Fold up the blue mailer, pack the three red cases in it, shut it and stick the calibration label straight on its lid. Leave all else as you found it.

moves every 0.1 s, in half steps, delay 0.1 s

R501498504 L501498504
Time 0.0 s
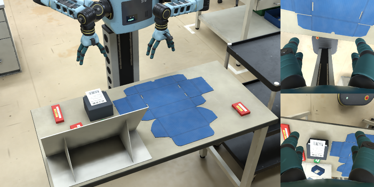C539 R435728617500600500586500552112t519434631i519566631m481566631r481434631e376668666 L521733636500600500414500449112t519566631i519434631m481434631r481566631e576689689

R501492504 L501494502
R501480502e501482497 L501480502e499482498
R501468502e499468498 L499468503e499468498
R499462503e499458498 L499462504e500460500
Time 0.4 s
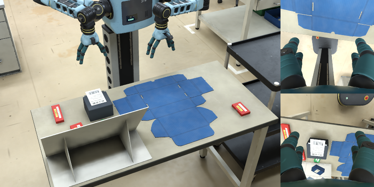C539 R435726617500600500586500552112t519434631i519566631m481566631r481434631e376668666 L521731636500600500414500449112t519566631i519434631m481434631r481566631e576688689

R499470504e499470498 L501472504e500470500
hold
hold
hold
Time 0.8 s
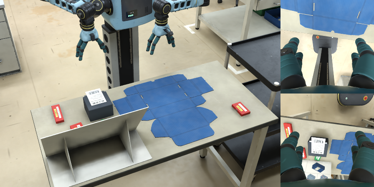C539 R435722617500600500586500552112t519434631i519566631m481566631r481434631e376662666 L521727636500600500414500448112t519566631i519434631m481434631r481566631e576683689

hold
L499498504
hold
R501500504
R503504503502498499500
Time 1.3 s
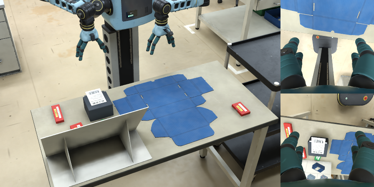C539 R435722617500600500586500552112t519434631i519566631m481566631r481434631e376662666 L521727636500600500414500448112t519566631i519434631m481434631r481566631e576683689

R510510503503496497500e496518484
R516520503506492493500e492534473
R525528504507488491500e490550461
R534538505510484488500e490564450
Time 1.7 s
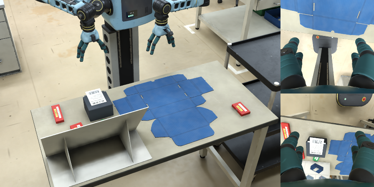C539 R436724617502600502585498553112t519434631i519566631m481566631r481434631e376665664 L521727636500600500414500448112t519566631i519434631m481434631r481566631e576683689

R546546509512480487500e495578440
R558554513514474486500e502592431
R575560518515468484500e519604418
R590560525515462484500e534610413
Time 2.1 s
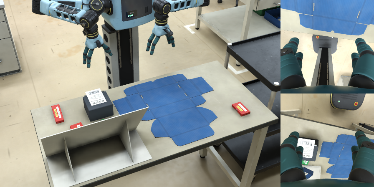C539 R443732618508599510577487562112t519434631i519566631m481566631r481434631e375677654 L521727636500600500414500448112t519566631i519434631m481434631r481566631e576683689

R605560536515456484500e554614408
R618558549512450487500e573616407
R628552560510444488500e598606407
R635544572505438490500e617596413
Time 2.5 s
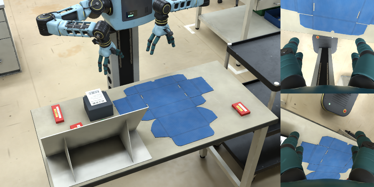C539 R461742624513597523558474577112t519434631i519566631m481566631r481434631e383697639 L521727636500600500414500448112t519566631i519434631m481434631r481566631e576683689

R638536586499432492500e641588421
R638526599495430491500e653574434
R633518607488428491500e666558448
R623510610482428492500e672540465
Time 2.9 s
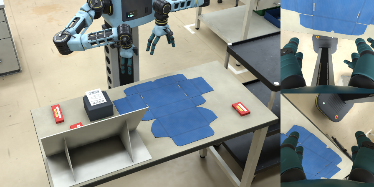C539 R484750637507596528522471593112t519434631i519566631m481566631r481434631e406713624 L521727636500600500414500448112t519566631i519434631m481434631r481566631e576683689

R616502607475430490500
R610494598468432488500
R608488586462436484500
R607482576456440480500
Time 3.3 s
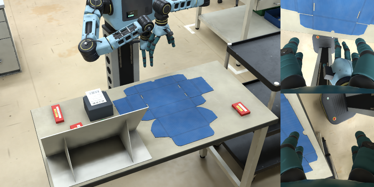C539 R505751655501599517479484596112t519434631i519566631m481566631r481434631e436719619 L521727636500600500414500448112t519566631i519434631m481434631r481566631e576683689

R601476565456444478500e634474528
R590472559456450478500e617474534
R577472553460458478500e597474537
R563474545465466481500e576474534
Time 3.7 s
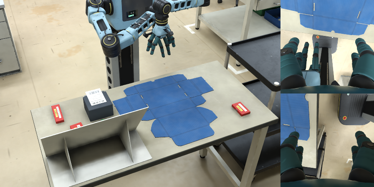C539 R523748666510599493447512584112t519434631i519566631m481566631r481434631e462715623 L522727636500600500414500448112t519566631i519434631m481434631r481566631e576683689

R550476537473474484500e557476528
R535482526479480489500e540484522
R519488517488488491500
R507494508494494496500
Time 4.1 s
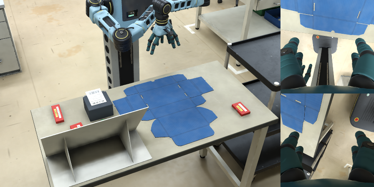C539 R533743673522595478435531569112t519434631i519566631m481566631r481434631e474710629 L522727636500600500414500448112t519566631i519434631m481434631r481566631e576683689

R501498504
hold
hold
hold
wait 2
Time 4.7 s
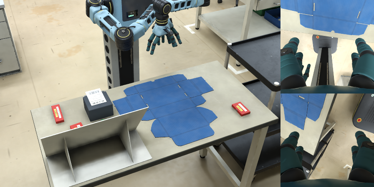C539 R535743674524594476434534567112t519434631i519566631m481566631r481434631e475710630 L522727636500600500414500448112t519566631i519434631m481434631r481566631e576683689

R496498501
hold
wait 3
L494500500499500504500
L487504498500502511500
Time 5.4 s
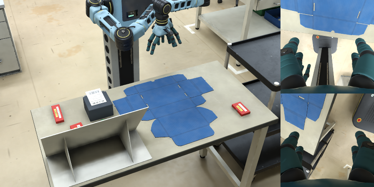C539 R534743674524594476434534567112t519434631i519566631m481566631r481434631e475710630 L522727636500600500414500448112t519566631i519434631m481434631r481566631e576683689

L473510495498504524500e508510504
L461514491499506537500e514514508
L446514486495506551500e519518512
L435508479492504565500e524532514
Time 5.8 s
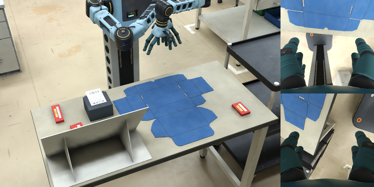C539 R534743674524594476434534567112t519434631i519566631m481566631r481434631e475710630 L516728635485599500414487451112t519566631i519434631m481434631r481566631e577684690

L430498470487498575500e528536518
L429484458482492585500e532540524
R499500503 L438468442474484592500e533544526
L457454422467472597500e535554532
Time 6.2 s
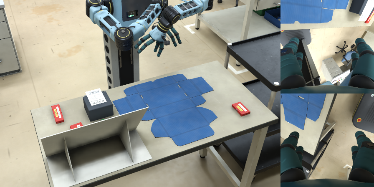C539 R534743674524594476434534567112t519434631i519566631m481566631r481434631e475710630 L503728629444582493429448453112t519566631i519434631m481434631r481566631e581689692

L488444402460456595500e537554538
L525446387456440590500e533560539
L568456377454426578500e530566542
L612480376457410563500e527566544
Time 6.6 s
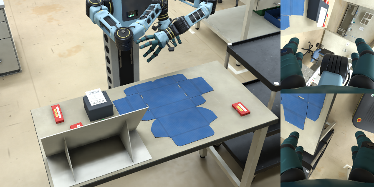C539 R534743674524594476434534567112t519434631i519566631m481566631r481434631e475710630 L501717611416537460481411458112t519566631i519434631m481434631r481566631e586697698

L659520387465394545500e523566547
L700566406480382527500e520564548
L731610439498376507500e516564550
L744624481518374496500e515560552
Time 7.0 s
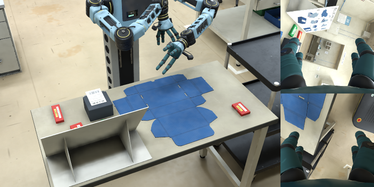C539 R534743674524594476434534567112t519434631i519566631m481566631r481434631e475710630 L529721591451506413525406479112t519566631i519434631m481434631r481566631e591708705

L739588524533380497500e514554555
L721540562542392499500e512546557
L692516594555410504500e512536557
L657520620567430503500e512530555
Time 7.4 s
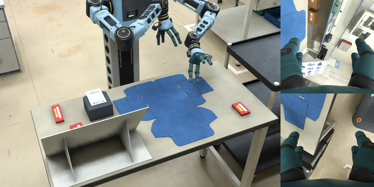C539 R535743674524594476434534567112t519434631i519566631m481566631r481434631e475710630 L572734594516524404537409483112t519566631i519434631m481434631r481566631e594717715

L619528633574452505500e510524550
L582530636577474506500e506520547
L552526632571488508500e504514541
L533518620562498507500e503508533
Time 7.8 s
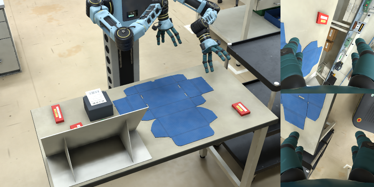C539 R535743674524594476434534567112t519434631i519566631m481566631r481434631e475710630 L593740617537560430547422458112t519566631i519434631m481434631r481566631e596722726

L524510602553502506500e505504526
L522502579542502504500e504500516
L518500555529500502500e503498509
L512498532517500500500e501498504
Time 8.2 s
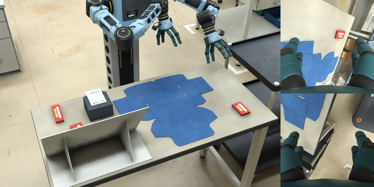C539 R535743674524594476434534567112t519434631i519566631m481566631r481434631e475710630 L597742634534580450549439437112t519566631i519434631m481434631r481566631e597723732

L503498514
hold
hold
hold
hold
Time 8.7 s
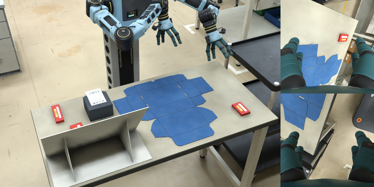C539 R535743674524594476434534567112t519434631i519566631m481566631r481434631e475710630 L599742637534582454549443434112t519566631i519434631m481434631r481566631e597722732

L496496501
hold
hold
L496498501
L496498501
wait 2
B501500497
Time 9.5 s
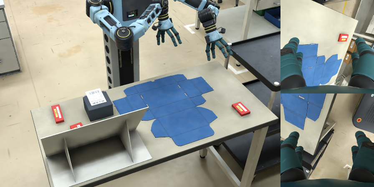C539 R535743674524594476434534567112t519434631i519566631m481566631r481434631e475710630 L598742637534582454549443434112t519566631i519434631m481434631r481566631e597722732

B503500488
B507500474
B511500460
B515500449
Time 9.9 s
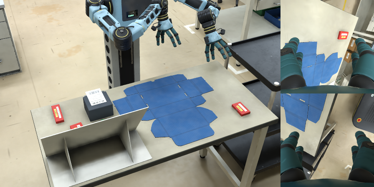C539 R533743671523594475436534569112t519434631i519566631m481566631r481434631e472710629 L596742632533582453547443433112t519566631i519434631m481434631r481566631e598722727

B518500439
B520500431
B521500425
B522500422
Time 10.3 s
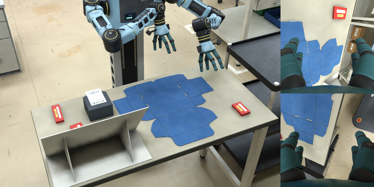C539 R526743655518594472449534579112t519434631i519566631m481566631r481434631e459710625 L581742607524582448534443426112t519566631i519434631m481434631r481566631e599722700

B522499422
B521499425
B520500430
B518500438
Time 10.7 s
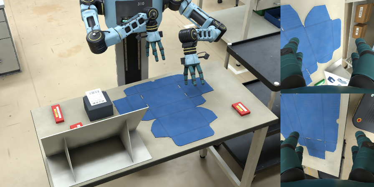C539 R513743638512594468467534588112t519434631i519566631m481566631r481434631e440710623 L555742578512582444517443420112t519566631i519434631m481434631r481566631e594722665

B515500448
B511500460
B507500473
B504500488
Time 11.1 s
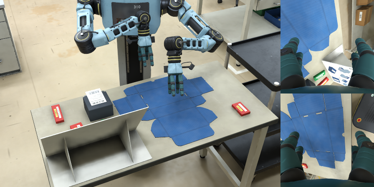C539 R501743628507594467482534592112t519434631i519566631m481566631r481434631e427710625 L534742562503582443504443418112t519566631i519434631m481434631r481566631e586722642

hold
hold
hold
hold
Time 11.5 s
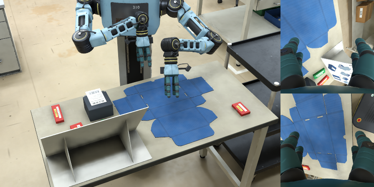C539 R500743627506594467484534593112t519434631i519566631m481566631r481434631e426710625 L531742560502582443502443418112t519566631i519434631m481434631r481566631e585722639

hold
R521532499504500501500e509484497
R544564497511500502500e524474496
R562588494516502503500e545484501
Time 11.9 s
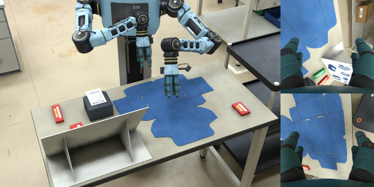C539 R500744627506594467483533593112t519434631i519566631m481566631r481434631e426709625 L531742560502582443502443418112t519566631i519434631m481434631r481566631e584722639

R561594493515502501500
R543596495511502500500
R519594499
R503582503
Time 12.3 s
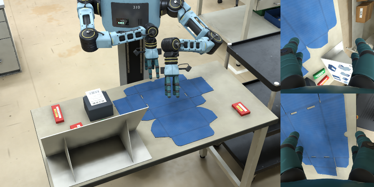C539 R511760625503597476484525596112t519434631i519566631m481566631r481434631e434709625 L531742560502582443503443418112t519566631i519434631m481434631r481566631e584722639

R499568503
R499548503
R499534503e495528508
R499520503
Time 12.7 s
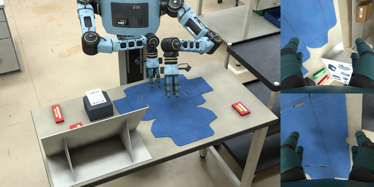C539 R511773625503597476484524596112t519434631i519566631m481566631r481434631e434715627 L531742560502582443502443418112t519566631i519434631m481434631r481566631e584722639

R497514503
R496508501
hold
hold
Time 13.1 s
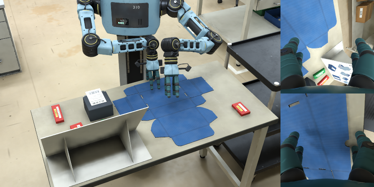C539 R512775626504597477484524596112t519434631i519566631m481566631r481434631e434717628 L531742560502582443502443418112t519566631i519434631m481434631r481566631e584722639

hold
B503503500
B512511500
R500504500 B524522500
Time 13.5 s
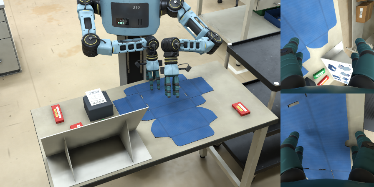C539 R512776625504597478484523596112t519434631i519566631m481566631r481434631e434718628 L531742560502582443502443418112t519566631i519434631m481434631r481566631e585722638

B534532500
B537536500
Ri500497501m500497501 B535533500
Rm500495502 B528526500
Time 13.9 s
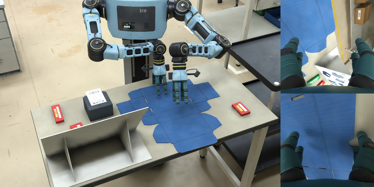C539 R522776612504597478484523596112t519434631i519569630m481570629r481434631e445718615 L542742547502582443502443418112t519566631i519434631m481434631r481566631e595722625

Ri500494503m500493503 B516515500
Ri500494503m500492503
Ri500493503m500492504
Ri500493503m500492503
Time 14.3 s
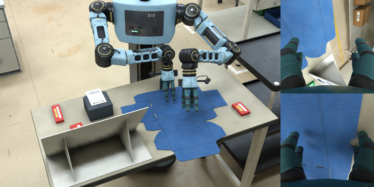C539 R530776604503598478484522596112t519434631i519569630m481569630r481434631e451717606 L549742538502582443503443418112t519566631i519434631m481434631r481566631e602722617

Ri500495502
hold
Ri500496501
hold
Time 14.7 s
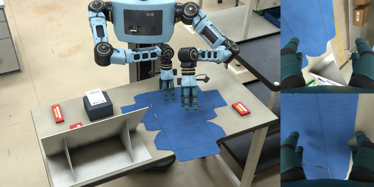C539 R529776605503597478484522596112t519434631i519566631m481566631r481434631e452718607 L549742539502582443503443418112t519566631i519434631m481434631r481566631e602722617

hold
hold
Rm500496502
hold
hold
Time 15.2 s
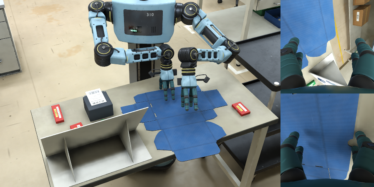C539 R529776605504597478484522596112t519434631i519566631m481566631r481434631e452718607 L549742539502582443502443418112t519566631i519434631m481434631r481566631e602722617

R499500503500500500500 B501501500
B508507500
B517517500
Ri500501500 B524524500
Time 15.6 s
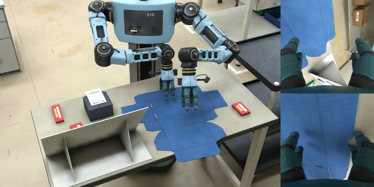C539 R530775603504598478484522596112t519434631i519563632m481564632r481434631e452718605 L550741538502582442502442418112t519566631i519434631m481434631r481566631e603722616

Ri500503499 B523522500
Ri500503499m500498500 B514513500
Rm500497501
Ri500501500
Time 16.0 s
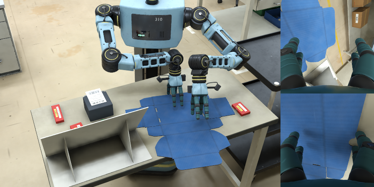C539 R539776593503598480483521596112t519434631i519566631m481567631r481434631e460717596 L559743527502582443503443418112t519566631i519434631m481434631r481566631e611722607

Rm500497501
Ri500500501
Ri500499500m500502499
R501500497m500502499
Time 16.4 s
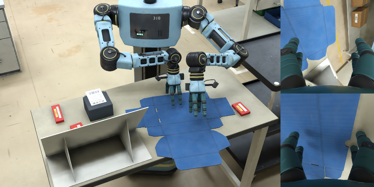C539 R537776595504598478484522596112t519434631i519567631m481564632r481434631e460718597 L557742529502582443502443418112t519566631i519434631m481434631r481566631e610722607

hold
Rm500501500
Ri500499500
hold
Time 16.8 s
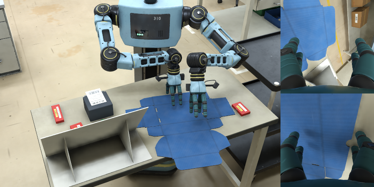C539 R537776595504598478484522596112t519434631i519566631m481566631r481434631e460718597 L557742529502582443502443418112t519566631i519434631m481434631r481566631e611722607

hold
hold
R499486503t500508500i500491500m500492500r500508500 L504510494498498501500t500492500i500508500m500508500r500492500
R499472503t500512500i500487500m500488500r500512500 L510520486497498499500t500488500i500512500m500512500r500488500
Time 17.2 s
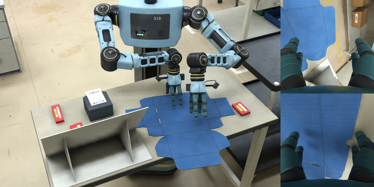C539 R537776595503598478484522596112t519434631i519566631m481566631r481434631e460717597 L557742529502582443503443418112t519566631i519434631m481434631r481566631e610722607

R499462503t500511500i500488500r500511500 L515530477496496499500t500489500i500512500m500512500r500488500
R499462503t500511500i500488500m500490500r500511500 L514532476t500489500i500511500m500511500r500489500
R498462501t500511500i500488500m500489500r500511500 L515532477496496499500t500489500i500511500m500511500r500489500
R498462501t500511500i500488500m500489500r500511500 L515530477496496499500t500489500i500511500m500511500r500489500
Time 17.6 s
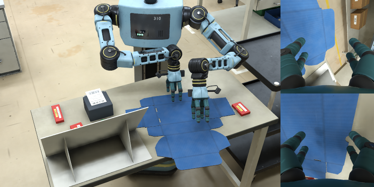C539 R537770595504597478484522596086t519449631i519551631m481553632r481448632e460715596 L560747525503581441504441419087t519551631i519448631m481448631r481552631e611723608

R493464505t500511500i500488500m500490500r500510500 L515530477496496499500t500489500i500511500m500511500r500489500
R486468509497500499500t500511500i500488500m500490500r500510500 L514532476494496500500t500489500i500511500m500511500r500489500
R481472513496500499500t500511500i500488500m500489500r500511500 L515532477t500489500i500511500m500511500r500489500
R478476516494500500500t500512500i500488500m500489500r500511500 L515532477495496498500t500488500i500511500m500511500r500489500
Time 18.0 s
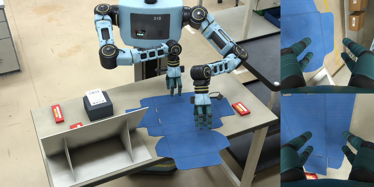C539 R536764595504597477484523596058t519463631i519537631m481541632r481460632e459713595 L563753520505580440506439421061t519537631i519460632m481460632r481540632e610725609

R477478519494500500500t500507500i500494500m500489500r500511500 L515530477495496498500t500488500i500512500m500512500r500489500
R476478517494498500500t500506500i500495500m500489500r500506500 L515530477496496499500t500494500i500512500m500512500r500488500
R476478517495498498500t500504500i500496500m500494500r500506500 L517530477494496500500t500495499i500506499m500506499r500494499
R476478517495498498500t500502499i500498499m500498499r500503499 L515532477i500505499m500505499r500494499
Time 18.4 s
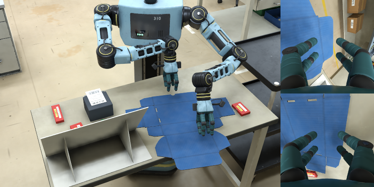C539 R533760598504596473483527595040t519472632i519529631m481529632r481470632e457712594 L566758516506578438507437422036t519526632i519473632m481473632r481527632e609726609

R476478517494500500500t500507498i500489498m500491497r500511497 L515532477496496499500t500493499i500508498m500508498r500492498
R475478518494500500500t500501500i500498500m500498500r500503500 L514530476496496499500t500499500i500501500m500501500r500499500
R476478517494500500500m500499500r500501500 L514530476496496499500t500494498i500511497m500511497r500490497
R476478517496500499500t500497501i500503501e487476494 L515530477493496498500t500502501i500498501m500498501r500502501
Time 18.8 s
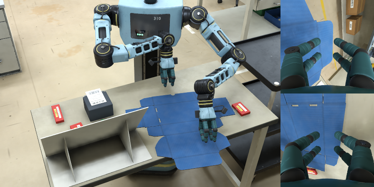C539 R529756601506595470483531594030t519477631i519523630m481524630r481477630e454710594 L569764511508577436509436424027t519521631i519478630m481478630r481522630e608728609

R476478517494500500500e486468492 L515530477t500502501
R476478517e489466493 L513532478496496499500
R484484514496500499500e494476496 L510532486
R490492508 L504534494r500501500
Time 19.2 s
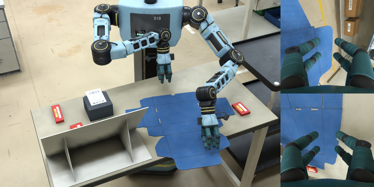C539 R525752603506594467483534593034t519474631i519525631m481525631r481475631e452706593 L571770507509575434510434426029t519523631i519478631m481478631r481523631e606729608

L500532500497500499500
L499528503
L499524503
L499520503
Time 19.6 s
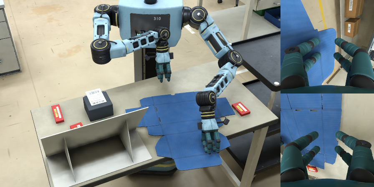C539 R524751604506594466483535592034t519474631i519525631m481525631r481475631e451704592 L572776506510574434510433427029t519523631i519478631m481478631r481523631e605731609

L499518503i500499500
L499512503
L499508503m500496501
R498506501
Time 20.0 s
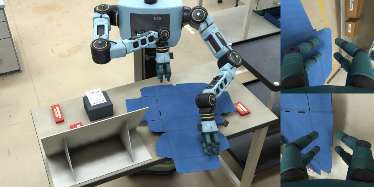C539 R524751604506594466483534592034t519474631i519525631m481525631r481475631e451704592 L572778506510574434510433427029t519523631i519477631m481480631r481523631e604732609

R499534503 Lm500495501
R498570501 Lm500494501
R498594501
R499598498497500499500 Lm500493501
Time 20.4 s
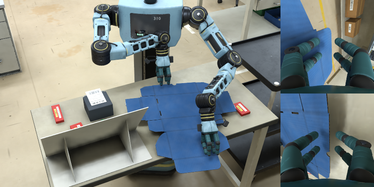C539 R524759604506594466483534592035t519474631i519525631m481525631r481475631e451706593 L572778506510574434511433426029t519523631i519477631m481480630r481523631e604732609

R502574487486500497500 Lm500492501
R505544473470500494500
R506518464459500492500 Lm500491502
R506504464457498492500 Lm500490502
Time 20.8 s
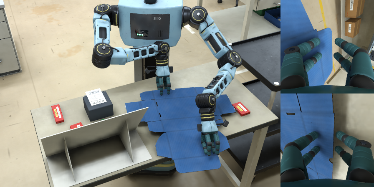C539 R525771600508590456484544588035t519474631i519525631m481525631r481475631e452711594 L572778506510574434511433427029t519523631i519478631m481480630r481523631e604732609

R502500476470498494500
R500498489 Lm500489502
R499498498495500498500 Lm500488502
hold
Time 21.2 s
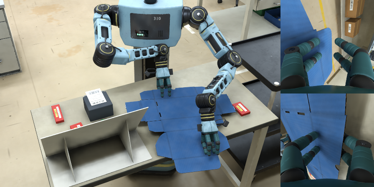C539 R526771596511581443485558580035t519474631i519525631m481525631r481475631e454710593 L572778506510574434511433427029t519523631i519477631m481480630r481523631e604732609

Lm500487502
L499500503
L499490503
L499480503m500486503
L499468503
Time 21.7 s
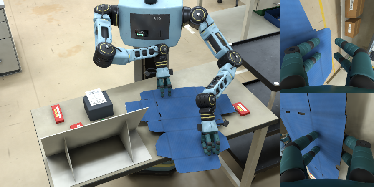C539 R526771596511581442485559580035t519474631i519525631m481525631r481475631e454710593 L572778506510574434511433427029t519523631i519477631m481477631r481523631e604732609

L496464508502500499500
L481460528506502500500m500493501
L464460552513502502500m500501500
L451460571518504502500m500508498
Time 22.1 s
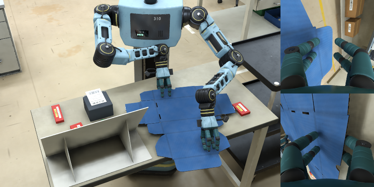C539 R526771596511581442485559580035t519474631i519525631m481525631r481475631e454710593 L570772508509576435510434425029t519523631i519477631m481466633r481523631e606730609

L449462576518504502500m500510498
L447462577520504501500
L450464580520504503500
L461474591525500504500
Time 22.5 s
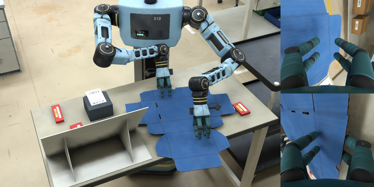C539 R526771596511581442485559580035t519474631i519525631m481525631r481475631e454710593 L562765521507582443509443419030t519523631i519477631m481475631r481523631e608729610

L476486604529498504500
L488494613534496505500
L493496615536494504500
L493496615536494504500
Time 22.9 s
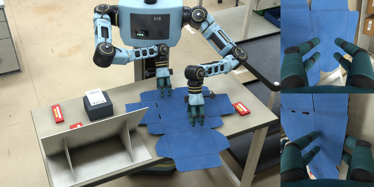C539 R526771596511581442485559580035t519474631i519525631m481525631r481475631e454710593 L558763539505590457512457411030t519523631i519477631m481476631r481523631e611728612

L492496618536494504500
L492496618536494506500e513506523
L494502611536494504500
L495532579527496503500
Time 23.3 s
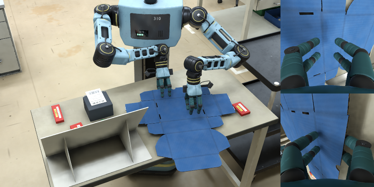C539 R526771596511581442485559580035t519474631i519525631m481525631r481475631e454710593 L557763560503597476516476404030t519523631i519477631m481476631r481523631e614728616

L498562541
L498572513
L499562504
L499546503
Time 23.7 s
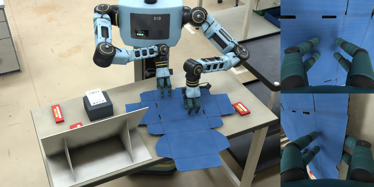C539 R526771596511581442485559580035t519474631i519525631m481526631r481475631e454709593 L556772567503599485517485403030t519523631i519477631m481477631r481523631e615730620

L499534503
L499530503
L500528500
Ri500498499
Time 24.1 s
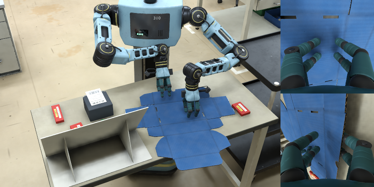C539 R526771596511581442485559579037t519474631i519528632m481528631r481475631e454710594 L556777568503599485517485403028t519523631i519479630m481479630r481523631e615731621

Ri500497499m500497500 L502516499i500497502m500497502
Ri500496499m500496500 Li500496502m500496502
Rm500495499
Ri500495499 Li500495503m500495503
R500496500m500494499 Li500494503m500494503
R502488495i500494498m500494499 Lm500493503
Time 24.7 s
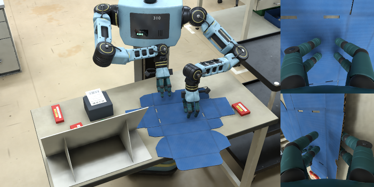C539 R526771596511581442485559579037t519474631i519528632m481528632r481475631e454710594 L556778568502599486517486403027t519523631i519480630m481480630r481523631e615732621

R504480488500498500500 L501516497i500493503
R505472479i500494498m500494498 Lm500492503
R507468472497498499500 Li500492503m500492503
R507468466493500498500m500494498 Lm500491503
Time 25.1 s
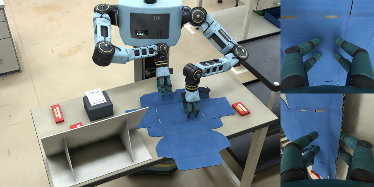C539 R526769594511581442485559579037t519474631i519527631m481527632r481475631e453708593 L556777568502599486517486403027t519523631i519479630m481479630r481523631e615732621

R507470461491500499500i500494499 Li500492503
R508478457489500498500 L502516499i500491503m500491503
R510484456489500498500i500493499m500493499 Lm500490503
R510492456489500498500 L504516499497498499500i500491503
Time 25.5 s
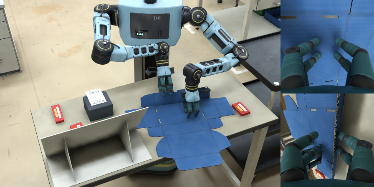C539 R527764588512578438485563576036t519474631i519527631m481527631r481475631e452705593 L556777567502599486517486403028t519523631i519479631m481479631r481523631e615732621

R508498459489500498500 Li500491503
R508504463489500498500i500493499 Li500491503m500490503
R505508468 Li500490503
R505510473 Lm500490502
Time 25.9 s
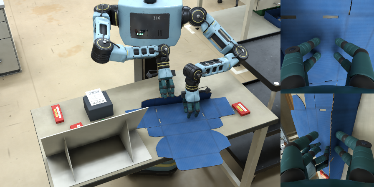C539 R529763582513573433486568572034t519474631i519525631m481525631r481475631e452704592 L556777567503599486518485403029t519523631i519478631m481478631r481523631e615732621

R503510480m500496499
R502508487i500496499m500498499 L504518499m500490502
R500504494i500497499 Li500490502
R498496507i500498499m500501500 Lm500490502
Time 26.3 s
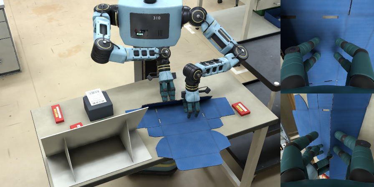C539 R529764578513572432486569571033t519474631i519523631m481521630r481475631e452704592 L556777567503599486518485403029t519523631i519478631m481477631r481523631e615732621

R496488518i500498500m500503501
R494480530503500501500i500499500m500504501
R493472534507500502500m500505501
R494458536510500503500i500500501 L504518501
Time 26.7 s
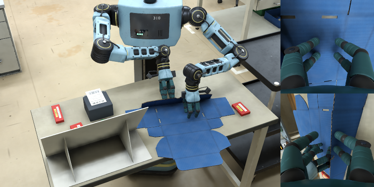C539 R529762581513573432486569571033t519474631i519523630m481523630r481475631e452703592 L556777567503599486518486403030t519523631i519476631m481476631r481523631e615732621

R494448536510500503500
R494460525507500502500i500501500
R497480514m500499500
Ri500502500m500499500 Li500492502
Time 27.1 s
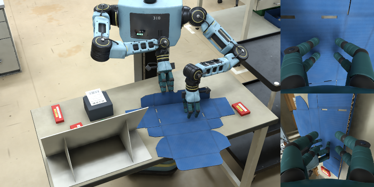C539 R528755587513576436486565575033t519474631i519524631m481526631r481475631e452701592 L556777567502599486518486403031t519523631i519476631m481476631r481523631e615731621

hold
Li500493502m500492502
Lm500493501
hold
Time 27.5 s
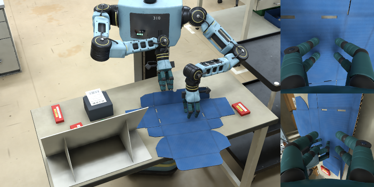C539 R527754587513576437485564575035t519474631i519525631m481525631r481475631e451701592 L556777567502599486518486403031t519523631i519476631m481476631r481523631e615731621

R504500499
R504502499 Li500493502
Lm500493502
Lm500494502
Li500494502
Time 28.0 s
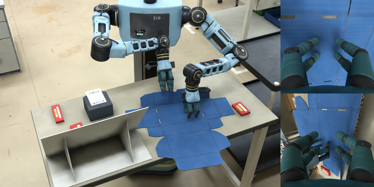C539 R527754587513576437485564575035t519474631i519525631m481525631r481475631e452701592 L556777567503599486518486403030t519523631i519476631m481476631r481523631e615732621

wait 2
R505504485510500503500t500505500i500495500m500495500r500504500 L512484509494494502500t500497499i500502500m500502500r500496499
R509508471518500504500 L522454513492482507500t500489497i500515496m500515496r500485496
R509510461525500504500t500505500i500495500r500504500 L540434498487458524500t500482493i500527489m500527489r500474489
R507510461525500504500t500505500i500495500m500495500r500504500 L552436479486434537500t500480492i500531486m500531486r500471487
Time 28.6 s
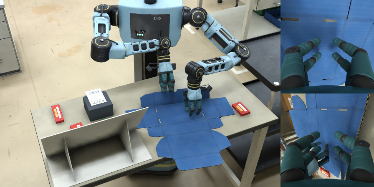C539 R529755584511581442484559579027t519478631i519522631m481522631r481478631e451701592 L559773567501599484525484405018t519517630i519483630m481482630r481516629e617730622

R505510462525500504500i500496500m500496500r500504500 L562456454486418550500t500507503i500492503m500492503r500509503
R505514462525500504500t500504499i500494499m500495499r500505499 L568474437488412555500t500513505
R505528462513500502500t500512495i500482493m500483493r500518493 L571486427494412560500e532468552
R505542466499500498500t500501500i500499500m500499500r500501500 L573490425497414563500e520482544
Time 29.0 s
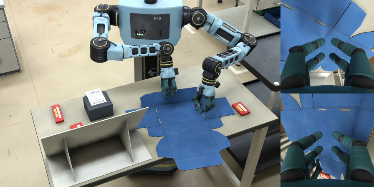C539 R530758577509589455483546587017t519483631i519516631m481517630r481482630e450702592 L569766559483595473570492429016t519518630i519485630m481484630r481515630e626722632

R503554473486500497500t500498501i500503501 L571490425502416565500
R501556480480500497500 L573490426508418567500
R500546489480500497500t500497501r500496502 L573494425511420571500
R499534496482500496500m500502501 L573500425516424573500
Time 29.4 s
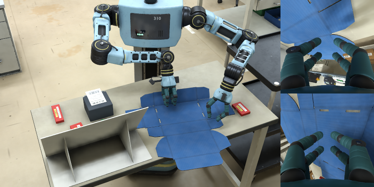C539 R531767572510586449484552584015t519484631i519515631m481516630r481484630e450705592 L581764545463585462592527472024t519521631i519480631m481480631r481520631e629720638

R498526501483500495500 L568510424519428576500
R498522505483500495500 L566516423524432578500
R498522505486500497500i500501500 L561522422527436580500
R498520505486500497500 L556526426530442576500
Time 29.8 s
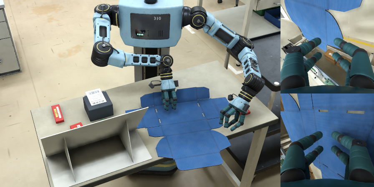C539 R531771571511580441485560578017t519483631i519516631m481517631r481483631e451708593 L594765531446569452572568516025t519521631i519480631m481480631r481520631e624728636

R499520504 L536534446522460554500
R499522504 L515540471
R499520503 L500544489
R497518503 L497546497
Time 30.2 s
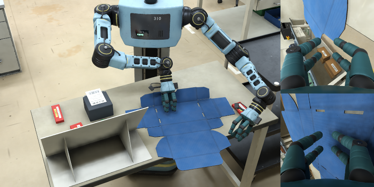C539 R531775571512577437486564575018t519483631i519517631m481517631r481483631e452710594 L600771522438557447543582538025t519521631i519480631m481480631r481520631e617734626

R497516503 L496546499
R498516501 L497544499
R497514499i500504502m500504501 L497532499
Rm500506502
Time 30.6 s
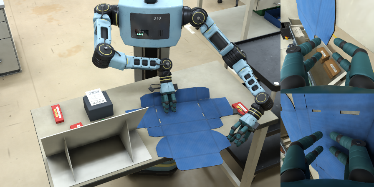C539 R531777572513577437486564575013t519483631i519512629m481512629r481483631e452711594 L600779522438557446543582537025t519521631i519480631m481480631r481520631e613736624

Ri500508504m500508503
Ri500510504m500510504
Ri500511504m500511504
Ri500513504m500513504
Ri500514505m500514504
Ri500515505m500515505 L499500498
Ri500516505m500516505
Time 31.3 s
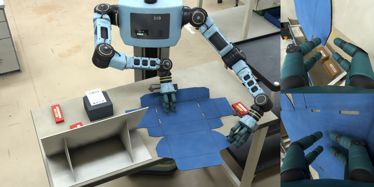C539 R531777572512577437486564576012t519483631i519511629m481512629r481483631e453712594 L600780522438558447544582537025t519521631i519480631m481480631r481520631e612736623

Ri500517505m500517505 L499500498
Ri500518505m500517504
Rm500518504
Ri500519504m500519504
Ri500520504m500520504
Ri500521504m500520504 L489498498
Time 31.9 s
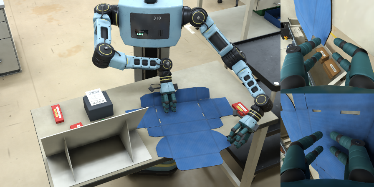C539 R531777572512577437486564575014t519483631i519513630m481513630r481483631e453711594 L600781521438558447544582537025t519521631i519480631m481480631r481520631e612736623

Ri500521504m500521504 L470498494
Ri500522504m500521504 L452496492
Ri500522504m500522504 L445492490497502499500
Ri500523504 L443486491497504497500
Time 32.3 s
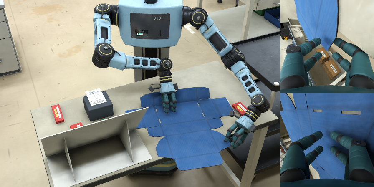C539 R531777572512577437486564575015t519483631i519514630m481514630r481483631e452711594 L595780520438558446544582537025t519521631i519480631m481480631r481520631e612737623

Ri500523504m500523504 L442482493497508497500
Ri500524504 L451472499493514492500
Rm500523504 L464456507487524488500
Ri500525504m500524504 L476442517480532482500
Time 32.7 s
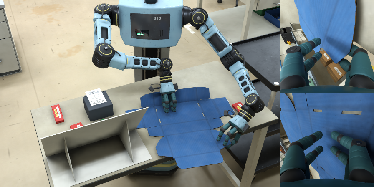C539 R531776572512577437486564575016t519483631i519515630m481515630r481483631e452711594 L587777519437558449549581531025t519521631i519480631m481480631r481520631e610738622

L487430524477542477500t500499500
Rm500525504 L490424531473548472500
Ri500526504 L489418540469554469500
L489418553467560467500
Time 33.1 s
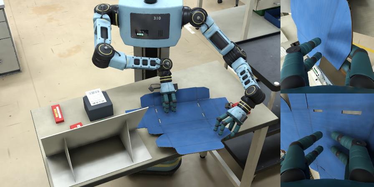C539 R531776572513576437486564575016t519483631i519515630m481515630r481483631e452711594 L584765523434561456566575505025t519522631i519480631m481480631r481520631e614735623

Ri500527504m500526504 L487420564466564466500t500498500e538460518
L486424573465566464500
Ri500527504m500526504 L485430580465566464500
Ri500528504m500527504 L485438588465566464500t500497499
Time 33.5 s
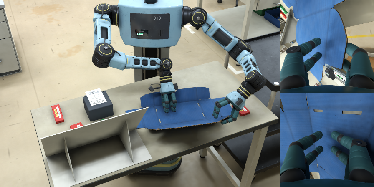C539 R531776572513576437486565575016t519483631i519515630m481515630r481483631e452711594 L582752535433567468574557464026t519522632i519480631m481480631r481520631e620729627

L487446592465568464500
L487456598465568464500
Ri500529504m500527504 L486466601465568464500
Rm500528504 L484478602471560468500t500497499
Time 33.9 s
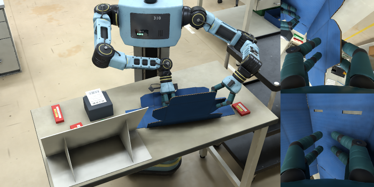C539 R531776572513576437486565575016t519483631i519516631m481516631r481483631e452711594 L580743551439576477563529428025t519521631i519480631m481480631r481520631e627722634

L483488600478548474500
Ri500529504 L484496595486532484500
Rm500528504 L484504591
Ri500530504 L485512586
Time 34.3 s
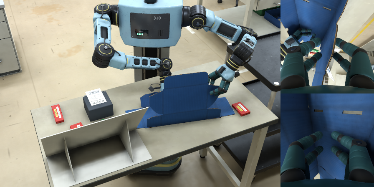C539 R531776572513576437486565575017t519483631i519516631m481516631r481483631e452711594 L577741568445581481544509411024t519521631i519480631m481480631r481520631e630720645

L485520580
Ri500530503 L486524573
Rm500528503 L487526564
L488526555
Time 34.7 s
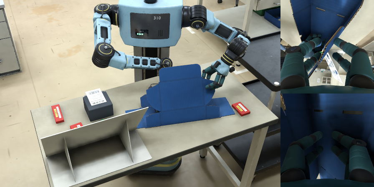C539 R531776572513576436486565575017t519483631i519516631m481517631r481483631e452711594 L575745581445581481543508410024t518520631i519480631m481480631r481520631e625730657

L490526544
L493522534502500499500
Ri500530503 L494518525
Rm500529503 L496514518
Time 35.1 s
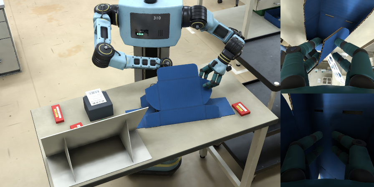C539 R531776572513576436486565575017t519483631i519516631m481516631r481483631e452711594 L573749589445582481543508410025t518521631i519480631m481479631r481520631e621734666

Ri500531503
L501494491
Rt500499500 L506476464
L511460432t501497499
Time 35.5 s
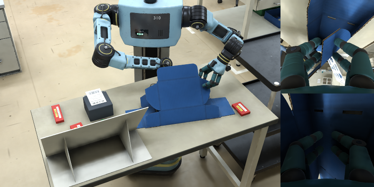C539 R531776572513576436486565575017t519483631i519516631m481517631r481484631e453711594 L573749589445582482543509410024t518520631i519480631m481479631r481520631e619735668

L514454405
L517460389
Ri500531502 L521474382
L525488382505488507500t500501500
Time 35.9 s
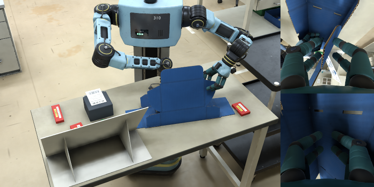C539 R531776572513576436486565575018t519483631i519516631m481517631r481483631e453711594 L576742573445582483542510410022t519518630i519480631m481479631r481520631e627727652

Ri500532502 L529498387515466518500
Rm500529503 L538506401525450527500t499501501
L555514418525444529500t499501501
L576516445522454524500e495504487
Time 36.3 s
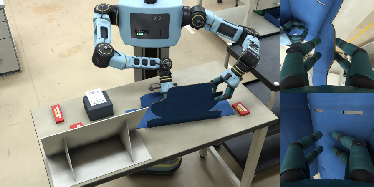C539 R531776572513576437486565575018t519483631i519517631m481517631r481483631e452711594 L581742555440578481556524421023t519520631i519480631m481479631r481520631e630717639

L595514474514468516500t500501500e504494505
L586508492507482508500
L554504502
Rm500529502
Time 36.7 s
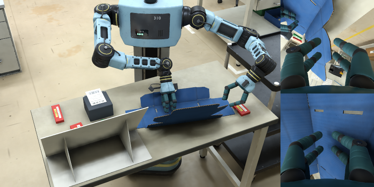C539 R531776572513576436486565575018t519483631i519517631m481517631r481483631e452711594 L596744550436574477566537435024t518521631i519480631m481479631r481520631e630717638

hold
hold
Rm500529503 L499500498
R494520500 L495500493 B499500502
R488520496501502502500 L489500487500502500500 B498500505
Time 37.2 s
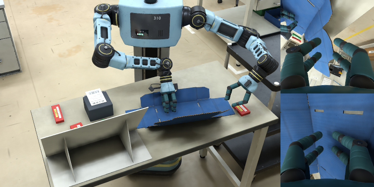C539 R531776571513576436486565575018t519483631i519517631m481517631r481483631e452711594 L597744550437574476567536435025t519521631i519480631m481479631r481520631e630716638

R484520491501504502500 L482500481500504500500 B496500508
R477520485503506501500 L475500473500506500500 B494500512
R472520481502506499500 L468500465500506500500 B492500515
R468520477502508499500 L463500456500508500500 B491500518
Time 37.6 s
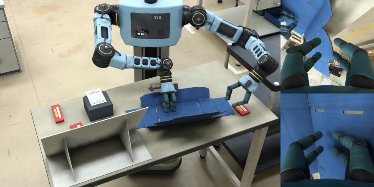C539 R531776571512576436485565575018t519483631i519517631m481517631r481483631e453711594 L598744550437574476567537435025t519521631i519480631m481479631r481520631e630718638

R465520474502510499500 L458498449500508500500 B490500520
R464518473503510501500 L454498444500510500500 B489500522
R462518471503510501500i500532503 L453500441498510501500 B488499523
R462518471502510499500 L450500439498510501500 B488499523
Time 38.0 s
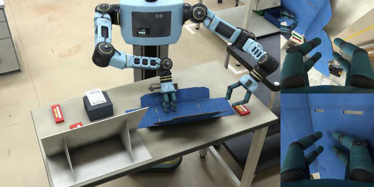C539 R531776572513576436485565575018t519483631i519517631m481517631r481483631e453710594 L598744551437574477567537436025t519521631i519480631m481479631r481520631e627721638

R462520471502510499500 L451500441497510499500 B488500523
R463520473502510499500i500531503 L451498441499510498500 B489500522
R465520474502510499500 L454500444499508498500 B489500521
R468520476504510499500 L458500449500508500500 B490500519
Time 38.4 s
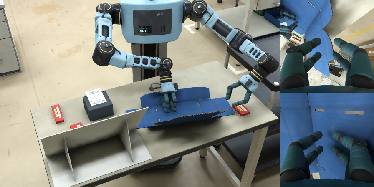C539 R531776572513576436485565574019t519483631i519517631m481517631r481483631e453709595 L598744551436574476567537435025t519521631i519480631m481479631r481520631e622722637

R471520479504508499500m500529504 L463500456500506500500 B491500517
R475520484503506501500 L471500462498506501500 B493499514
R481520488503506501500 L476500468 B495500511
R485520493 L483500476499502498500 B496500508
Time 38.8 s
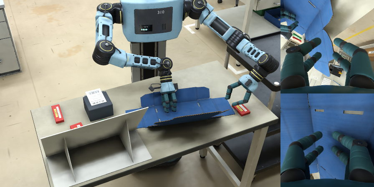C539 R531776572513576436485565574019t519483631i519517631m481517631r481483631e453708596 L598744551436573477567537435025t519521631i519480631m481479631r481520631e618720637

L491502486499502498500
hold
Ri500530503
hold
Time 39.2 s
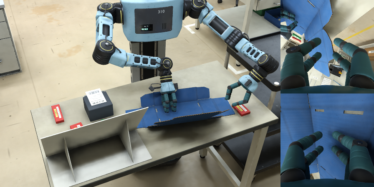C539 R531776572513576436485565574019t519483631i519518631m481517631r481483631e453708596 L598744550437574476567536435025t519521631i519480631m481479631r481520631e616719636

hold
R498500501500500500500
Rm500528503
R498504501i500528503e503498501 L498502501e497494499
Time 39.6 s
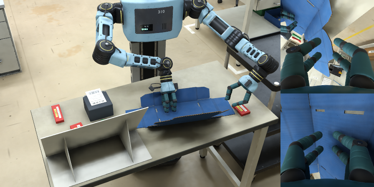C539 R531775571513576436485565574022t519483631i519521632m481520633r481483631e453708596 L598744550437574476567536435025t519521631i519480631m481479631r481520631e616719636

Ri500524502m500523501e505496502 Le496488499
Ri500522501m500521501e506494504 Le496482499
Ri500520501m500519501e508492505 Le496478499
Ri500518501m500517501e508490505 Le494472500
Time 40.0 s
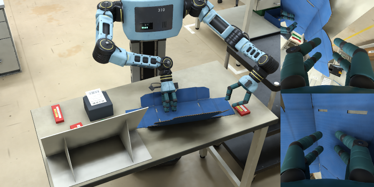C539 R531774571513575435485566574025t519483631i519524634m481524633r481483631e454706596 L598745550437574476567536435025t519521631i519480631m481479631r481520631e616718637

Ri500517501m500516501e509486507 Le494468500
R498514505i500516501m500515501e512484509 Le491466499
Ri500515501m500513500e512482510 Le491464499
Ri500514501m500512501e512480510 Le489462498
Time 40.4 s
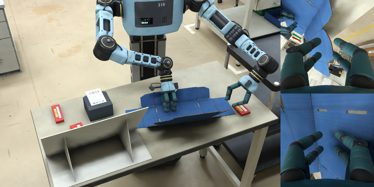C539 R531774571513575436485566574024t519483631i519523633m481523633r481483631e455703597 L598745550437574476567537435025t519521631i519480631m481479631r481520631e615713637

Ri500513501m500512501e513480512 Le489460498
Ri500512501m500511501e513480512 Le488460496
Ri500511501m500510501e513480512 Le488460496
Rm500509501e513480512 Le487460494
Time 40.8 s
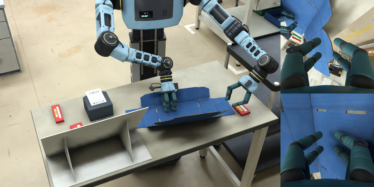C539 R531775571513576436485565574023t519483631i519521632m481522632r481483631e457699599 L598745550437574476567537435025t519521631i519480631m481479631r481520631e613706637

Ri500510502m500509502e511482513 Le489462493
R497506503i500509502m500508502e510484511 L498498501e489464493
Ri500509502m500507502e508488510 Le489470493
Ri500508502e508490510 Le491476493
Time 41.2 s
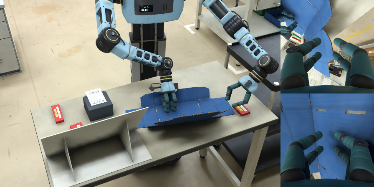C539 R531775571513576436485565574022t519483631i519521632m481521632r481483631e459695601 L598745550437574476567537435025t519521631i519480631m481479631r481520631e612700637

Ri500507502m500506502
R497504503i500507502m500505502e506496504 Le494486496
Ri500506502
Rm500505502
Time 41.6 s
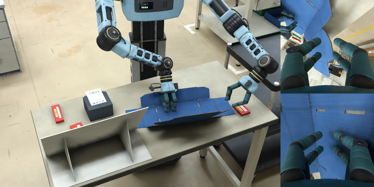C539 R531775571513576436485565574021t519483631i519520632m481520632r481483631e460693602 L598745550437574476567536435025t519521631i519480631m481479631r481520631e611697636

Ri500506501m500504501
Ri500505501m500504501
R498504501m500503501
Ri500505501
R497504499504500501500m500503501 L505504502t500501500i500498500m500499500r500502500
R495504498516502503500i500504501m500503501 L525522504496496499500
R493506494530504506500m500502501 L539542507493494498500
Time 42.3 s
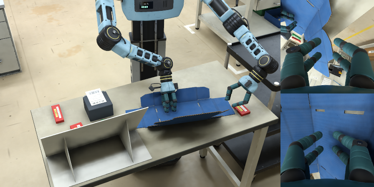C539 R531775572513576437485565575020t519483631i519519632m481519632r481483631e460693602 L598745550437574476567536435025t519521631i519479631m481479631r481520631e610696636

R495508491544504510500i500504501 L536560512490492497500
R497508491555502510500m500503501 L521568516490492497500
R498508488559500510500 L498572518490490497500
R498510490557500509500 L480572520490490497500
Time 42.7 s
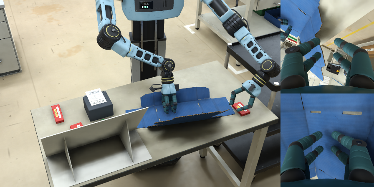C539 R531776571508589455484545588018t519483631i519516631m481516631r481483631e460690601 L604754551438573470569533436027t519522631i519478631m481478631r481522631e610698637

R500518494543500506500m500506501 L461568523492492496500
R500524500527500503500 L442564523493494498500
R499522503m500507501 L419556517
R498520501i500508503 L408548510
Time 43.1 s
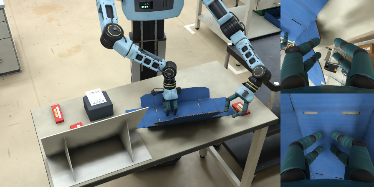C539 R531778570503598481482519597016t519483631i519515630m481514630r481483631e464690601 L599766554441572464573529438027t519522631i519478631m481478631r481522631e609706645

Ri500510504m500510503 L431532508
Ri500511504m500511504 L460516519
Ri500512504m500512504 L479500548
Ri500512505m500513504 L477490572502498499500
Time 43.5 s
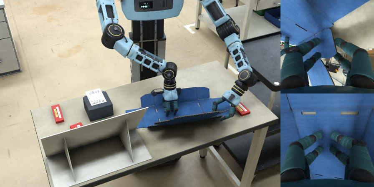C539 R531778570503599483482517597015t519483631i519514629m481513629r481483631e465690602 L586773557441572463574528438027t519522631i519478631m481478631r481522631e606711649

Ri500513505m500514504 L462482582509490501500e544504592
L441480573517480500500
Ri500513505m500515505 L419482551528470496500
Ri500514505m500515505 L407486525535464490500r500498500
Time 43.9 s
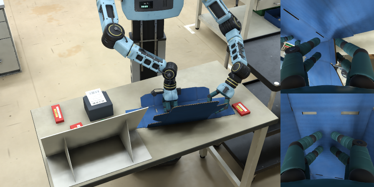C539 R531778570503599483482517597016t519483631i519515629m481514629r481483631e465690602 L581770569444574462577530444028t519522631i519478631m481478631r481524631e613713664

Rm500516505 L402492495539460486500r500497500
Ri500515505 L406500470543460482500
Rm500517505 L423508453545462477500r500496500
Rm500517505 L442512447544466473500
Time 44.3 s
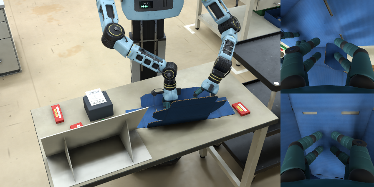C539 R531778570503599483482517597017t519483631i519515630m481514630r481483631e465690602 L565769571458585469590533470028t519522631i519478631m481478631r481524631e610714661

Ri500515506m500518505 L463512450538472476500r500497500
Ri500515505 L477510461529480481500
Ri500516505m500518504 L489508476517488489500
Rm500519504 L497496497503494497500
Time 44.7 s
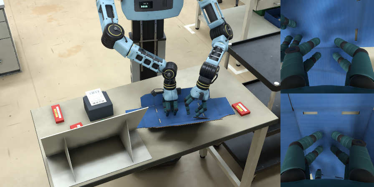C539 R531777570503599483482517597017t519483631i519516631m481515631r481483631e465690602 L558772563475596484597524494028t519522631i519478631m481478631r481520631e597713643

L505468526487490505500
L514440557474482511500r500501499
Ri500517504m500520503 L526422582478474515500
L539422596487470516500r500502500
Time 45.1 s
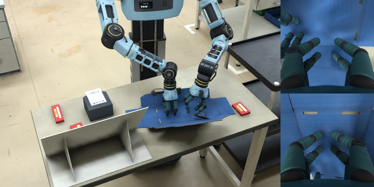C539 R531777570503599483482517597017t519483631i519516631m481515631r481483631e465690602 L558767565476595479597525500028t519522631i519478631m481478631r481520631e601714648

L558438600495468515500
Rm500520503 L574458603497468516500e578470627
Ri500518504m500520503 L586476603497468516500e575452635
L589492604497468516500
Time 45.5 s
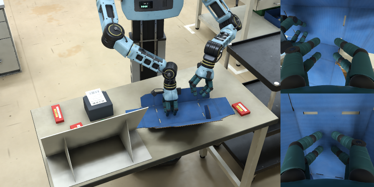C539 R531777569503599483482517597017t519483631i519516631m481516631r481483631e465690602 L567756582473591467593533516028t519522631i519478631m481478631r481522631e615712669

L587510604497468516500
L581530605498468518500e543410629
Ri500518504 L571550602498470518500e517426622
Rm500519504 L555568582497472516500e493460596
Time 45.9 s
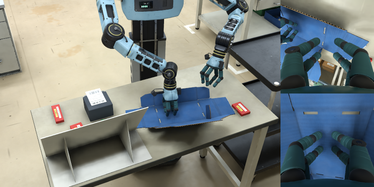C539 R531777569503599483482517597018t519483631i519516631m481517631r481483631e465690602 L582756600471587460584543533028t519522631i519478631m481478631r481522631e626699693

L525588533e478512540
L499590485499490504500
Ri500519504 L490560450
L493522434502500499500
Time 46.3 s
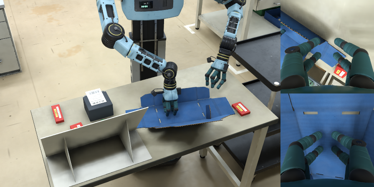C539 R531777569503599483482517597017t519483631i519516631m481517631r481483631e465690602 L588770608470584455576550542028t519522631i519478631m481478631r481522631e624698702

L493494422506506498500
L479484414509514495500
Ri500519504 L456486416517526488500
L433490428521536477500
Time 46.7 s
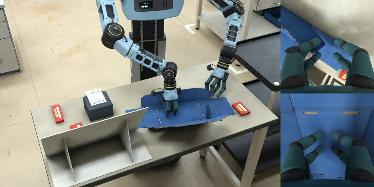C539 R531777569503599483482517597018t519483631i519516631m481517631r481483631e464690602 L587772596469585458577548541027t519522631i519479631m481478631r481522631e621706691

L420494444524544466500
L413498461524546459500
Ri500520504 L415502482525536463500i500498500
L420504502525524470500
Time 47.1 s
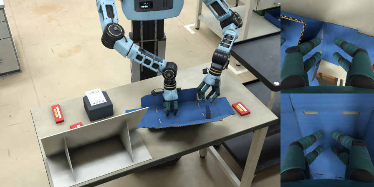C539 R531777569503599483482517597018t519483631i519517631m481518631r481483631e464690602 L575771586477594476592529526027t519522631i519479631m481478631r481522631e615713670

Rm500518504 L436508517523512477500
L453508523517506483500
L473508520511502490500
L492498507504500499500i500498501
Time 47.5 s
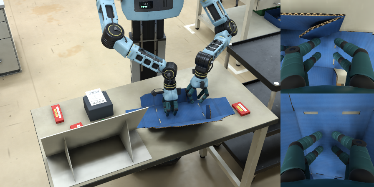C539 R531777569503599483482517597018t519483631i519517631m481518631r481483631e464690602 L563773588491599492598511518027t519522631i519479631m481478631r481522631e606716659

L512472485500500511500
L524448472496500518500
L520438478i500499500
L508440493498502507500i500500499
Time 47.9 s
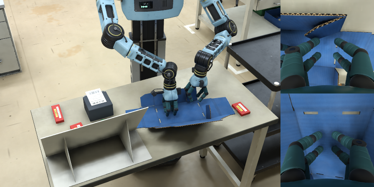C539 R531777569503599483482517597018t519483631i519517631m481518631r481483631e464690602 L563769587487599492597514518028t519522631i519477631m481478631r481522631e607715658

Rm500517504 L495446504498510501500i500501500
L491452510497514497500i500501500
L492470507497512497500
hold
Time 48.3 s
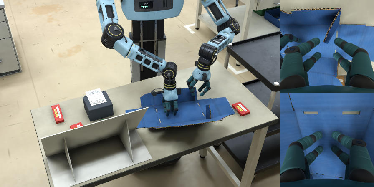C539 R531777569503599483482517597018t519483631i519517631m481518631r481483631e464690602 L564759586485598491598516513028t519522631i519478631m481478631r481522631e610713657

Ri500521504
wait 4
Ri500521503
Rm500516504
L500502500
hold
hold
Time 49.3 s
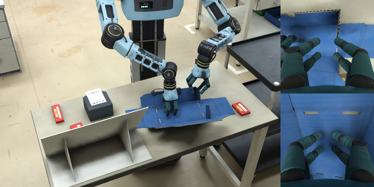C539 R531777569504599483482517597018t519483631i519517631m481518631r481483631e464690602 L563757587485598491598516511028t519522631i519478631m481478631r481522631e610713657

hold
L493488511495534493500
L485476523488566485500
L477472536484590480500
L475478541485596478500
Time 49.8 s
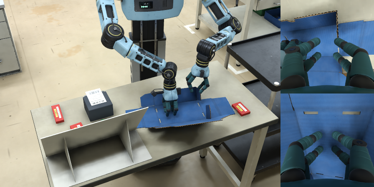C539 R531777569504599483482517597018t519483631i519517631m481518631r481483631e464690602 L563756589487599490599512494027t519522631i519478631m481478631r481522631e612711657

Ri500521504 L472490546487596477500e515486501
Rm500515504 L472500546489596476500
L469512543491596476500
L469522539493598475500
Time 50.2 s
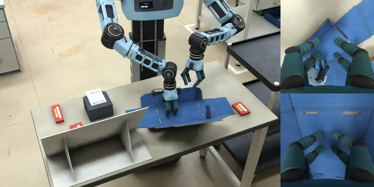C539 R531777569504599483482517597018t519483631i519517631m481518631r481483631e464690602 L558753596495599486580496440027t519522631i519478631m481478631r481522631e615708657

L471532532495598474500
L475538524497592475500
L484528514498564482500
L491516505
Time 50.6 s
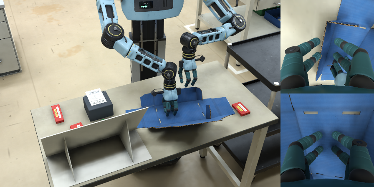C539 R531777569504599483482517597018t519483631i519517631m481517631r481483631e464690602 L553758602502599484532484407027t519522631i519478631m481478631r481522631e615707655

hold
hold
L500500500
R498518507t500495500i500527503m500520504r500495500 L501502502t500499500i500502500m500503500r500498500
R497496510496500499500i500528502m500521503 L498516507498498501500i500501500m500501500r500499500
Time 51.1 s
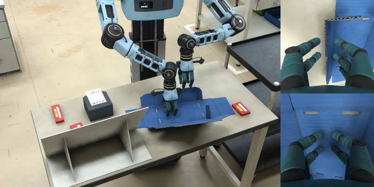C539 R531777569504599483482517597018t519483631i519517631m481517631r481483631e464690602 L552760603503598483518482403027t519522631i519478631m481478631r481522631e615707654

R496468512494500500500t500496500i500528502m500522503 L495534510496498499500
R495444510i500524501 L498546501
R496428508494500500500i500504500m500503500 L501550485
R496424508i500485499m500489498 L504550471500500500500
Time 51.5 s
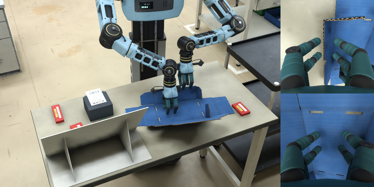C539 R531773570504598481482519596047t519478631i519541633m481536634r481478631e461688600 L552765603503598481518481404025t519521631i519479631m481479631r481521631e614708655

R498426507i500480498m500486497e482456485 L505552466504500501500
R498428505m500488497 L506548464507500502500
R499432503i500491498 L505540468509500501500
R499452503 L503524480
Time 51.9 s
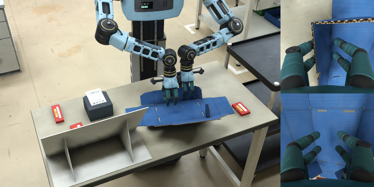C539 R531760571504598479482521596032t519478631i519526632m481525632r481478631e458681597 L553774598503599484518483403025t519521631i519479631m481479631r481521631e611710653

L501510491503500501500
hold
Ri500499500
R499500503
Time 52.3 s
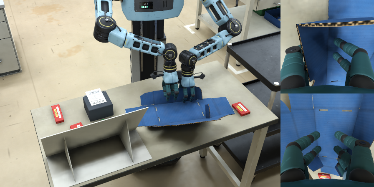C539 R531754572504598480482521596029t519478631i519523631m481523631r481478631e457678596 L554777595503599487519486403025t519521631i519479631m481479631r481521631e610710652

hold
hold
R497500503 L497500503
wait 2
L499500503
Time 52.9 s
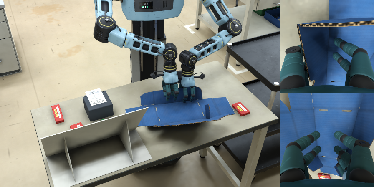C539 R531754572503598480482521596028t519478631i519522631m481523631r481478631e457678596 L554777595503599486519486403025t519521631i519479631m481479631r481521631e610710652

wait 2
R483498494504510488500 L500500500511500502500t500495500i500505500m500506500r500495500
R467498484508520476500 L501502497521500505500
R453498477510528469500 L500502494530500506500t500495500i500505500m500506500r500495500
R449500476512528468500 L497502492532500505500t500495500i500505500m500499500r500495500
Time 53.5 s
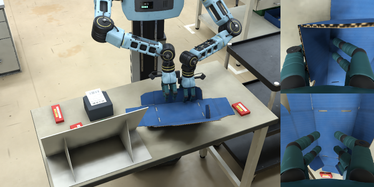C539 R529754571508598481488520597028t519478631i519522631m481523631r481478631e452678596 L554777595501600492519492402019t519517631i519482631m481482631r481518631e609710651

R451500475514528467500 L499500492532500505500t500495500i500505500r500495500
R453498477516528467500 L500502494532500505500t500497500i500505500r500495500
R454500479516528469500 L501502496532500507500t500501500i500501500r500495500
R453500477517528470500 L501506497532500507500i500499500r500498500
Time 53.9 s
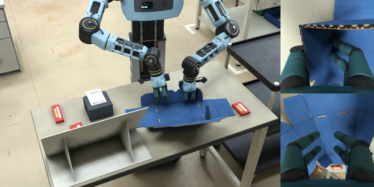C539 R521754566524596486508512599028t519478631i519522631m481523631r481478631e438681599 L554777594498599511519511402010t519513631i519487631m481482632r481513631e605710645

R453500477519528470500 L501508497534500507500t500494498i500509497m500510497r500492497
R453500477521528469500 L501510497532502505500i500510496
R452500475521526469500 L500510500523502504500
R455500476519524472500 Li500505498m500503499
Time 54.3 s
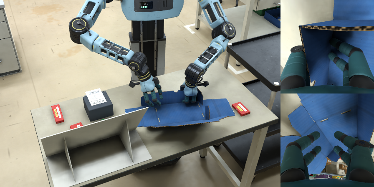C539 R513754562540591491526498597028t519478631i519522631m481523631r481478631e426683603 L554777593494595530518531407005t519511630i519490630m481487630r481510630e599709639

R469500484514518480500
hold
hold
hold
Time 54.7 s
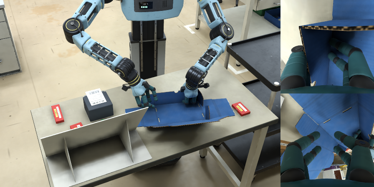C539 R507754559551586494536485592028t519478631i519522631m481523631r481478631e421685607 L554777593493593535517535408003t519510630i519491629m481489629r481509630e597709637

hold
hold
R503498503
hold
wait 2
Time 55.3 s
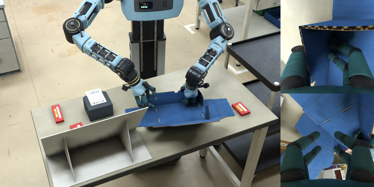C539 R507754559551586494536485592028t519478631i519522631m481523631r481478631e421685607 L554777593493594535517535408002t519510630i519491629m481489629r481509630e597709637

R501498502 B499500500
B490500500
Lr500494497 B476499500
Li500504499m500503499r500495498 B463498500
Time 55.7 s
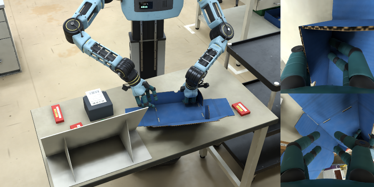C539 R507755560551586495536485592028t519478631i519522631m481523631r481478631e420685608 L554778594493593535517536408002t519510630i519491629m481488629r481509630e597709639

B461498500
B469499500
B484499500
Lt500496499i500506498m500504499r500494498
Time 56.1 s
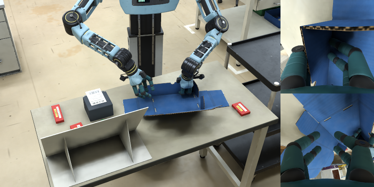C539 R504753577551586493536486592028t519478631i519522631m481523631r481478631e417685623 L550777611494594534517535408002t519510630i519491629m481489629r481509630e594709653

Lt500495498i500507497m500505498r500493497
Lt500496498i500509496m500507497r500493497
Li500513494m500510496r500494497
Lt500498499i500515493m500511495r500494497
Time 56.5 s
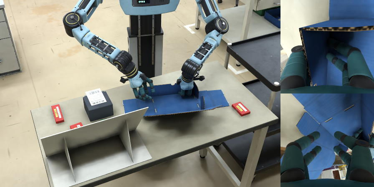C539 R504754575551586494536485592028t519478631i519522631m481523631r481478631e418685623 L551778609493593536517536408000t519506628i519491630m481489629r481505628e593709654

Lt500496499m500511495r500492497
Lt500494498i500514493m500511495r500490495
Li500515492m500512494r500489494
Lt500493497i500517491m500513493r500488494
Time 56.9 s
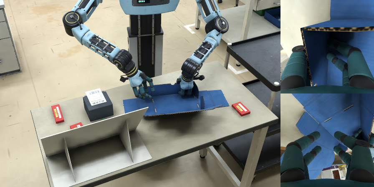C539 R504754575551586494536485592028t519478631i519522631m481523631r481478631e417685623 L551778610493593535517536408000t519507628i519492629m481490629r481506629e593709654

Lt500493497i500518490m500515493r500488494
Lt500492496i500519489m500516492r500487493
Lt500491496i500520488m500517491r500486492
R507498508 L507498508i500521488m500518491r500485492
R517498517 L517498517t500490495i500522486m500519489r500484491
R527498528 L527498526t500489495i500523486m500520489r500483491
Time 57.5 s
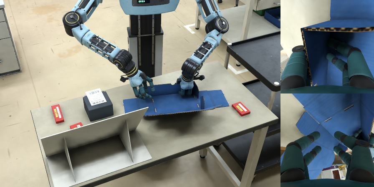C539 R505754576551586494536485592028t519478631i519522631m481523631r481478631e417685623 L551778610493593535517536408000t519507628i519493629m481490629r481505628e594709654

R531498533 L531500533t500488494i500524485m500521488r500482490
R532500535 L534500534i500525484m500522487r500481489
R532500535 L534500534t500487493i500526483m500523486r500480488
R531500533 L533500533t500486493i500527482m500524485r500479488
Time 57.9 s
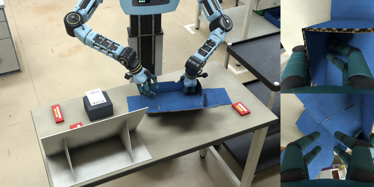C539 R510754581551586494536485592028t519478631i519522631m481523631r481478631e419686623 L556778615493594535517535408000t519507628i519493629m481491629r481505628e599709659

R533498533 L532500535i500528481m500525485r500479487
R527498526 L525500529t500485492i500529479m500526483r500478486
R515498518 L515500518m500527482r500477485
R505500509 Lt500484491i500530477m500528481r500476484
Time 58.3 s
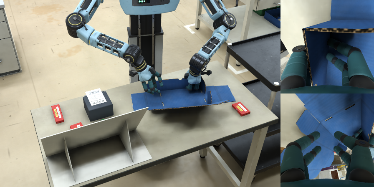C539 R515754586551586494536485592028t519478631i519522631m481523631r481478631e421687622 L561778620493594535517535408000t519506628i519493629m481491629r481504628e605709664

hold
hold
hold
hold
hold
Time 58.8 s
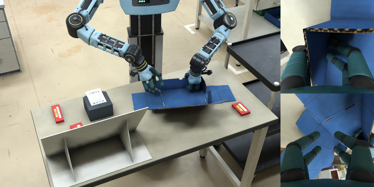C539 R515754586551586494536485592028t519478631i519522631m481523631r481478631e421687622 L562778620493593535517536408000t518506628i519493629m481491629r481504628e606709664

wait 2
R463508480507516491500 Li500531477m500529481r500476485
R431520457515530482500
R417538435518542474500
R433552427521544471500
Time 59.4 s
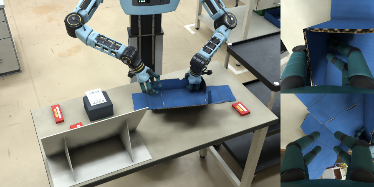C539 R511755583554584493542480589028t519478631i519522631m481523631r481478631e417688624 L562778620493593535517536408000t518506628i519493629m481491629r481504628e606709664

R472568423524544472500
R513576429522540473500
R555568465515528482500e576550492
R579554505e569534490
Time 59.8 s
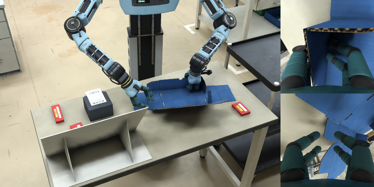C539 R504766570565575490557460572028t519478631i519522631m481523631r481478631e419696628 L562778620493593535517535408000t518506628i519493629m481491629r481504628e606709664

R568532528e543516491
R538514535 Li500531476r500477485
R510494550
R498480569
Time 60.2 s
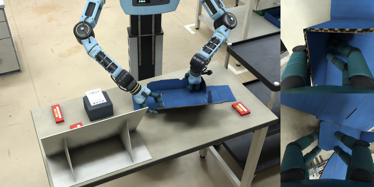C539 R515773571567573488560456567028t519478631i519522631m481523631r481478631e427700626 L562778620493593535517536408000t518506628i519493629m481491629r481504628e606709664

R507474585497504503500
R526474588495506508500
R552478579495506517500t500501500
R570486564501510527500
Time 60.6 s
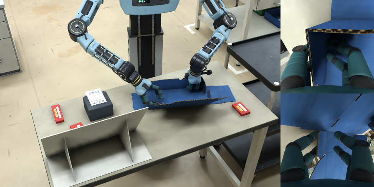C539 R516770584565574485562459566029t519477631i519522631m481523631r481477631e420696627 L562778621493593535517536408000t518507628i519493629m481491629r481504628e606709664

R588494536514520531500
R595502510526530535500r500503499
R590510489531536538500
R575516477531534540500 L501500502
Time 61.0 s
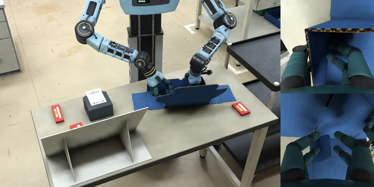C539 R529769591551585483575466557028t519478631i519522631m481523631r481476631e432698623 L562778620493593535517536408000t518506628i519493629m481491629r481505628e606709664

R554516474528528537500r500503500
R536514476524522530500
R520510486515514518500 Lt500484492i500532475
R507500495505508507500
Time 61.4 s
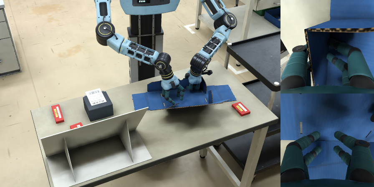C539 R539772587529596493590476537028t519478631i519522631m481523631r481479631e456697621 L562778620493593535517536408000t518507628i519493629m481491629r481505628e606709664

R488470515491510493500
R471438538480516482500
R454422561491522480500r500499500
R441422579506524483500
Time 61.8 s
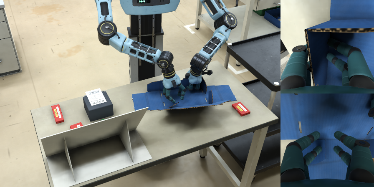C539 R539768588528595488592476531028t519478631i519522631m481523631r481480631e453696620 L562778620493593535517536408000t518507628i519493629m481491629r481505628e606709664

R428438582519524489500e396486506
R414452578524524491500r500499500
R401468572527524492500
R391482568530524493500
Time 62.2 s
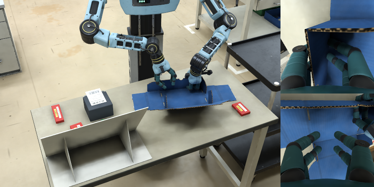C539 R527757601535593489593467516028t519478631i519522631m481523631r481479631e433694621 L562778621493593535517536408000t518507628i519493629m481491629r481505628e606709664

R385498559530524493500 Lm500528480r500477486
R384512549528524494500
R385534534528524496500
R398556518526522497500
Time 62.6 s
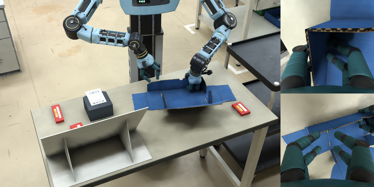C539 R508755612539592498592461496028t519478631i519522631m481523631r481478631e413692629 L562778621493593535517536408000t519507628i519493629m481492628r481505628e606709664

R444582510520516497500
R495594504
R520572486
R523538464e539516477
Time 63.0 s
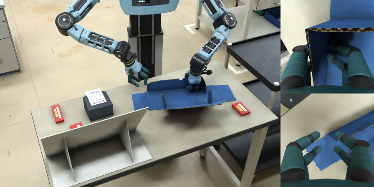C539 R497767614541591506590461481028t519478631i519522631m481523631r481478631e406694636 L562778621493593535517536408000t518507628i519493629m481492628r481505628e606709664

R527518441496498501500
R541514432494492502500
R562516441490484508500
R579512459487474516500 Lt500485492i500532474
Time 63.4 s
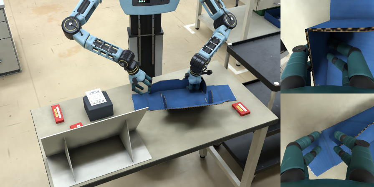C539 R502774606540591506591461483027t519478631i519521631m481523631r481478631e414697632 L562778620493594535517535408000t519507628i519493629m481492628r481505628e606709664

R589506480484466525500
R591500499482462532500
R586494520484468533500i500501500
R576490534488478530500
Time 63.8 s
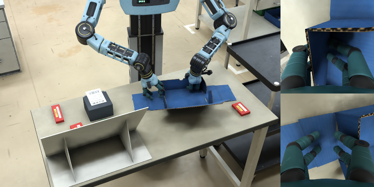C539 R516776600528596505596472503027t519478631i519521631m481523631r481478631e433699624 L562778620493593535517536408000t519507628i519493629m481492628r481505628e606709664

R557488545493490526500i500502501
R538488546495496521500
R519492534
R506494517498500505500i500501500
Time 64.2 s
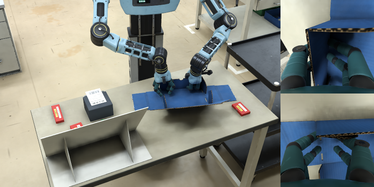C539 R527774606511599502598489513028t519478631i519522631m481523631r481478631e448698621 L562778621493593535517536408000t519507628i519494629m481492628r481505628e606709664

R496486482495500491500e485488493 Li500532473r499478487
R487474454492502479500
R476452458494502472500
R469436484500500470500
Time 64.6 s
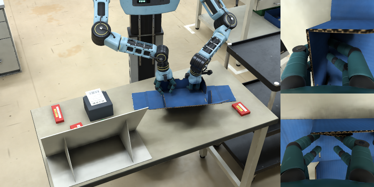C539 R527772605514599499598487513028t519478631i519522631m481523631r481478631e447697620 L562778621493594535517535408000t518507628i519494629m481491628r481505628e606709664

R467422510504500471500
R463422516506498470500i500499500 L499498503
R446430505505500466500 L501492504499500509500
R430444489502502465500 L505488502499500515500
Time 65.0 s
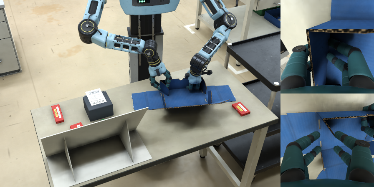C539 R522760603531595500594470513029t519478631i519523631m481523631r481478631e432694621 L562778620493593535517536408000t518507628i519494629m481491628r481505628e606709664

R442466487501502474500 L505490502498500513500
R468484493 L501494502499500509500
L501498502
hold
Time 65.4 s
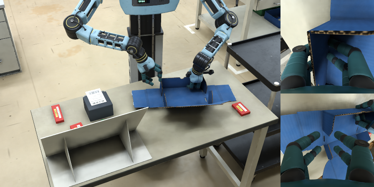C539 R513752602546589500588455512028t519478631i519522631m481523631r481478631e417691626 L562776621487593534514535408000t519507628i519494628m481491628r481505629e608708666

hold
R466484493499502485500 L503494503499500509500
R434468484500502470500 L503488503498500518500
R408458476498504460500 L506484504498500524500
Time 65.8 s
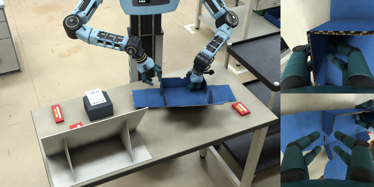C539 R512752601547588501587453512028t519478631i519522631m481523631r481478631e415691627 L563776620486593534514536408000t519507628i519494628m481491628r481505629e608708667

R403458474500504460500 L506482504497500527500
R403468478500504470500 L508482504497500527500
R406480481 L510482503497498527500
R408488487 L510484503497500527500
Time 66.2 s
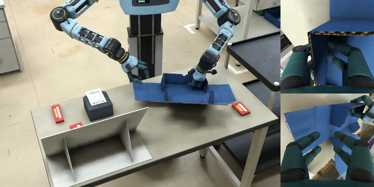C539 R496745597565576499575435510028t519478631i519522631m481522631r481478631e399686639 L563773621473591532509535407000t519507628i519494628m481492628r481505629e612707670

R413492489e464466536 L509484501496500525500
R440494494 L507490502498500518500
R469496496
hold
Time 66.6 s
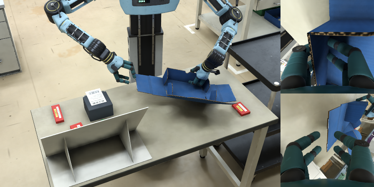C539 R482743595567574498574433510028t519478631i519522631m481522631r481478631e392680647 L565771621461587530504534406000t519507628i519494628m481492628r481505629e615705673

hold
Lt500486493r499477486
hold
hold
R497524503t500496500i500504500m500503500r500496500
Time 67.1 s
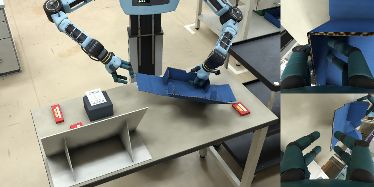C539 R480743594567574499574433510028t519478631i519522631m481522631r481478631e392680647 L565771621460587530504534406000t519507628i519494628m481492628r481505629e615705674

R494550502
R491570503t500497500
R492570503
R508550504
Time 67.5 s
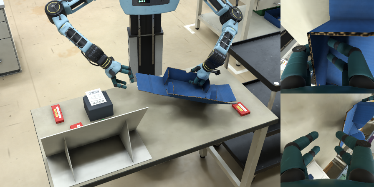C539 R480751595567574499574433510035t519474631i519525631m481525631r481475631e393682647 L565771621460587530504534406000t519507628i519494628m481492628r481505629e615705674

R524530506498500501500 L499500503
R532516507 L496506501502500493500
R532516507 L492512501504500482500
R530518506 L487518500505500473500
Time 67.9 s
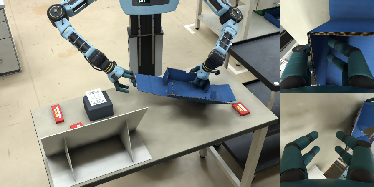C539 R483757595567574499574433510034t519474631i519524631m481525631r481474631e395686645 L565771621462588530505534406000t519507628i519494628m481492628r481505629e615706673

R532522507 L485518499504500471500
R532522505 L487520500504500471500
R530520506i500503500 L490520502504500471500
R530520506i500503500 L490520502506500470500
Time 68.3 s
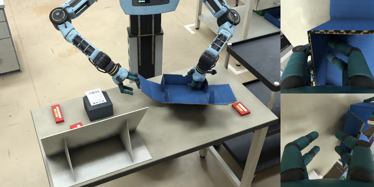C539 R488761596568574499573433510034t519474631i519524631m481525631r481474631e398689643 L563775621478592532511535407000t519507628i519494628m481492628r481505629e611707669

R532518507 L492520501504500471500
R548502508e525510476 L494514500503500480500
R565484510i500502500e530506470 L498508501502500489500
R577470512e533504467
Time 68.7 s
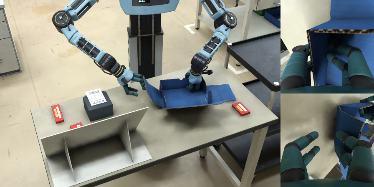C539 R495763597567574499574433510035t519474631i519526631m481525631r481474631e401692641 L562778620492594534517535408000t519507628i519494628m481492628r481505629e606708665

R579466514e535506468
R572468512
R564472511
R552480509i500501501
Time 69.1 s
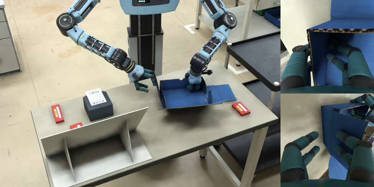C539 R508758598567574499574433510035t519474631i519526631m481525631r481474631e407693635 L562778620493594534517535408000t519507628i519494628m481492628r481505629e606709664

R535488508 Lt500486493m499529479r499477486
R492498501
R447508496 L499500503
R413518489
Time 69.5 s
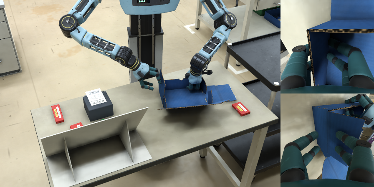C539 R512756599567574499574433510035t519474631i519525631m481525631r481474631e410694633 L562778620493594534517535408000t519507628i519494628m481492628r481505629e606709664

R404522488
R411522490
R424516491
R436496494i500500499
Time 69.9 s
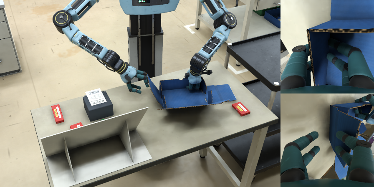C539 R496760597567574498574433510036t519474631i519526632m481525631r481474631e402691639 L562778620493594534517535408000t519507628i519494628m481492628r481505629e606709664

R445472495
R464436496i500499500 Li499532472m499529479r499477486
R492410496501498504500e480456499
R540418494501496521500
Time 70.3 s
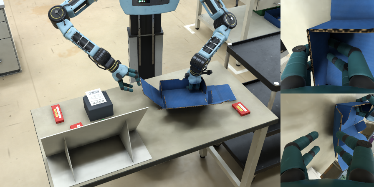C539 R487754596567574498574433510035t519474631i519526631m481525631r481474631e397687643 L562778620493594534517535408000t519507628i519494628m481492628r481505629e606709664

R583440487502494542500
R611462478502494557500
R619472469500496564500
R613498454504496564500
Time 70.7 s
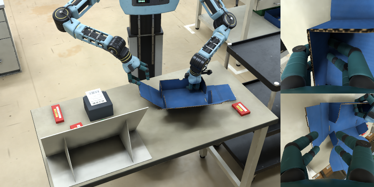C539 R500744593548588502587452512035t519474631i519525631m481526631r481474631e405684632 L562778620493594534517535408000t519507628i519494628m481492628r481505629e606709664

R604526441508496563500
R591544435511496558500
R581548436510496552500
R565538451507498542500
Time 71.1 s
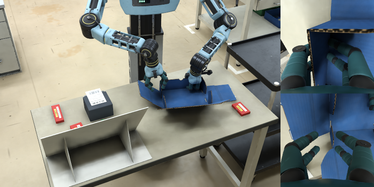C539 R517749582513599508598486513035t519474631i519525631m481526631r481474631e438684615 L562778620493594534517535408000t518507628i519494628m481492628r481505629e606709664

hold
R514508493
hold
hold
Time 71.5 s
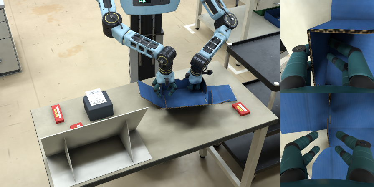C539 R523753578498599511599500513035t519474631i519525631m481526631r481474631e463683616 L562778620493594534517535408000t518507628i519494628m481492628r481505629e606709664

hold
R501500502500500500500
R501502502t500505500i500494500m500495500r500505500
R503522503
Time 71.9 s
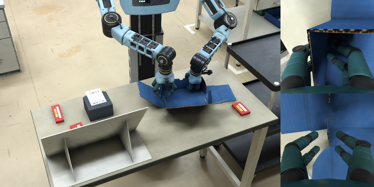C539 R523753577498599511599500513035t519474631i519525631m481526631r481474631e463683616 L562778620493594534517535408000t518507628i519494628m481492628r481505629e606709665

R508546504497500499500t500505500i500494500m500495500r500505500 Lt501486494i499532472m499529479r499477486
R508560504t500504500m500495500r500505500
R503558501t500506498i500490497m500491498r500509498
R499546503t500502500i500499500m500498500r500502500
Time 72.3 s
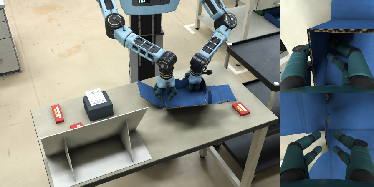C539 R525761578499599510599500513022t519481631i519519631m481519631r481480631e466686617 L562778620493594534517535408000t519507628i519494628m481492628r481505629e606709664

R498534501
Ri500503501r500498501
R498508501
hold
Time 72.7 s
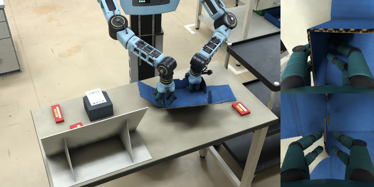C539 R525767577499599510599500513019t519482631i519517631m481518631r481482631e470689619 L562778620493594534517535408000t519507628i519494628m481492628r481505629e606709664

hold
R497498503
hold
hold
Rt500505500i500495500m500496500r500505500
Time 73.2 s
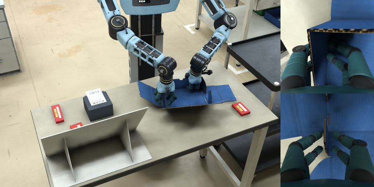C539 R525767577499600510599500513020t519482631i519518631m481518631r481482631e469689620 L562778620493594534517535408000t519507628i519494628m481492628r481505629e606709664

hold
Rt500505500i500495500m500495500r500505500
Rt500505500i500495500m500495500r500505500
Rt500505500i500495500m500495500r500505500
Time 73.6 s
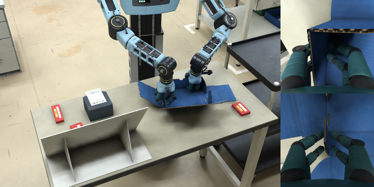C539 R525767577499600510599500513011t519487631i519513631m481514631r481486631e469689619 L562778620493594534517535408000t519507628i519494628m481492628r481505629e606709664

Rt500505500i500495500m500495500r500505500
Rt500506500i500495500m500495500r500505500
Rt500505500i500495500m500495500r500505500
Rt500502499i500497499m500498499r500502499
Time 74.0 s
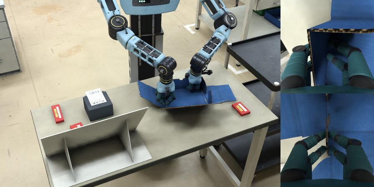C539 R525767577499600510599500513001t519492632i519509631m481510631r481491631e469689619 L562778620493594534517535408000t519507628i519494628m481492628r481505629e606709664

Rt500505497i500492496m500493497r500506497
Rt500508495i500487493m500488494r500511494
Ri500487493m500487493r500512494
Rt500508496m500488494r500511495
Rr500510495
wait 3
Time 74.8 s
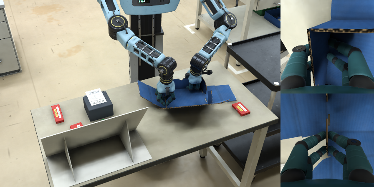C539 R525767577499600510599500514000t519493631i519507631m481508631r481494630e469689620 L562778620493594534517535408000t519507628i519494628m481492628r481505629e606709664

hold
R496496501
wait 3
R496496512485500499500e463494486
R494496525471500498500
R493500539460500495500
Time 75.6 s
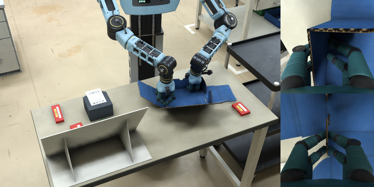C539 R525767578499600505599501514000t519493631i519507631m481508631r481494630e468688619 L562778620493594534517535408000t519507628i519494628m481492628r481505629e606709664

R492502543457500492500
R495506544457500492500
R495510544457500492500
R497514544457500494500
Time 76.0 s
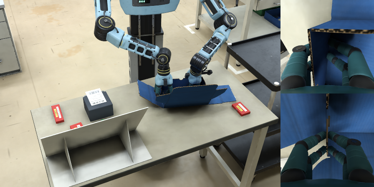C539 R524767584502598478599501513000t518493631i519507631m481507630r481493630e454688616 L562778621493594535517535408000t519507628i519494628m481491629r481505629e606709665

R498518541457498494500
R498522535462498495500 Lt500486494m499530478r499478487
R500522530468498495500i500487494m500491496
R499518522
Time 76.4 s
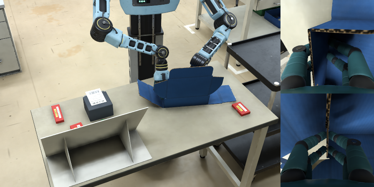C539 R523769589506588454599500513000t518493631i519507631m481506629r481492630e450689617 L562778621494594535517535408000t519507628i519494628m481491629r481505629e606709664

hold
hold
R499506504503500501500
Rm500493497
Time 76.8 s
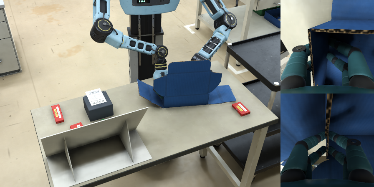C539 R523770591507585448599500513000t518493631i519508631m481506629r481492630e450691617 L562778621494594535517535408000t519507628i519494628m481491629r481505629e606709664

hold
L498500501497500499500t500490496i500526481m500524485r499483491
L501500504480508497500t500496499i500510495m500509496r500494498
L503502508459514494500t500501500i500499500m500499500r500501500
L502500512443512491500t500503500i500497500m500497500r500503500
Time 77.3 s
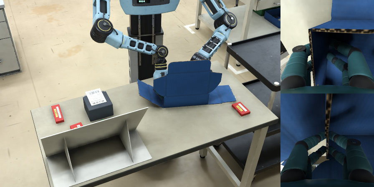C539 R523770591507585448599500513000t518493631i519508631m481506629r481492630e450691617 L562778621495595532516532407000t519507628i519494629m481491629r481505629e607709665

L500494517437508491500t500506500i500496499m500495500r500505500
L498476524440502494500t500515501i500487500m500487501r500517501
L495454534449502495500t500513502i500484501m500487501r500520501
Ri500486493m500493498 L492432541468500499500i500488502m500491502r500514502
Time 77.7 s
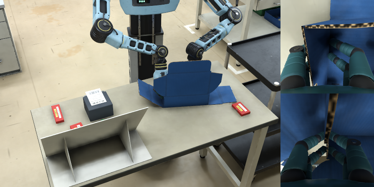C539 R523770591507585448599500513000t518493631i519508631m481506629r481492630e450692617 L563777622501600497511497401010t519514629i519487629m481485629r481511629e616706676

L493420545i500495501m500496501r500506501
L494408541500500500500t500502501i500499501
L496406531509494501500
L510426503513466506500
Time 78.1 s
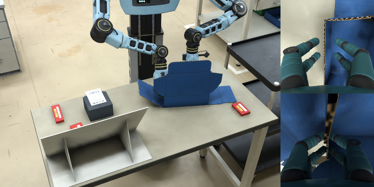C539 R523770591507585448599500513000t518493631i519507631m481507630r481492630e450691617 L562764629501598483511483402031t519523631i519476631m481476631r481524631e622700683

L522452473514432510500
L532474452515408512500
L535482445516400509500
L537486444515398507500
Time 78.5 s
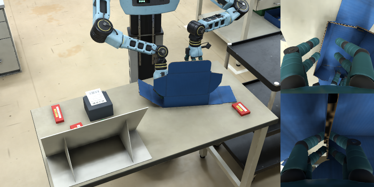C539 R523770591507585448599500513000t518493631i519507631m481507630r481492630e450691617 L565754627501600490542491410032t519524631i519476631m481476631r481524631e623698681

L538490446515396505500
L540496447513396502500
L542502446515396499500
L542508446516398496500
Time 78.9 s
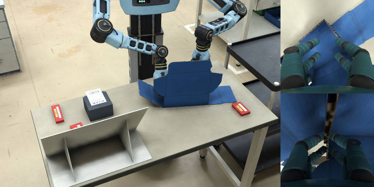C539 R523770591507585448599500513000t518493631i519507631m481507630r481492630e450691617 L572752617500600500587500452032t519524631i519476631m481476631r481524631e620701676

L540512451515404495500
L527510469509432495500
L512504485503466497500
L503500497
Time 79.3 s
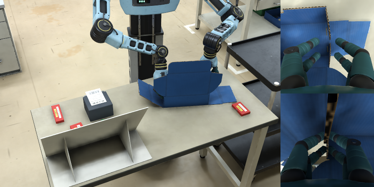C539 R523770591507585448599500513000t518493631i519507631m481507630r481492630e450691617 L579754608499600510600500507032t519524631i519476631m481476631r481524631e615704671

Ri500485492
hold
L498502501t500495500i500505500m500504500r500496500
L503520497500502500500
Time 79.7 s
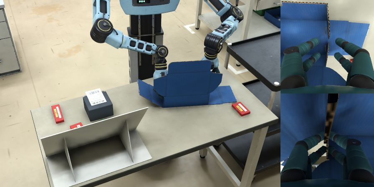C539 R523770591507585448599500513000t518493631i519507631m481507630r481492630e450691617 L579754608499600509599500511031t519524631i519476631m481476631r481524631e615704671

L506542493502504499500t500495500m500504500r500496500
L506560493t500499500i500501500m500501500r500499500
L503564497t500493498i500510497m500510497r500490497
L500556500t500499500i500501500m500502500r500498500
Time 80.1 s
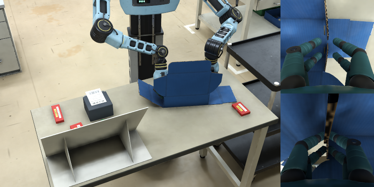C539 R523770591507585448599500513000t518493631i519507631m481507630r481492630e450691617 L580762607499599511600500509022t519519631i519481631m481480631r481520631e613705670

L499542503t500494498i500509497m500509497r500491497
L499528503t500502501i500497502m500497502r500502502
L499516503i500497501
Lm500496502r500504502
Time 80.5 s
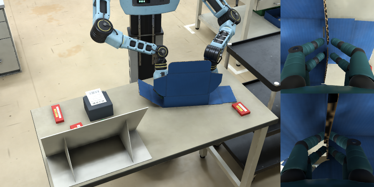C539 R523770591507585448599500513000t518493631i519507631m481507630r481492630e450691617 L580769607499599511600500509014t519515630i519486630m481485630r481515630e612707671

L498502501
Lt500501500
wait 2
Lt500495500i500504500m500505500r500495500
hold
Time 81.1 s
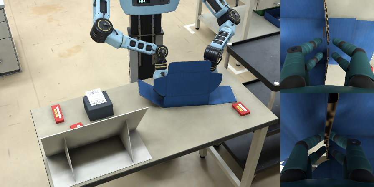C539 R523770591507585448599500513000t518493631i519507631m481507630r481492630e450691617 L580770607499599510600500509020t519518631i519482631m481483631r481518631e612707671

Rr499510496 Lt500495500i500504500m500505500r500495500
Lt500495500i500505500m500505500r500495500
Lt500495500m500505500r500495500
Lt500495500i500504500m500505500r500495500
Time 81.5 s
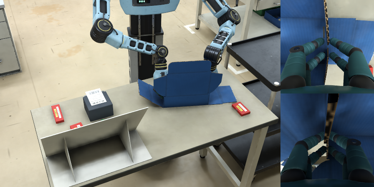C539 R523770591507585448599500513000t518493631i519507631m481507630r481492630e450691617 L580770607499599510600500509008t519511631i519487631m481488631r481512631e612707671

Lt500495500i500505500m500505500r500495500
Lt500495500m500505500r500495500
Lt500498500i500505500m500501500r500499500
Lt500497498i500504498m500505497r500495497
Lt500494497i500509496m500510495r500490495
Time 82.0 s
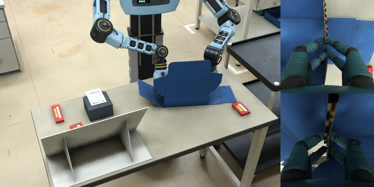C539 R523770591507585448599500513000t518493631i519507631m481507630r481492630e450691617 L580770607499599510600500509000t519507632i519491632m481492632r481509632e612707671

Lt500491495i500513493m500514492r500485492
Lt500492496m500513494r500487494
Li500512494
hold
hold
Rt501508496i499485492m499494498r499510496
hold
L498496501
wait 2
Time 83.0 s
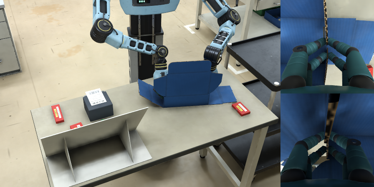C539 R524770591507585448599500513000t519493630i519507631m481507630r481492630e450691617 L580770607499599510600500509000t519506631i519492631m481493631r481507631e611707671

hold
L497506497492500501500
L495512493485500499500
L495518491478500497500
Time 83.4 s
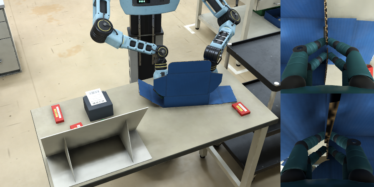C539 R524770591507585448599500513000t519493630i519507631m481507630r481492630e450691617 L580770606499600509600500509000t519506631i519492631m481493631r481507631e612707671

L493524492478500497500
L493528494478500497500
L494530496480500499500
L496528499482500498500
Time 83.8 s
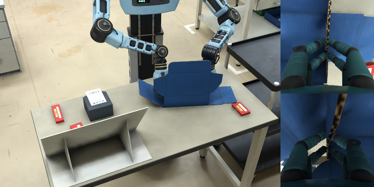C539 R523770591507585448599500513000t519493630i519507631m481507630r481492630e450692617 L579772604501600497600500509000t518506630i519492630m481493631r481507631e613708674

L496526501485500499500
L497526503485500499500
L499530504487500498500
L499528504491500499500
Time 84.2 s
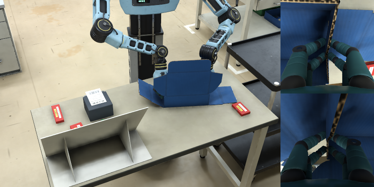C539 R523771591507585448599500513000t519493630i519507631m481507630r481493630e450692618 L578774604501599486600500509000t518506630i519491630m481494631r481507631e614709678

hold
L500516506
hold
hold
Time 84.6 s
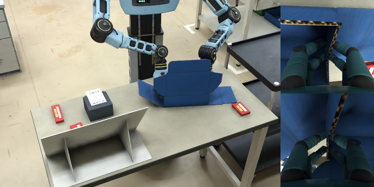C539 R523771591507585448599500513000t519493630i519507631m481507630r481493630e450692618 L578776603502598481600500509000t518506630i519491630m481494630r481507630e614709679

Rt500504498i500492496m500496498r500505498
Rt500501500i500501500m500501500r500501500
Rt500498500i500502500m500502500r500498500
Rt500496500i500504500m500504500r500496500
Rt500488500i500510500m500511500r500489500
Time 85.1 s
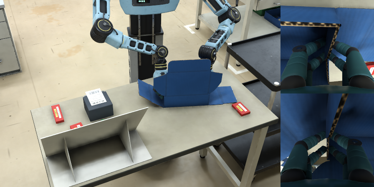C539 R523771591507586449599500513002t519492631i519510631m481509630r481491630e450692618 L578776603502598481600500509000t518506630i519491630m481494630r481507630e614709680

Rt500483500i500517499m500517500r500482500
Ri500514500m500514501r500486501
Rt500492500
Ri500503500
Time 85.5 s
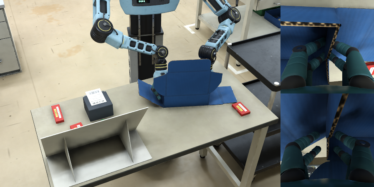C539 R523771591507586449599500513032t519476631i519524631m481523631r481476631e450692618 L578776603502598481600500509000t518506630i519491630m481494630r481507630e614709680

hold
R500494500
R500482500
R500458500 L500508506497500499500
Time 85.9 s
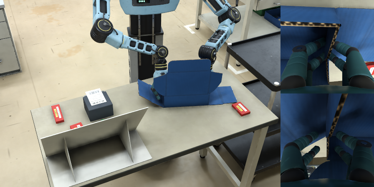C539 R523770591507586449599500513035t519475631i519525631m481525631r481475631e450692618 L578776603502598481600500509000t518506630i519491630m481494630r481507630e614709680

R501428502e488462485 L501498504487500498500
R490402508e476448481 L499494504482500498500
R468386524
R431396534512498485500 L497496503494500500500
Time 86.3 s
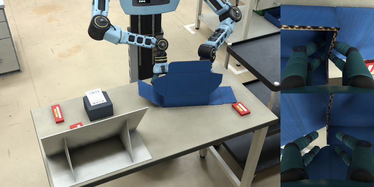C539 R523758592507586449599500514035t519475631i519525631m481525631r481475631e448686615 L578775604502596474600500509000t518506630i519491630m481493631r481508631e615708682

R389422530531494457500
R359456522548490433500 L496498501
R347486518559488421500
R351514516557488422500
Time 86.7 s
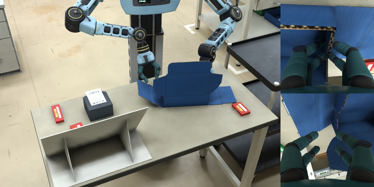C539 R505746597531589467595472515035t519474631i519526631m481525631r481474631e420678620 L578775603502596473600501509000t519506630i519491630m481493631r481508631e616708683

R362542508549492431500
R389552498536498446500
R431538491518502468500
R468518495
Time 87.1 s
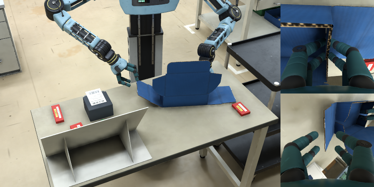C539 R483752599564576494577436507035t519474631i519526631m481525631r481474631e394675642 L578775604502596473600501509000t519506630i519491630m481493631r481508631e616708683

hold
hold
hold
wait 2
R503502501 L501500502
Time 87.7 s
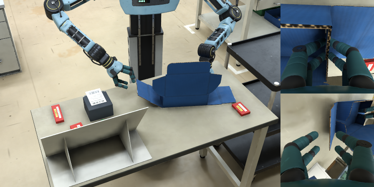C539 R481753599567574494574433505035t519474631i519526631m481525631r481474631e392676644 L578775603502596473600500509000t519506630i519491630m481493631r481508631e616708683

hold
Li500511495m500513494r500487494
hold
hold
R499520503t500493500i500508500m500508500r500493500
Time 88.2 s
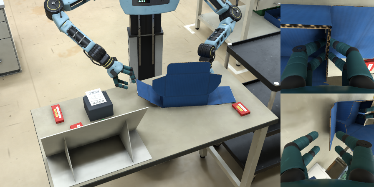C539 R481754599567574494574433505035t519474631i519526631m481525631r481474631e392676644 L578775603502596473600500509000t519506630i519491630m481493631r481508631e616708683

R495540504
R495556504 L501502502
R492560503i500503500
R492562503500500500500r500498500
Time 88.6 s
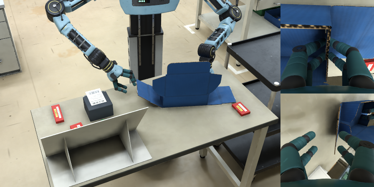C539 R481761599567574494574433505048t519468631i519532631m481532631r481468631e393678643 L578775604502596473600500509000t519506630i519491630m481493631r481507631e616708683

R494558502 L501500502
R507540502
R522518503
R539502503
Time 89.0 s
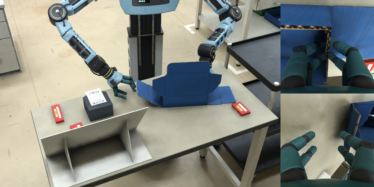C539 R481770599567574495574433505049t519468631i519533631m481533631r481467631e396683642 L578775604502596473600500509000t519506630i519491630m481493631r481508631e616708683

R551492505
R553482504
R551472507
R558464507 Lt499493497i501511495m501513493r501486493
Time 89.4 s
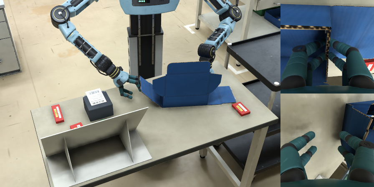C539 R489768599567574494574433505049t519468631i519533631m481533631r481467631e399684638 L578775604502596473600500509000t519506630i519491630m481493631r481508631e616708683

R565462508
R573462507e534488460
R576464509
R573468507
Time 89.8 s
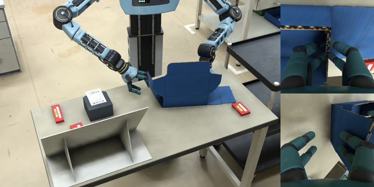C539 R500762600567574494574433505049t519468631i519533631m481533631r481467631e403683633 L578775604502596473600500509000t518506630i519491630m481493631r481507631e616708683

R566472506
R555478504504496505500
R547480500509492507500i500502501
R542482498510490511500
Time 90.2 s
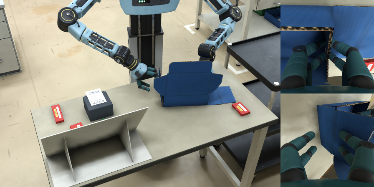C539 R511758601566575496575434505048t519468631i519532631m481533631r481467631e410682627 L578775604502596473600500509000t518506630i519491630m481493631r481507631e616708683

R539484496510490511500
R535492498507492512500
R532500501504496511500i500504500
R531508504500500513500i500505500
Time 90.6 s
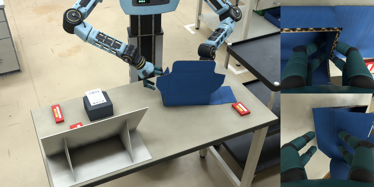C539 R518756600561579504579439506047t519468631i519531631m481533631r481467631e417681622 L578775604502596473600500509000t518506630i519492630m481493630r481508631e616708683

R529510504500500511500m500501500
R527514503498500511500i500506500e540494481
R523518504499500509500m500502500
R520522503499500509500i500505501
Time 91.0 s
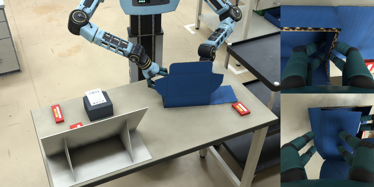C539 R523758600555583504583445506049t519468631i519533631m481532631r481467631e424681619 L578775604502596473600500509000t518506630i519492630m481493631r481508631e616708683

R518524504499500509500m500502500
R516526503499500509500
R512528504i500499500
R508522504499500504500i500497499
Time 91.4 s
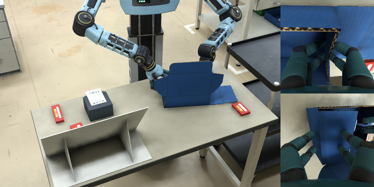C539 R526762601551586504586449506053t519468631i519537632m481533631r481467631e430682617 L578775604502596473600500509000t518506630i519492630m481493631r481508631e616708683

hold
Ri500497500
hold
Ri500498500
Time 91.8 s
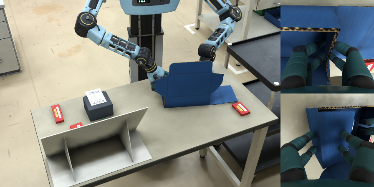C539 R527764601550586504586450506050t519468631i519534631m481533631r481467631e432683616 L578775604502596473600500509000t518506630i519492630m481493631r481508631e616708683

R498502501499500503500t500505500i500494500m500496500r500505500
R501512497498500513500i500495500
R502524495498498524500i500495500m500495500r500505500
R504530494497498539500t500498500i500495500m500495500r500505500
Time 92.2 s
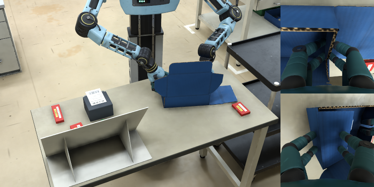C539 R526765601547588504588453507045t519471631i519532631m481532631r481470631e433683616 L578775604502596473600500509000t518506630i519492630m481493631r481508631e616708683

R505534496496500548500t500505499i500492498m500493499r500508498
R504534501494500553500i500492498m500492499r500508498
R503536501494500553500m500494499
R501534502496500546500e600502506
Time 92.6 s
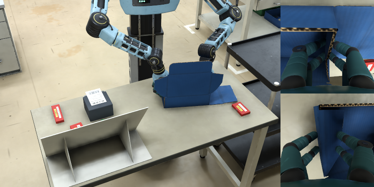C539 R526771600521598502598479508035t519474630i519525630m481526630r481475630e447682614 L578775604502596473600500509000t518506630i519492630m481493631r481508631e616708683

R499532503497500537500t500502500i500497500m500497499r500505499
R494522502497500522500t500506499i500493499m500493498r500509498
R490512502t500507499i500492499m500491498r500510498
R488502502t500508498i500491498m500490498r500511497
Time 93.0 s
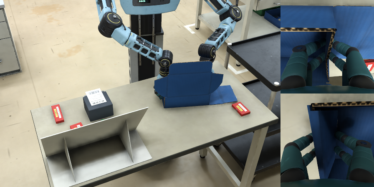C539 R526776600500600501600500508027t519478630i519521629m481522629r481479629e461683615 L578775604502596473600501509000t518506630i519492630m481493631r481507631e616708683

R490498502t500507498i500490497m500490498r500512497
R490496502t500507499i500488497m500488497r500512497
R489494500i500487496m500488496r500513496 Li501510496m501513494r501486493
Rt500507498i500487496m500487496r500514496
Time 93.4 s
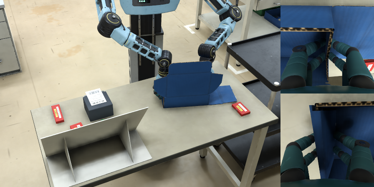C539 R524776599500600500600500508022t519481629i519519629m481520629r481482629e460683615 L578775604502596473600501509000t518506630i519491630m481493631r481507631e616708683

R492496501t500508497i500486495m500486495r500515495
Rt500509497i500484494m500484495r500515494
Ri500483494m500483494r500516494
R499502503t500509497i500483493m500483494r500517493
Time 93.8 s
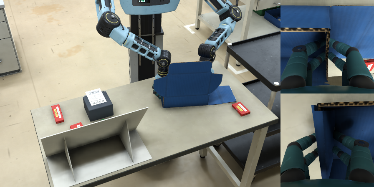C539 R523775599500600500600500508018t519483629i519517629m481517629r481484629e459682615 L578775604502596473600501509000t518505630i519491631m481493631r481507631e616708683

R499508503t500509497m500484494r500517493
R499510503t500509496i500486493r500517492
R499510503t500510496i500485493m500485493r500519491
Rt500511496i500485494m500484493r500520491
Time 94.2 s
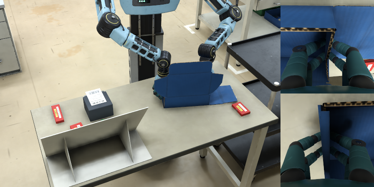C539 R523777599500600500600500508005t519488627i519509626m481510627r481489627e459683615 L578775604502596473600501509000t518506630i519491631m481493631r481507631e616708683

Rt500512496i500484493m500483492r500521490
Ri500483492m500482491
Rt500513495i500481490m500481490r500522488
Rt500513494i500480489m500480489r500523487
Rt500510495i500484492m500484492r500518491
Rt500503499i500495498m500494498r500506498
R499502503t500499500i500501500m500501500r500499500
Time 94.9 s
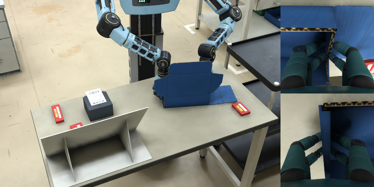C539 R523777599500600500600500508004t519489628i519509627m481510627r481490628e459683615 L578775604502596473600501509000t518506630i519491631m481493631r481507631e616708683

R499500503t500497500i500503500m500503500r500497500
R498496501t500496500i500505500m500505500r500496500
R498492501
R498484501t500498500r500498500
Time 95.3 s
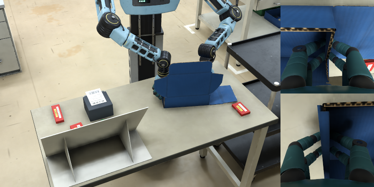C539 R523777599500600501600500508011t519486628i519513627m481514628r481486628e459683615 L578775604502596473600501509000t518506630i519491631m481493631r481507631e616708683

R499472503t500498501i500502501m500502501r500497501
R499462503t500496502i500505502m500504502r500495502
R499456503t500495502i500506503m500506502r500494502
R500456500t500495502i500506503m500506502r500494502
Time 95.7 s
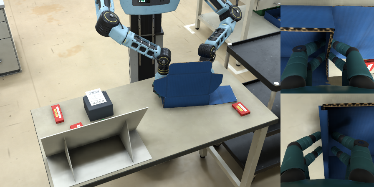C539 R524772599500600500600500508018t519482629i519517628m481517629r481483629e458681614 L578775604502596473600501509000t518506630i519491631m481493631r481507631e616708683

R499470503t500496501i500505502
R499484503m500503501r500497501
hold
hold
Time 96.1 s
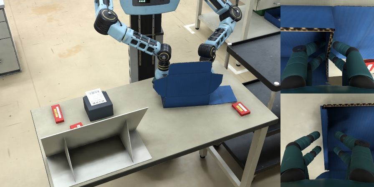C539 R524767600500600500600500508028t519478631i519522631m481522630r481478631e456678613 L578775604502596473600501509000t518505630i519491631m481493631r481507631e616708683

hold
Ri500501500
hold
R496500501
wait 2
R496498499t500504500i500495500m500496500r500505500 Lt500497499i500506498m500507497r500493497
L499498503t500499500i500499500m500499500r500499500
Rt500504500 L499488503t500502500i500498500m500498500r500502500
R497500499t500504500i500496500m500496500r500504500 L498474501502500499500t500504500i500496500m500496500r500504500
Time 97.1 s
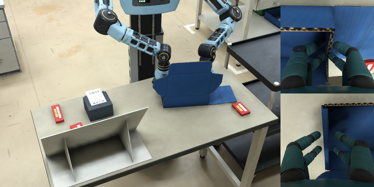C539 R523767599500600500600500508024t519480631i519520631m481520631r481480631e456678613 L578775604502596473600501509000t518506631i519491631m481493631r481508631e616708683

R497500499498498501500t500506498i500491497m500491497r500509497 L499454498519500499500t500512500i500490500m500490500r500511500
R496500499t500502500i500498500m500498500r500502500 L501436497536500504500t500519500i500483500m500483500r500517500
R496498499t500508498i500488496m500488496r500512496 L506410498532502512500t500515500i500488500m500486500r500514500
R495498498t500511496i500482493m500483493r500518492 L511396502518502519500
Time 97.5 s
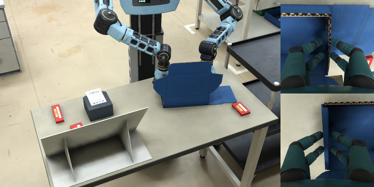C539 R523767599500600500600500509012t519485630i519514630m481514629r481486630e456678613 L578769604502598481600500510019t518517631i519482631m481484631r481517631e616706680

Rt500498501i500503501m500503501r500497501 L511418502504502518500
Rt500495502i500507502m500506503r500494502 L508454504502500510500t501501500
Rt500494502i500508502m500507503r500493502
Rt500497501i500505502 L498496501
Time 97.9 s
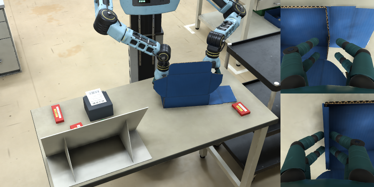C539 R523767598500600500600500509011t519486630i519513630m481513630r481487630e456678613 L580755604492599488599509509034t518525631i519475631m481475631r481525631e620702678

R498500501t500499500i500501500m500501500r500499500
Rt500501500i500499500
Rr500501500
hold
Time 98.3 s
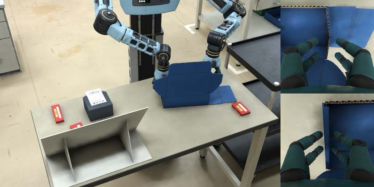C539 R523767598500600500600500509017t519484631i519517631m481516631r481483631e456678613 L580755604492599489599509509035t519526631i519475631m481475631r481526631e619702678

R499498503
L496498501
hold
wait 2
Rt500505500i500495500m500495500r500505500 L510486509482496502500
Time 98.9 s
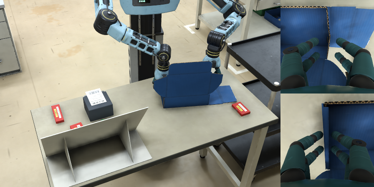C539 R523767598500600500600500509016t519484631i519516631m481516631r481484631e456678613 L580755604492599489599509509035t519526631i519475631m481475631r481526631e619702678

L523476515462494506500
R499500503t500505500m500495500r500505500 L532466523448492508500
Rt499500500i500495500m500495500r500505500 L532466523448494508500
Rt500499500i500499500m500499500r500505500 L535476508464496507500
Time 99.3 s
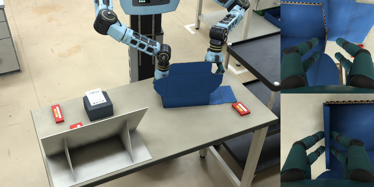C539 R523767599500600500600500509008t519488632i519512631m481512631r481488631e456678613 L584751605490594467598514511035t519526631i519475631m481475631r481526631e625696688

R496500499t500510496i500487494m500487494r500513494 L540490492
Rt500519490i500474485m500474485r500526485 L546502479
R497502499t500525486i500465476m500465476r500535475 L547506472498500501500
R498500501r500533477 L537504457
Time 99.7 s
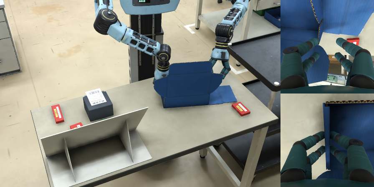C539 R523767598500600500600500509004t519490630i519510630m481511631r481491631e456678613 L591749604488589457598518510035t519526631i519475631m481475631r481526631e630687696

R499500503 L523500441
L509498431
R498500501502498499500 L502498435
L497498475
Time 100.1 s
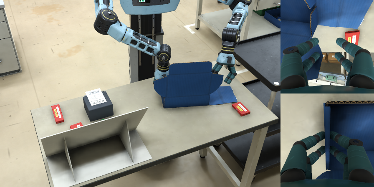C539 R523767598500600500600500509003t519491630i519510630m481510630r481491631e456678613 L596750593488589457598518509035t519526631i519475631m481475631r481526631e628692691

R496500501 L496498518
L494498553
R497502503 L495498562501500502500
L505498554507504514500
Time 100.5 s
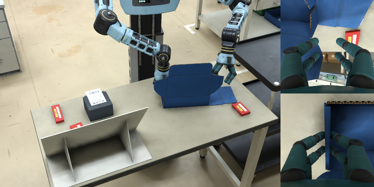C539 R523767598500600500600500510003t519491630i519510630m481510630r481491631e456678613 L595749596488589456598518510035t519526631i519475631m481475631r481526631e628693691

L518498538515508531500
R498502501 L531496527520510542500
L535494521520512548500
L536492523520512550500
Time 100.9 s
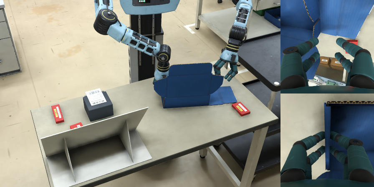C539 R523767598500600500600500510003t519491630i519510630m481510630r481491631e456678613 L599749603471589465594533508035t519526631i519475631m481475631r481526631e631685695

R497504499 L535492521519512551500
L534494522520512548500
L531494521519512546500
L518496515514508531500
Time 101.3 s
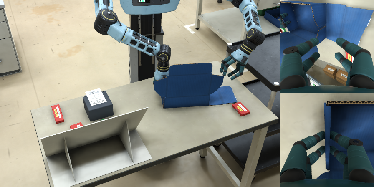C539 R523767598500600500600500510003t519491630i519510630m481510630r481491631e456678613 L605748607444580478581559507035t519526631i519475631m481475631r481526631e630687694

L507498508506504517500
hold
hold
hold
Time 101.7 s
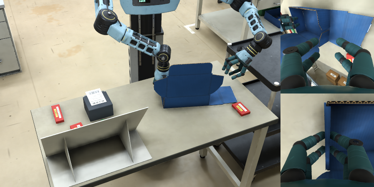C539 R523767598500600500600500510003t519491630i519510630m481510630r481491630e456678613 L606748608435574483574567507035t519526631i519475631m481475631r481526631e629691692

L507494502
L515488501
R496506499499500496500 L522484503
R491506499501500491500 L525484504
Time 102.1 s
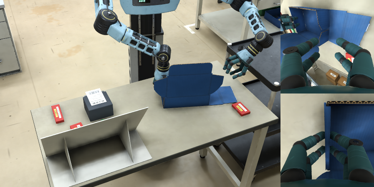C539 R523767598500600500600500510003t519491630i519510630m481510630r481491630e456678613 L608747609435574483574567507035t519526631i519475631m481475631r481526631e629690692

R485508499502500482500e459498498 L525484504
R480508499503500473500 L525484504
R476510498503500467500 L522484503
R476510498502500465500 L522484503
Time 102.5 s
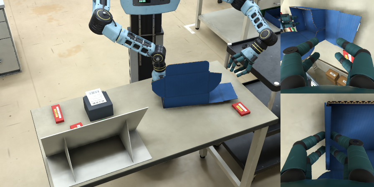C539 R521767598511599501599489510003t519491630i519510630m481510630r481491630e450678613 L613744609435574483574567508035t519526631i519475631m481475631r481526631e629689691

R476510498504500464500 L522486503
R478512497505500466500 L525486504
R478512497505500466500 L525484504
R478512499503500467500 L525484504
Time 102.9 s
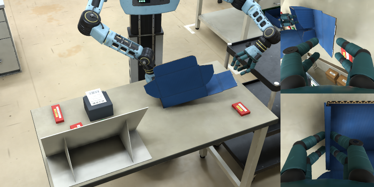C539 R518768598532595503594468509003t519491630i519510630m481510630r481491630e437680614 L617742609435574483574567507035t519526631i519475631m481475631r481526631e630688691

R485510499502500476500 L516490503
hold
hold
R498504501
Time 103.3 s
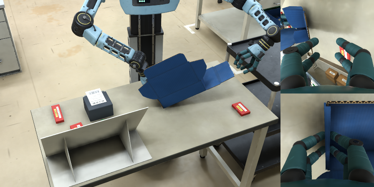C539 R516769597544590504589456509003t519491630i519510630m481510630r481491630e429683618 L620740610435574483574567508035t519526631i519475631m481475631r481526631e630688690

hold
L498500501t500506500i500493500m500493500r500506500
L494514500t500507500i500492500m500492500r500507500
L491530499500502500500
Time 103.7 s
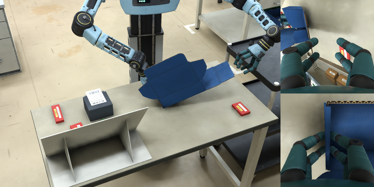C539 R516769597544590504589456509003t519491630i519510630m481510630r481491630e428683618 L620741610435574483574567508040t519528631i519472631m481472631r481528631e630688690

L489544498
L489544498
L478534499
R500504500499500503500t500521488r500532478 L470522498
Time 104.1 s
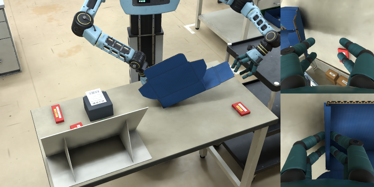C539 R516769597544590504589456509003t519491630i519510630m481510630r481491630e428683618 L619748609434574483574567507049t519533631i519467631m481467631r481532631e628691689

R505502502498500513500 L468522499
R511500502498500524500 L474530499
R518498504498500535500 L478540499
R522498503497500537500e581476477 L482544498
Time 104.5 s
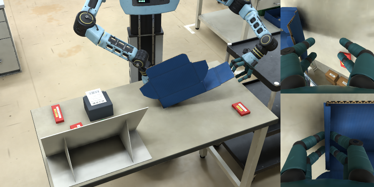C539 R517768597536593504593464509003t519491630i519510630m481510630r481491630e431682616 L614753609435574483574567507049t519533631i519467631m481467631r481532631e627693689

R523500504495500540500 L480546499
R523502504495500540500 L481544501
R523504504496500542500 L479544501
R523506504495500540500 L476540498
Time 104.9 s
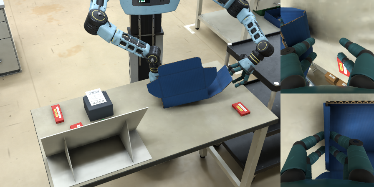C539 R521767598514599501599486509003t519491630i519510630m481510630r481491630e445678613 L611761609434573483574567507049t519533631i519467631m481467631r481532631e625697688

R516506503498500529500 L458518496
L438492495
L423472494
L420466495
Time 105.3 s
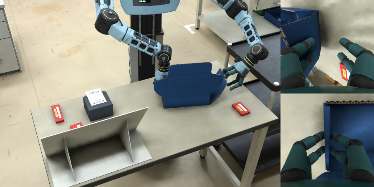C539 R523767598499600500600501510003t519491630i519510630m481510630r481491630e457678613 L603763608435574483574567507049t519533631i519467631m481467631r481532631e623700688

L426468495
L432472495500502500500
L444476493506504498500
L454480489511508494500i500497500
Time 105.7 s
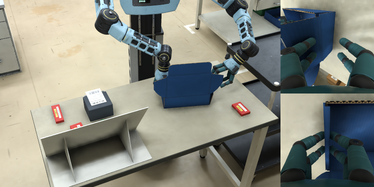C539 R523767598499600500600501510003t519491630i519510630m481510630r481491630e457678613 L591758607435574484574566507048t519533631i519468631m481467631r481532631e624699690

L459482487514510491500
L459484487513510489500i500497501
L462492490509508490500i500496501
L466500493505504490500
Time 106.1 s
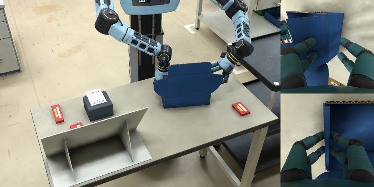C539 R523767598498600500600501510003t519491630i519510630m481509630r481491630e457678613 L584755605439579493578562507048t519533631i519469631m481468631r481532631e623700685

L470508498502502489500
L470510498500500489500
L470516500500500489500i500495500
L474518499501500491500
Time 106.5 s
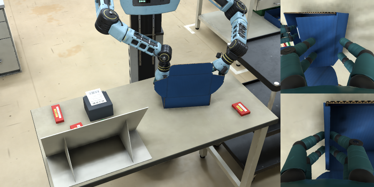C539 R523767598499600500600501510003t519491630i519510630m481510630r481491630e457678613 L579757604444582495582557507048t519533631i519468631m481468631r481532631e621701682

L477520500501500491500
L478522499501500491500
L480526499501500491500i500501500
L485530499i500503500e492506490
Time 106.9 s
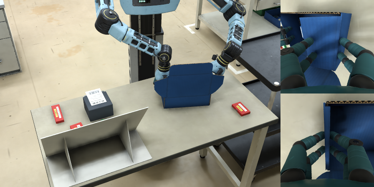C539 R523767598499600500600501510003t519491630i519510630m481510630r481491630e457678613 L576760604448585495585552507053t519533631i519464631m481468631r481533631e620702681

L487524500501500496500m500498501
Li500501500m500501500r500498500
Lt500495500i500507499m500508499r500491499
Lt500493500i500508499m500510499r500490499
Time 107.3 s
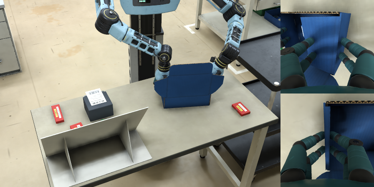C539 R523767598498600500600502510003t519491630i519510630m481510630r481491630e457678613 L575763604450587495586550508052t519534631i519466631m481467631r481535631e619703680

hold
Lr500491499
Li500501500m500504499
hold
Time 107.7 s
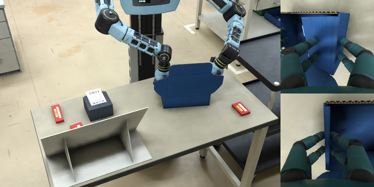C539 R523767598498600500600502510003t519491630i519510630m481509630r481491630e457678613 L575764604451587496587549508044t519532631i519472630m481472631r481532631e619703680

L492504501500500500500
L497512497500498489500
L501524496503498478500r500492499
L501534496503500463500i500501500
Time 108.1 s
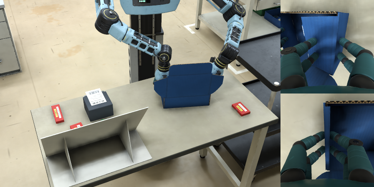C539 R523767598498600500600502510003t519491630i519510630m481510630r481491630e457678613 L575764604454589496588546508043t519530631i519471630m481473630r481530630e619703679

L497538497504500454500i500502500m500504500r500496500
L496538499504500447500
L496536499504498447500i500502500m500503500r500498500
Rt499522488i501466476m501467477r501532479 L500534500504500454500
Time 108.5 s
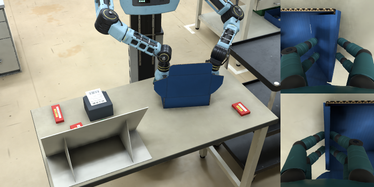C539 R523767598498600500600502510003t519491630i519510630m481510630r481491630e457678613 L576771603479598498597521509039t519528631i519473630m481475630r481526630e616704675

L502532499503500463500t500494499i500507499m500507499r500493499
L504522501502500476500r500493499
L507512502i500506499m500507499r500494499
L510504503t500495500i500506499m500508499r500493499
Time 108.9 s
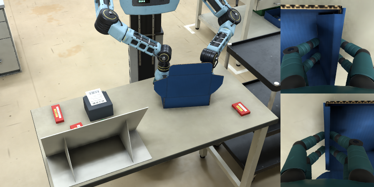C539 R523767598499600500600501510003t518491630i519510630m481510630r481491630e457678613 L577776603499600500600501509029t519523630i519478630m481479629r481522630e612706670

L510498503t500495500i500507499m500509499r500492499
L511496502t500495499i500508498m500510498r500492498
L511496502t500496499i500510498m500512497r500492498
L511496500t500496498i500511497m500513496r500491497
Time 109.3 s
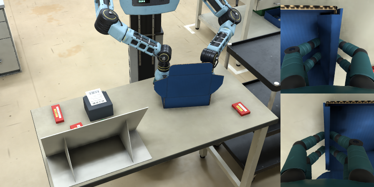C539 R523767598499600500600501510003t518491630i519510630m481510630r481491630e457678613 L578776603500600499600500509023t519518630i519479630m481480630r481518630e612706670

L509496501t500496498i500512496m500515495r500490496
L507496502t500495498i500514495m500516494r500490496
Li500515495m500518494r500489496
L505502502t500495498i500516494m500519493r500488495
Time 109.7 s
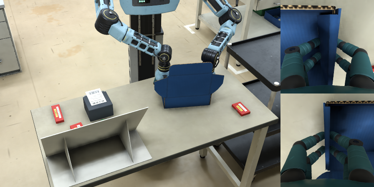C539 R524767598499600500600501510003t518491630i519510630m481510630r481491630e458678613 L578775603500600499600500509021t519517629i519480630m481480630r481517629e613706671

L505508502t500494498i500517493m500520492r500487495
L504512501t500493498i500518493m500521492r500486494
L504512501i500519492m500522491r500484493
Lt500492498r500484493
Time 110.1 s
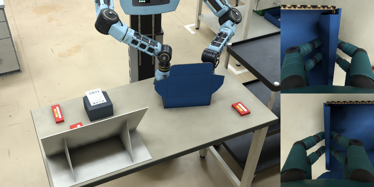C539 R524767598499600500600501510003t518491630i519510630m481510630r481491630e458678613 L579776603500600499600500509016t519516629i519483629m481483629r481515629e613706671

Lt500492497i500515494r500484493
Lr500484493
Lt500490496i500513495m500516493r500481492
Lt500489496i500514494m500518492r500480491
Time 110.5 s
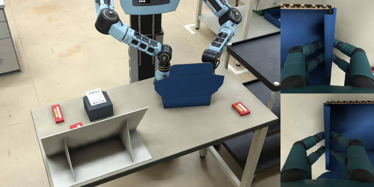C539 R524767598499600500600501510003t518491630i519510630m481510630r481491630e458678613 L579777603500600499600500510005t519512627i519491626m481491627r481511627e613706671

Li500516493m500519491r500479490
Lt500488495i500517492m500520489r500478489
Lt500491496i500513494m500516492r500483492
L496502501t500497499i500504498m500505498r500494498
L498500501t500501500i500499500m500499500r500501500
L498498501t500503500i500497500m500497500r500503500
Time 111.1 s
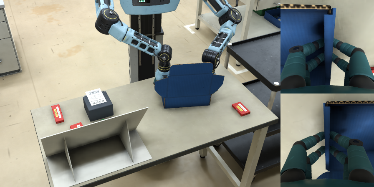C539 R524767598499600500600501510003t518491630i519510630m481510630r481491630e458678613 L580777603500600499600500510005t519511628i519490627m481490628r481511628e613706671

L496496501t500504500i500496500m500496500r500504500
L496490501
L496484501
L498472501t500504501i500496501m500495501r500504501
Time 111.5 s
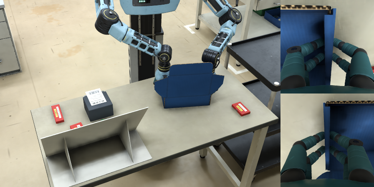C539 R523767598499600500600501510003t518491630i519510630m481510630r481491630e457678613 L579776604500600499600500510012t519515628i519486627m481486628r481515628e613706671

L497462499t500505502i500494502m500493502r500506502
L496456499t500506502i500493503m500493502r500506502
L496458501t500504502i500494503m500494502r500505502
L496470501t500503501i500496502
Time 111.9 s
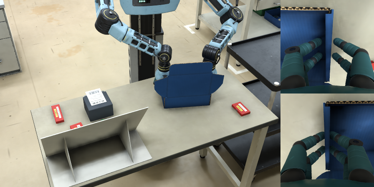C539 R523767598499600500600501510003t518491630i519510630m481510630r481491630e457678613 L579769603500600499600500510023t519521630i519481629m481480630r481520630e614704671

Li500497501r500502501
Lr500502501
hold
hold
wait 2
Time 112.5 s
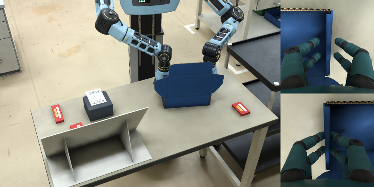C539 R523767598499600500600501510003t518491630i519510630m481510630r481491630e457678613 L579767603500600500600500510029t519523631i519477631m481478630r481523631e615703671

L497498499
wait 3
Rt500517491i500473483m500474484r500525485
Rt500506498i500490496m500490496r500509496
Rt500499500i500501500m500501500r500499500
Rt500497500i500503500m500503500r500497500
Rt500495500i500505500m500505500r500495500
Rt500487500i500511500m500511500r500487500
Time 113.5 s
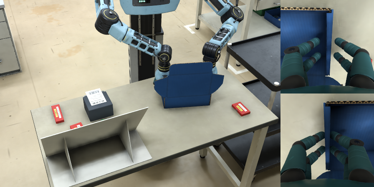C539 R523768598499600500600501510007t518489630i519512631m481512631r481489631e457678613 L579767603500600500600500510029t519523631i519477631m481478630r481523631e615703670

Ri500512500m500512500r500489500
Rt500493500i500508500m500508500
Ri500503500m500503500r500497500
hold
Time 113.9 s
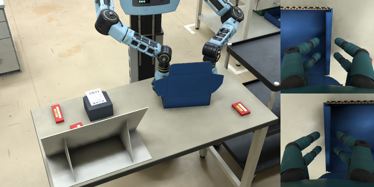C539 R523768598498600500600502510030t518477630i519523631m481523631r481478631e458678613 L579767603500600500600500510029t519523631i519477631m481478630r481523631e615703671

R499492503 L498494501
R501462502499500498500 L500468500
R503432501500500494500 L502442499501500502500
R509430501503500478500 L496440499499500520500
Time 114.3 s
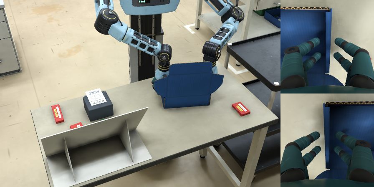C539 R523765598499600500600501510030t518477630i519523631m481523631r481477631e457677613 L579764603500600500600500510029t519523631i519477631m481478630r481523631e615703670

R514448503505500460500e437488495 L485454501497500537500
R520466503505500449500e422500501 L477468500496500553500
R520474503506500447500 L476474498496500553500
R514486503505500460500 L483486500497500539500
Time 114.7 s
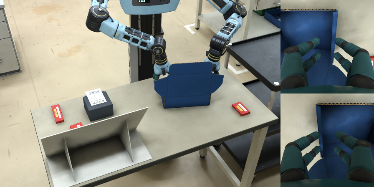C539 R527756598521598502597479510030t518477630i519523631m481523631r481477631e447673612 L576756603478598498597522509029t519523631i519477631m481477631r481523631e619700673

R507500502 L491498499
R501516502 L496516501498500507500
R498528501 L499528503
R498532501 L499532503
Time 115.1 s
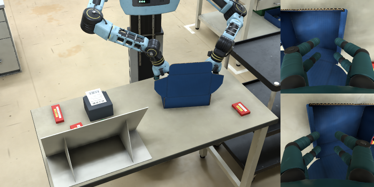C539 R529756598534594504594466509030t518477630i519523631m481523631r481477631e441676613 L575756602466594497594534509029t519523631i519477631m481477631r481523631e620701676

R499530503 L499530503
R497524503t500500501 L499526503
R496526501t500497501r500497501 L496528501t499502501
R498524501t500495502r500495502 L494526500t499504503r500505502
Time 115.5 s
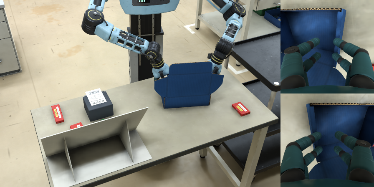C539 R529760598534594503594466509025t518481629i519523631m481523631r481481629e442678613 L575759602467594496594534509026t519519629i519477631m481477631r481519629e619702676

R498518501t501493503r500493503 L492520501t499506503r500507502
R501502502t501491503r500491503 L492504501t500508503r500508503
R501480502t501490504r500490504 L494482500t500509503r500509503
R501446502t501489503r500489503e488470496 L494448500t500509503r500509503
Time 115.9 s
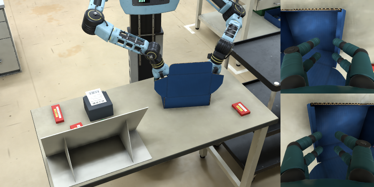C539 R529759598533594503594466509026t519481630i519523631m481523631r481481630e442679613 L575759602467594497594533509026t518520630i519477631m481477631r481520630e619702676

R498416501t500491502r500491502e481452494 L496420501r500508502
R498424505t499500500r500499500 L496426506t500500501r500501500
Rt499504499r500503499 Lt500497499r500497499
Rr500505499 L499486503t500496499r500496499
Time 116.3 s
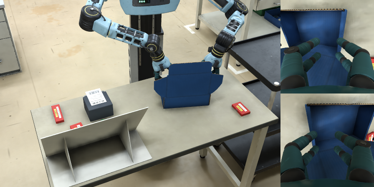C539 R529748598534594503594466509034t519473632i519523631m481523631r481473632e439673613 L575748602466594496594534509033t518527632i519477631m481477631r481527632e621699676

Rt500503499
hold
Lr500499500
R497498503
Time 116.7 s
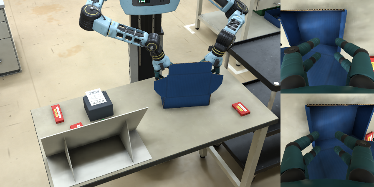C539 R529748598534594504594466509031t518476631i519523631m481523631r481477631e439672613 L575748602466594497594534509030t518523631i519477631m481477631r481524631e621698676

L498498505
R496498501 L498498505
hold
hold
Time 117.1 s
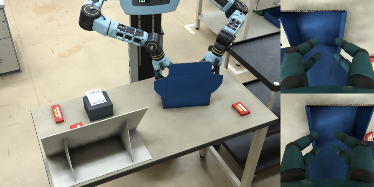C539 R529748598534594504594466509030t518477631i519523631m481523631r481477631e439672612 L575747603466594497594534509030t518523631i519477631m481477631r481523631e621698676

hold
R449500489497498503500t500494500i500506501m500506501r500494500 L509498518501500496500
R402500476496494508500t500482500i500518501m500518501r500482500 L521496535502500493500
R367500468495490510500t500475500i500526500m500526500r500474500 L530496547502498489500
R358498467495490510500e408484529 L529494549502498489500
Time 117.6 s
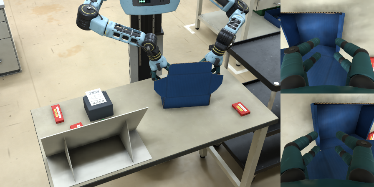C539 R522748596532595503594468510042t518470631i519528631m481528632r481472632e433671613 L577748605468595497594532509030t518523631i519477631m481477631r481523631e623697678

R358500467496490512500e415480531 L530496548502498489500
R357500465496490512500e421480535 L533498550502500489500
R359502464498488513500 L535500549502500489500
R359500464498488513500i500501500 L535498549502500489500
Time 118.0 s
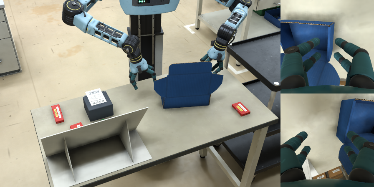C539 R497748590526596502595474517082t518451631i519549631m481549631r481451632e417668619 L582747613474597497596526510030t518523631i519477631m481477631r481523631e627692685

R357500465498488513500 L533498550502498489500
R357500465496490512500 L530498548502498489500
R357500465496490512500e449490542 L532498548502498489500
R357500465496490512500e457490539 L532500548502498489500
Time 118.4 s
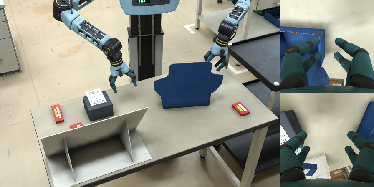C539 R473748584519598502595481524083t518451631i519550631m481549631r481451631e406667627 L588747621481598498598519511030t518523631i519477631m481477631r481523631e631684692

R359500464498490513500e466492534 L533500550502498489500
R359500464498490513500e469494533 L533500550502498489500
R359502464498490513500e477496525 L533498550502500489500
R357500465497488514500 L533498550502500489500
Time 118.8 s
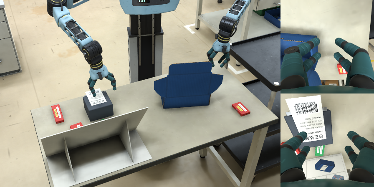C539 R448748577513599501595487530083t518451631i519550631m481549631r481451631e398665634 L594747630488599498598512513030t518523631i519477631m481477631r481523631e634673697

R359500464497488514500 L535498549502500489500
R357500465497488514500 L535500549502498489500
R360500466498490513500 L533500550502498489500
R367500468498490513500 L532498546502498489500
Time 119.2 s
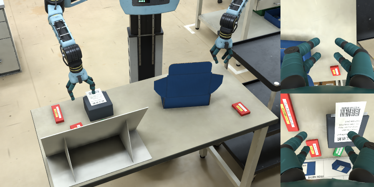C539 R424748571506600501593494537083t518451631i519550631m481549631r481451631e395666637 L600747638495600499599505513030t518523631i519477631m481477631r481523631e635660701

R406500477 L523498534
hold
R485500499
R498498501
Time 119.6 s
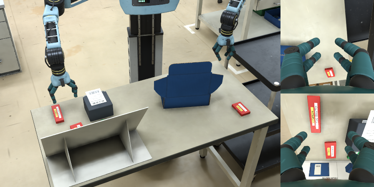C539 R406748566501600501591499541083t518451631i519550631m481549631r481451631e395667637 L605747644500600500599500514030t518523631i519477631m481477631r481523631e634651702

hold
R501498502
hold
L501500502
L503500501
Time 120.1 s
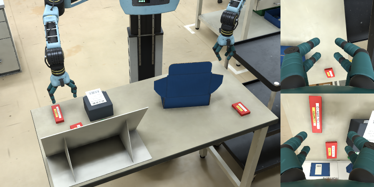C539 R405748566500600500591500541083t518451631i519550631m481549631r481451631e395667637 L605747644500600500599500514030t518523631i519477631m481477631r481523631e634651702

hold
hold
L500500500
hold
hold
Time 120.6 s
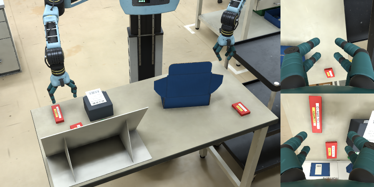C539 R405748566500600500591500541083t518451631i519550631m481549631r481451631e395667637 L605747644500600500599500514030t518523631i519477631m481477631r481523631e634652702

B504501501
B514504505
B527509509
B537513513
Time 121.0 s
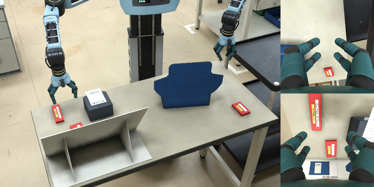C539 R407748563500600500591500542083t518451631i519550631m481549631r481451631e397667635 L607746642500600500599500515030t518523631i519477631m481477631r481523631e635652701

B542514515
B541513514
B533510511
L495496510 B519506506
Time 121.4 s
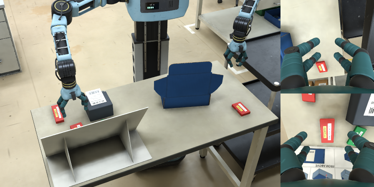C539 R423749541500600501589500545083t518451631i519550631m481549631r481451631e407667615 L618748628500600501598500519030t518523631i519477631m481477631r481523631e643652691

hold
hold
hold
hold
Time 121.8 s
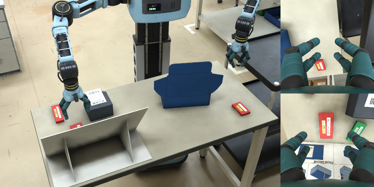C539 R424748540500600500589500546083t518451631i519550631m481549631r481451631e410666610 L619747629500600500598500519030t518523631i519477631m481477631r481523631e645651688

hold
hold
hold
hold
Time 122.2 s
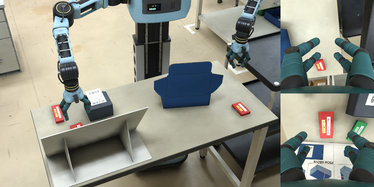C539 R425749539500600501589500546083t518451631i519550631m481549631r481451631e411667610 L620747627500600500598500519030t518523631i519477631m481477631r481523631e645652688

hold
hold
hold
R500530500t500503500i500497500m500497500r500503500
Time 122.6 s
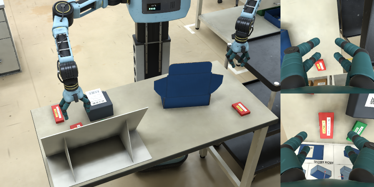C539 R424748539500600500589500546083t518451631i519550631m481549631r481451631e410667610 L619747628500600500598500519030t518523631i519477631m481477631r481523631e645652688

R498562501t500507501i500489501m500489501r500510501
R498586501t500502500i500497500m500497500r500503500
R497592499t500508500i500486500m500486500r500513500
R500590500t500498499i500503499m500503499r500497499
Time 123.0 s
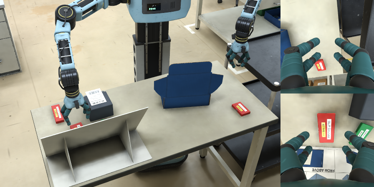C539 R424759539500600501589500546073t518455632i519544631m481544631r481456632e413670608 L619747628500600500598500519030t518523631i519477631m481477631r481523631e645652688

R501586502m500504500
R501570502i500507500
R501552502
R499538503r500499500
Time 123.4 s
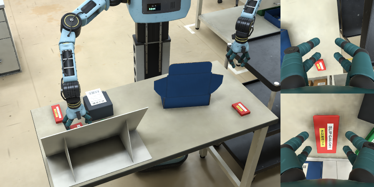C539 R424773539500600501589499546076t518454631i519546631m481546631r481454631e418678604 L619747628500600500598500519030t518523631i519477631m481477631r481523631e645652688

R499532503
R501522502
hold
hold
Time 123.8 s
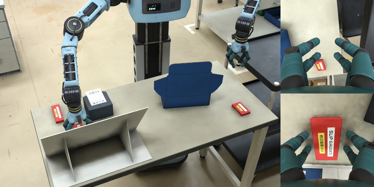C539 R424779539500600501589500546077t518454631i519547631m481546631r481454631e421682603 L619747628500600500598500519030t518523631i519477631m481477631r481523631e645652688

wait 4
R503498501
hold
hold
hold
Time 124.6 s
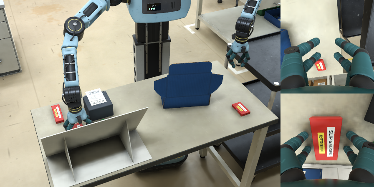C539 R424779539500600500589500546077t518454631i519547631m481546631r481454631e421682603 L619747628500600500598500519030t518523631i519477631m481477631r481523631e645652688

Rt500506500i500495500m500496500r500505500
hold
Rm500496500
Rt500505500i500495500m500496500r500505500
Rt500505500i500495500m500496500r500505500
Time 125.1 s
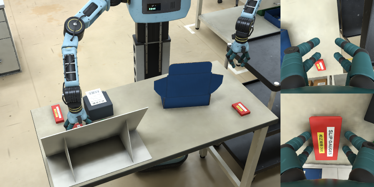C539 R424779539500600500589500546068t518459631i519543631m481543631r481458631e421682603 L619747628500600500598500519030t518523631i519477631m481477631r481523631e645652688

Rt500505500i500495500m500496500r500505500
Rt500505500i500495500m500495500r500505500
Rt500500501i500495500m500495500r500505500
Rt500499500i500495500m500495500r500505500
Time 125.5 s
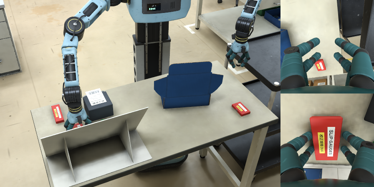C539 R424779539500600500589500546058t518464631i519538631m481539631r481463631e421682603 L619747628500600500598500519030t518523631i519477631m481477631r481523631e645652688

Ri500495500m500495500r500505500
Ri500499500m500495500r500500499
Rm500495500r500499500
Rt500503500i500496499m500496499r500505499
Rt500507499i500490498m500491498r500511499
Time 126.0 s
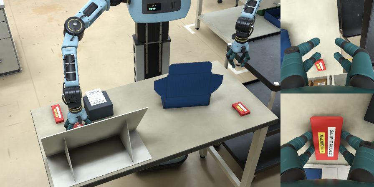C539 R424779539500600500589500546054t518464631i519534631m481533631r481464631e421682603 L619747628500600500598500519030t518523631i519477631m481477631r481523631e645652688

Rt500510499i500485497m500486497r500517498
hold
hold
Rt500507499
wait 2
R501460502e484470504
R501420502
R499388503
R503382508
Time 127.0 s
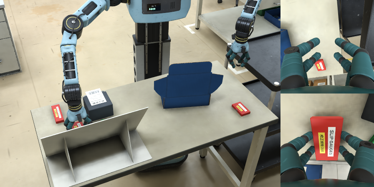C539 R424773538500600500589500546051t518466631i519533631m481533631r481465631e419678604 L619747627500600500598500519030t518523631i519477631m481477631r481523631e645652688

R529390528500492500500
R561406550502482499500
R591438573502472499500
R608468586502466499500e474478529
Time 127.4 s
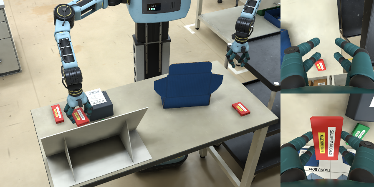C539 R429755542500600499587501549051t518466631i519533631m481533631r481465631e410669610 L619747628500600500598500519030t518523631i519477631m481477631r481523631e645652688

R615488592502464499500
R616496596502462499500
R618498595502462499500
R617498598502462499500
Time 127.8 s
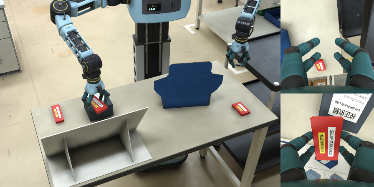C539 R448751557499600499575501566051t518466631i519533631m481533631r481465631e407666614 L619747628500600500598500519030t518523631i519477631m481477631r481523631e645652688

R617498598502462499500
R619498597501462497500
R618498595501464497500e536504459
R618498595501464497500e549502448
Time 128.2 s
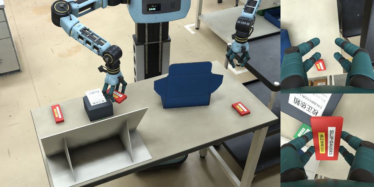C539 R468751573499600499558501581051t518466631i519533631m481533631r481465631e409667612 L619747628500600500598500519030t518523631i519477631m481477631r481523631e645652688

R616498596502464499500
R616500592502462499500
R622498579502462499500
R630498559502462499500
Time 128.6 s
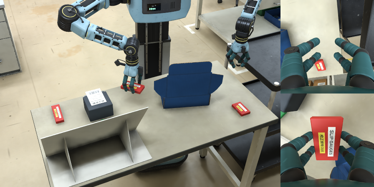C539 R489751589499600499539501592051t518466631i519533631m481533631r481465631e419668602 L620747628500600500598500519030t518523631i519477631m481477631r481523631e645652688

R638498539501464497500
R644498526501464497500e638516447
R646496521501464497500e643514461
R647496519499462498500e646512474
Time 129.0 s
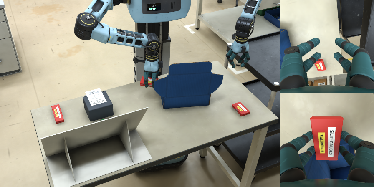C539 R512751597499600500518500598051t518466631i519533631m481533631r481465631e440672590 L620747628500600500598500519030t518523631i519477631m481477631r481523631e645652688

R647496519499462498500e645514490
R640500517499466498500e637516503
R611516513499476498500e609520511
R576536510e574526516
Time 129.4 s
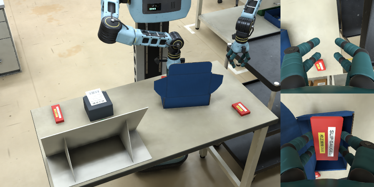C539 R538751600499600500496500600051t518466631i519533631m481533631r481465631e466674587 L620747628500600500598500519030t518523631i519477631m481477631r481523631e645652688

R551548507499496496500e553530517
R537558503
R524582502
R511604500
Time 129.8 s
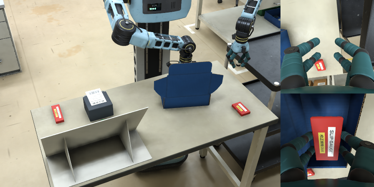C539 R550759601499600500490500599051t518466631i519533631m481533631r481465631e478679590 L620747628500600500598500519030t518523631i519477631m481477631r481523631e645652688

R501592502
R498560501
R496534499
R496524499
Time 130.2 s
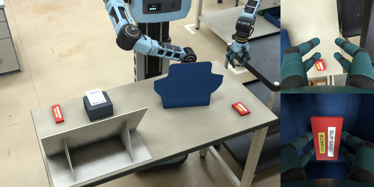C539 R552774601499600500490500599051t518466631i519533631m481533631r481465631e482688594 L620747628500600500598500519030t518523631i519477631m481477631r481523631e645652688

R496516499
hold
hold
hold
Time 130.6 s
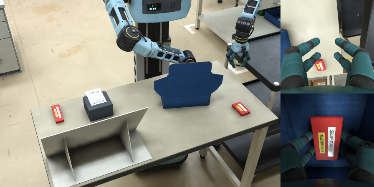C539 R551778601500600500490500600051t518466631i519533631m481533631r481465631e482690595 L620747628500600500598500519030t518523631i519477631m481477631r481523631e645652688

hold
hold
hold
R496498501
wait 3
Rt500504500i500493499m500493499r500508499
Rt500501500i500501500m500501500r500501500
Rt500498500i500502500m500502500r500498500
Rt500496500i500504500m500504500r500496500
Rt500492500i500508500m500508500r500492500
Rm500508500
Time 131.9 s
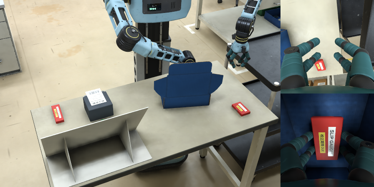C539 R551778601500600500490500600056t518464631i519536631m481535631r481463631e482690595 L620747628500600500598500519030t518523631i519477631m481477631r481523631e645652688

Rt500496500m500506500r500496500
Ri500502500
Rm500501500
R498494501
hold
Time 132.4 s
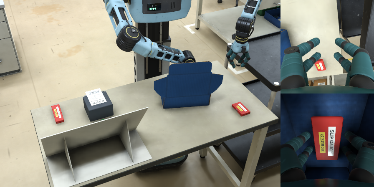C539 R551777601500600500490500600068t518458631i519542631m481542631r481458631e482690595 L620747628500600500598500519030t518523631i519477631m481477631r481523631e645652688

R496494501
hold
hold
hold
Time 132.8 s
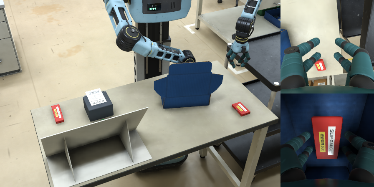C539 R551777601500600500490500600068t518458631i519542631m481542631r481458631e482689595 L620747628500600500598500519030t518523631i519477631m481477631r481523631e645652688

R499458503
R499418503e488454479
R498388501e486438473
R492384501
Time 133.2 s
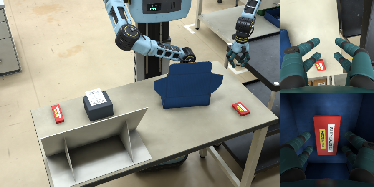C539 R551771601500600500490500600068t518458631i519542631m481542631r481458631e481686593 L620747628500600500598500519030t518523631i519477631m481477631r481523631e645652688

R459392498503510501500
R421406495503518501500
R383438489501528502500
R361470487501532502500
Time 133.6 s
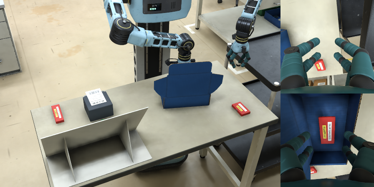C539 R546752600500600500495500600069t518458631i519542631m481542631r481458631e473676588 L620747628500600500598500519030t518523631i519477631m481477631r481523631e645652688

R348492487501536502500e361478504
R346498486501536502500
R347500488503536501500
R348500487503536501500
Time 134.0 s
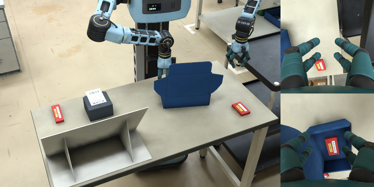C539 R521748598501600499515501599069t518458631i519542631m481542631r481458631e448671588 L620747628500600500598500519030t518523631i519477631m481477631r481523631e645652688

R349500483501536502500
R349500478501536502500
R349500472501538504500
R350500468501538502500
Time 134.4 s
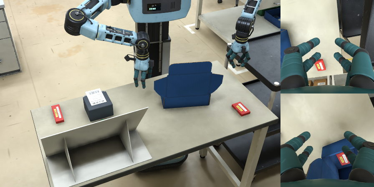C539 R495748594501600499536500593069t518458631i519542631m481542631r481458631e422669599 L620747628500600500598500519030t518523631i519477631m481477631r481523631e645652688

R351500465501536502500
R351502465501536502500
R351500465501536502500
R351500465501538502500
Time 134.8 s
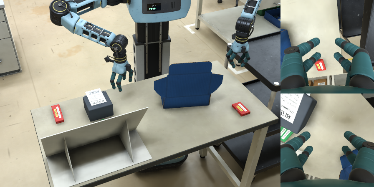C539 R470748588501600500555499583069t518458631i519542631m481542631r481458631e404667618 L619747628500600500598500519030t518523631i519477631m481477631r481523631e645652688

R351500465499536503500
R350500463499536503500
R350500463499536503500
R353500464501538502500
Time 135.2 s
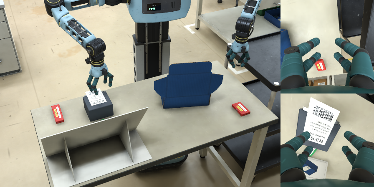C539 R444748582501600500572499570069t518458631i519542631m481542631r481458631e396665635 L619747628500600500598500519030t518523631i519477631m481477631r481523631e645652688

R353500464501538502500
R353500464501536502500
R353498464499536503500
R360502466499534503500
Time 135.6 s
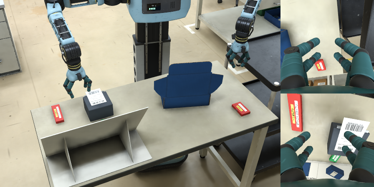C539 R419749575501600501586499552069t518458631i519542631m481542631r481458631e395664642 L619747628500600500598500519030t518523631i519477631m481477631r481523631e645652688

R388518473499524503500
R421536482
R447550488499504503500
R461554491
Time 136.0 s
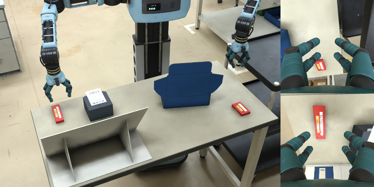C539 R398751570501600501593499538069t518458631i519542631m481542631r481458631e395665639 L619747628500600500598500519030t518523631i519477631m481477631r481523631e645652688

R475546494
R487536498
R496520501
hold
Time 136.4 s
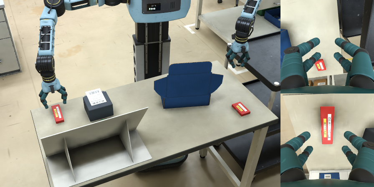C539 R393760569501600501593499537069t518458631i519542631m481542631r481458631e396666635 L619747628500600500598500519030t518523631i519477631m481477631r481523631e645652688

hold
hold
hold
hold
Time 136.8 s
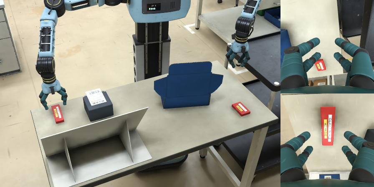C539 R393761569500600500593500537069t518458631i519542631m481542631r481458631e397666634 L619747628500600500598500519030t518523631i519477631m481477631r481523631e645652688

hold
R503500503
hold
hold
R501498502
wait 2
R501520504t500503500i500496500m500497500r500503500
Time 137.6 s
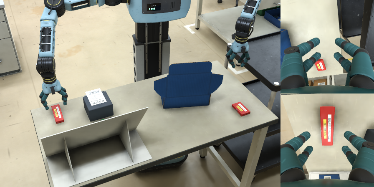C539 R393761569500600500593500537069t518458631i519542631m481542631r481458631e397666634 L619747628500600500598500519030t518523631i519477631m481477631r481523631e645652688

R501542508t500506500i500491500m500491500r500508500
R502560510500502500500t500502500i500497500m500497500r500502500
R502562510t500506500i500492500m500492500r500508500
R501554508t500499500i500502500m500502500r500499500
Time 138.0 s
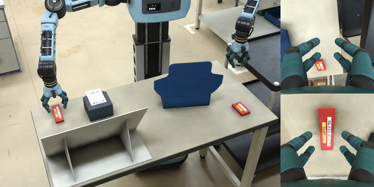C539 R393768570500600500593500537059t518461631i519537631m481537631r481462631e397668632 L619747628500600500598500519030t518523631i519477631m481477631r481523631e645652688

R500544506t500499500m500502500
R499536503
R501532502
R501520502
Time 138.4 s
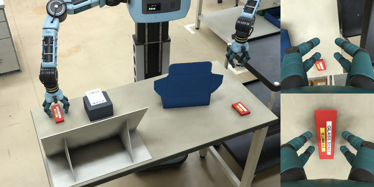C539 R393777570500600500593500537061t518461631i519538631m481538631r481462631e399671628 L619747628500600500598500519030t518523631i519477631m481477631r481523631e645652688

R501510502
hold
hold
hold
Rt500505500i500495500m500495500r500505500
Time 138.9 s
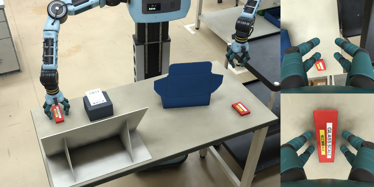C539 R393779570500600500593500537061t518461631i519539631m481539631r481462631e400672626 L619747628500600500598500519030t518523631i519477631m481477631r481523631e645652688

R501498502
Rt500505500i500495500
Rt500505500i500495500m500495500r500505500
Rt500505500i500495500m500495500r500505500
Rt500505500i500495500m500495500r500505500
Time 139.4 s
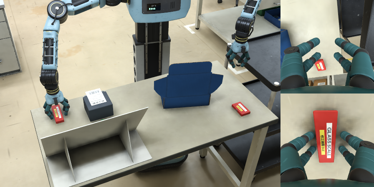C539 R393779570500600500593500537051t518467631i519534631m481534631r481466631e400672626 L619747628500600500598500519030t518523631i519477631m481477631r481523631e645652688

Rt500505500i500495500m500495500r500505500
Rt500505500i500495500m500495500r500505500
Rt500505500i500495500m500495500r500506500
Rt500505500i500495500m500494500r500506500
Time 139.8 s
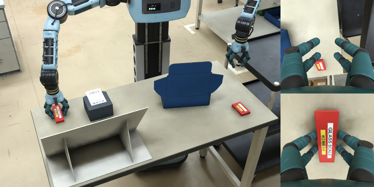C539 R393779570500600500593500537039t518472631i519528631m481528631r481471631e400672626 L619747628500600500598500519030t518523631i519477631m481477631r481523631e645652688

Rt500499500i500501500m500498500r500506500
Rt500503499i500495499m500495499r500505499
Rt500506498i500490497m500490497r500509497
Rt500510498i500485496m500485496r500514496
Rt500509498m500486496r500514496
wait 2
R501460502
R501420502
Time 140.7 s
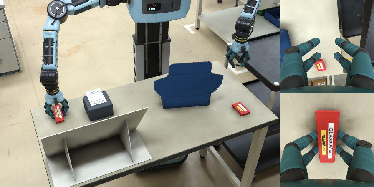C539 R393779570500600500593500537035t518475631i519526631m481525631r481474631e400672626 L619747628500600500598500519030t518523631i519477631m481477631r481523631e645652688

R500390500
R508384504500498500500
R538392512500490500500
R577406519500482500500
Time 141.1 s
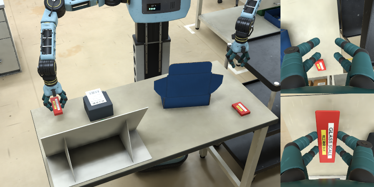C539 R393763570500600500593500537035t518475631i519526631m481525631r481474631e396667635 L619747628500600500598500519030t518523631i519477631m481477631r481523631e645652688

R612438527500472500500
R633468532502468499500
R643490537502464499500
R648498538501464497500
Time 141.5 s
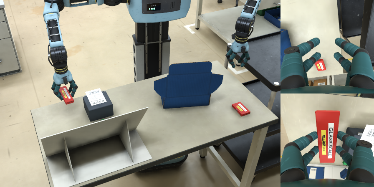C539 R409751574499600499587501549035t518475631i519526631m481525631r481474631e394664642 L619747628500600500598500519030t518523631i519477631m481477631r481523631e645652688

R650498537501464497500
R649498539501464497500
R649498539501462497500
R646498538501462497500
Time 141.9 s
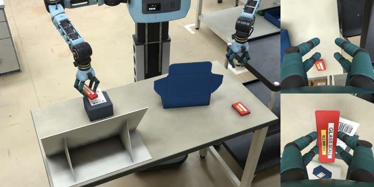C539 R435751580499600500574501567035t518475631i519526631m481525631r481474631e395665638 L619747628500600500598500519030t518523631i519477631m481477631r481523631e645652688

R646498538501464497500e534520417
R646498538499464498500e547518406
R646498538499464498500
R646498538499464498500
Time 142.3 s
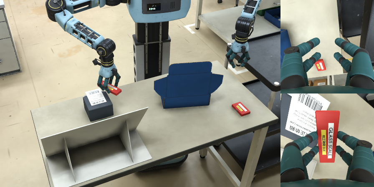C539 R461751586499600500558500582035t518475631i519526631m481525631r481474631e401668624 L619747628500600500598500519030t518523631i519477631m481477631r481523631e645652688

R644498539501464497500
R645498536501464497500
R646500534501464497500
R647500529499464498500
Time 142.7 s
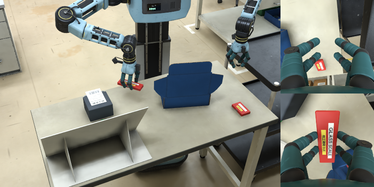C539 R486751593499600500539500592035t518475631i519526631m481525631r481474631e415673606 L620747628500600500598500519030t518523631i519477631m481477631r481523631e645652688

R647498525499464498500e639522426
R648496520499464498500
R647498519499464498500
R647498517499464498500
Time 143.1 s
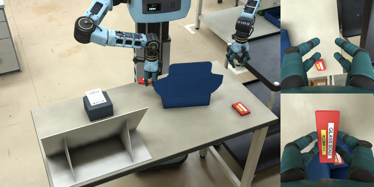C539 R512751597499600500517500598035t518475631i519526631m481525631r481474631e438678592 L620747628500600500598500519030t518523631i519477631m481477631r481523631e645652688

R647498517499464498500
R642500516501466497500
R611516513501476497500
R576536509
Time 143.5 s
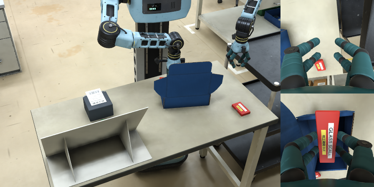C539 R538751600499600500496500600035t518475631i519526631m481525631r481474631e464681589 L620747628500600500598500519030t518523631i519477631m481477631r481523631e645652688

R549550506499496496500
R537558503
R524568502e537528519
R511576500
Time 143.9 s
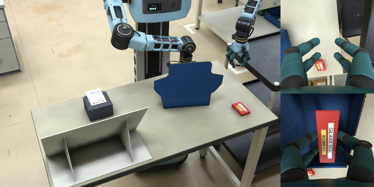C539 R550759601499600501490499599035t518475631i519526631m481525631r481474631e477685592 L620747628500600500598500519030t518523631i519477631m481477631r481523631e645652688

R499566498
R496548499
R495532498
R496524499
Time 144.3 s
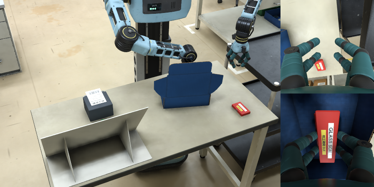C539 R552770601499600501490499599035t518475631i519526631m481525631r481474631e480690595 L620747628500600500598500519030t518523631i519477631m481477631r481523631e645652688

R496516499
R496508501
hold
hold
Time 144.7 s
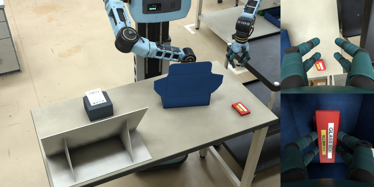C539 R552774601500600500490500600035t518475631i519526631m481525631r481474631e480692596 L620747628500600500598500519030t518523631i519477631m481477631r481523631e645652688

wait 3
R496498501
hold
hold
R496498501
hold
hold
Rt500506498i500490497m500490497r500510497
Rt500502499i500497499m500497499r500503499
Rt500499500i500501500m500501500r500499500
Rt500497500i500503500m500503500r500497500
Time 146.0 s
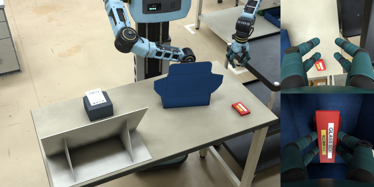C539 R551774601500600500490500600036t518474631i519527631m481526631r481474631e480691595 L620747628500600500598500519030t518523631i519477631m481477631r481523631e645652688

Rt500495500i500505500m500505500r500495500
Rt500491500i500509500m500509500r500491500
Ri500506500m500507500r500493500
Rt500496500
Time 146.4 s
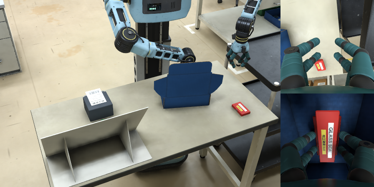C539 R551774601500600500490500600049t518467631i519533631m481532631r481468631e480691595 L620747628500600500598500519030t518523631i519477631m481477631r481523631e645652688

hold
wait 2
R498496501
R498492501
hold
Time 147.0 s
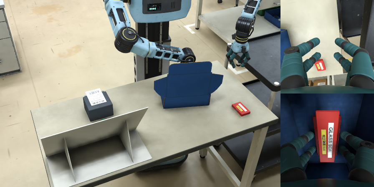C539 R551773601500600500490500600053t518465631i519535631m481535631r481465631e480691595 L620747628500600500598500519030t518523631i519477631m481477631r481523631e645652688

hold
hold
R498466501 L499500473500496500500t500506500i500494501m500494501r500506500
R498432501 L498500441500492500500t500517500i500482501m500482501r500517500
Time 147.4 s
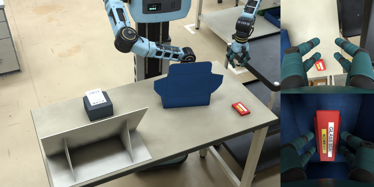C539 R551773601500600500490500600053t518465631i519535631m481535631r481465631e480691595 L620747628500600500598500519030t518523631i519477631m481477631r481523631e645652688

R498408501 L498500418500490500500t500524499i500476500m500475500r500524499
R498404501 L499502411500488500500r500520500
R498402501 L499502411499488498500t500510499i500488499
R494402502500502500500e494452483 L498502413499488498500
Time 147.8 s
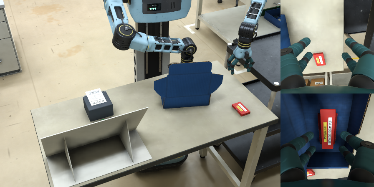C539 R551758601500600500490500600053t518465631i519535631m481535631r481465631e477686592 L620748614499600501597501526074t518546631i519456631m481455631r481545631e646670684

R474406505500520500500 L498500413499488498500m500498500
R448414508498542501500 L497500411497488499500
R423442511498566501500 L497500411497488499500
R405470513498580501500 L497500411497488497500
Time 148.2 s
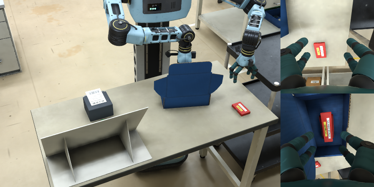C539 R546742601501600499505501600054t518465631i519535631m481535631r481465631e472678589 L620748598499600501595501533079t518548631i519453631m481452631r481548631e641688673

R397490516497588499500 L497500411499490496500
R395498517496592499500 L498504413499490496500
R395500517495592498500 L499526428
R395500515497592497500 L500550447497496499500
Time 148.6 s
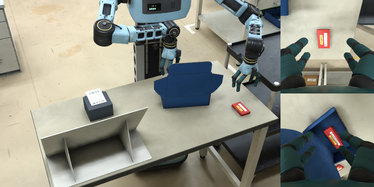C539 R529740604501600496554503584054t518465631i519535631m481535631r481465631e456678588 L620749583499600501592500539079t518548631i519452631m481452631r481548631e635696659

R395500515497592497500 L500558464
R394500518499592496500e395500534 L498554477
R394500518496592495500 L499538485
R399502516498588494500 L500526494
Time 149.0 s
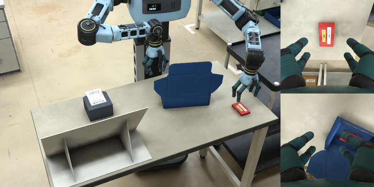C539 R511739606501600493590502543054t518465631i519535631m481535631r481465631e439679593 L620758576499600501592500540079t518548631i519452631m481452631r481548631e629700652

R429502511499562496500 L498514501
R462500507 L499506503
R489500504
hold
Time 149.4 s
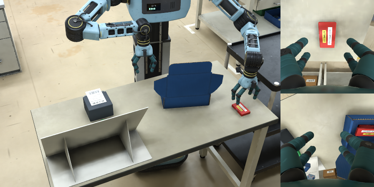C539 R500740608502600491599499510054t518465631i519535631m481535631r481465631e424679600 L620761576500600500592500540079t518548631i519452631m481452631r481548631e628701652

hold
hold
hold
L499496503
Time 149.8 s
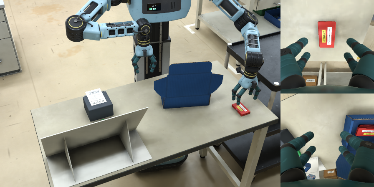C539 R500740607501600492599500510054t518465631i519535631m481535631r481465631e424679600 L620761576500600500592500540079t518548631i519452631m481452631r481548631e628701652

L499496503
hold
hold
hold
L497520503t500496500i500504500m500504500r500497500
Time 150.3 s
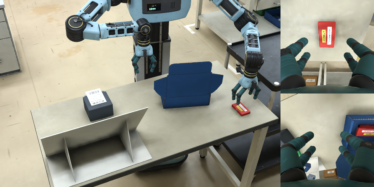C539 R500740607501600492599500510054t518465631i519535631m481535631r481465631e425679600 L620761576500600500592500540079t518548631i519452631m481452631r481548631e628701652

L496542506t500489500i500515500m500515500r500486500
L494560507t500496500i500505500m500505500r500496500
L496562506t500501500i500499500m500499500r500500499
L495554504
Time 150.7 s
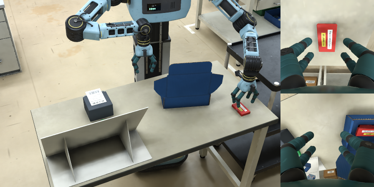C539 R500740607501600492599500510054t518465631i519535631m481535631r481465631e425679600 L620768576500600500592500540064t518541631i519461631m481460631r481541632e627702652

L499544503
L499536503
L499532503r500501500
L499522503
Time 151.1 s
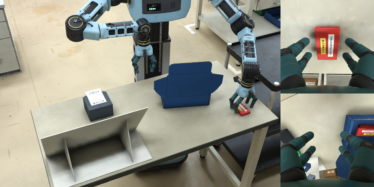C539 R500740607501600492599500510054t518465631i519535631m481535631r481465631e425679600 L620776576500600500592500540072t518544631i519456631m481455631r481545631e624705651

L499510503
hold
hold
hold
Lt500494500i500505500m500505500r500494500
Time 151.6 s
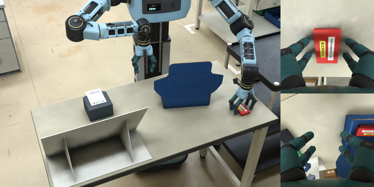C539 R500740608501600492599500510054t518465631i519535631m481535631r481465631e425679600 L620778576500600500592500540073t518544631i519456631m481455631r481545631e624706651

hold
Lt500494500m500505500
Lt500495500i500505500m500505500r500495500
Lt500495500i500505500m500505500r500495500
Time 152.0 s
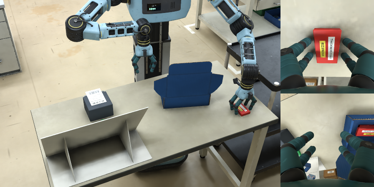C539 R500740607501600492599500510054t518465631i519535631m481535631r481465631e425679600 L620778576500600500592500540062t518538631i519460631m481460631r481540631e624706651

Lt500495500i500505500m500505500r500495500
Lt500495500i500505500m500505500r500495500
Lt500495500i500505500m500505500r500495500
Lt500495500i500505500m500505500r500495500
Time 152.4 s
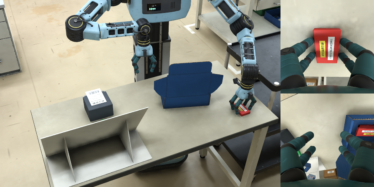C539 R500740607501600492599500510054t518465631i519535631m481535631r481465631e425679600 L620778576500600500592500540051t518533631i519465631m481465631r481535631e624706651

Lt500500501i500501500m500505500r500495500
Lt500501500m500500499r500495500
Lt500497499i500505499m500505499
Lt500492498i500511498m500510498r500491498
Lt500490498i500515497m500515497r500486497
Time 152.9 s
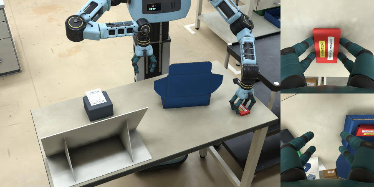C539 R500740607501600492599500510054t518465631i519535631m481535631r481465631e425679600 L620778576500600500592500540049t518531631i519466631m481466631r481531631e624706651

hold
Lm500514498
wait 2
L498460501
L498420501
L498390501
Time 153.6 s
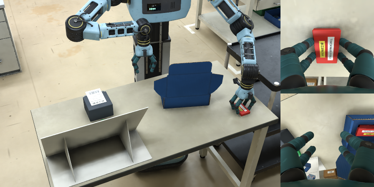C539 R500740607501600492599500510054t518465631i519535631m481535631r481465631e425679600 L620777576500600500592500540047t518530631i519467631m481467631r481531631e624705651

L497386510500498500500
L484392538500482500500
L468406571503466501500
L454438602503450501500
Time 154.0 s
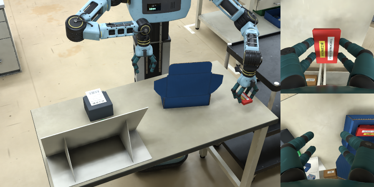C539 R500740607501600492599500510054t518465631i519535631m481535631r481465631e424679600 L619758578500600499591500542047t518530631i519467631m481467631r481531631e630700654

L446470620503444501500e537478584
L442492626503440501500
L436498617503438501500
L414500578503438501500
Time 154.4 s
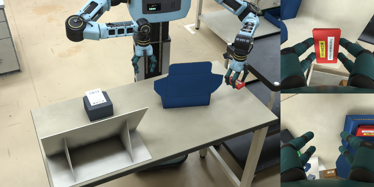C539 R500740608501600492599500510054t518465631i519535631m481535631r481465631e424679600 L610751596501600499573500568047t518530631i519467631m481467631r481531631e637697669

L389498534503438501500
L370500501501438504500
L364498488501440502500
L364498488501440502500e424568432
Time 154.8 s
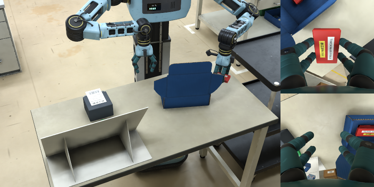C539 R500740608501600492599500510054t518465631i519535631m481535631r481465631e425679600 L593751606501600500543500590047t518530631i519467631m481468631r481531631e633702670

L362498491501440502500e431546423
L364498490501440502500e437524414
L371502490500442500500e442510412
L397518491498460501500e456502431
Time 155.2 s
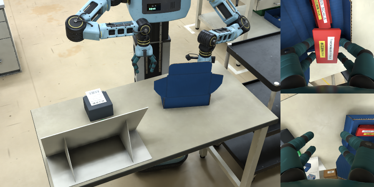C539 R500740608501600492599500510054t518465631i519535631m481535631r481465631e425679600 L570751603500600501508499600047t518530631i519467631m481467631r481531631e621712657

L426536495e466506459
L450550497499494503500e470512483
L461554499
L475554501
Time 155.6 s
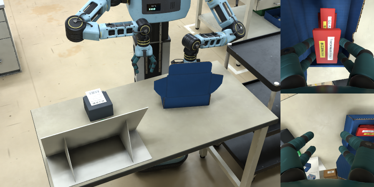C539 R500740607501600492599500510054t518465631i519535631m481535631r481465631e425679600 L554756601501600500490500600047t518530631i519467631m481467631r481531631e613713648

L488552502
L496542501
L501534502
L501528502
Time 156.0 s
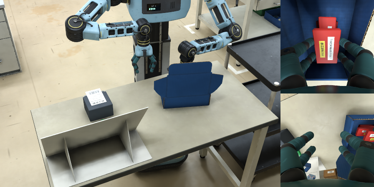C539 R500740607501600492599500510054t518465631i519535631m481535631r481465631e425679600 L551765601500600500490500599047t518530631i519467631m481467631r481531631e610715649

L501524504
L501516502
hold
L501500502
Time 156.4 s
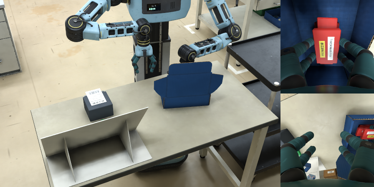C539 R500740607501600492599500510054t518465631i519535631m481535631r481465631e424679600 L551769601500600500490500599047t518530631i519467631m481467631r481531631e610716650

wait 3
L501500502
L503500501
hold
hold
L501500502
hold
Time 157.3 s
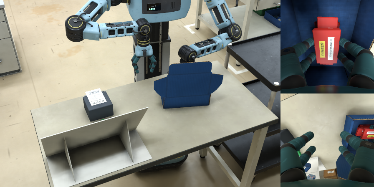C539 R500740607501600492599500510054t518465631i519535631m481535631r481465631e424679600 L551770601500600500490500600047t518530631i519467631m481467631r481531631e610716650

hold
Lt500496500i500507499m500507499r500493499
Lt500499500i500499500m500499500r500499500
Lt500502500i500498500m500498500r500502500
Lt500504500i500496500m500496500r500504500
Lt500510500i500492500m500492500r500510500
Lm500492500
Li500496500m500495500
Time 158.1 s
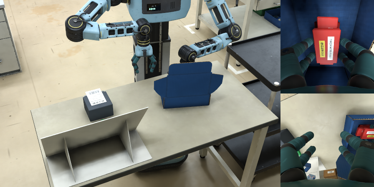C539 R500740607501600492599500510054t518465631i519535631m481535631r481465631e425679600 L551770601500600500490500600056t518535631i519463631m481463631r481535631e610716650

Lm500499500r500503500
L501496502r500501500
L501494502
L501492502
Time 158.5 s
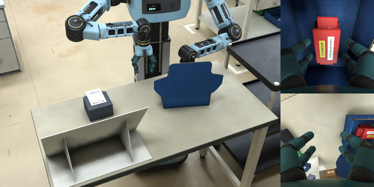C539 R500740607501600492599500510054t518465631i519535631m481535631r481465631e425679600 L551770601500600500490500600066t518541631i519459631m481459631r481541631e610716650

hold
hold
hold
L501462502
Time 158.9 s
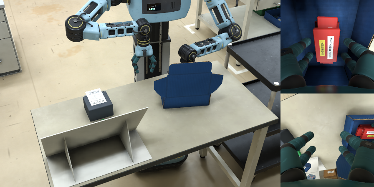C539 R500740607501600492599500510054t518465631i519535631m481535631r481465631e425679600 L551769601500600500490500600066t518541631i519459631m481459631r481541631e610716650

L501424502
L500396500
L501392502500506500500e511466460
L501398502499542498500e532434442
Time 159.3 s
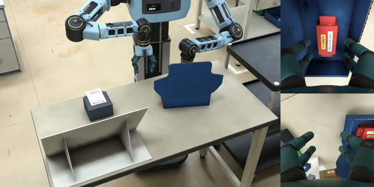C539 R500740607501600492599500510054t518465631i519535631m481535631r481465631e424679600 L551759601500600500490500600066t518541631i519459631m481459631r481541631e611714648

L505410502497580497500e547406432
L507440502497604497500e545412447
L509470501497608497500e534438471
L507490502497604497500
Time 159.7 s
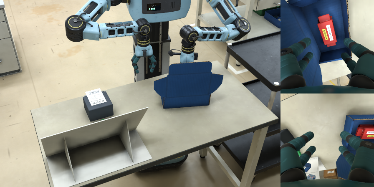C539 R500740607501600492599500510054t518465631i519535631m481535631r481465631e425679600 L552743601500600497527503596066t518541631i519459631m481459631r481541631e618702638

L510498503496602495500
L508500504495600493500
L507500502495600493500
L506498500495600493500
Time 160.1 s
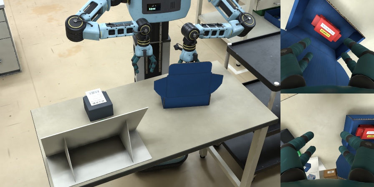C539 R500740607501600492599500510054t518465631i519535631m481535631r481465631e425679600 L553742601501600494578503562066t518541631i519459631m481459631r481541631e621696637

L507498502497600492500
L507498502497600491500
L505500502496602489500
L507500502496602489500
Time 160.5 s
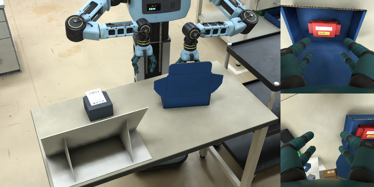C539 R500740607501600492599500510054t518465631i519535631m481535631r481465631e425679600 L554742601501600491600500506066t518541631i519459631m481459631r481541631e624692636

L507500502496600489500
L507500502495600487500
L507498502495600487500
L507498502495600487500
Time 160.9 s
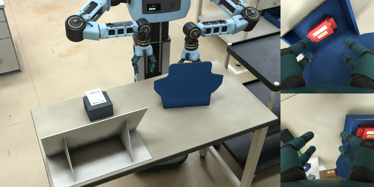C539 R500740607501600492599500510054t518465631i519535631m481535631r481465631e425679600 L555742601501599488585493447066t518541631i519459631m481459631r481541631e626688636

L507498502496600484500
L507500502496600484500
L506498500496594484500
L504498501498566488500
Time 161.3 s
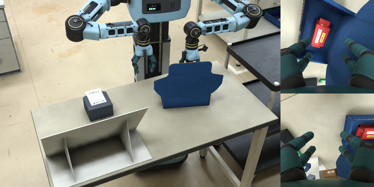C539 R500740607501600492599500510054t518465631i519535631m481535631r481465631e425679600 L557742600502599484538485409066t518541631i519459631m481459631r481541631e627684636

hold
hold
L499500503
hold
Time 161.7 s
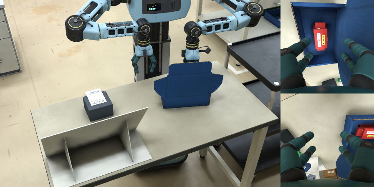C539 R500740607501600492599500510054t518465631i519535631m481535631r481465631e425679600 L557742600502599483510483402066t518541631i519459631m481459631r481541631e628682635

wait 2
B496500500
B484502500
B467504500
B454505500
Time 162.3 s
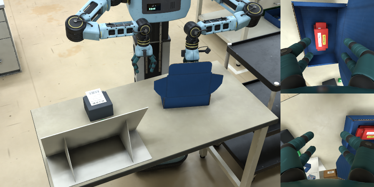C539 R500740609501600492599500510054t518465631i519535631m481535631r481465631e424679602 L557743602502599484510483402066t518541631i519459631m481459631r481541631e627682638

B449505499
B451505499
B461504500
B477503500
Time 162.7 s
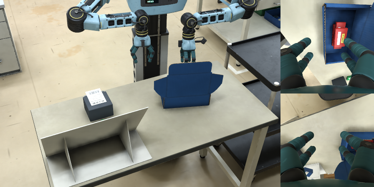C539 R498739631501600491599500510054t518465631i519535631m481535631r481465631e422679622 L555742624502598482510482402066t518541631i519459631m481459631r481541631e626682657

hold
hold
hold
hold
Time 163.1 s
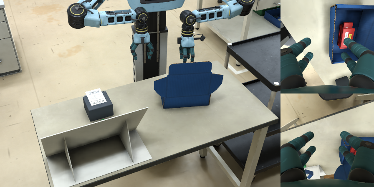C539 R498740636501600492599500510054t518465631i519535631m481535631r481465631e422679628 L555742628502599483510483402066t518541631i519459631m481459631r481541631e625682663

hold
hold
hold
hold
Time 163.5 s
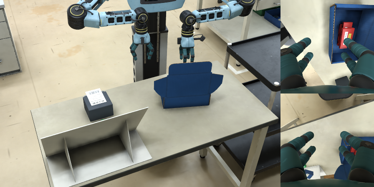C539 R497740636501600491599500510054t518465631i519535631m481535631r481465631e422679628 L554742629502598483510483402066t518541631i519459631m481459631r481541631e625682663

hold
hold
hold
hold
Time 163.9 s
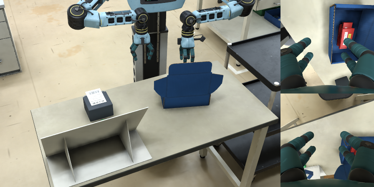C539 R497740635501600492599500510054t518465631i519535631m481535631r481465631e422679628 L555742628502599483510483402066t518541631i519459631m481459631r481541631e625682663

R501488502e500490500 L501488502e500490500
R500472500e500472500 L500472500e500474500
R501456502e500456500 L501456502e500456500
R499450503e500448500 L499450503e500448500
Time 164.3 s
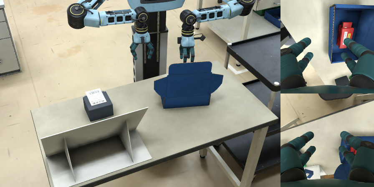C539 R497738635501600492599500510054t518465631i519535631m481535631r481465631e422677628 L555740628502599483510483402066t518541631i519459631m481459631r481541631e625681663

R499454504e500454500 L499454504e500454500
R499470503e500470500 L499470503e497470499
hold
hold
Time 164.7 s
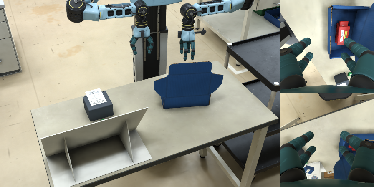C539 R497730636501600492599500510054t518465631i519535631m481535631r481465631e422669628 L554733628502598483510483402066t518541631i519459631m481459631r481541631e625673663

hold
R501498502 L501498502
hold
R501498502t500502500i500498500m500498500r500502500 L501498502t500497500i500503500m500503500r500498500
R502498476497484492500t500512500i500488500m500488500r500512500 L501474474t500487500i500512500m500512500r500488500
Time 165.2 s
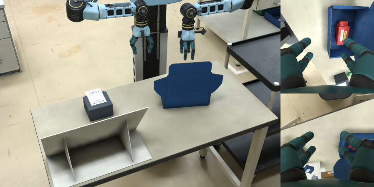C539 R497730635501600492599500510054t518465631i519535631m481535631r481465631e422669628 L555732628502599483510483402066t518541631i519459631m481459631r481541631e625672663

R504496441494460483500 L504442435i500512500m500512500
R504496411489442474500t500503500i500495500m500495500r500505500 L505414402t500488500i500512500m500512500r500488500
R503494397485432469500t500501500i500499500m500498500r500502500 L506402389t500488500i500512500m500512500r500488500
R504494394480432469500t500502500i500497499m500496499r500503499 L507402385498500501500t500493500
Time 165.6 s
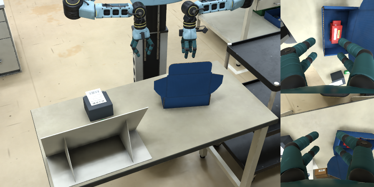C539 R498730627510599490596493528034t518475631i519525631m481526631r481474631e417666631 L555725619502599483510483402043t518529631i519470631m481470631r481531631e624669660

R504492394475432471500t500507499i500491498m500491498r500509498 L508408382t500497499i500506499m500506499r500494499
R507494395471434472500t500500501i500499500m500499500r500501500 L510428375t500497500i500505500m500505500r500495500
R506494394468434471500t500502499i500496499m500495499r500505499 L513452366t500497500i500504499m500504499r500496499
R506494394464436473500t500499501i500502501m500502501r500498501 L511490391t500500501i500500501m500501500r500499500
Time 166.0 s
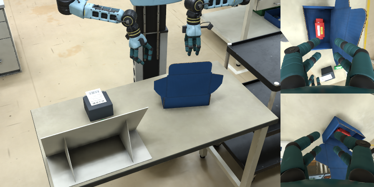C539 R500729609532594487574484565027t518478631i519521630m481521630r481479630e410664637 L556709598502599483510483402027t518522630i519478631m481478631r481522631e617662652

R506494394462438471500 L508524433496500499500t500499500i500502500m500503500r500497500
R507494395458442473500e503504497 L504548471i500500501m500500501r500500501
R507494397456444472500e513510489 L505558490t500497499i500504499m500503499r500497499
R505494421463458480500 L505546496t500499500i500501500m500500501r500500501
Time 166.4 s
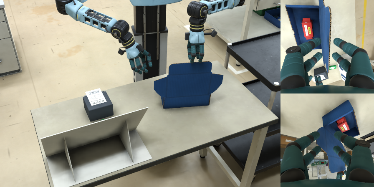C539 R501728590552584485541491591030t518477631i519523631m481522631r481477631e409664638 L558710583502599483510483402023t518520631i519480631m481481631r481519631e610662648

R503496454476476487500 Lm500499500r500499500
Lm500499500r500501500
hold
hold
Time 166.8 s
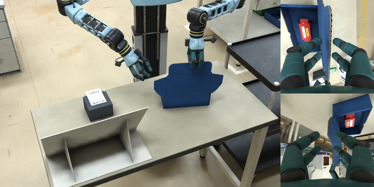C539 R502727579563576483523503597030t518477631i519523631m481523631r481477631e411665637 L558716582502598482510482402021t518519631i519481631m481481631r481519631e610664648

hold
hold
hold
R506498504
hold
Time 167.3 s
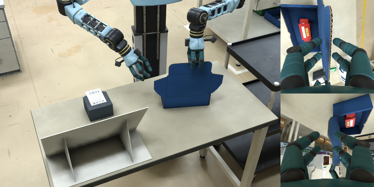C539 R502727579563576482523504597030t518477631i519523631m481523631r481477631e410665637 L558716582502598482510482402021t518519631i519481631m481481631r481519631e610664648

hold
hold
hold
Lt500496500i500505500m500504500r500496500
hold
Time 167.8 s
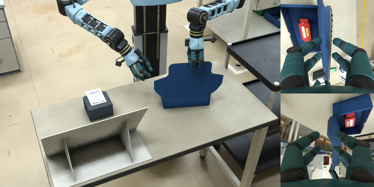C539 R502727580563576482523504597030t518477631i519523631m481523631r481477631e411665637 L558716582502598482510482402021t518519631i519481631m481481631r481519631e610664648

Lt500496500r500496500
Lt500496500i500505500m500504500r500496500
Lt500496500i500505500m500504500r500496500
Lt500496500m500504500r500496500
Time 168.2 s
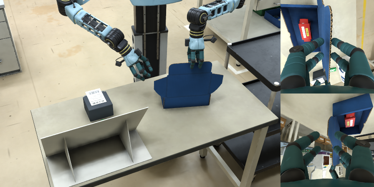C539 R502727580563576482523503597030t518477631i519523631m481523631r481477631e411665637 L558716582502598482510482402012t518514631i519486631m481485631r481515631e610664648

Lt500495500i500505500m500504500r500496500
Lt500495500i500505500m500504500r500496500
Lt500495500i500505500m500504500r500496500
Lt500501500i500499500m500504500r500496500
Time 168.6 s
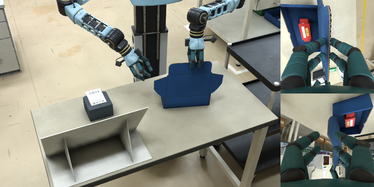C539 R502727580563576482523503597030t518477631i519523631m481523631r481477631e411665637 L558716582502598482510482402001t518509631i519491631m481490631r481511631e610664648

Li500500499m500504500r500496500
Lt500498499i500503499m500501500r500499500
Lt500493498i500510497m500506497r500493497
Lt500489496i500515494m500512494r500487494
Lt500488495i500518492m500515492r500484492
Li500517491
L500500511491500499500
L498502524478500497500
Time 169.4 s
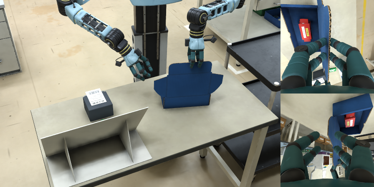C539 R502727580563576482523503597030t518477631i519523631m481523631r481477631e411665637 L558716582502598482510482402000t518507631i519493631m481493630r481507631e610664648

L497504539464500496500
L498506548458500496500
L496510548454500496500e546510539
L498516548449500495500
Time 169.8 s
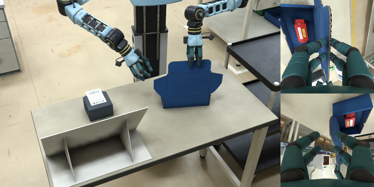C539 R502727580563576482523503597030t518477631i519523631m481523631r481477631e411665637 L557717587504594465509465407000t518507631i519493631m481493630r481507631e616665652

L497522546445500495500
L497528546443500495500
L497536539443500495500m500512494r500485492
L499542532445502495500t500488494i500515493m500511495
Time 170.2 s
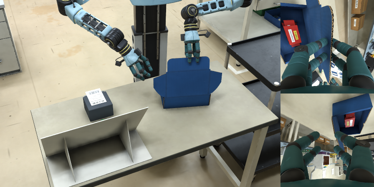C539 R502727580563576482523504597030t518477631i519523631m481523631r481477631e411665636 L557718594507577437508437423000t518508631i519494630m481494629r481508631e623668659

L500548523445500495500i500515493m500512494
L502552516445500495500
L502548510454500496500
L501534504
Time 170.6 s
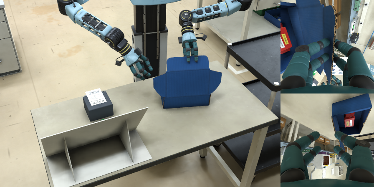C539 R502727580563576482523504597030t518477631i519523631m481523631r481477631e411665636 L556723599509551415505414449000t518511632i519498629m481498628r481511631e623677664

R502500499
hold
L501506504500500500500
hold
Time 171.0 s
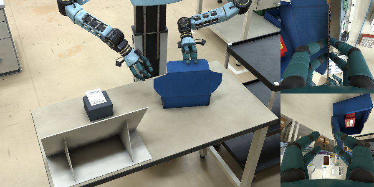C539 R502727579563576482523504597030t518477631i519523631m481523631r481477631e411665636 L556726599509540409504409460000t518510631i519497630m481496629r481510631e622681665

Lt500487495i500514492m500512494
hold
L503510501497500499500t500493498i500507496m500506497r500491497
L501520504489500500500t500500499i500500501m500500499r500499500
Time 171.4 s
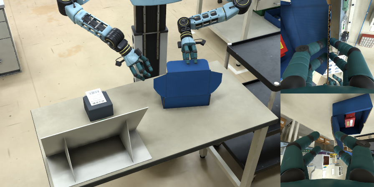C539 R502727580563576482523504597030t518477631i519523631m481523631r481477631e411665636 L556726599509540409504408460000t518510632i519496630m481496629r481510631e622681665

L501530504487500498500t500502500i500498500m500498500r500502500
L501534502t500504499i500496500m500496500r500504499
L502534499t500509499i500485500m500488501r500509499
L501534497t500515499i500480501m500482502r500516499
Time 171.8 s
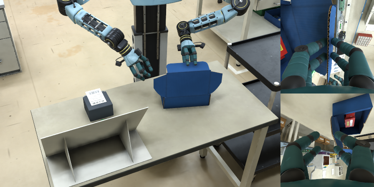C539 R502727580563576482523504597030t518477631i519523631m481523631r481477631e411665636 L556730599510534406504406466005t518516632i519494630m481493629r481516632e621684666

L502536495t500514499m500484502r500515499
L502536495t500510498m500489501r500511498
L504536492t500503499
L504534492t500496499i500507498m500506499r500494499
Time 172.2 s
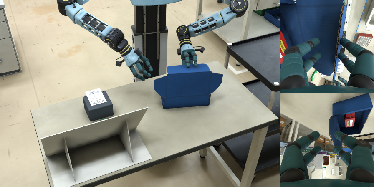C539 R502727580563576482523504597030t518477631i519523631m481523631r481477631e411665636 L556735598510533406504406467042t518534630i519476631m481477631r481534630e619686666

L504534492t500488500i500514497m500513497r500484499
L504532492t500489499i500512497m500511497r500486499
L502520506504500501500t500493500i500506499m500506499e496500495
L499500532506500500500t500495500i500503500m500503500r500492500
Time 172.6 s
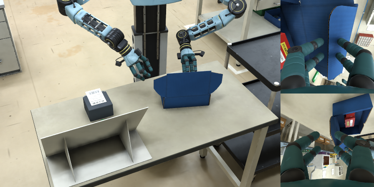C539 R502727580563576482523504597030t518477631i519523631m481523631r481477631e411665636 L556740597510533406504406467024t518527630i519486629m481486629r481527630e618688666

L496474555513500500500t500495500i500497501m500498501r500491499
L496454565518500502500i500503500m500503500
L495438568522500503500t500497500i500502500r500495499
L494432566522500503500i500502500m500502500r500498500
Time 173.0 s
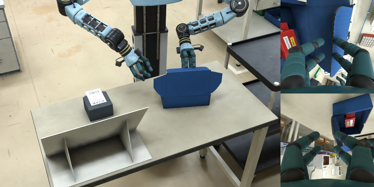C539 R502727580563576482523503597030t518477631i519523631m481523631r481477631e411665636 L556736605509541409505409460019t518522630i519487629m481487629r481521630e620686667

R501500504 L524440553531502514500t500501500i500497501m500497501r500501500
R503502503 L574458535542508538500t500504501i500486502m500485502r500506502
R505504502 L615470522551510558500
R510504503 L628476517554508566500r500505501
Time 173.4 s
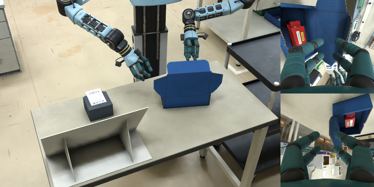C539 R502728580563576483523503597030t518477631i519523631m481523631r481477631e411665636 L561727614500559419514420441025t518524631i519482630m481482630r481522630e630678674

R508504504 L621476516554506566500
R505504502 L606478504548504561500
R501504502 L597480490544504556500
R500504500 L591484480542502551500
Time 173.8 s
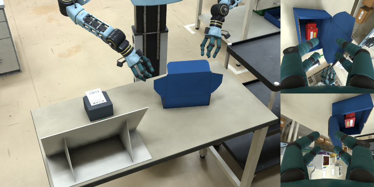C539 R504728580563576482523504597030t518477631i519523631m481523631r481477631e411666636 L581725617472577442535452419034t518525631i519475631m481474631r481525631e644659701

R503504501 L587498451546504549500
R504506501 L576512417548504551500
R505506502 L561522386539504541500e478524363
R504506501 L548528374520502527500e466526359
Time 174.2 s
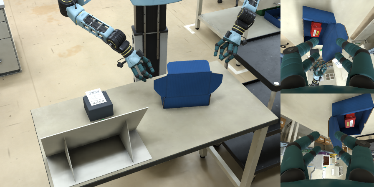C539 R504729580563576482523504597030t518477631i519523631m481523631r481477631e412666635 L596726608448578466542489410034t518525631i519475631m481474631r481526631e644657699

R503504501 L530524402e467522399
L515514448
hold
hold
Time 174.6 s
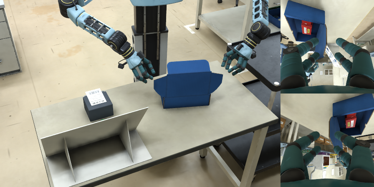C539 R505730579563576482523503597030t518477631i519523631m481523631r481477631e412667635 L600730592441575471541497409034t518525631i519475631m481474631r481526631e638661681

hold
hold
hold
R498500501
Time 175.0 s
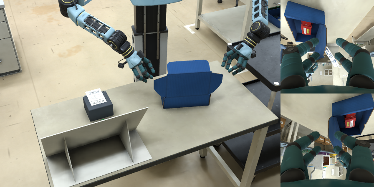C539 R505730580563576482523504597030t518477631i519523631m481523631r481477631e412667635 L601730592442576470542497409034t518525631i519475631m481474631r481526631e638661680

R496500501 L498500501
hold
hold
hold
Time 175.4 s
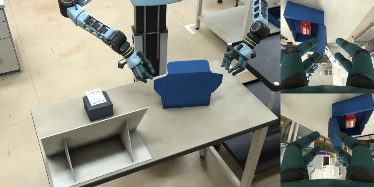C539 R505730580563576482523504597030t518477631i519523631m481523631r481477631e412667635 L601730592442576470542497409034t518525631i519475631m481474631r481526631e638662680

R515522501t500502500i500499500m500498500r500502500 L481520494t500495500i500505500m500504500r500495500
R532542501t500505498i500494498m500493498r500507498 L461542487
R544556503t500503500i500497500m500498500r500503500 L450554484m500504500
R542554504t500504499i500496499m500495499r500504499 L453554487
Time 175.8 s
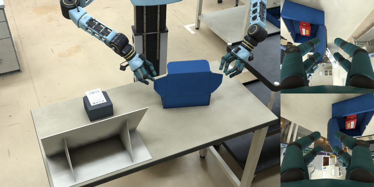C539 R508735579563576483523503597024t518480631i519520630m481520631r481480630e414669634 L597735590442576470542497409027t518521631i519478631m481477631r481522631e637663678

R541550508500500500500t500499501i500502501m500501501r500499501 L458548490t500494498i500508498m500508498r500492498
R538544510t500499500i500501501 L462544495t500498499i500503499m500502499r500497499
R527528509 L473530497t500501500i500499500m500501500r500500501
R513514506 L485514499t500503501m500498501r500503501
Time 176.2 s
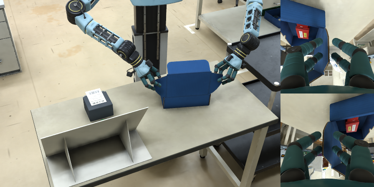C539 R515743580563576483523503597024t518480631i519520631m481519631r481480631e421673630 L590744588442576470542497409018t518518630i519483630m481482630r481517630e634668673

Lt500502501i500497501
hold
hold
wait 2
R499498503 L499498504
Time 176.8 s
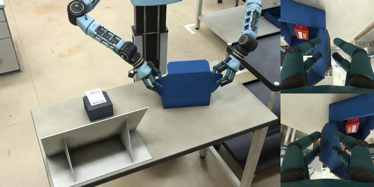C539 R516745580563576483523503597024t518480631i519520631m481519631r481480631e422675630 L589745588442576470542497409024t518520631i519480631m481480631r481520631e633669672

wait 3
R499498503 L499498503
hold
hold
R499498503t500505500i500495500m500495500r500505500 Lt500495500i500505500m500504500r500495500
hold
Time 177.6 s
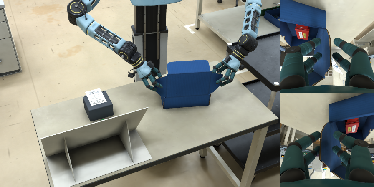C539 R516744581563576483523503597024t518480631i519520631m481519631r481480631e422674630 L589744588442576470542497409024t518520631i519480631m481480631r481520631e633669673

Ri500495500m500495500r500505500 L499498503t500495500m500504500r500495500
Rt500505500i500495500m500495500r500505500 Lt500495500i500505500m500504500r500495500
Rt500499500i500495500m500495500r500505500 Lt500495500i500505500m500504500r500495500
Ri500495500m500495500r500505500 Lt500495500m500504500r500495500
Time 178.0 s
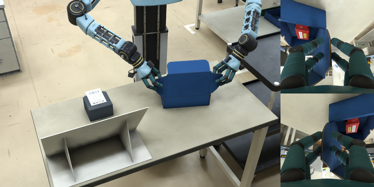C539 R516744580563576483523503597013t518485631i519514631m481514631r481486631e422674630 L588744588442576470542497409012t518514631i519486631m481485631r481514631e633669673

Rt500498500i500495500m500495500r500505500 Lt500495500i500505500m500504500r500495500
Ri500495500m500494500r500505500 Lt500495500i500505500m500504500r500495500
Ri500495500m500499500r500505500 Lt500494500i500505500m500504500r500495500
Ri500495500r500505500 Lt500500499i500505500m500499500r500495500
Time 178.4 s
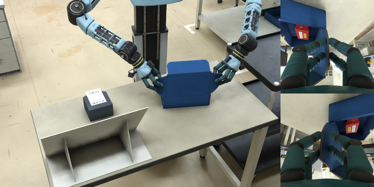C539 R516744581563576483523503597010t518483631i519509631m481509632r481491631e422674630 L589744588442576470542497409001t518508632i519491631m481488631r481509631e633669673

Rt500506498i500493497m500490496r500508496 Lt500496498i500504498m500504498r500496498
Rt500512496i500485492m500481491r500517491 Lt500491495i500513493m500513494r500489494
Rt500516493i500480487m500474485r500523486 Lt500484492i500520488m500522489r500482489
Rt500513494i500483489 Lt500484492i500522487m500523488r500480488
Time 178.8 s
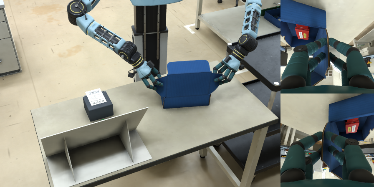C539 R516744581563576483523503597000t518487630i519502629m481508631r481494631e422674630 L588744588442576470542497409000t518507631i519493631m481490630r481505630e633669673

R499498509498502501500i500484490 L499498509m500521489
R499500522496504499500t500511495r500522486e492492503 L496498518496498499500
R501502532493518498500e486498509 L493500526493482498500
R506504540493540498500 L488502532492458501500e525476540
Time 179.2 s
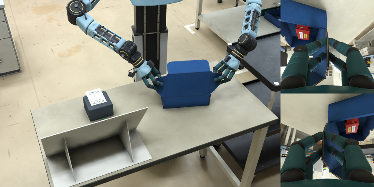C539 R516745582563575481524505597000t518488630i519502629m481507631r481494631e422674630 L588745589442575469543495410000t518507630i519493630m481491630r481505630e634669674

R511504541494558496500 L484502533492440503500e524458532
R511502530493556494500r500521487 L484502525493444505500e514452510
R511502517495546493500 L485502516495456504500e504458494
R510500511496536495500 L485502512498468505500
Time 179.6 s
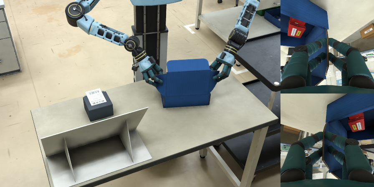C539 R517745588555573460551507585000t518488629i519501628m481507631r481494630e419679635 L587745594455573449569492428000t518507630i519493630m481491630r481504630e638662679

R510502511496532495500 L481502513498474505500e503502508
R511502513496530495500i500486491r500522487 L481502513498474505500
R511502513496530495500 L483502512497472503500
R516502515496542495500 L479504512497458503500
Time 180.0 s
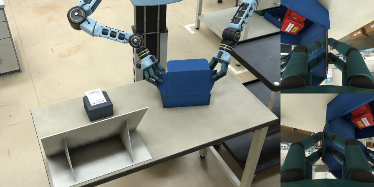C539 R518745589548571449567507574000t518488629i519501628m481507630r481493630e420686638 L585745596462571441580494440000t519506630i519493630m481493630r481506630e639661681

R522504520495562491500 L473506514493438505500m500518490
R530504523493580488500 L469506514490420508500
R536504523493588486500 L465504510487410511500
R535508521488586483500 L465508509481412513500
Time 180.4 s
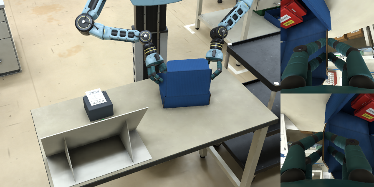C539 R521746592530568433589505545000t518488629i519502628m481506630r481493630e428697641 L581746598484569429596495473000t519506630i519493630m481493629r481507630e638675688

R534512522480580482500e619568533 L466512512475420513500e440594481
R525520527469560484500e591550535 L473518518465440509500e445582495
R513526529457534488500 L483526523456466503500e457564511
R503530531450510493500 L491530527452488496500
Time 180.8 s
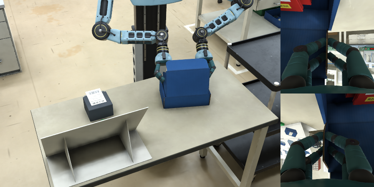C539 R526748595503556417600498502000t518488629i519502628m481506630r481493630e447709646 L577748600513556418599502517000t519506630i519493630m481493630r481506630e629690687

R496534529450496497500 L497534527450502493500
R496530525459492498500 L499530522459506492500
R495524517468492501500 L500524517468506493500
R498514511481494501500 L500514511481504494500
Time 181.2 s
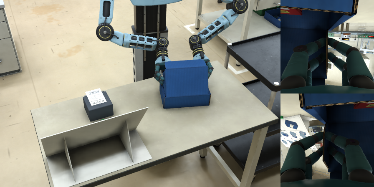C539 R525752599504532405600496503000t518488629i519502628m481506630r481493630e450712651 L576752604514532406599504516000t519506630i519493630m481493630r481506630e625698692

hold
hold
L499502503499500498500i500523487r500478488
hold
Rt500509497i500485492m500479488r500522488
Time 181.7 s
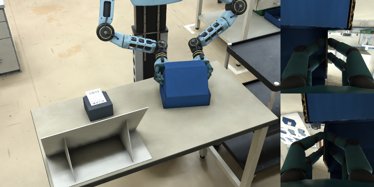C539 R525754600506526404600496505000t518488629i519502628m481506630r481492631e450713652 L576754605513526404599504514000t519506630i519493630m481493630r481506630e624699693

R497500503499496504500t500504498i500493496m500490495r500511495
R496500506498490507500t500499500i500501500m500501500r500499500
R494496513501490508500t500498500i500502500m500502500r500498500
R494492524508492505500t500496500i500504500m500504500r500496500
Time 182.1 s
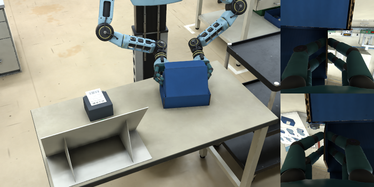C539 R525754600509526404600499509000t518487629i519504629m481507631r481490631e449713652 L576754605513526404599504514000t519506630i519493630m481493630r481506630e624699693

R493488534516496503500t500492501i500511501m500511500r500491500
R494486541522498503500t500493501i500513501r500490499
R494484547529500504500t500498502i500511502r500493500
R493482550536502506500m500504500r500497500
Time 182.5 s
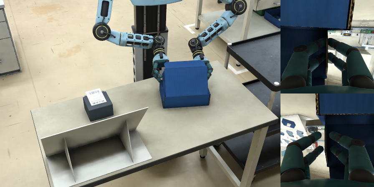C539 R524752606511536407599500511018t518480630i519514630m481516631r481482631e445712652 L576754605513526404599503514000t518506630i519493630m481492630r481506630e624699693

R497478563533502503500t500501501i500503501e492502507
R502476580
R510468590507500502500m500501500
R518458589i500501500
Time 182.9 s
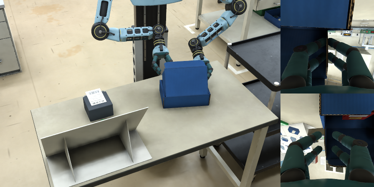C539 R524748618510551415599499511021t518481631i519518631m481518631r481480631e443712654 L576754605513526404599503514000t518506630i519493630m481492630r481506630e624699693

R527440569500490517500
R537426544499474543500e554508495
R545416511499458568500e561508497
R551416488500448583500e565510508
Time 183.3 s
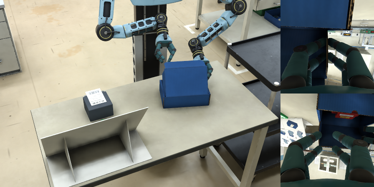C539 R529738629510553416597514520021t518481631i519519631m481519631r481481631e449715657 L576754605513526404599503514000t518506630i519493630m481492630r481506630e624699693

R550426463500444587500e562506507
R549444442500440587500e559490476
R549460425499438585500 L498500501
R548474415499436585500
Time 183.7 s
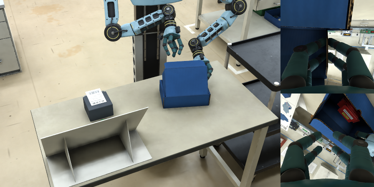C539 R538726622508559419565558549022t518481631i519519631m481519631r481481631e460716656 L576754605513526404599503514000t518506630i519493630m481492630r481505630e624699693

R544480410500434583500
R541484408500434583500
R531498427502446563500
R518520455501468538500
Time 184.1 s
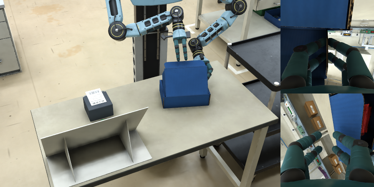C539 R547723606508563423507577564022t518481631i519519631m481519631r481481631e467707643 L576754605513526404599503514000t518506630i519493630m481492630r481505630e624699693

R504538492 L497504503
R495546521 L498510507t500486493i500523486r500479488
R493536528 L499512509500498500500
R494522519
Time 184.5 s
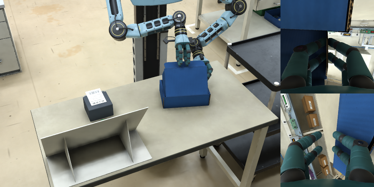C539 R548729604508564424493577564022t518481631i519519631m481519631r481481631e468705639 L576754605513526404599503514000t518506630i519493630m481492630r481505630e624699693

hold
Rm500502501
Ri500503501
Ri500504501 Lt500486493m500517491r500481489
Rm500504502 L498502507503504497500t500493497i500511494m500509496r500490495
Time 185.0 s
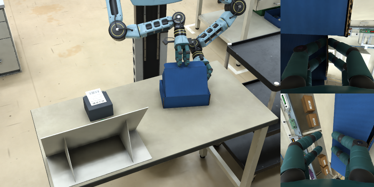C539 R548731606508564424493577564019t518481631i519517630m481517630r481481631e468706641 L576755606514525404599503515000t518506630i519493630m481492630r481505630e623700693

Ri500505502 L499502509504508494500t500501500i500499500m500499500r500501500
Rm500505502 L498498518506510493500t500502500i500498500m500498500r500502500
L497492527511508496500t500504500i500496500m500496500r500504500
Ri500504501 L496488536517504500500t500511500i500490500m500489501r500510500
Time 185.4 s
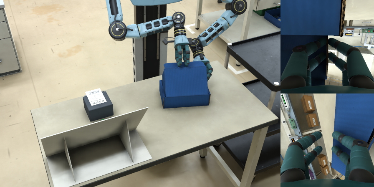C539 R548731606508564424493576564021t518481631i519518631m481518631r481481631e468706641 L576755607510527404599501511002t518509631i519491631m481490630r481508631e624699694

L495484540524500502500t500512500m500491501r500512500
Ri500504501m500505501 L495482544530500502500
Ri500505501 L494480549537500503500t500503500r500505500
L516480545536502504500t500499500r500501500
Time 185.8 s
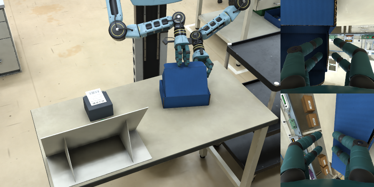C539 R548731606508564424493577564021t518481631i519518631m481518631r481481631e468706641 L576753615509541409600500510022t518521631i519482631m481482631r481519631e629695697

L552480536528502507500
R496508506 L582476515531506516500
R494516517500502500500m500505501 L594470489545510530500
R494524524 L577460461555512540500
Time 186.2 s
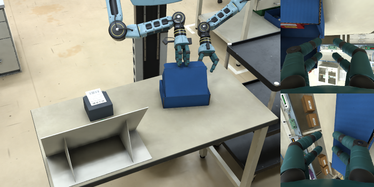C539 R548731606508564424493577564021t518481631i519519631m481519631r481481631e468706641 L585750620504559419600504508021t518519631i519481631m481481631r481519631e636684702

R493524522 L546454440554512544500
R492524520 L523452428552510543500
R494522517 L508454418551510541500
R493522515 L504456411553512540500e488490409
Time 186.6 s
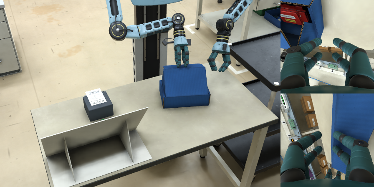C539 R547735610508564424493577564022t518481631i519520631m481520631r481481631e467707643 L593744611482580443596526507021t518519631i519481631m481481631r481519631e642668701

R494518513 L498460424545512535500
Ri500503501 L494468453528510524500
Rm500503501
R496504501 L496494499
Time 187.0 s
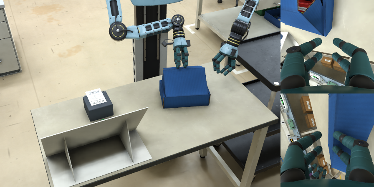C539 R547738612508565424493576564023t518481631i519520631m481520631r481481631e467708644 L593739600464586465590542509021t518519631i519481631m481481631r481519631e640667688

hold
Ri500502501m500502501
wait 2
Rm500501500 L497500499
Ri500501501
hold
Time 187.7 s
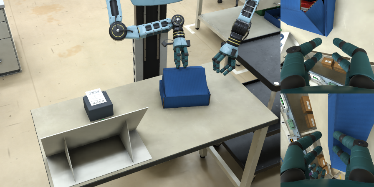C539 R547738612508565424493576564023t518481631i519520631m481520632r481481631e467708644 L593739600463586466590542509021t518519631i519481631m481481631r481519631e640668687

hold
hold
Rt500505500i500494500m500495500r500505500 L458502485t500497500i500503500m500503500r500497500
L421506469t500496499i500506499m500506499r500495499
Rt500506500i500493499m500494500r500505500 L390510455t500497500i500502500m500503500r500497500
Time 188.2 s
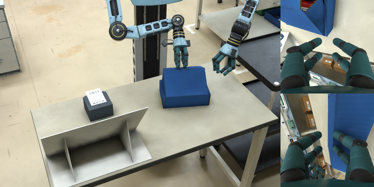C539 R547738612508565424493576564020t518482631i519519632m481520631r481481631e467708644 L591739600463586466590542509021t518519631i519482631m481481631r481519631e639668686

Rt500506500i500494500m500495500r500505500 L385514453t500495499i500507498m500508498r500493498
Rt500506500i500494500m500495500r500505500 L385520455t500501500i500499500m500500501r500501500e448528423
Rt500506500i500495500m500496500r500505500 L388526460t500501501i500499501m500499501r500501501e443526425
Rt500506500i500495500m500496501r500505500 L388532462t500502501
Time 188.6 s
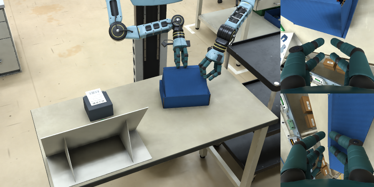C539 R547738612508565424493576564004t518490631i519510631m481511631r481487631e467708644 L572741591463587466590542509011t518514630i519487630m481487630r481514630e632673673

Ri500496500m500497501r500505500 L395538468m500498500
Rm500496501r500505500 L424534485
Rt500503498i500497499m500499499r500502499 L459528504
Rt500506498i500494498m500495498r500505498 L487520517
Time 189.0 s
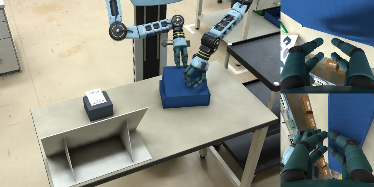C539 R547738612508564424493576564000t518493632i519506631m481507631r481492631e467708644 L555748586463587466590542509016t518516631i519484631m481485631r481516631e621678662

R499500504i500494497 L496514518
R497504520r500505498
R495508540 L498504507
R493514550 Lt501501500
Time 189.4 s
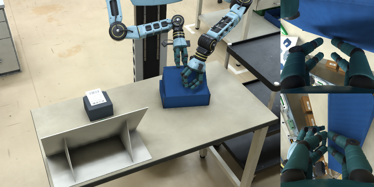C539 R547738613508564424493576564000t518494632i519507631m481506631r481493631e467708644 L553750588463586466590542509015t518515631i519484631m481484631r481516631e621680662

R493520550t500504497
R494524547i500494497 L496502506t501502500
R494526543t500503498
R496528525 Lt501503501
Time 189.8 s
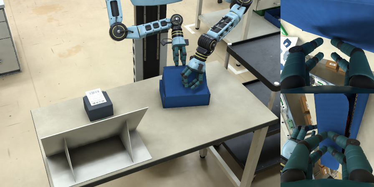C539 R546742621508564424493577564000t518495631i519507631m481506631r481493631e467711648 L553750588463586466590542509014t518515630i519484631m481484631r481516631e621680663

R498532507i500495498
R499532492r500504498
R500528487t500503498i500496498 Lt501503501
R501524485 L499502504
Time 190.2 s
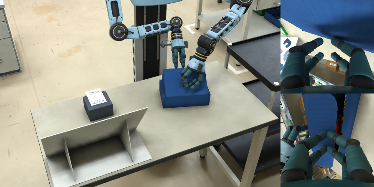C539 R546747623508564424493577564000t518494631i519506631m481506631r481493631e467712650 L553751588463586466590542509015t519515631i519484631m481484631r481516631e621680663

R501522485
R501518485 L498504505
R499516485t500506498i500492497m500493497r500508497
R499512485t500511495i500483491m500484491r500516492 L498504505
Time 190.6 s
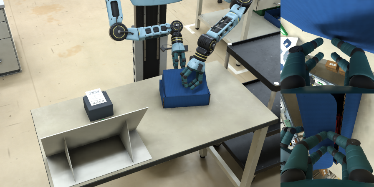C539 R546751621508564424493577564000t518494631i519507631m481506631r481493631e467712650 L553751588463586466590542509015t519516631i519484631m481484631r481516631e621680663

R499512485t500516492i500476486m500478487r500522487 L498504507
R499516492 L496506508
R498520501m500478487 L497508510t501503501
R497524510t500515492 L496512512
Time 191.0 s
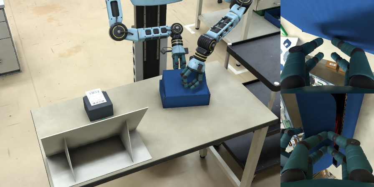C539 R546753618508564424493576564000t518496630i519506631m481505630r481495630e467712649 L553751588463586465590542509015t519516631i519484631m481484631r481516631e621680663

R497526514i500476486 L497514514
R497524514r500521488 L495514515
R498518511 L495516515
R498510507 L495518515t501504502
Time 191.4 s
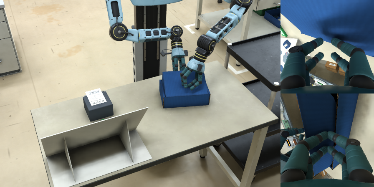C539 R546758620508564424493577564000t518496630i519506631m481505630r481495630e467712651 L553753590463586465590542509015t518515631i519484631m481484631r481516631e621681664

L495520515
L496516512
Lt501505501
hold
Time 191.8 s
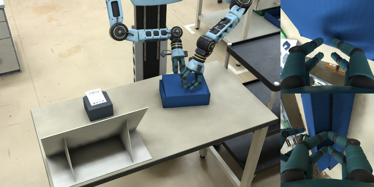C539 R546759621508564424493576564000t518496630i519506631m481505630r481495630e467713652 L553755591463586465590542508014t518515631i519484631m481484631r481516631e621682664

Lt502506502
hold
R496496501r500520488 L496508508t503506502
R497484514t500508495i500484491m500486491r500513492 L495514510t503507502
R494470525t500496500i500499498m500501498r500498499 L495520515
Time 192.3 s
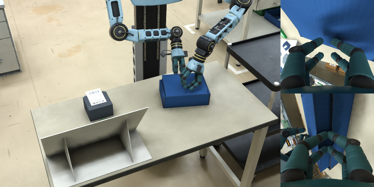C539 R546759621508565424493576564000t518496630i519506631m481505630r481495630e467713652 L553755591463586465590542508014t518515631i519484631m481484631r481516631e621682664

R495458532t500487501i500511500m500511500r500488501 L495522517500498500500
R496452529t500488501i500512501m500512501r500488501 L497520516
R497448522 L497520514
R499446515t500496500 L497518514
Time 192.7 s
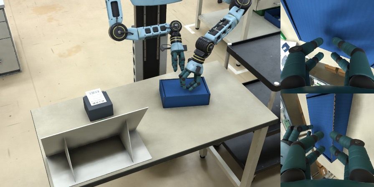C539 R545752626508565424493576564014t518484631i519514631m481514630r481486630e466713652 L552758593463586465590542509016t520517631i519484631m481484631r481516631e621683665

R498446511 L496518512t500505502
R490450508
R447470496496498499500 L496508506t501508503
R400492481493494498500 L495498504t501509503
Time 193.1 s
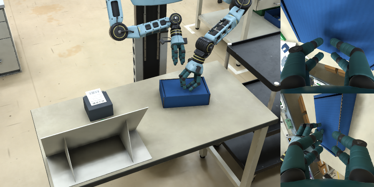C539 R545743628508565424493576564019t518482631i519517631m481518631r481482631e467712651 L552758594463586465590542509012t518513630i519484631m481484631r481516631e621684666

R364508471492490496500 L495488504t501510503
R350514469492488496500 L496482501t501510503
R350514469490488497500 L500476500t501508502
R353514471489490500500 L502474499t500503501
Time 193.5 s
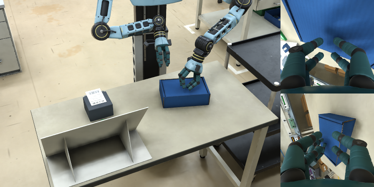C539 R522744623514561422491579561019t518482631i519518631m481518631r481482631e445709647 L552757595464587466590542509021t519522633i519484631m481484631r481516631e622683666

R355514470489490500500 L500472500t499495499
R354514468490490497500 L500474500t499493498
R352514469490490497500 L499474498
R352512469490490497500 L499474498
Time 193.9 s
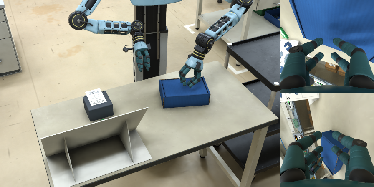C539 R497746618521556420488583555019t518482631i519518631m481518631r481482631e417695650 L552752594463586465590542509017t519518632i519484631m481484631r481516631e623681666

R353514471491490499500 L500472500
R354514473491490499500 L502474499e507482495
R354514473491490499500 L503474501
R355514470489490498500 L502474499
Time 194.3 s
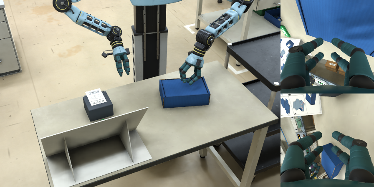C539 R472748612526551418486586549019t518482631i519518631m481518631r481482631e399675659 L552747594464586465590542509016t519516631i519484631m481484631r481516631e624679666

R355514470489490498500 L500474500
R355514470489490498500 L500474500
R355512470489490500500 L500474500
R362512472491492499500 L502476499
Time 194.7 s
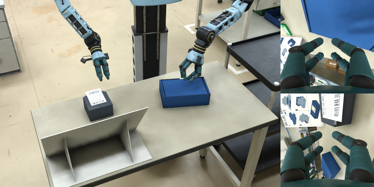C539 R446751606533545417485589543019t518482631i519518631m481518631r481482631e393661667 L552743593463586465590542509016t519516631i519484631m481484631r481516631e625677665

R404508482 L502482499
R452504492497498499500
R489498500
hold
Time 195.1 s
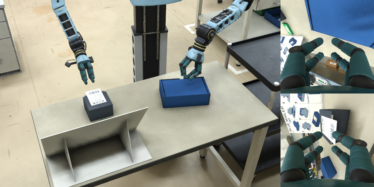C539 R431753603536543417484590539019t518482631i519518631m481518631r481482631e392657669 L552740593464586465590542509016t519516631i519484631m481484631r481516631e625676665

hold
hold
hold
R503500501 L501500504
R505500502 L504500505
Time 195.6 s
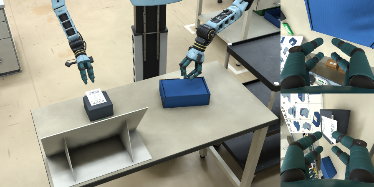C539 R431752603535542417484591539019t518482631i519518631m481518631r481482631e392657669 L552740593464586465590542509016t519516631i519484631m481484631r481516631e625676665

hold
R503498503
hold
hold
R505522496
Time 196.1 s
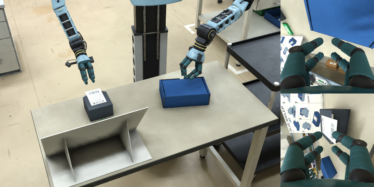C539 R431752603535542417484591539019t518482631i519518631m481518631r481482631e392658669 L552740593463586465590542509016t519516631i519484631m481484631r481516631e625676665

R509544490
R514550480
R515540471
R516528467
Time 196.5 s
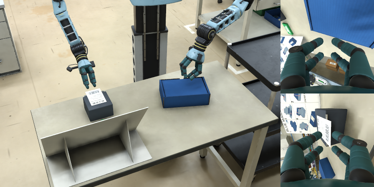C539 R433759601536542417484591539019t518482631i519518631m481518631r481482631e394663666 L552740593464586465590542509016t519516631i519484631m481484631r481516631e625676665

R516520467
R511512479
R507506491
R504500499
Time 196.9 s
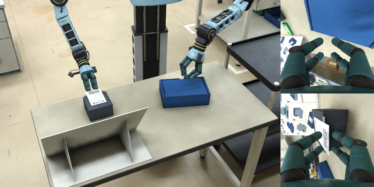C539 R435763595536542417484591539019t518482631i519518631m481518631r481482631e396669663 L552740593464586465590542509016t519516631i519484631m481484631r481516631e625676665

hold
hold
Rt500505500i500495500m500496500r500504500
hold
Ri500495500m500496500r500504500
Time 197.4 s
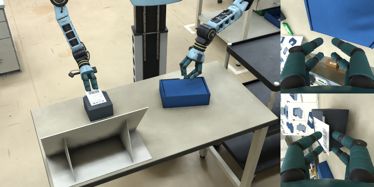C539 R435763595535542417484591539018t518483631i519517631m481517631r481483631e396669663 L552740593464586465590542509016t519516631i519484631m481484631r481516631e625676665

Rt500505500i500495500m500496500r500504500
Rt500505500i500495500m500496500r500504500
Ri500495500m500496500r500504500
Rt500505500i500495500m500496500r500504500
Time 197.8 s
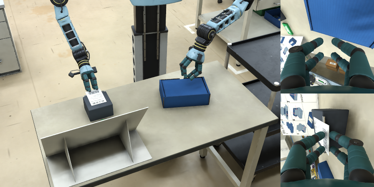C539 R435763595535542417484591539005t518489631i519511631m481512631r481488631e396669663 L552740593463586465590542509016t519516631i519484631m481484631r481516631e625676665

Rt500505500i500495500m500496500r500504500
Rt500502500m500496500r500504500
Rt500499499m500496500r500504500
Rt500503499i500495498m500498499r500502499
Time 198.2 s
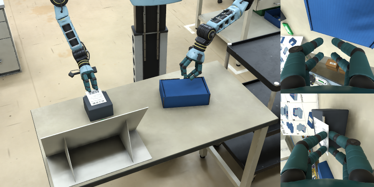C539 R435763595535542417484591539000t518493632i519508632m481508631r481492631e396669663 L552740593463586465590542509016t519516631i519484631m481484631r481516631e625676665

Rt500508497i500491496m500493497r500507497
Rt500512495i500485492m500487493r500513493
Rt500512494i500483491m500485492r500515492
R501496502 Lt500503500i500497500m500497500r500503500
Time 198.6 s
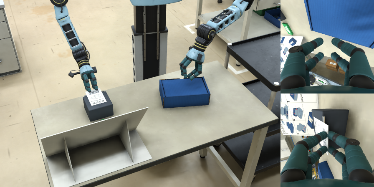C539 R435763595535542417484591539000t518493631i519506632m481507631r481493631e396669663 L552740593463586465590542509016t519516631i519484631m481484631r481516631e625676665

R501476502t500511495r500513493
R501452502 Lm500497500
R501434504
R501426504
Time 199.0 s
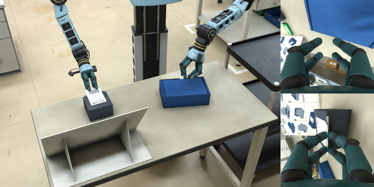C539 R435760595535543417484590539000t518494631i519506631m481506630r481494630e395666664 L552741593463586465590542509021t519519631i519482631m481482631r481519631e625676665

R501426504
R508430504 L503498503500502500500
R541450508498502501500 L507498502496516495500
R581472517500504500500 L513498502493530492500
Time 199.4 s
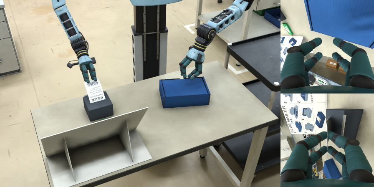C539 R435747595535543417484590540000t518494631i519505631m481506630r481494630e392656669 L552740594463586466590542509022t519519631i519481631m481481631r481519631e625676665

R611488523500508500500 L516500503491540488500
R622492526500508500500 L518500502491544486500
R622494526500508500500 L518498502491544486500
R622494526500508500500e524566455 L518498502491546486500
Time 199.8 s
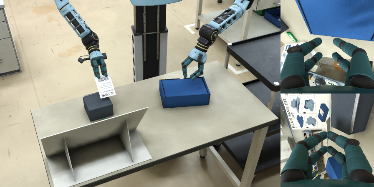C539 R451743598531543415485590540000t518494631i519505631m481506630r481494630e393659667 L554740594462587469592536488022t519519631i519481631m481481631r481519631e626674665

R620494526500508500500e534574447 L518498504491546486500
R620494526500508500500 L517498505490546489500
R620496526500508500500 L516498503490544489500
R623494528500508500500i500485492m500488494 L518498502490544491500
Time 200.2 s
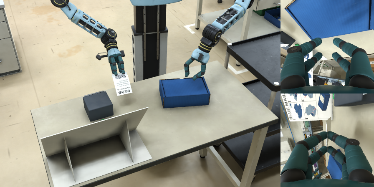C539 R472742602527543414487590541000t518494631i519505631m481506630r481494630e398671659 L557740594461589475588528461022t519519631i519481631m481481631r481519631e626673665

R621494528500508500500 L518498502490546491500
R620494526500508500500 L516498503490546491500
R620494526500510500500 L516500503488546491500
R620494526500510500500e613584465 L516500503488546491500
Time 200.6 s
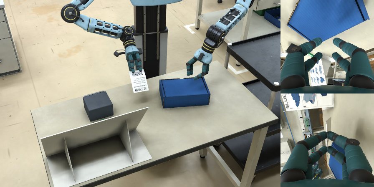C539 R493742606523543412489590541000t518494631i519505631m481506630r481494630e411688650 L560740594460590481575520437022t519519631i519481631m481481631r481519631e627672665

R620492526500510500500 L516500503489546493500
R620492526500508500500 L517498505489546493500
R620494526500508500500 L516498503490546495500
R620494526500508500500 L514498503490546495500e498492494
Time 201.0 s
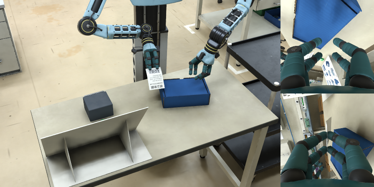C539 R514741610517543411492590542000t518494631i519505631m481506630r481494630e431702645 L563740594459590486555512418022t519519631i519481631m481481631r481519631e626672664

R620492526500508500500 L514498503490546495500
R618492527499508498500 L514498503488546496500
R618492527499508498500 L516500503489546498500
R611494525499506498500 L513498502489544498500
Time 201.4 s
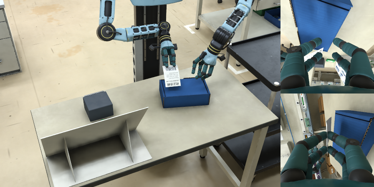C539 R535740614512542410494591542000t518494631i519505631m481506630r481494630e454711647 L566740595458591492530505405022t519519631i519481631m481481631r481519631e626671664

R577494519 L510500503493530498500
R538496512
R506498504502500499500
hold
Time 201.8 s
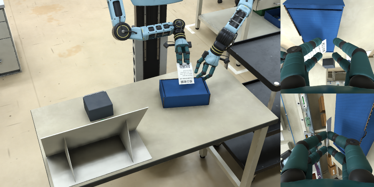C539 R551739618509542410495591542000t518494631i519505631m481506630r481494630e471712651 L568740595458590496511500401022t519519631i519481631m481481631r481519631e626672663

L496498501
hold
hold
hold
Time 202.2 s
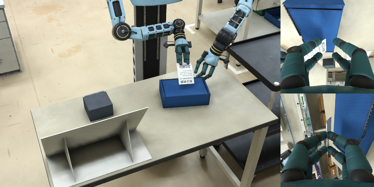C539 R550739618509543410496590542000t518494631i519505631m481506630r481494630e471712651 L568740595458591496510500401022t519519631i519481631m481481631r481519631e626672663

R496500501
L496498501
hold
hold
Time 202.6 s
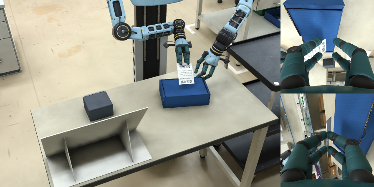C539 R550739618509543410496590542000t518494631i519505631m481506630r481494630e471712651 L568740595458591496511500401022t519519631i519481631m481481631r481519631e626672663

hold
R497512486
R498524471 L494498502
R498532458 L481500501
R498534458 L463504499
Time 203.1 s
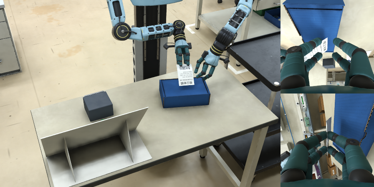C539 R550741615509543410496591542000t518494631i519505631m481506630r481494630e471712650 L568740595458591496511500401022t519519631i519481631m481481631r481519631e625672663

R498532471 L448506498
R498532488 L440506499
R496534508 L438506499
R497540520 L438506499
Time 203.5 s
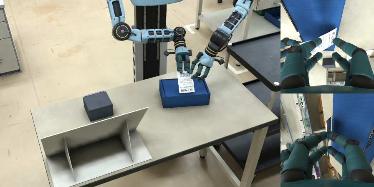C539 R550747609509542410496591542000t518494631i519505631m481506630r481494630e471711650 L561741594458591496511500401022t519519631i519481631m481481631r481519631e622673660

R496542525 L440508499
R497538520 L448512498e470506477
R497530514506500500500 L466524500e474510482
R497520510511500500500 L483538500e482512492
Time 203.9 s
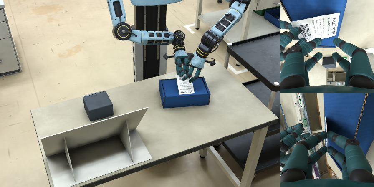C539 R550754613509542410496591542000t518494631i519505631m481506630r481494630e472713653 L551743594458591496511500401022t519519631i519481631m481481631r481519631e617675656

L494552502
L499560503
L499558503
L499548503
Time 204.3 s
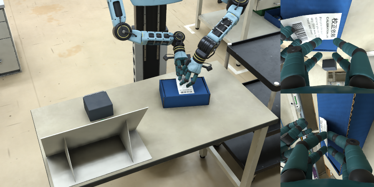C539 R550757614509546412495589546000t518494631i519505631m481506630r481494630e471713653 L549751593458591496511500401022t519519631i519481631m481481631r481519631e614678655

L499538503
L499528503
L499518503
Li500498501
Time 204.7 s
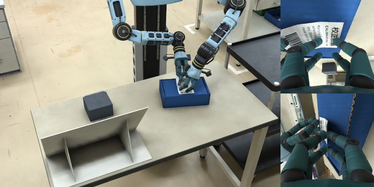C539 R550757614509547412495588546000t518494631i519505631m481506630r481494630e471713653 L549758593458590496510500401020t518519631i519483630m481481631r481519631e612681655

hold
Li500497501
L499514504500502500500i500497502
hold
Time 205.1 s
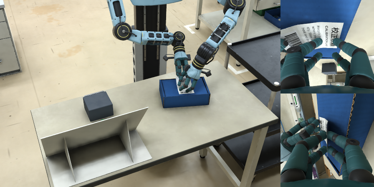C539 R550757614509547412495588546000t518494631i519505631m481506630r481494630e471713653 L549758593458591495511500401020t518519631i519483630m481481631r481519631e611681655

Li500496502
Rt500508496i500489495m500491496r500511495
Rt500503499i500496499m500497499r500504499
Rt500499500i500501500m500501500r500499500 Li500495503
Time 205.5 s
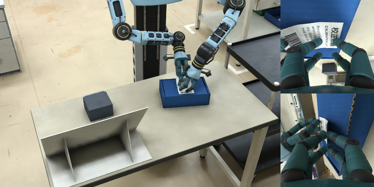C539 R550757614509547412495588546000t518494631i519505631m481506630r481494630e471713653 L549758593458591496510500401020t518519631i519482630m481481631r481519631e611681655

Rt500497500i500503500m500503500r500497500
Rt500495500i500505500m500505500r500495500 Lt501501501
Rt500484500i500517499m500517500r500483500
Ri500517497m500517500r500485500 Li500495502
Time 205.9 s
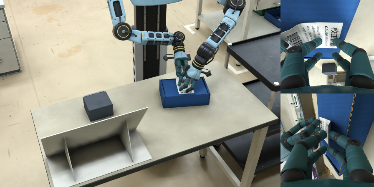C539 R550757614509547412495588546003t518491631i519511632m481509630r481491630e471713653 L549758593458591495510500400020t518518631i519482631m481481631r481519631e611681655

Ri500516497m500512500r500490500 Li500494502
Ri500511497m500504500r500496500
Lt501502501
Rm500502501
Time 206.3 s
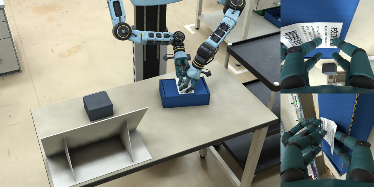C539 R550756613509546412495589546029t518477631i519522630m481522630r481478631e471713653 L549758593458591495510499400020t518518631i519482631m481481631r481519631e611681655

Ri500510500m500503501 Li500494502
Ri500510501 Lt501503501
Ri500510502m500503501
hold
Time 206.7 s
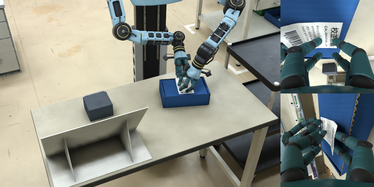C539 R550756613509546412495589546030t518477631i519523628m481522631r481477631e471713653 L549758593458591495510499400020t518518631i519482631m481481631r481519631e611681655

R498504505i500509503m500503501 Li500493502
Ri500509503m500503501 Lt501503501
Ri500509503
R498504505
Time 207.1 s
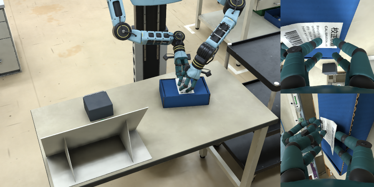C539 R550756614509547412495589546030t518477631i519523630m481523631r481477631e471713653 L549758593458591495510499400020t518518631i519482631m481481631r481519631e611681655

R498502507 Lt501504502i500492502
R498502511i500509502
R497500516m500503501
R496502523 Li500492502
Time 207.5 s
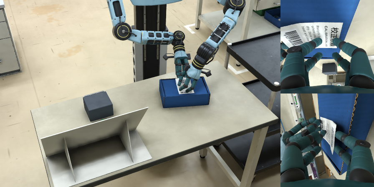C539 R550756614509546412495589546031t518477631i519524631m481523631r481477631e471713653 L549758593458591495510499400020t518518631i519482631m481481631r481519631e611681655

R496502529
R496502531m500500499
R497502533i500506500e502502506 Lt501505501
R495500540
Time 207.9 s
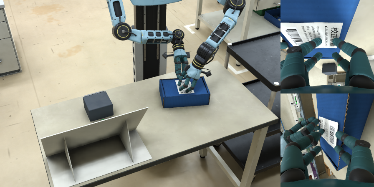C539 R549756618509546412495589546032t518477631i519525632m481525632r481477631e471714655 L549758593458591495510499400021t519518631i519481631m481481631r481519631e611681655

R495494544m500499500 Lt501505501
R494488553i500497499 Li500492502
R492482554i500494499
R495486540m500499500
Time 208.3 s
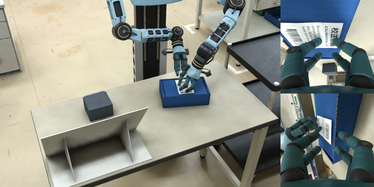C539 R549755626509546412495589546037t518477631i519530632m481524631r481477631e471715657 L549758593458591495510499400021t519519631i519481631m481481631r481519631e611681655

R497492520i500496500
Lt501505502i500491502
hold
Ri500499500
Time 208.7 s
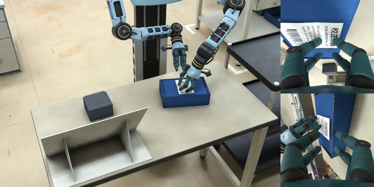C539 R548753631509547412495589546031t518477631i519524631m481523631r481477631e471715658 L549758593458591495510499400021t519519631i519481631m481481631r481519631e611681655

hold
hold
R485494501504500501500 L499498504t501506502
R468486501507500502500 L499484509
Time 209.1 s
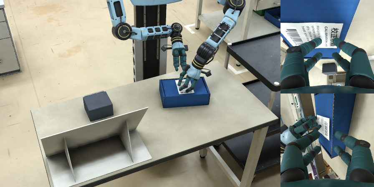C539 R548753631509547412495588546030t518477631i519523631m481523631r481477631e471715658 L549758593458591495510499400021t519518631i519481631m481481631r481519631e611681655

R456480501509500501500 L496474529
R452478503509500501500 L493472556t500501500i500501500
R453478506509500501500 L489486581t499496499i500506499e546486532
R453478506509500501500 L490502584t499496498i500507498
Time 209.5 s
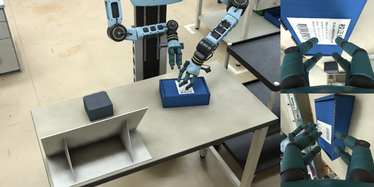C539 R541750631509552415495585552030t518477631i519523631m481523631r481477631e464716656 L548755599458591495510500401033t519523633i519474633m481481631r481519631e615680657

R455480504509502501500 L493516562t499496499
R454480502509502501500 L496524531t500498499
R453480500509502501500 L497526510
R454480502509500501500 L499522503
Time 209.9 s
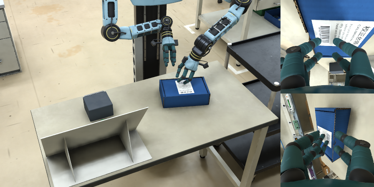C539 R533747632509557418494582557030t518477631i519523631m481523631r481477631e456715655 L547757608458591496510500400023t518519631i519480631m481481631r481519631e620680662

R455480504509500501500
R455480504509500501500
R455480504509502501500 L499492503t500501501
R456482501507502502500 L499480503501500497500
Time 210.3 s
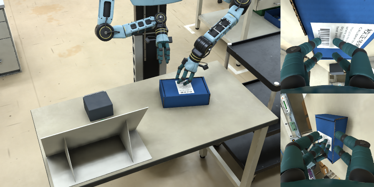C539 R525743633509562422494579562030t518477631i519523631m481523631r481477631e449713654 L547759608458591495510499400022t518519630i519480631m481481631r481519631e620680662

R468486501505502502500 L499476503503500484500
R484494502503500501500 L501482502504500469500
L501488502505500456500
R499500503 L503494501504500452500
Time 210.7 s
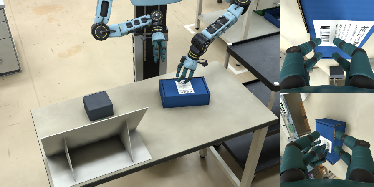C539 R520741633508564424494576564030t518477631i519523631m481523631r481477631e443712653 L548756609468595497510500400023t518519631i519480631m481481631r481519631e619678660

L507502502504500452500
L510514503504500454500
L510522503503500467500
L505524502e472500482
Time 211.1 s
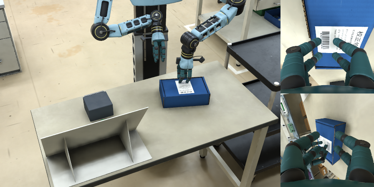C539 R520741633508564424494577564030t518477631i519523631m481523631r481477631e443712653 L550757609495600499510500400023t518519631i519480631m481481631r481519631e611676652

L503524503
L501520502
L501514502
L499504503
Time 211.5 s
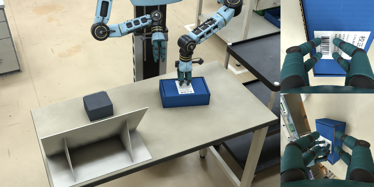C539 R520741633508564424494577564030t518477631i519523631m481523631r481477631e443712653 L550761609500600499510499400022t518519631i519480631m481481631r481519631e608676650

L499492503
L499478498
L502470476
L504472454
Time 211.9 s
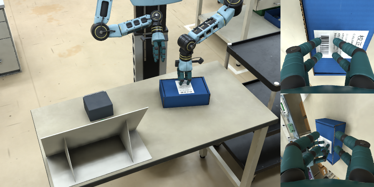C539 R520742632508564424494577564030t518477631i519523631m481523631r481477631e443712653 L550759608500600499510499400022t518519631i519480631m481481631r481519631e608676650

L506486436
L506502434
L504516454
L502522476
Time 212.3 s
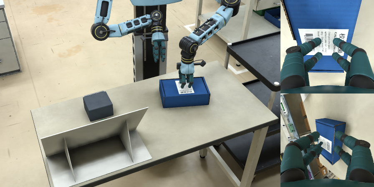C539 R520741633508564424494577564030t518477631i519523631m481523631r481477631e443712653 L551757598500600500510500400022t518519631i519480631m481481631r481519631e604675648

L501522496
L499520503
L499514504
L501508502
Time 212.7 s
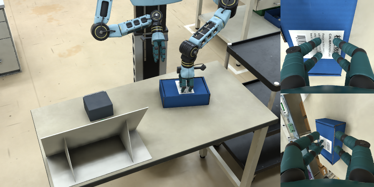C539 R520741633508564424494577564030t518477631i519523631m481523631r481477631e443712653 L551760596500600499510499400022t518519631i519480631m481481631r481519631e601677647

L501494502
L503478503
L520452508
L538434518
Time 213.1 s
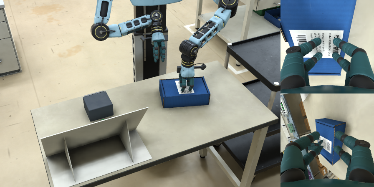C539 R520742632508564424494576564030t518477631i519523631m481523631r481477631e443712653 L552759596500600499510499400022t518519631i519480631m481481631r481519631e601676647

L561436538501500504500e577460529
L575448554501500508500
L581458564502500510500
L582462568500500511500
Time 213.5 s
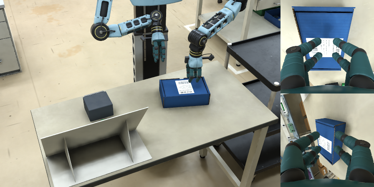C539 R520741633508564424494577564030t518477631i519523631m481523631r481477631e443712653 L562748602497600499510499400022t518519631i519480631m481481631r481519631e614670652

L582462568500500511500
L583462570500500511500
L583462570502500512500
L577464566502500512500
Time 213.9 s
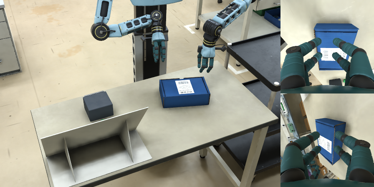C539 R520741633508564424494577564030t518477631i519523631m481523631r481477631e443712653 L576742613491600497510498401022t518519631i519480631m481481631r481519631e630666666

L553474547
L526488525
L507496508
hold
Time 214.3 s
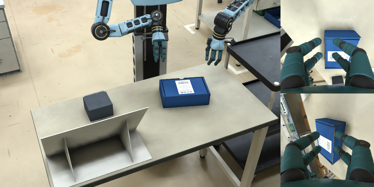C539 R521741633508564424493577564030t518477631i519523631m481523631r481477631e443712653 L585738620486599498510499400022t518519631i519480631m481481631r481519631e638663679

hold
hold
hold
L497498503
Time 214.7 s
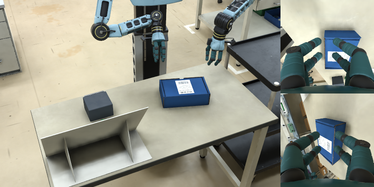C539 R520741633508564424494577564030t518477631i519523631m481523631r481477631e443712653 L585738620486599499510500400022t518519631i519480631m481481631r481519631e638663679

R497500503
hold
hold
hold
R499498503
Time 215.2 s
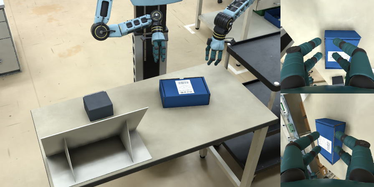C539 R520742633508564424494577564030t518477631i519523631m481523631r481477631e443712653 L585738620486599499510500400022t518519631i519480631m481481631r481519631e638663679

hold
hold
hold
hold
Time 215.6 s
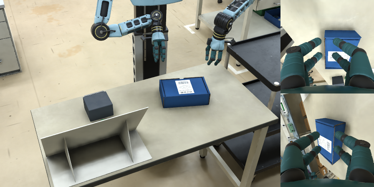C539 R520741633508564424494577564030t518477631i519523631m481523631r481477631e443712653 L585738620486599499510500400022t518519631i519480631m481481631r481519631e638663679

hold
hold
hold
hold
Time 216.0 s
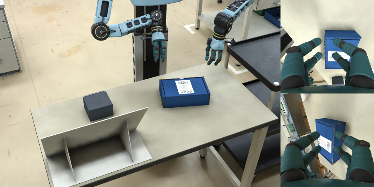C539 R520741633508564424494577564030t518477631i519523631m481523631r481477631e443712653 L585738620486599499510500400022t518519631i519480631m481481631r481519631e638663679

done
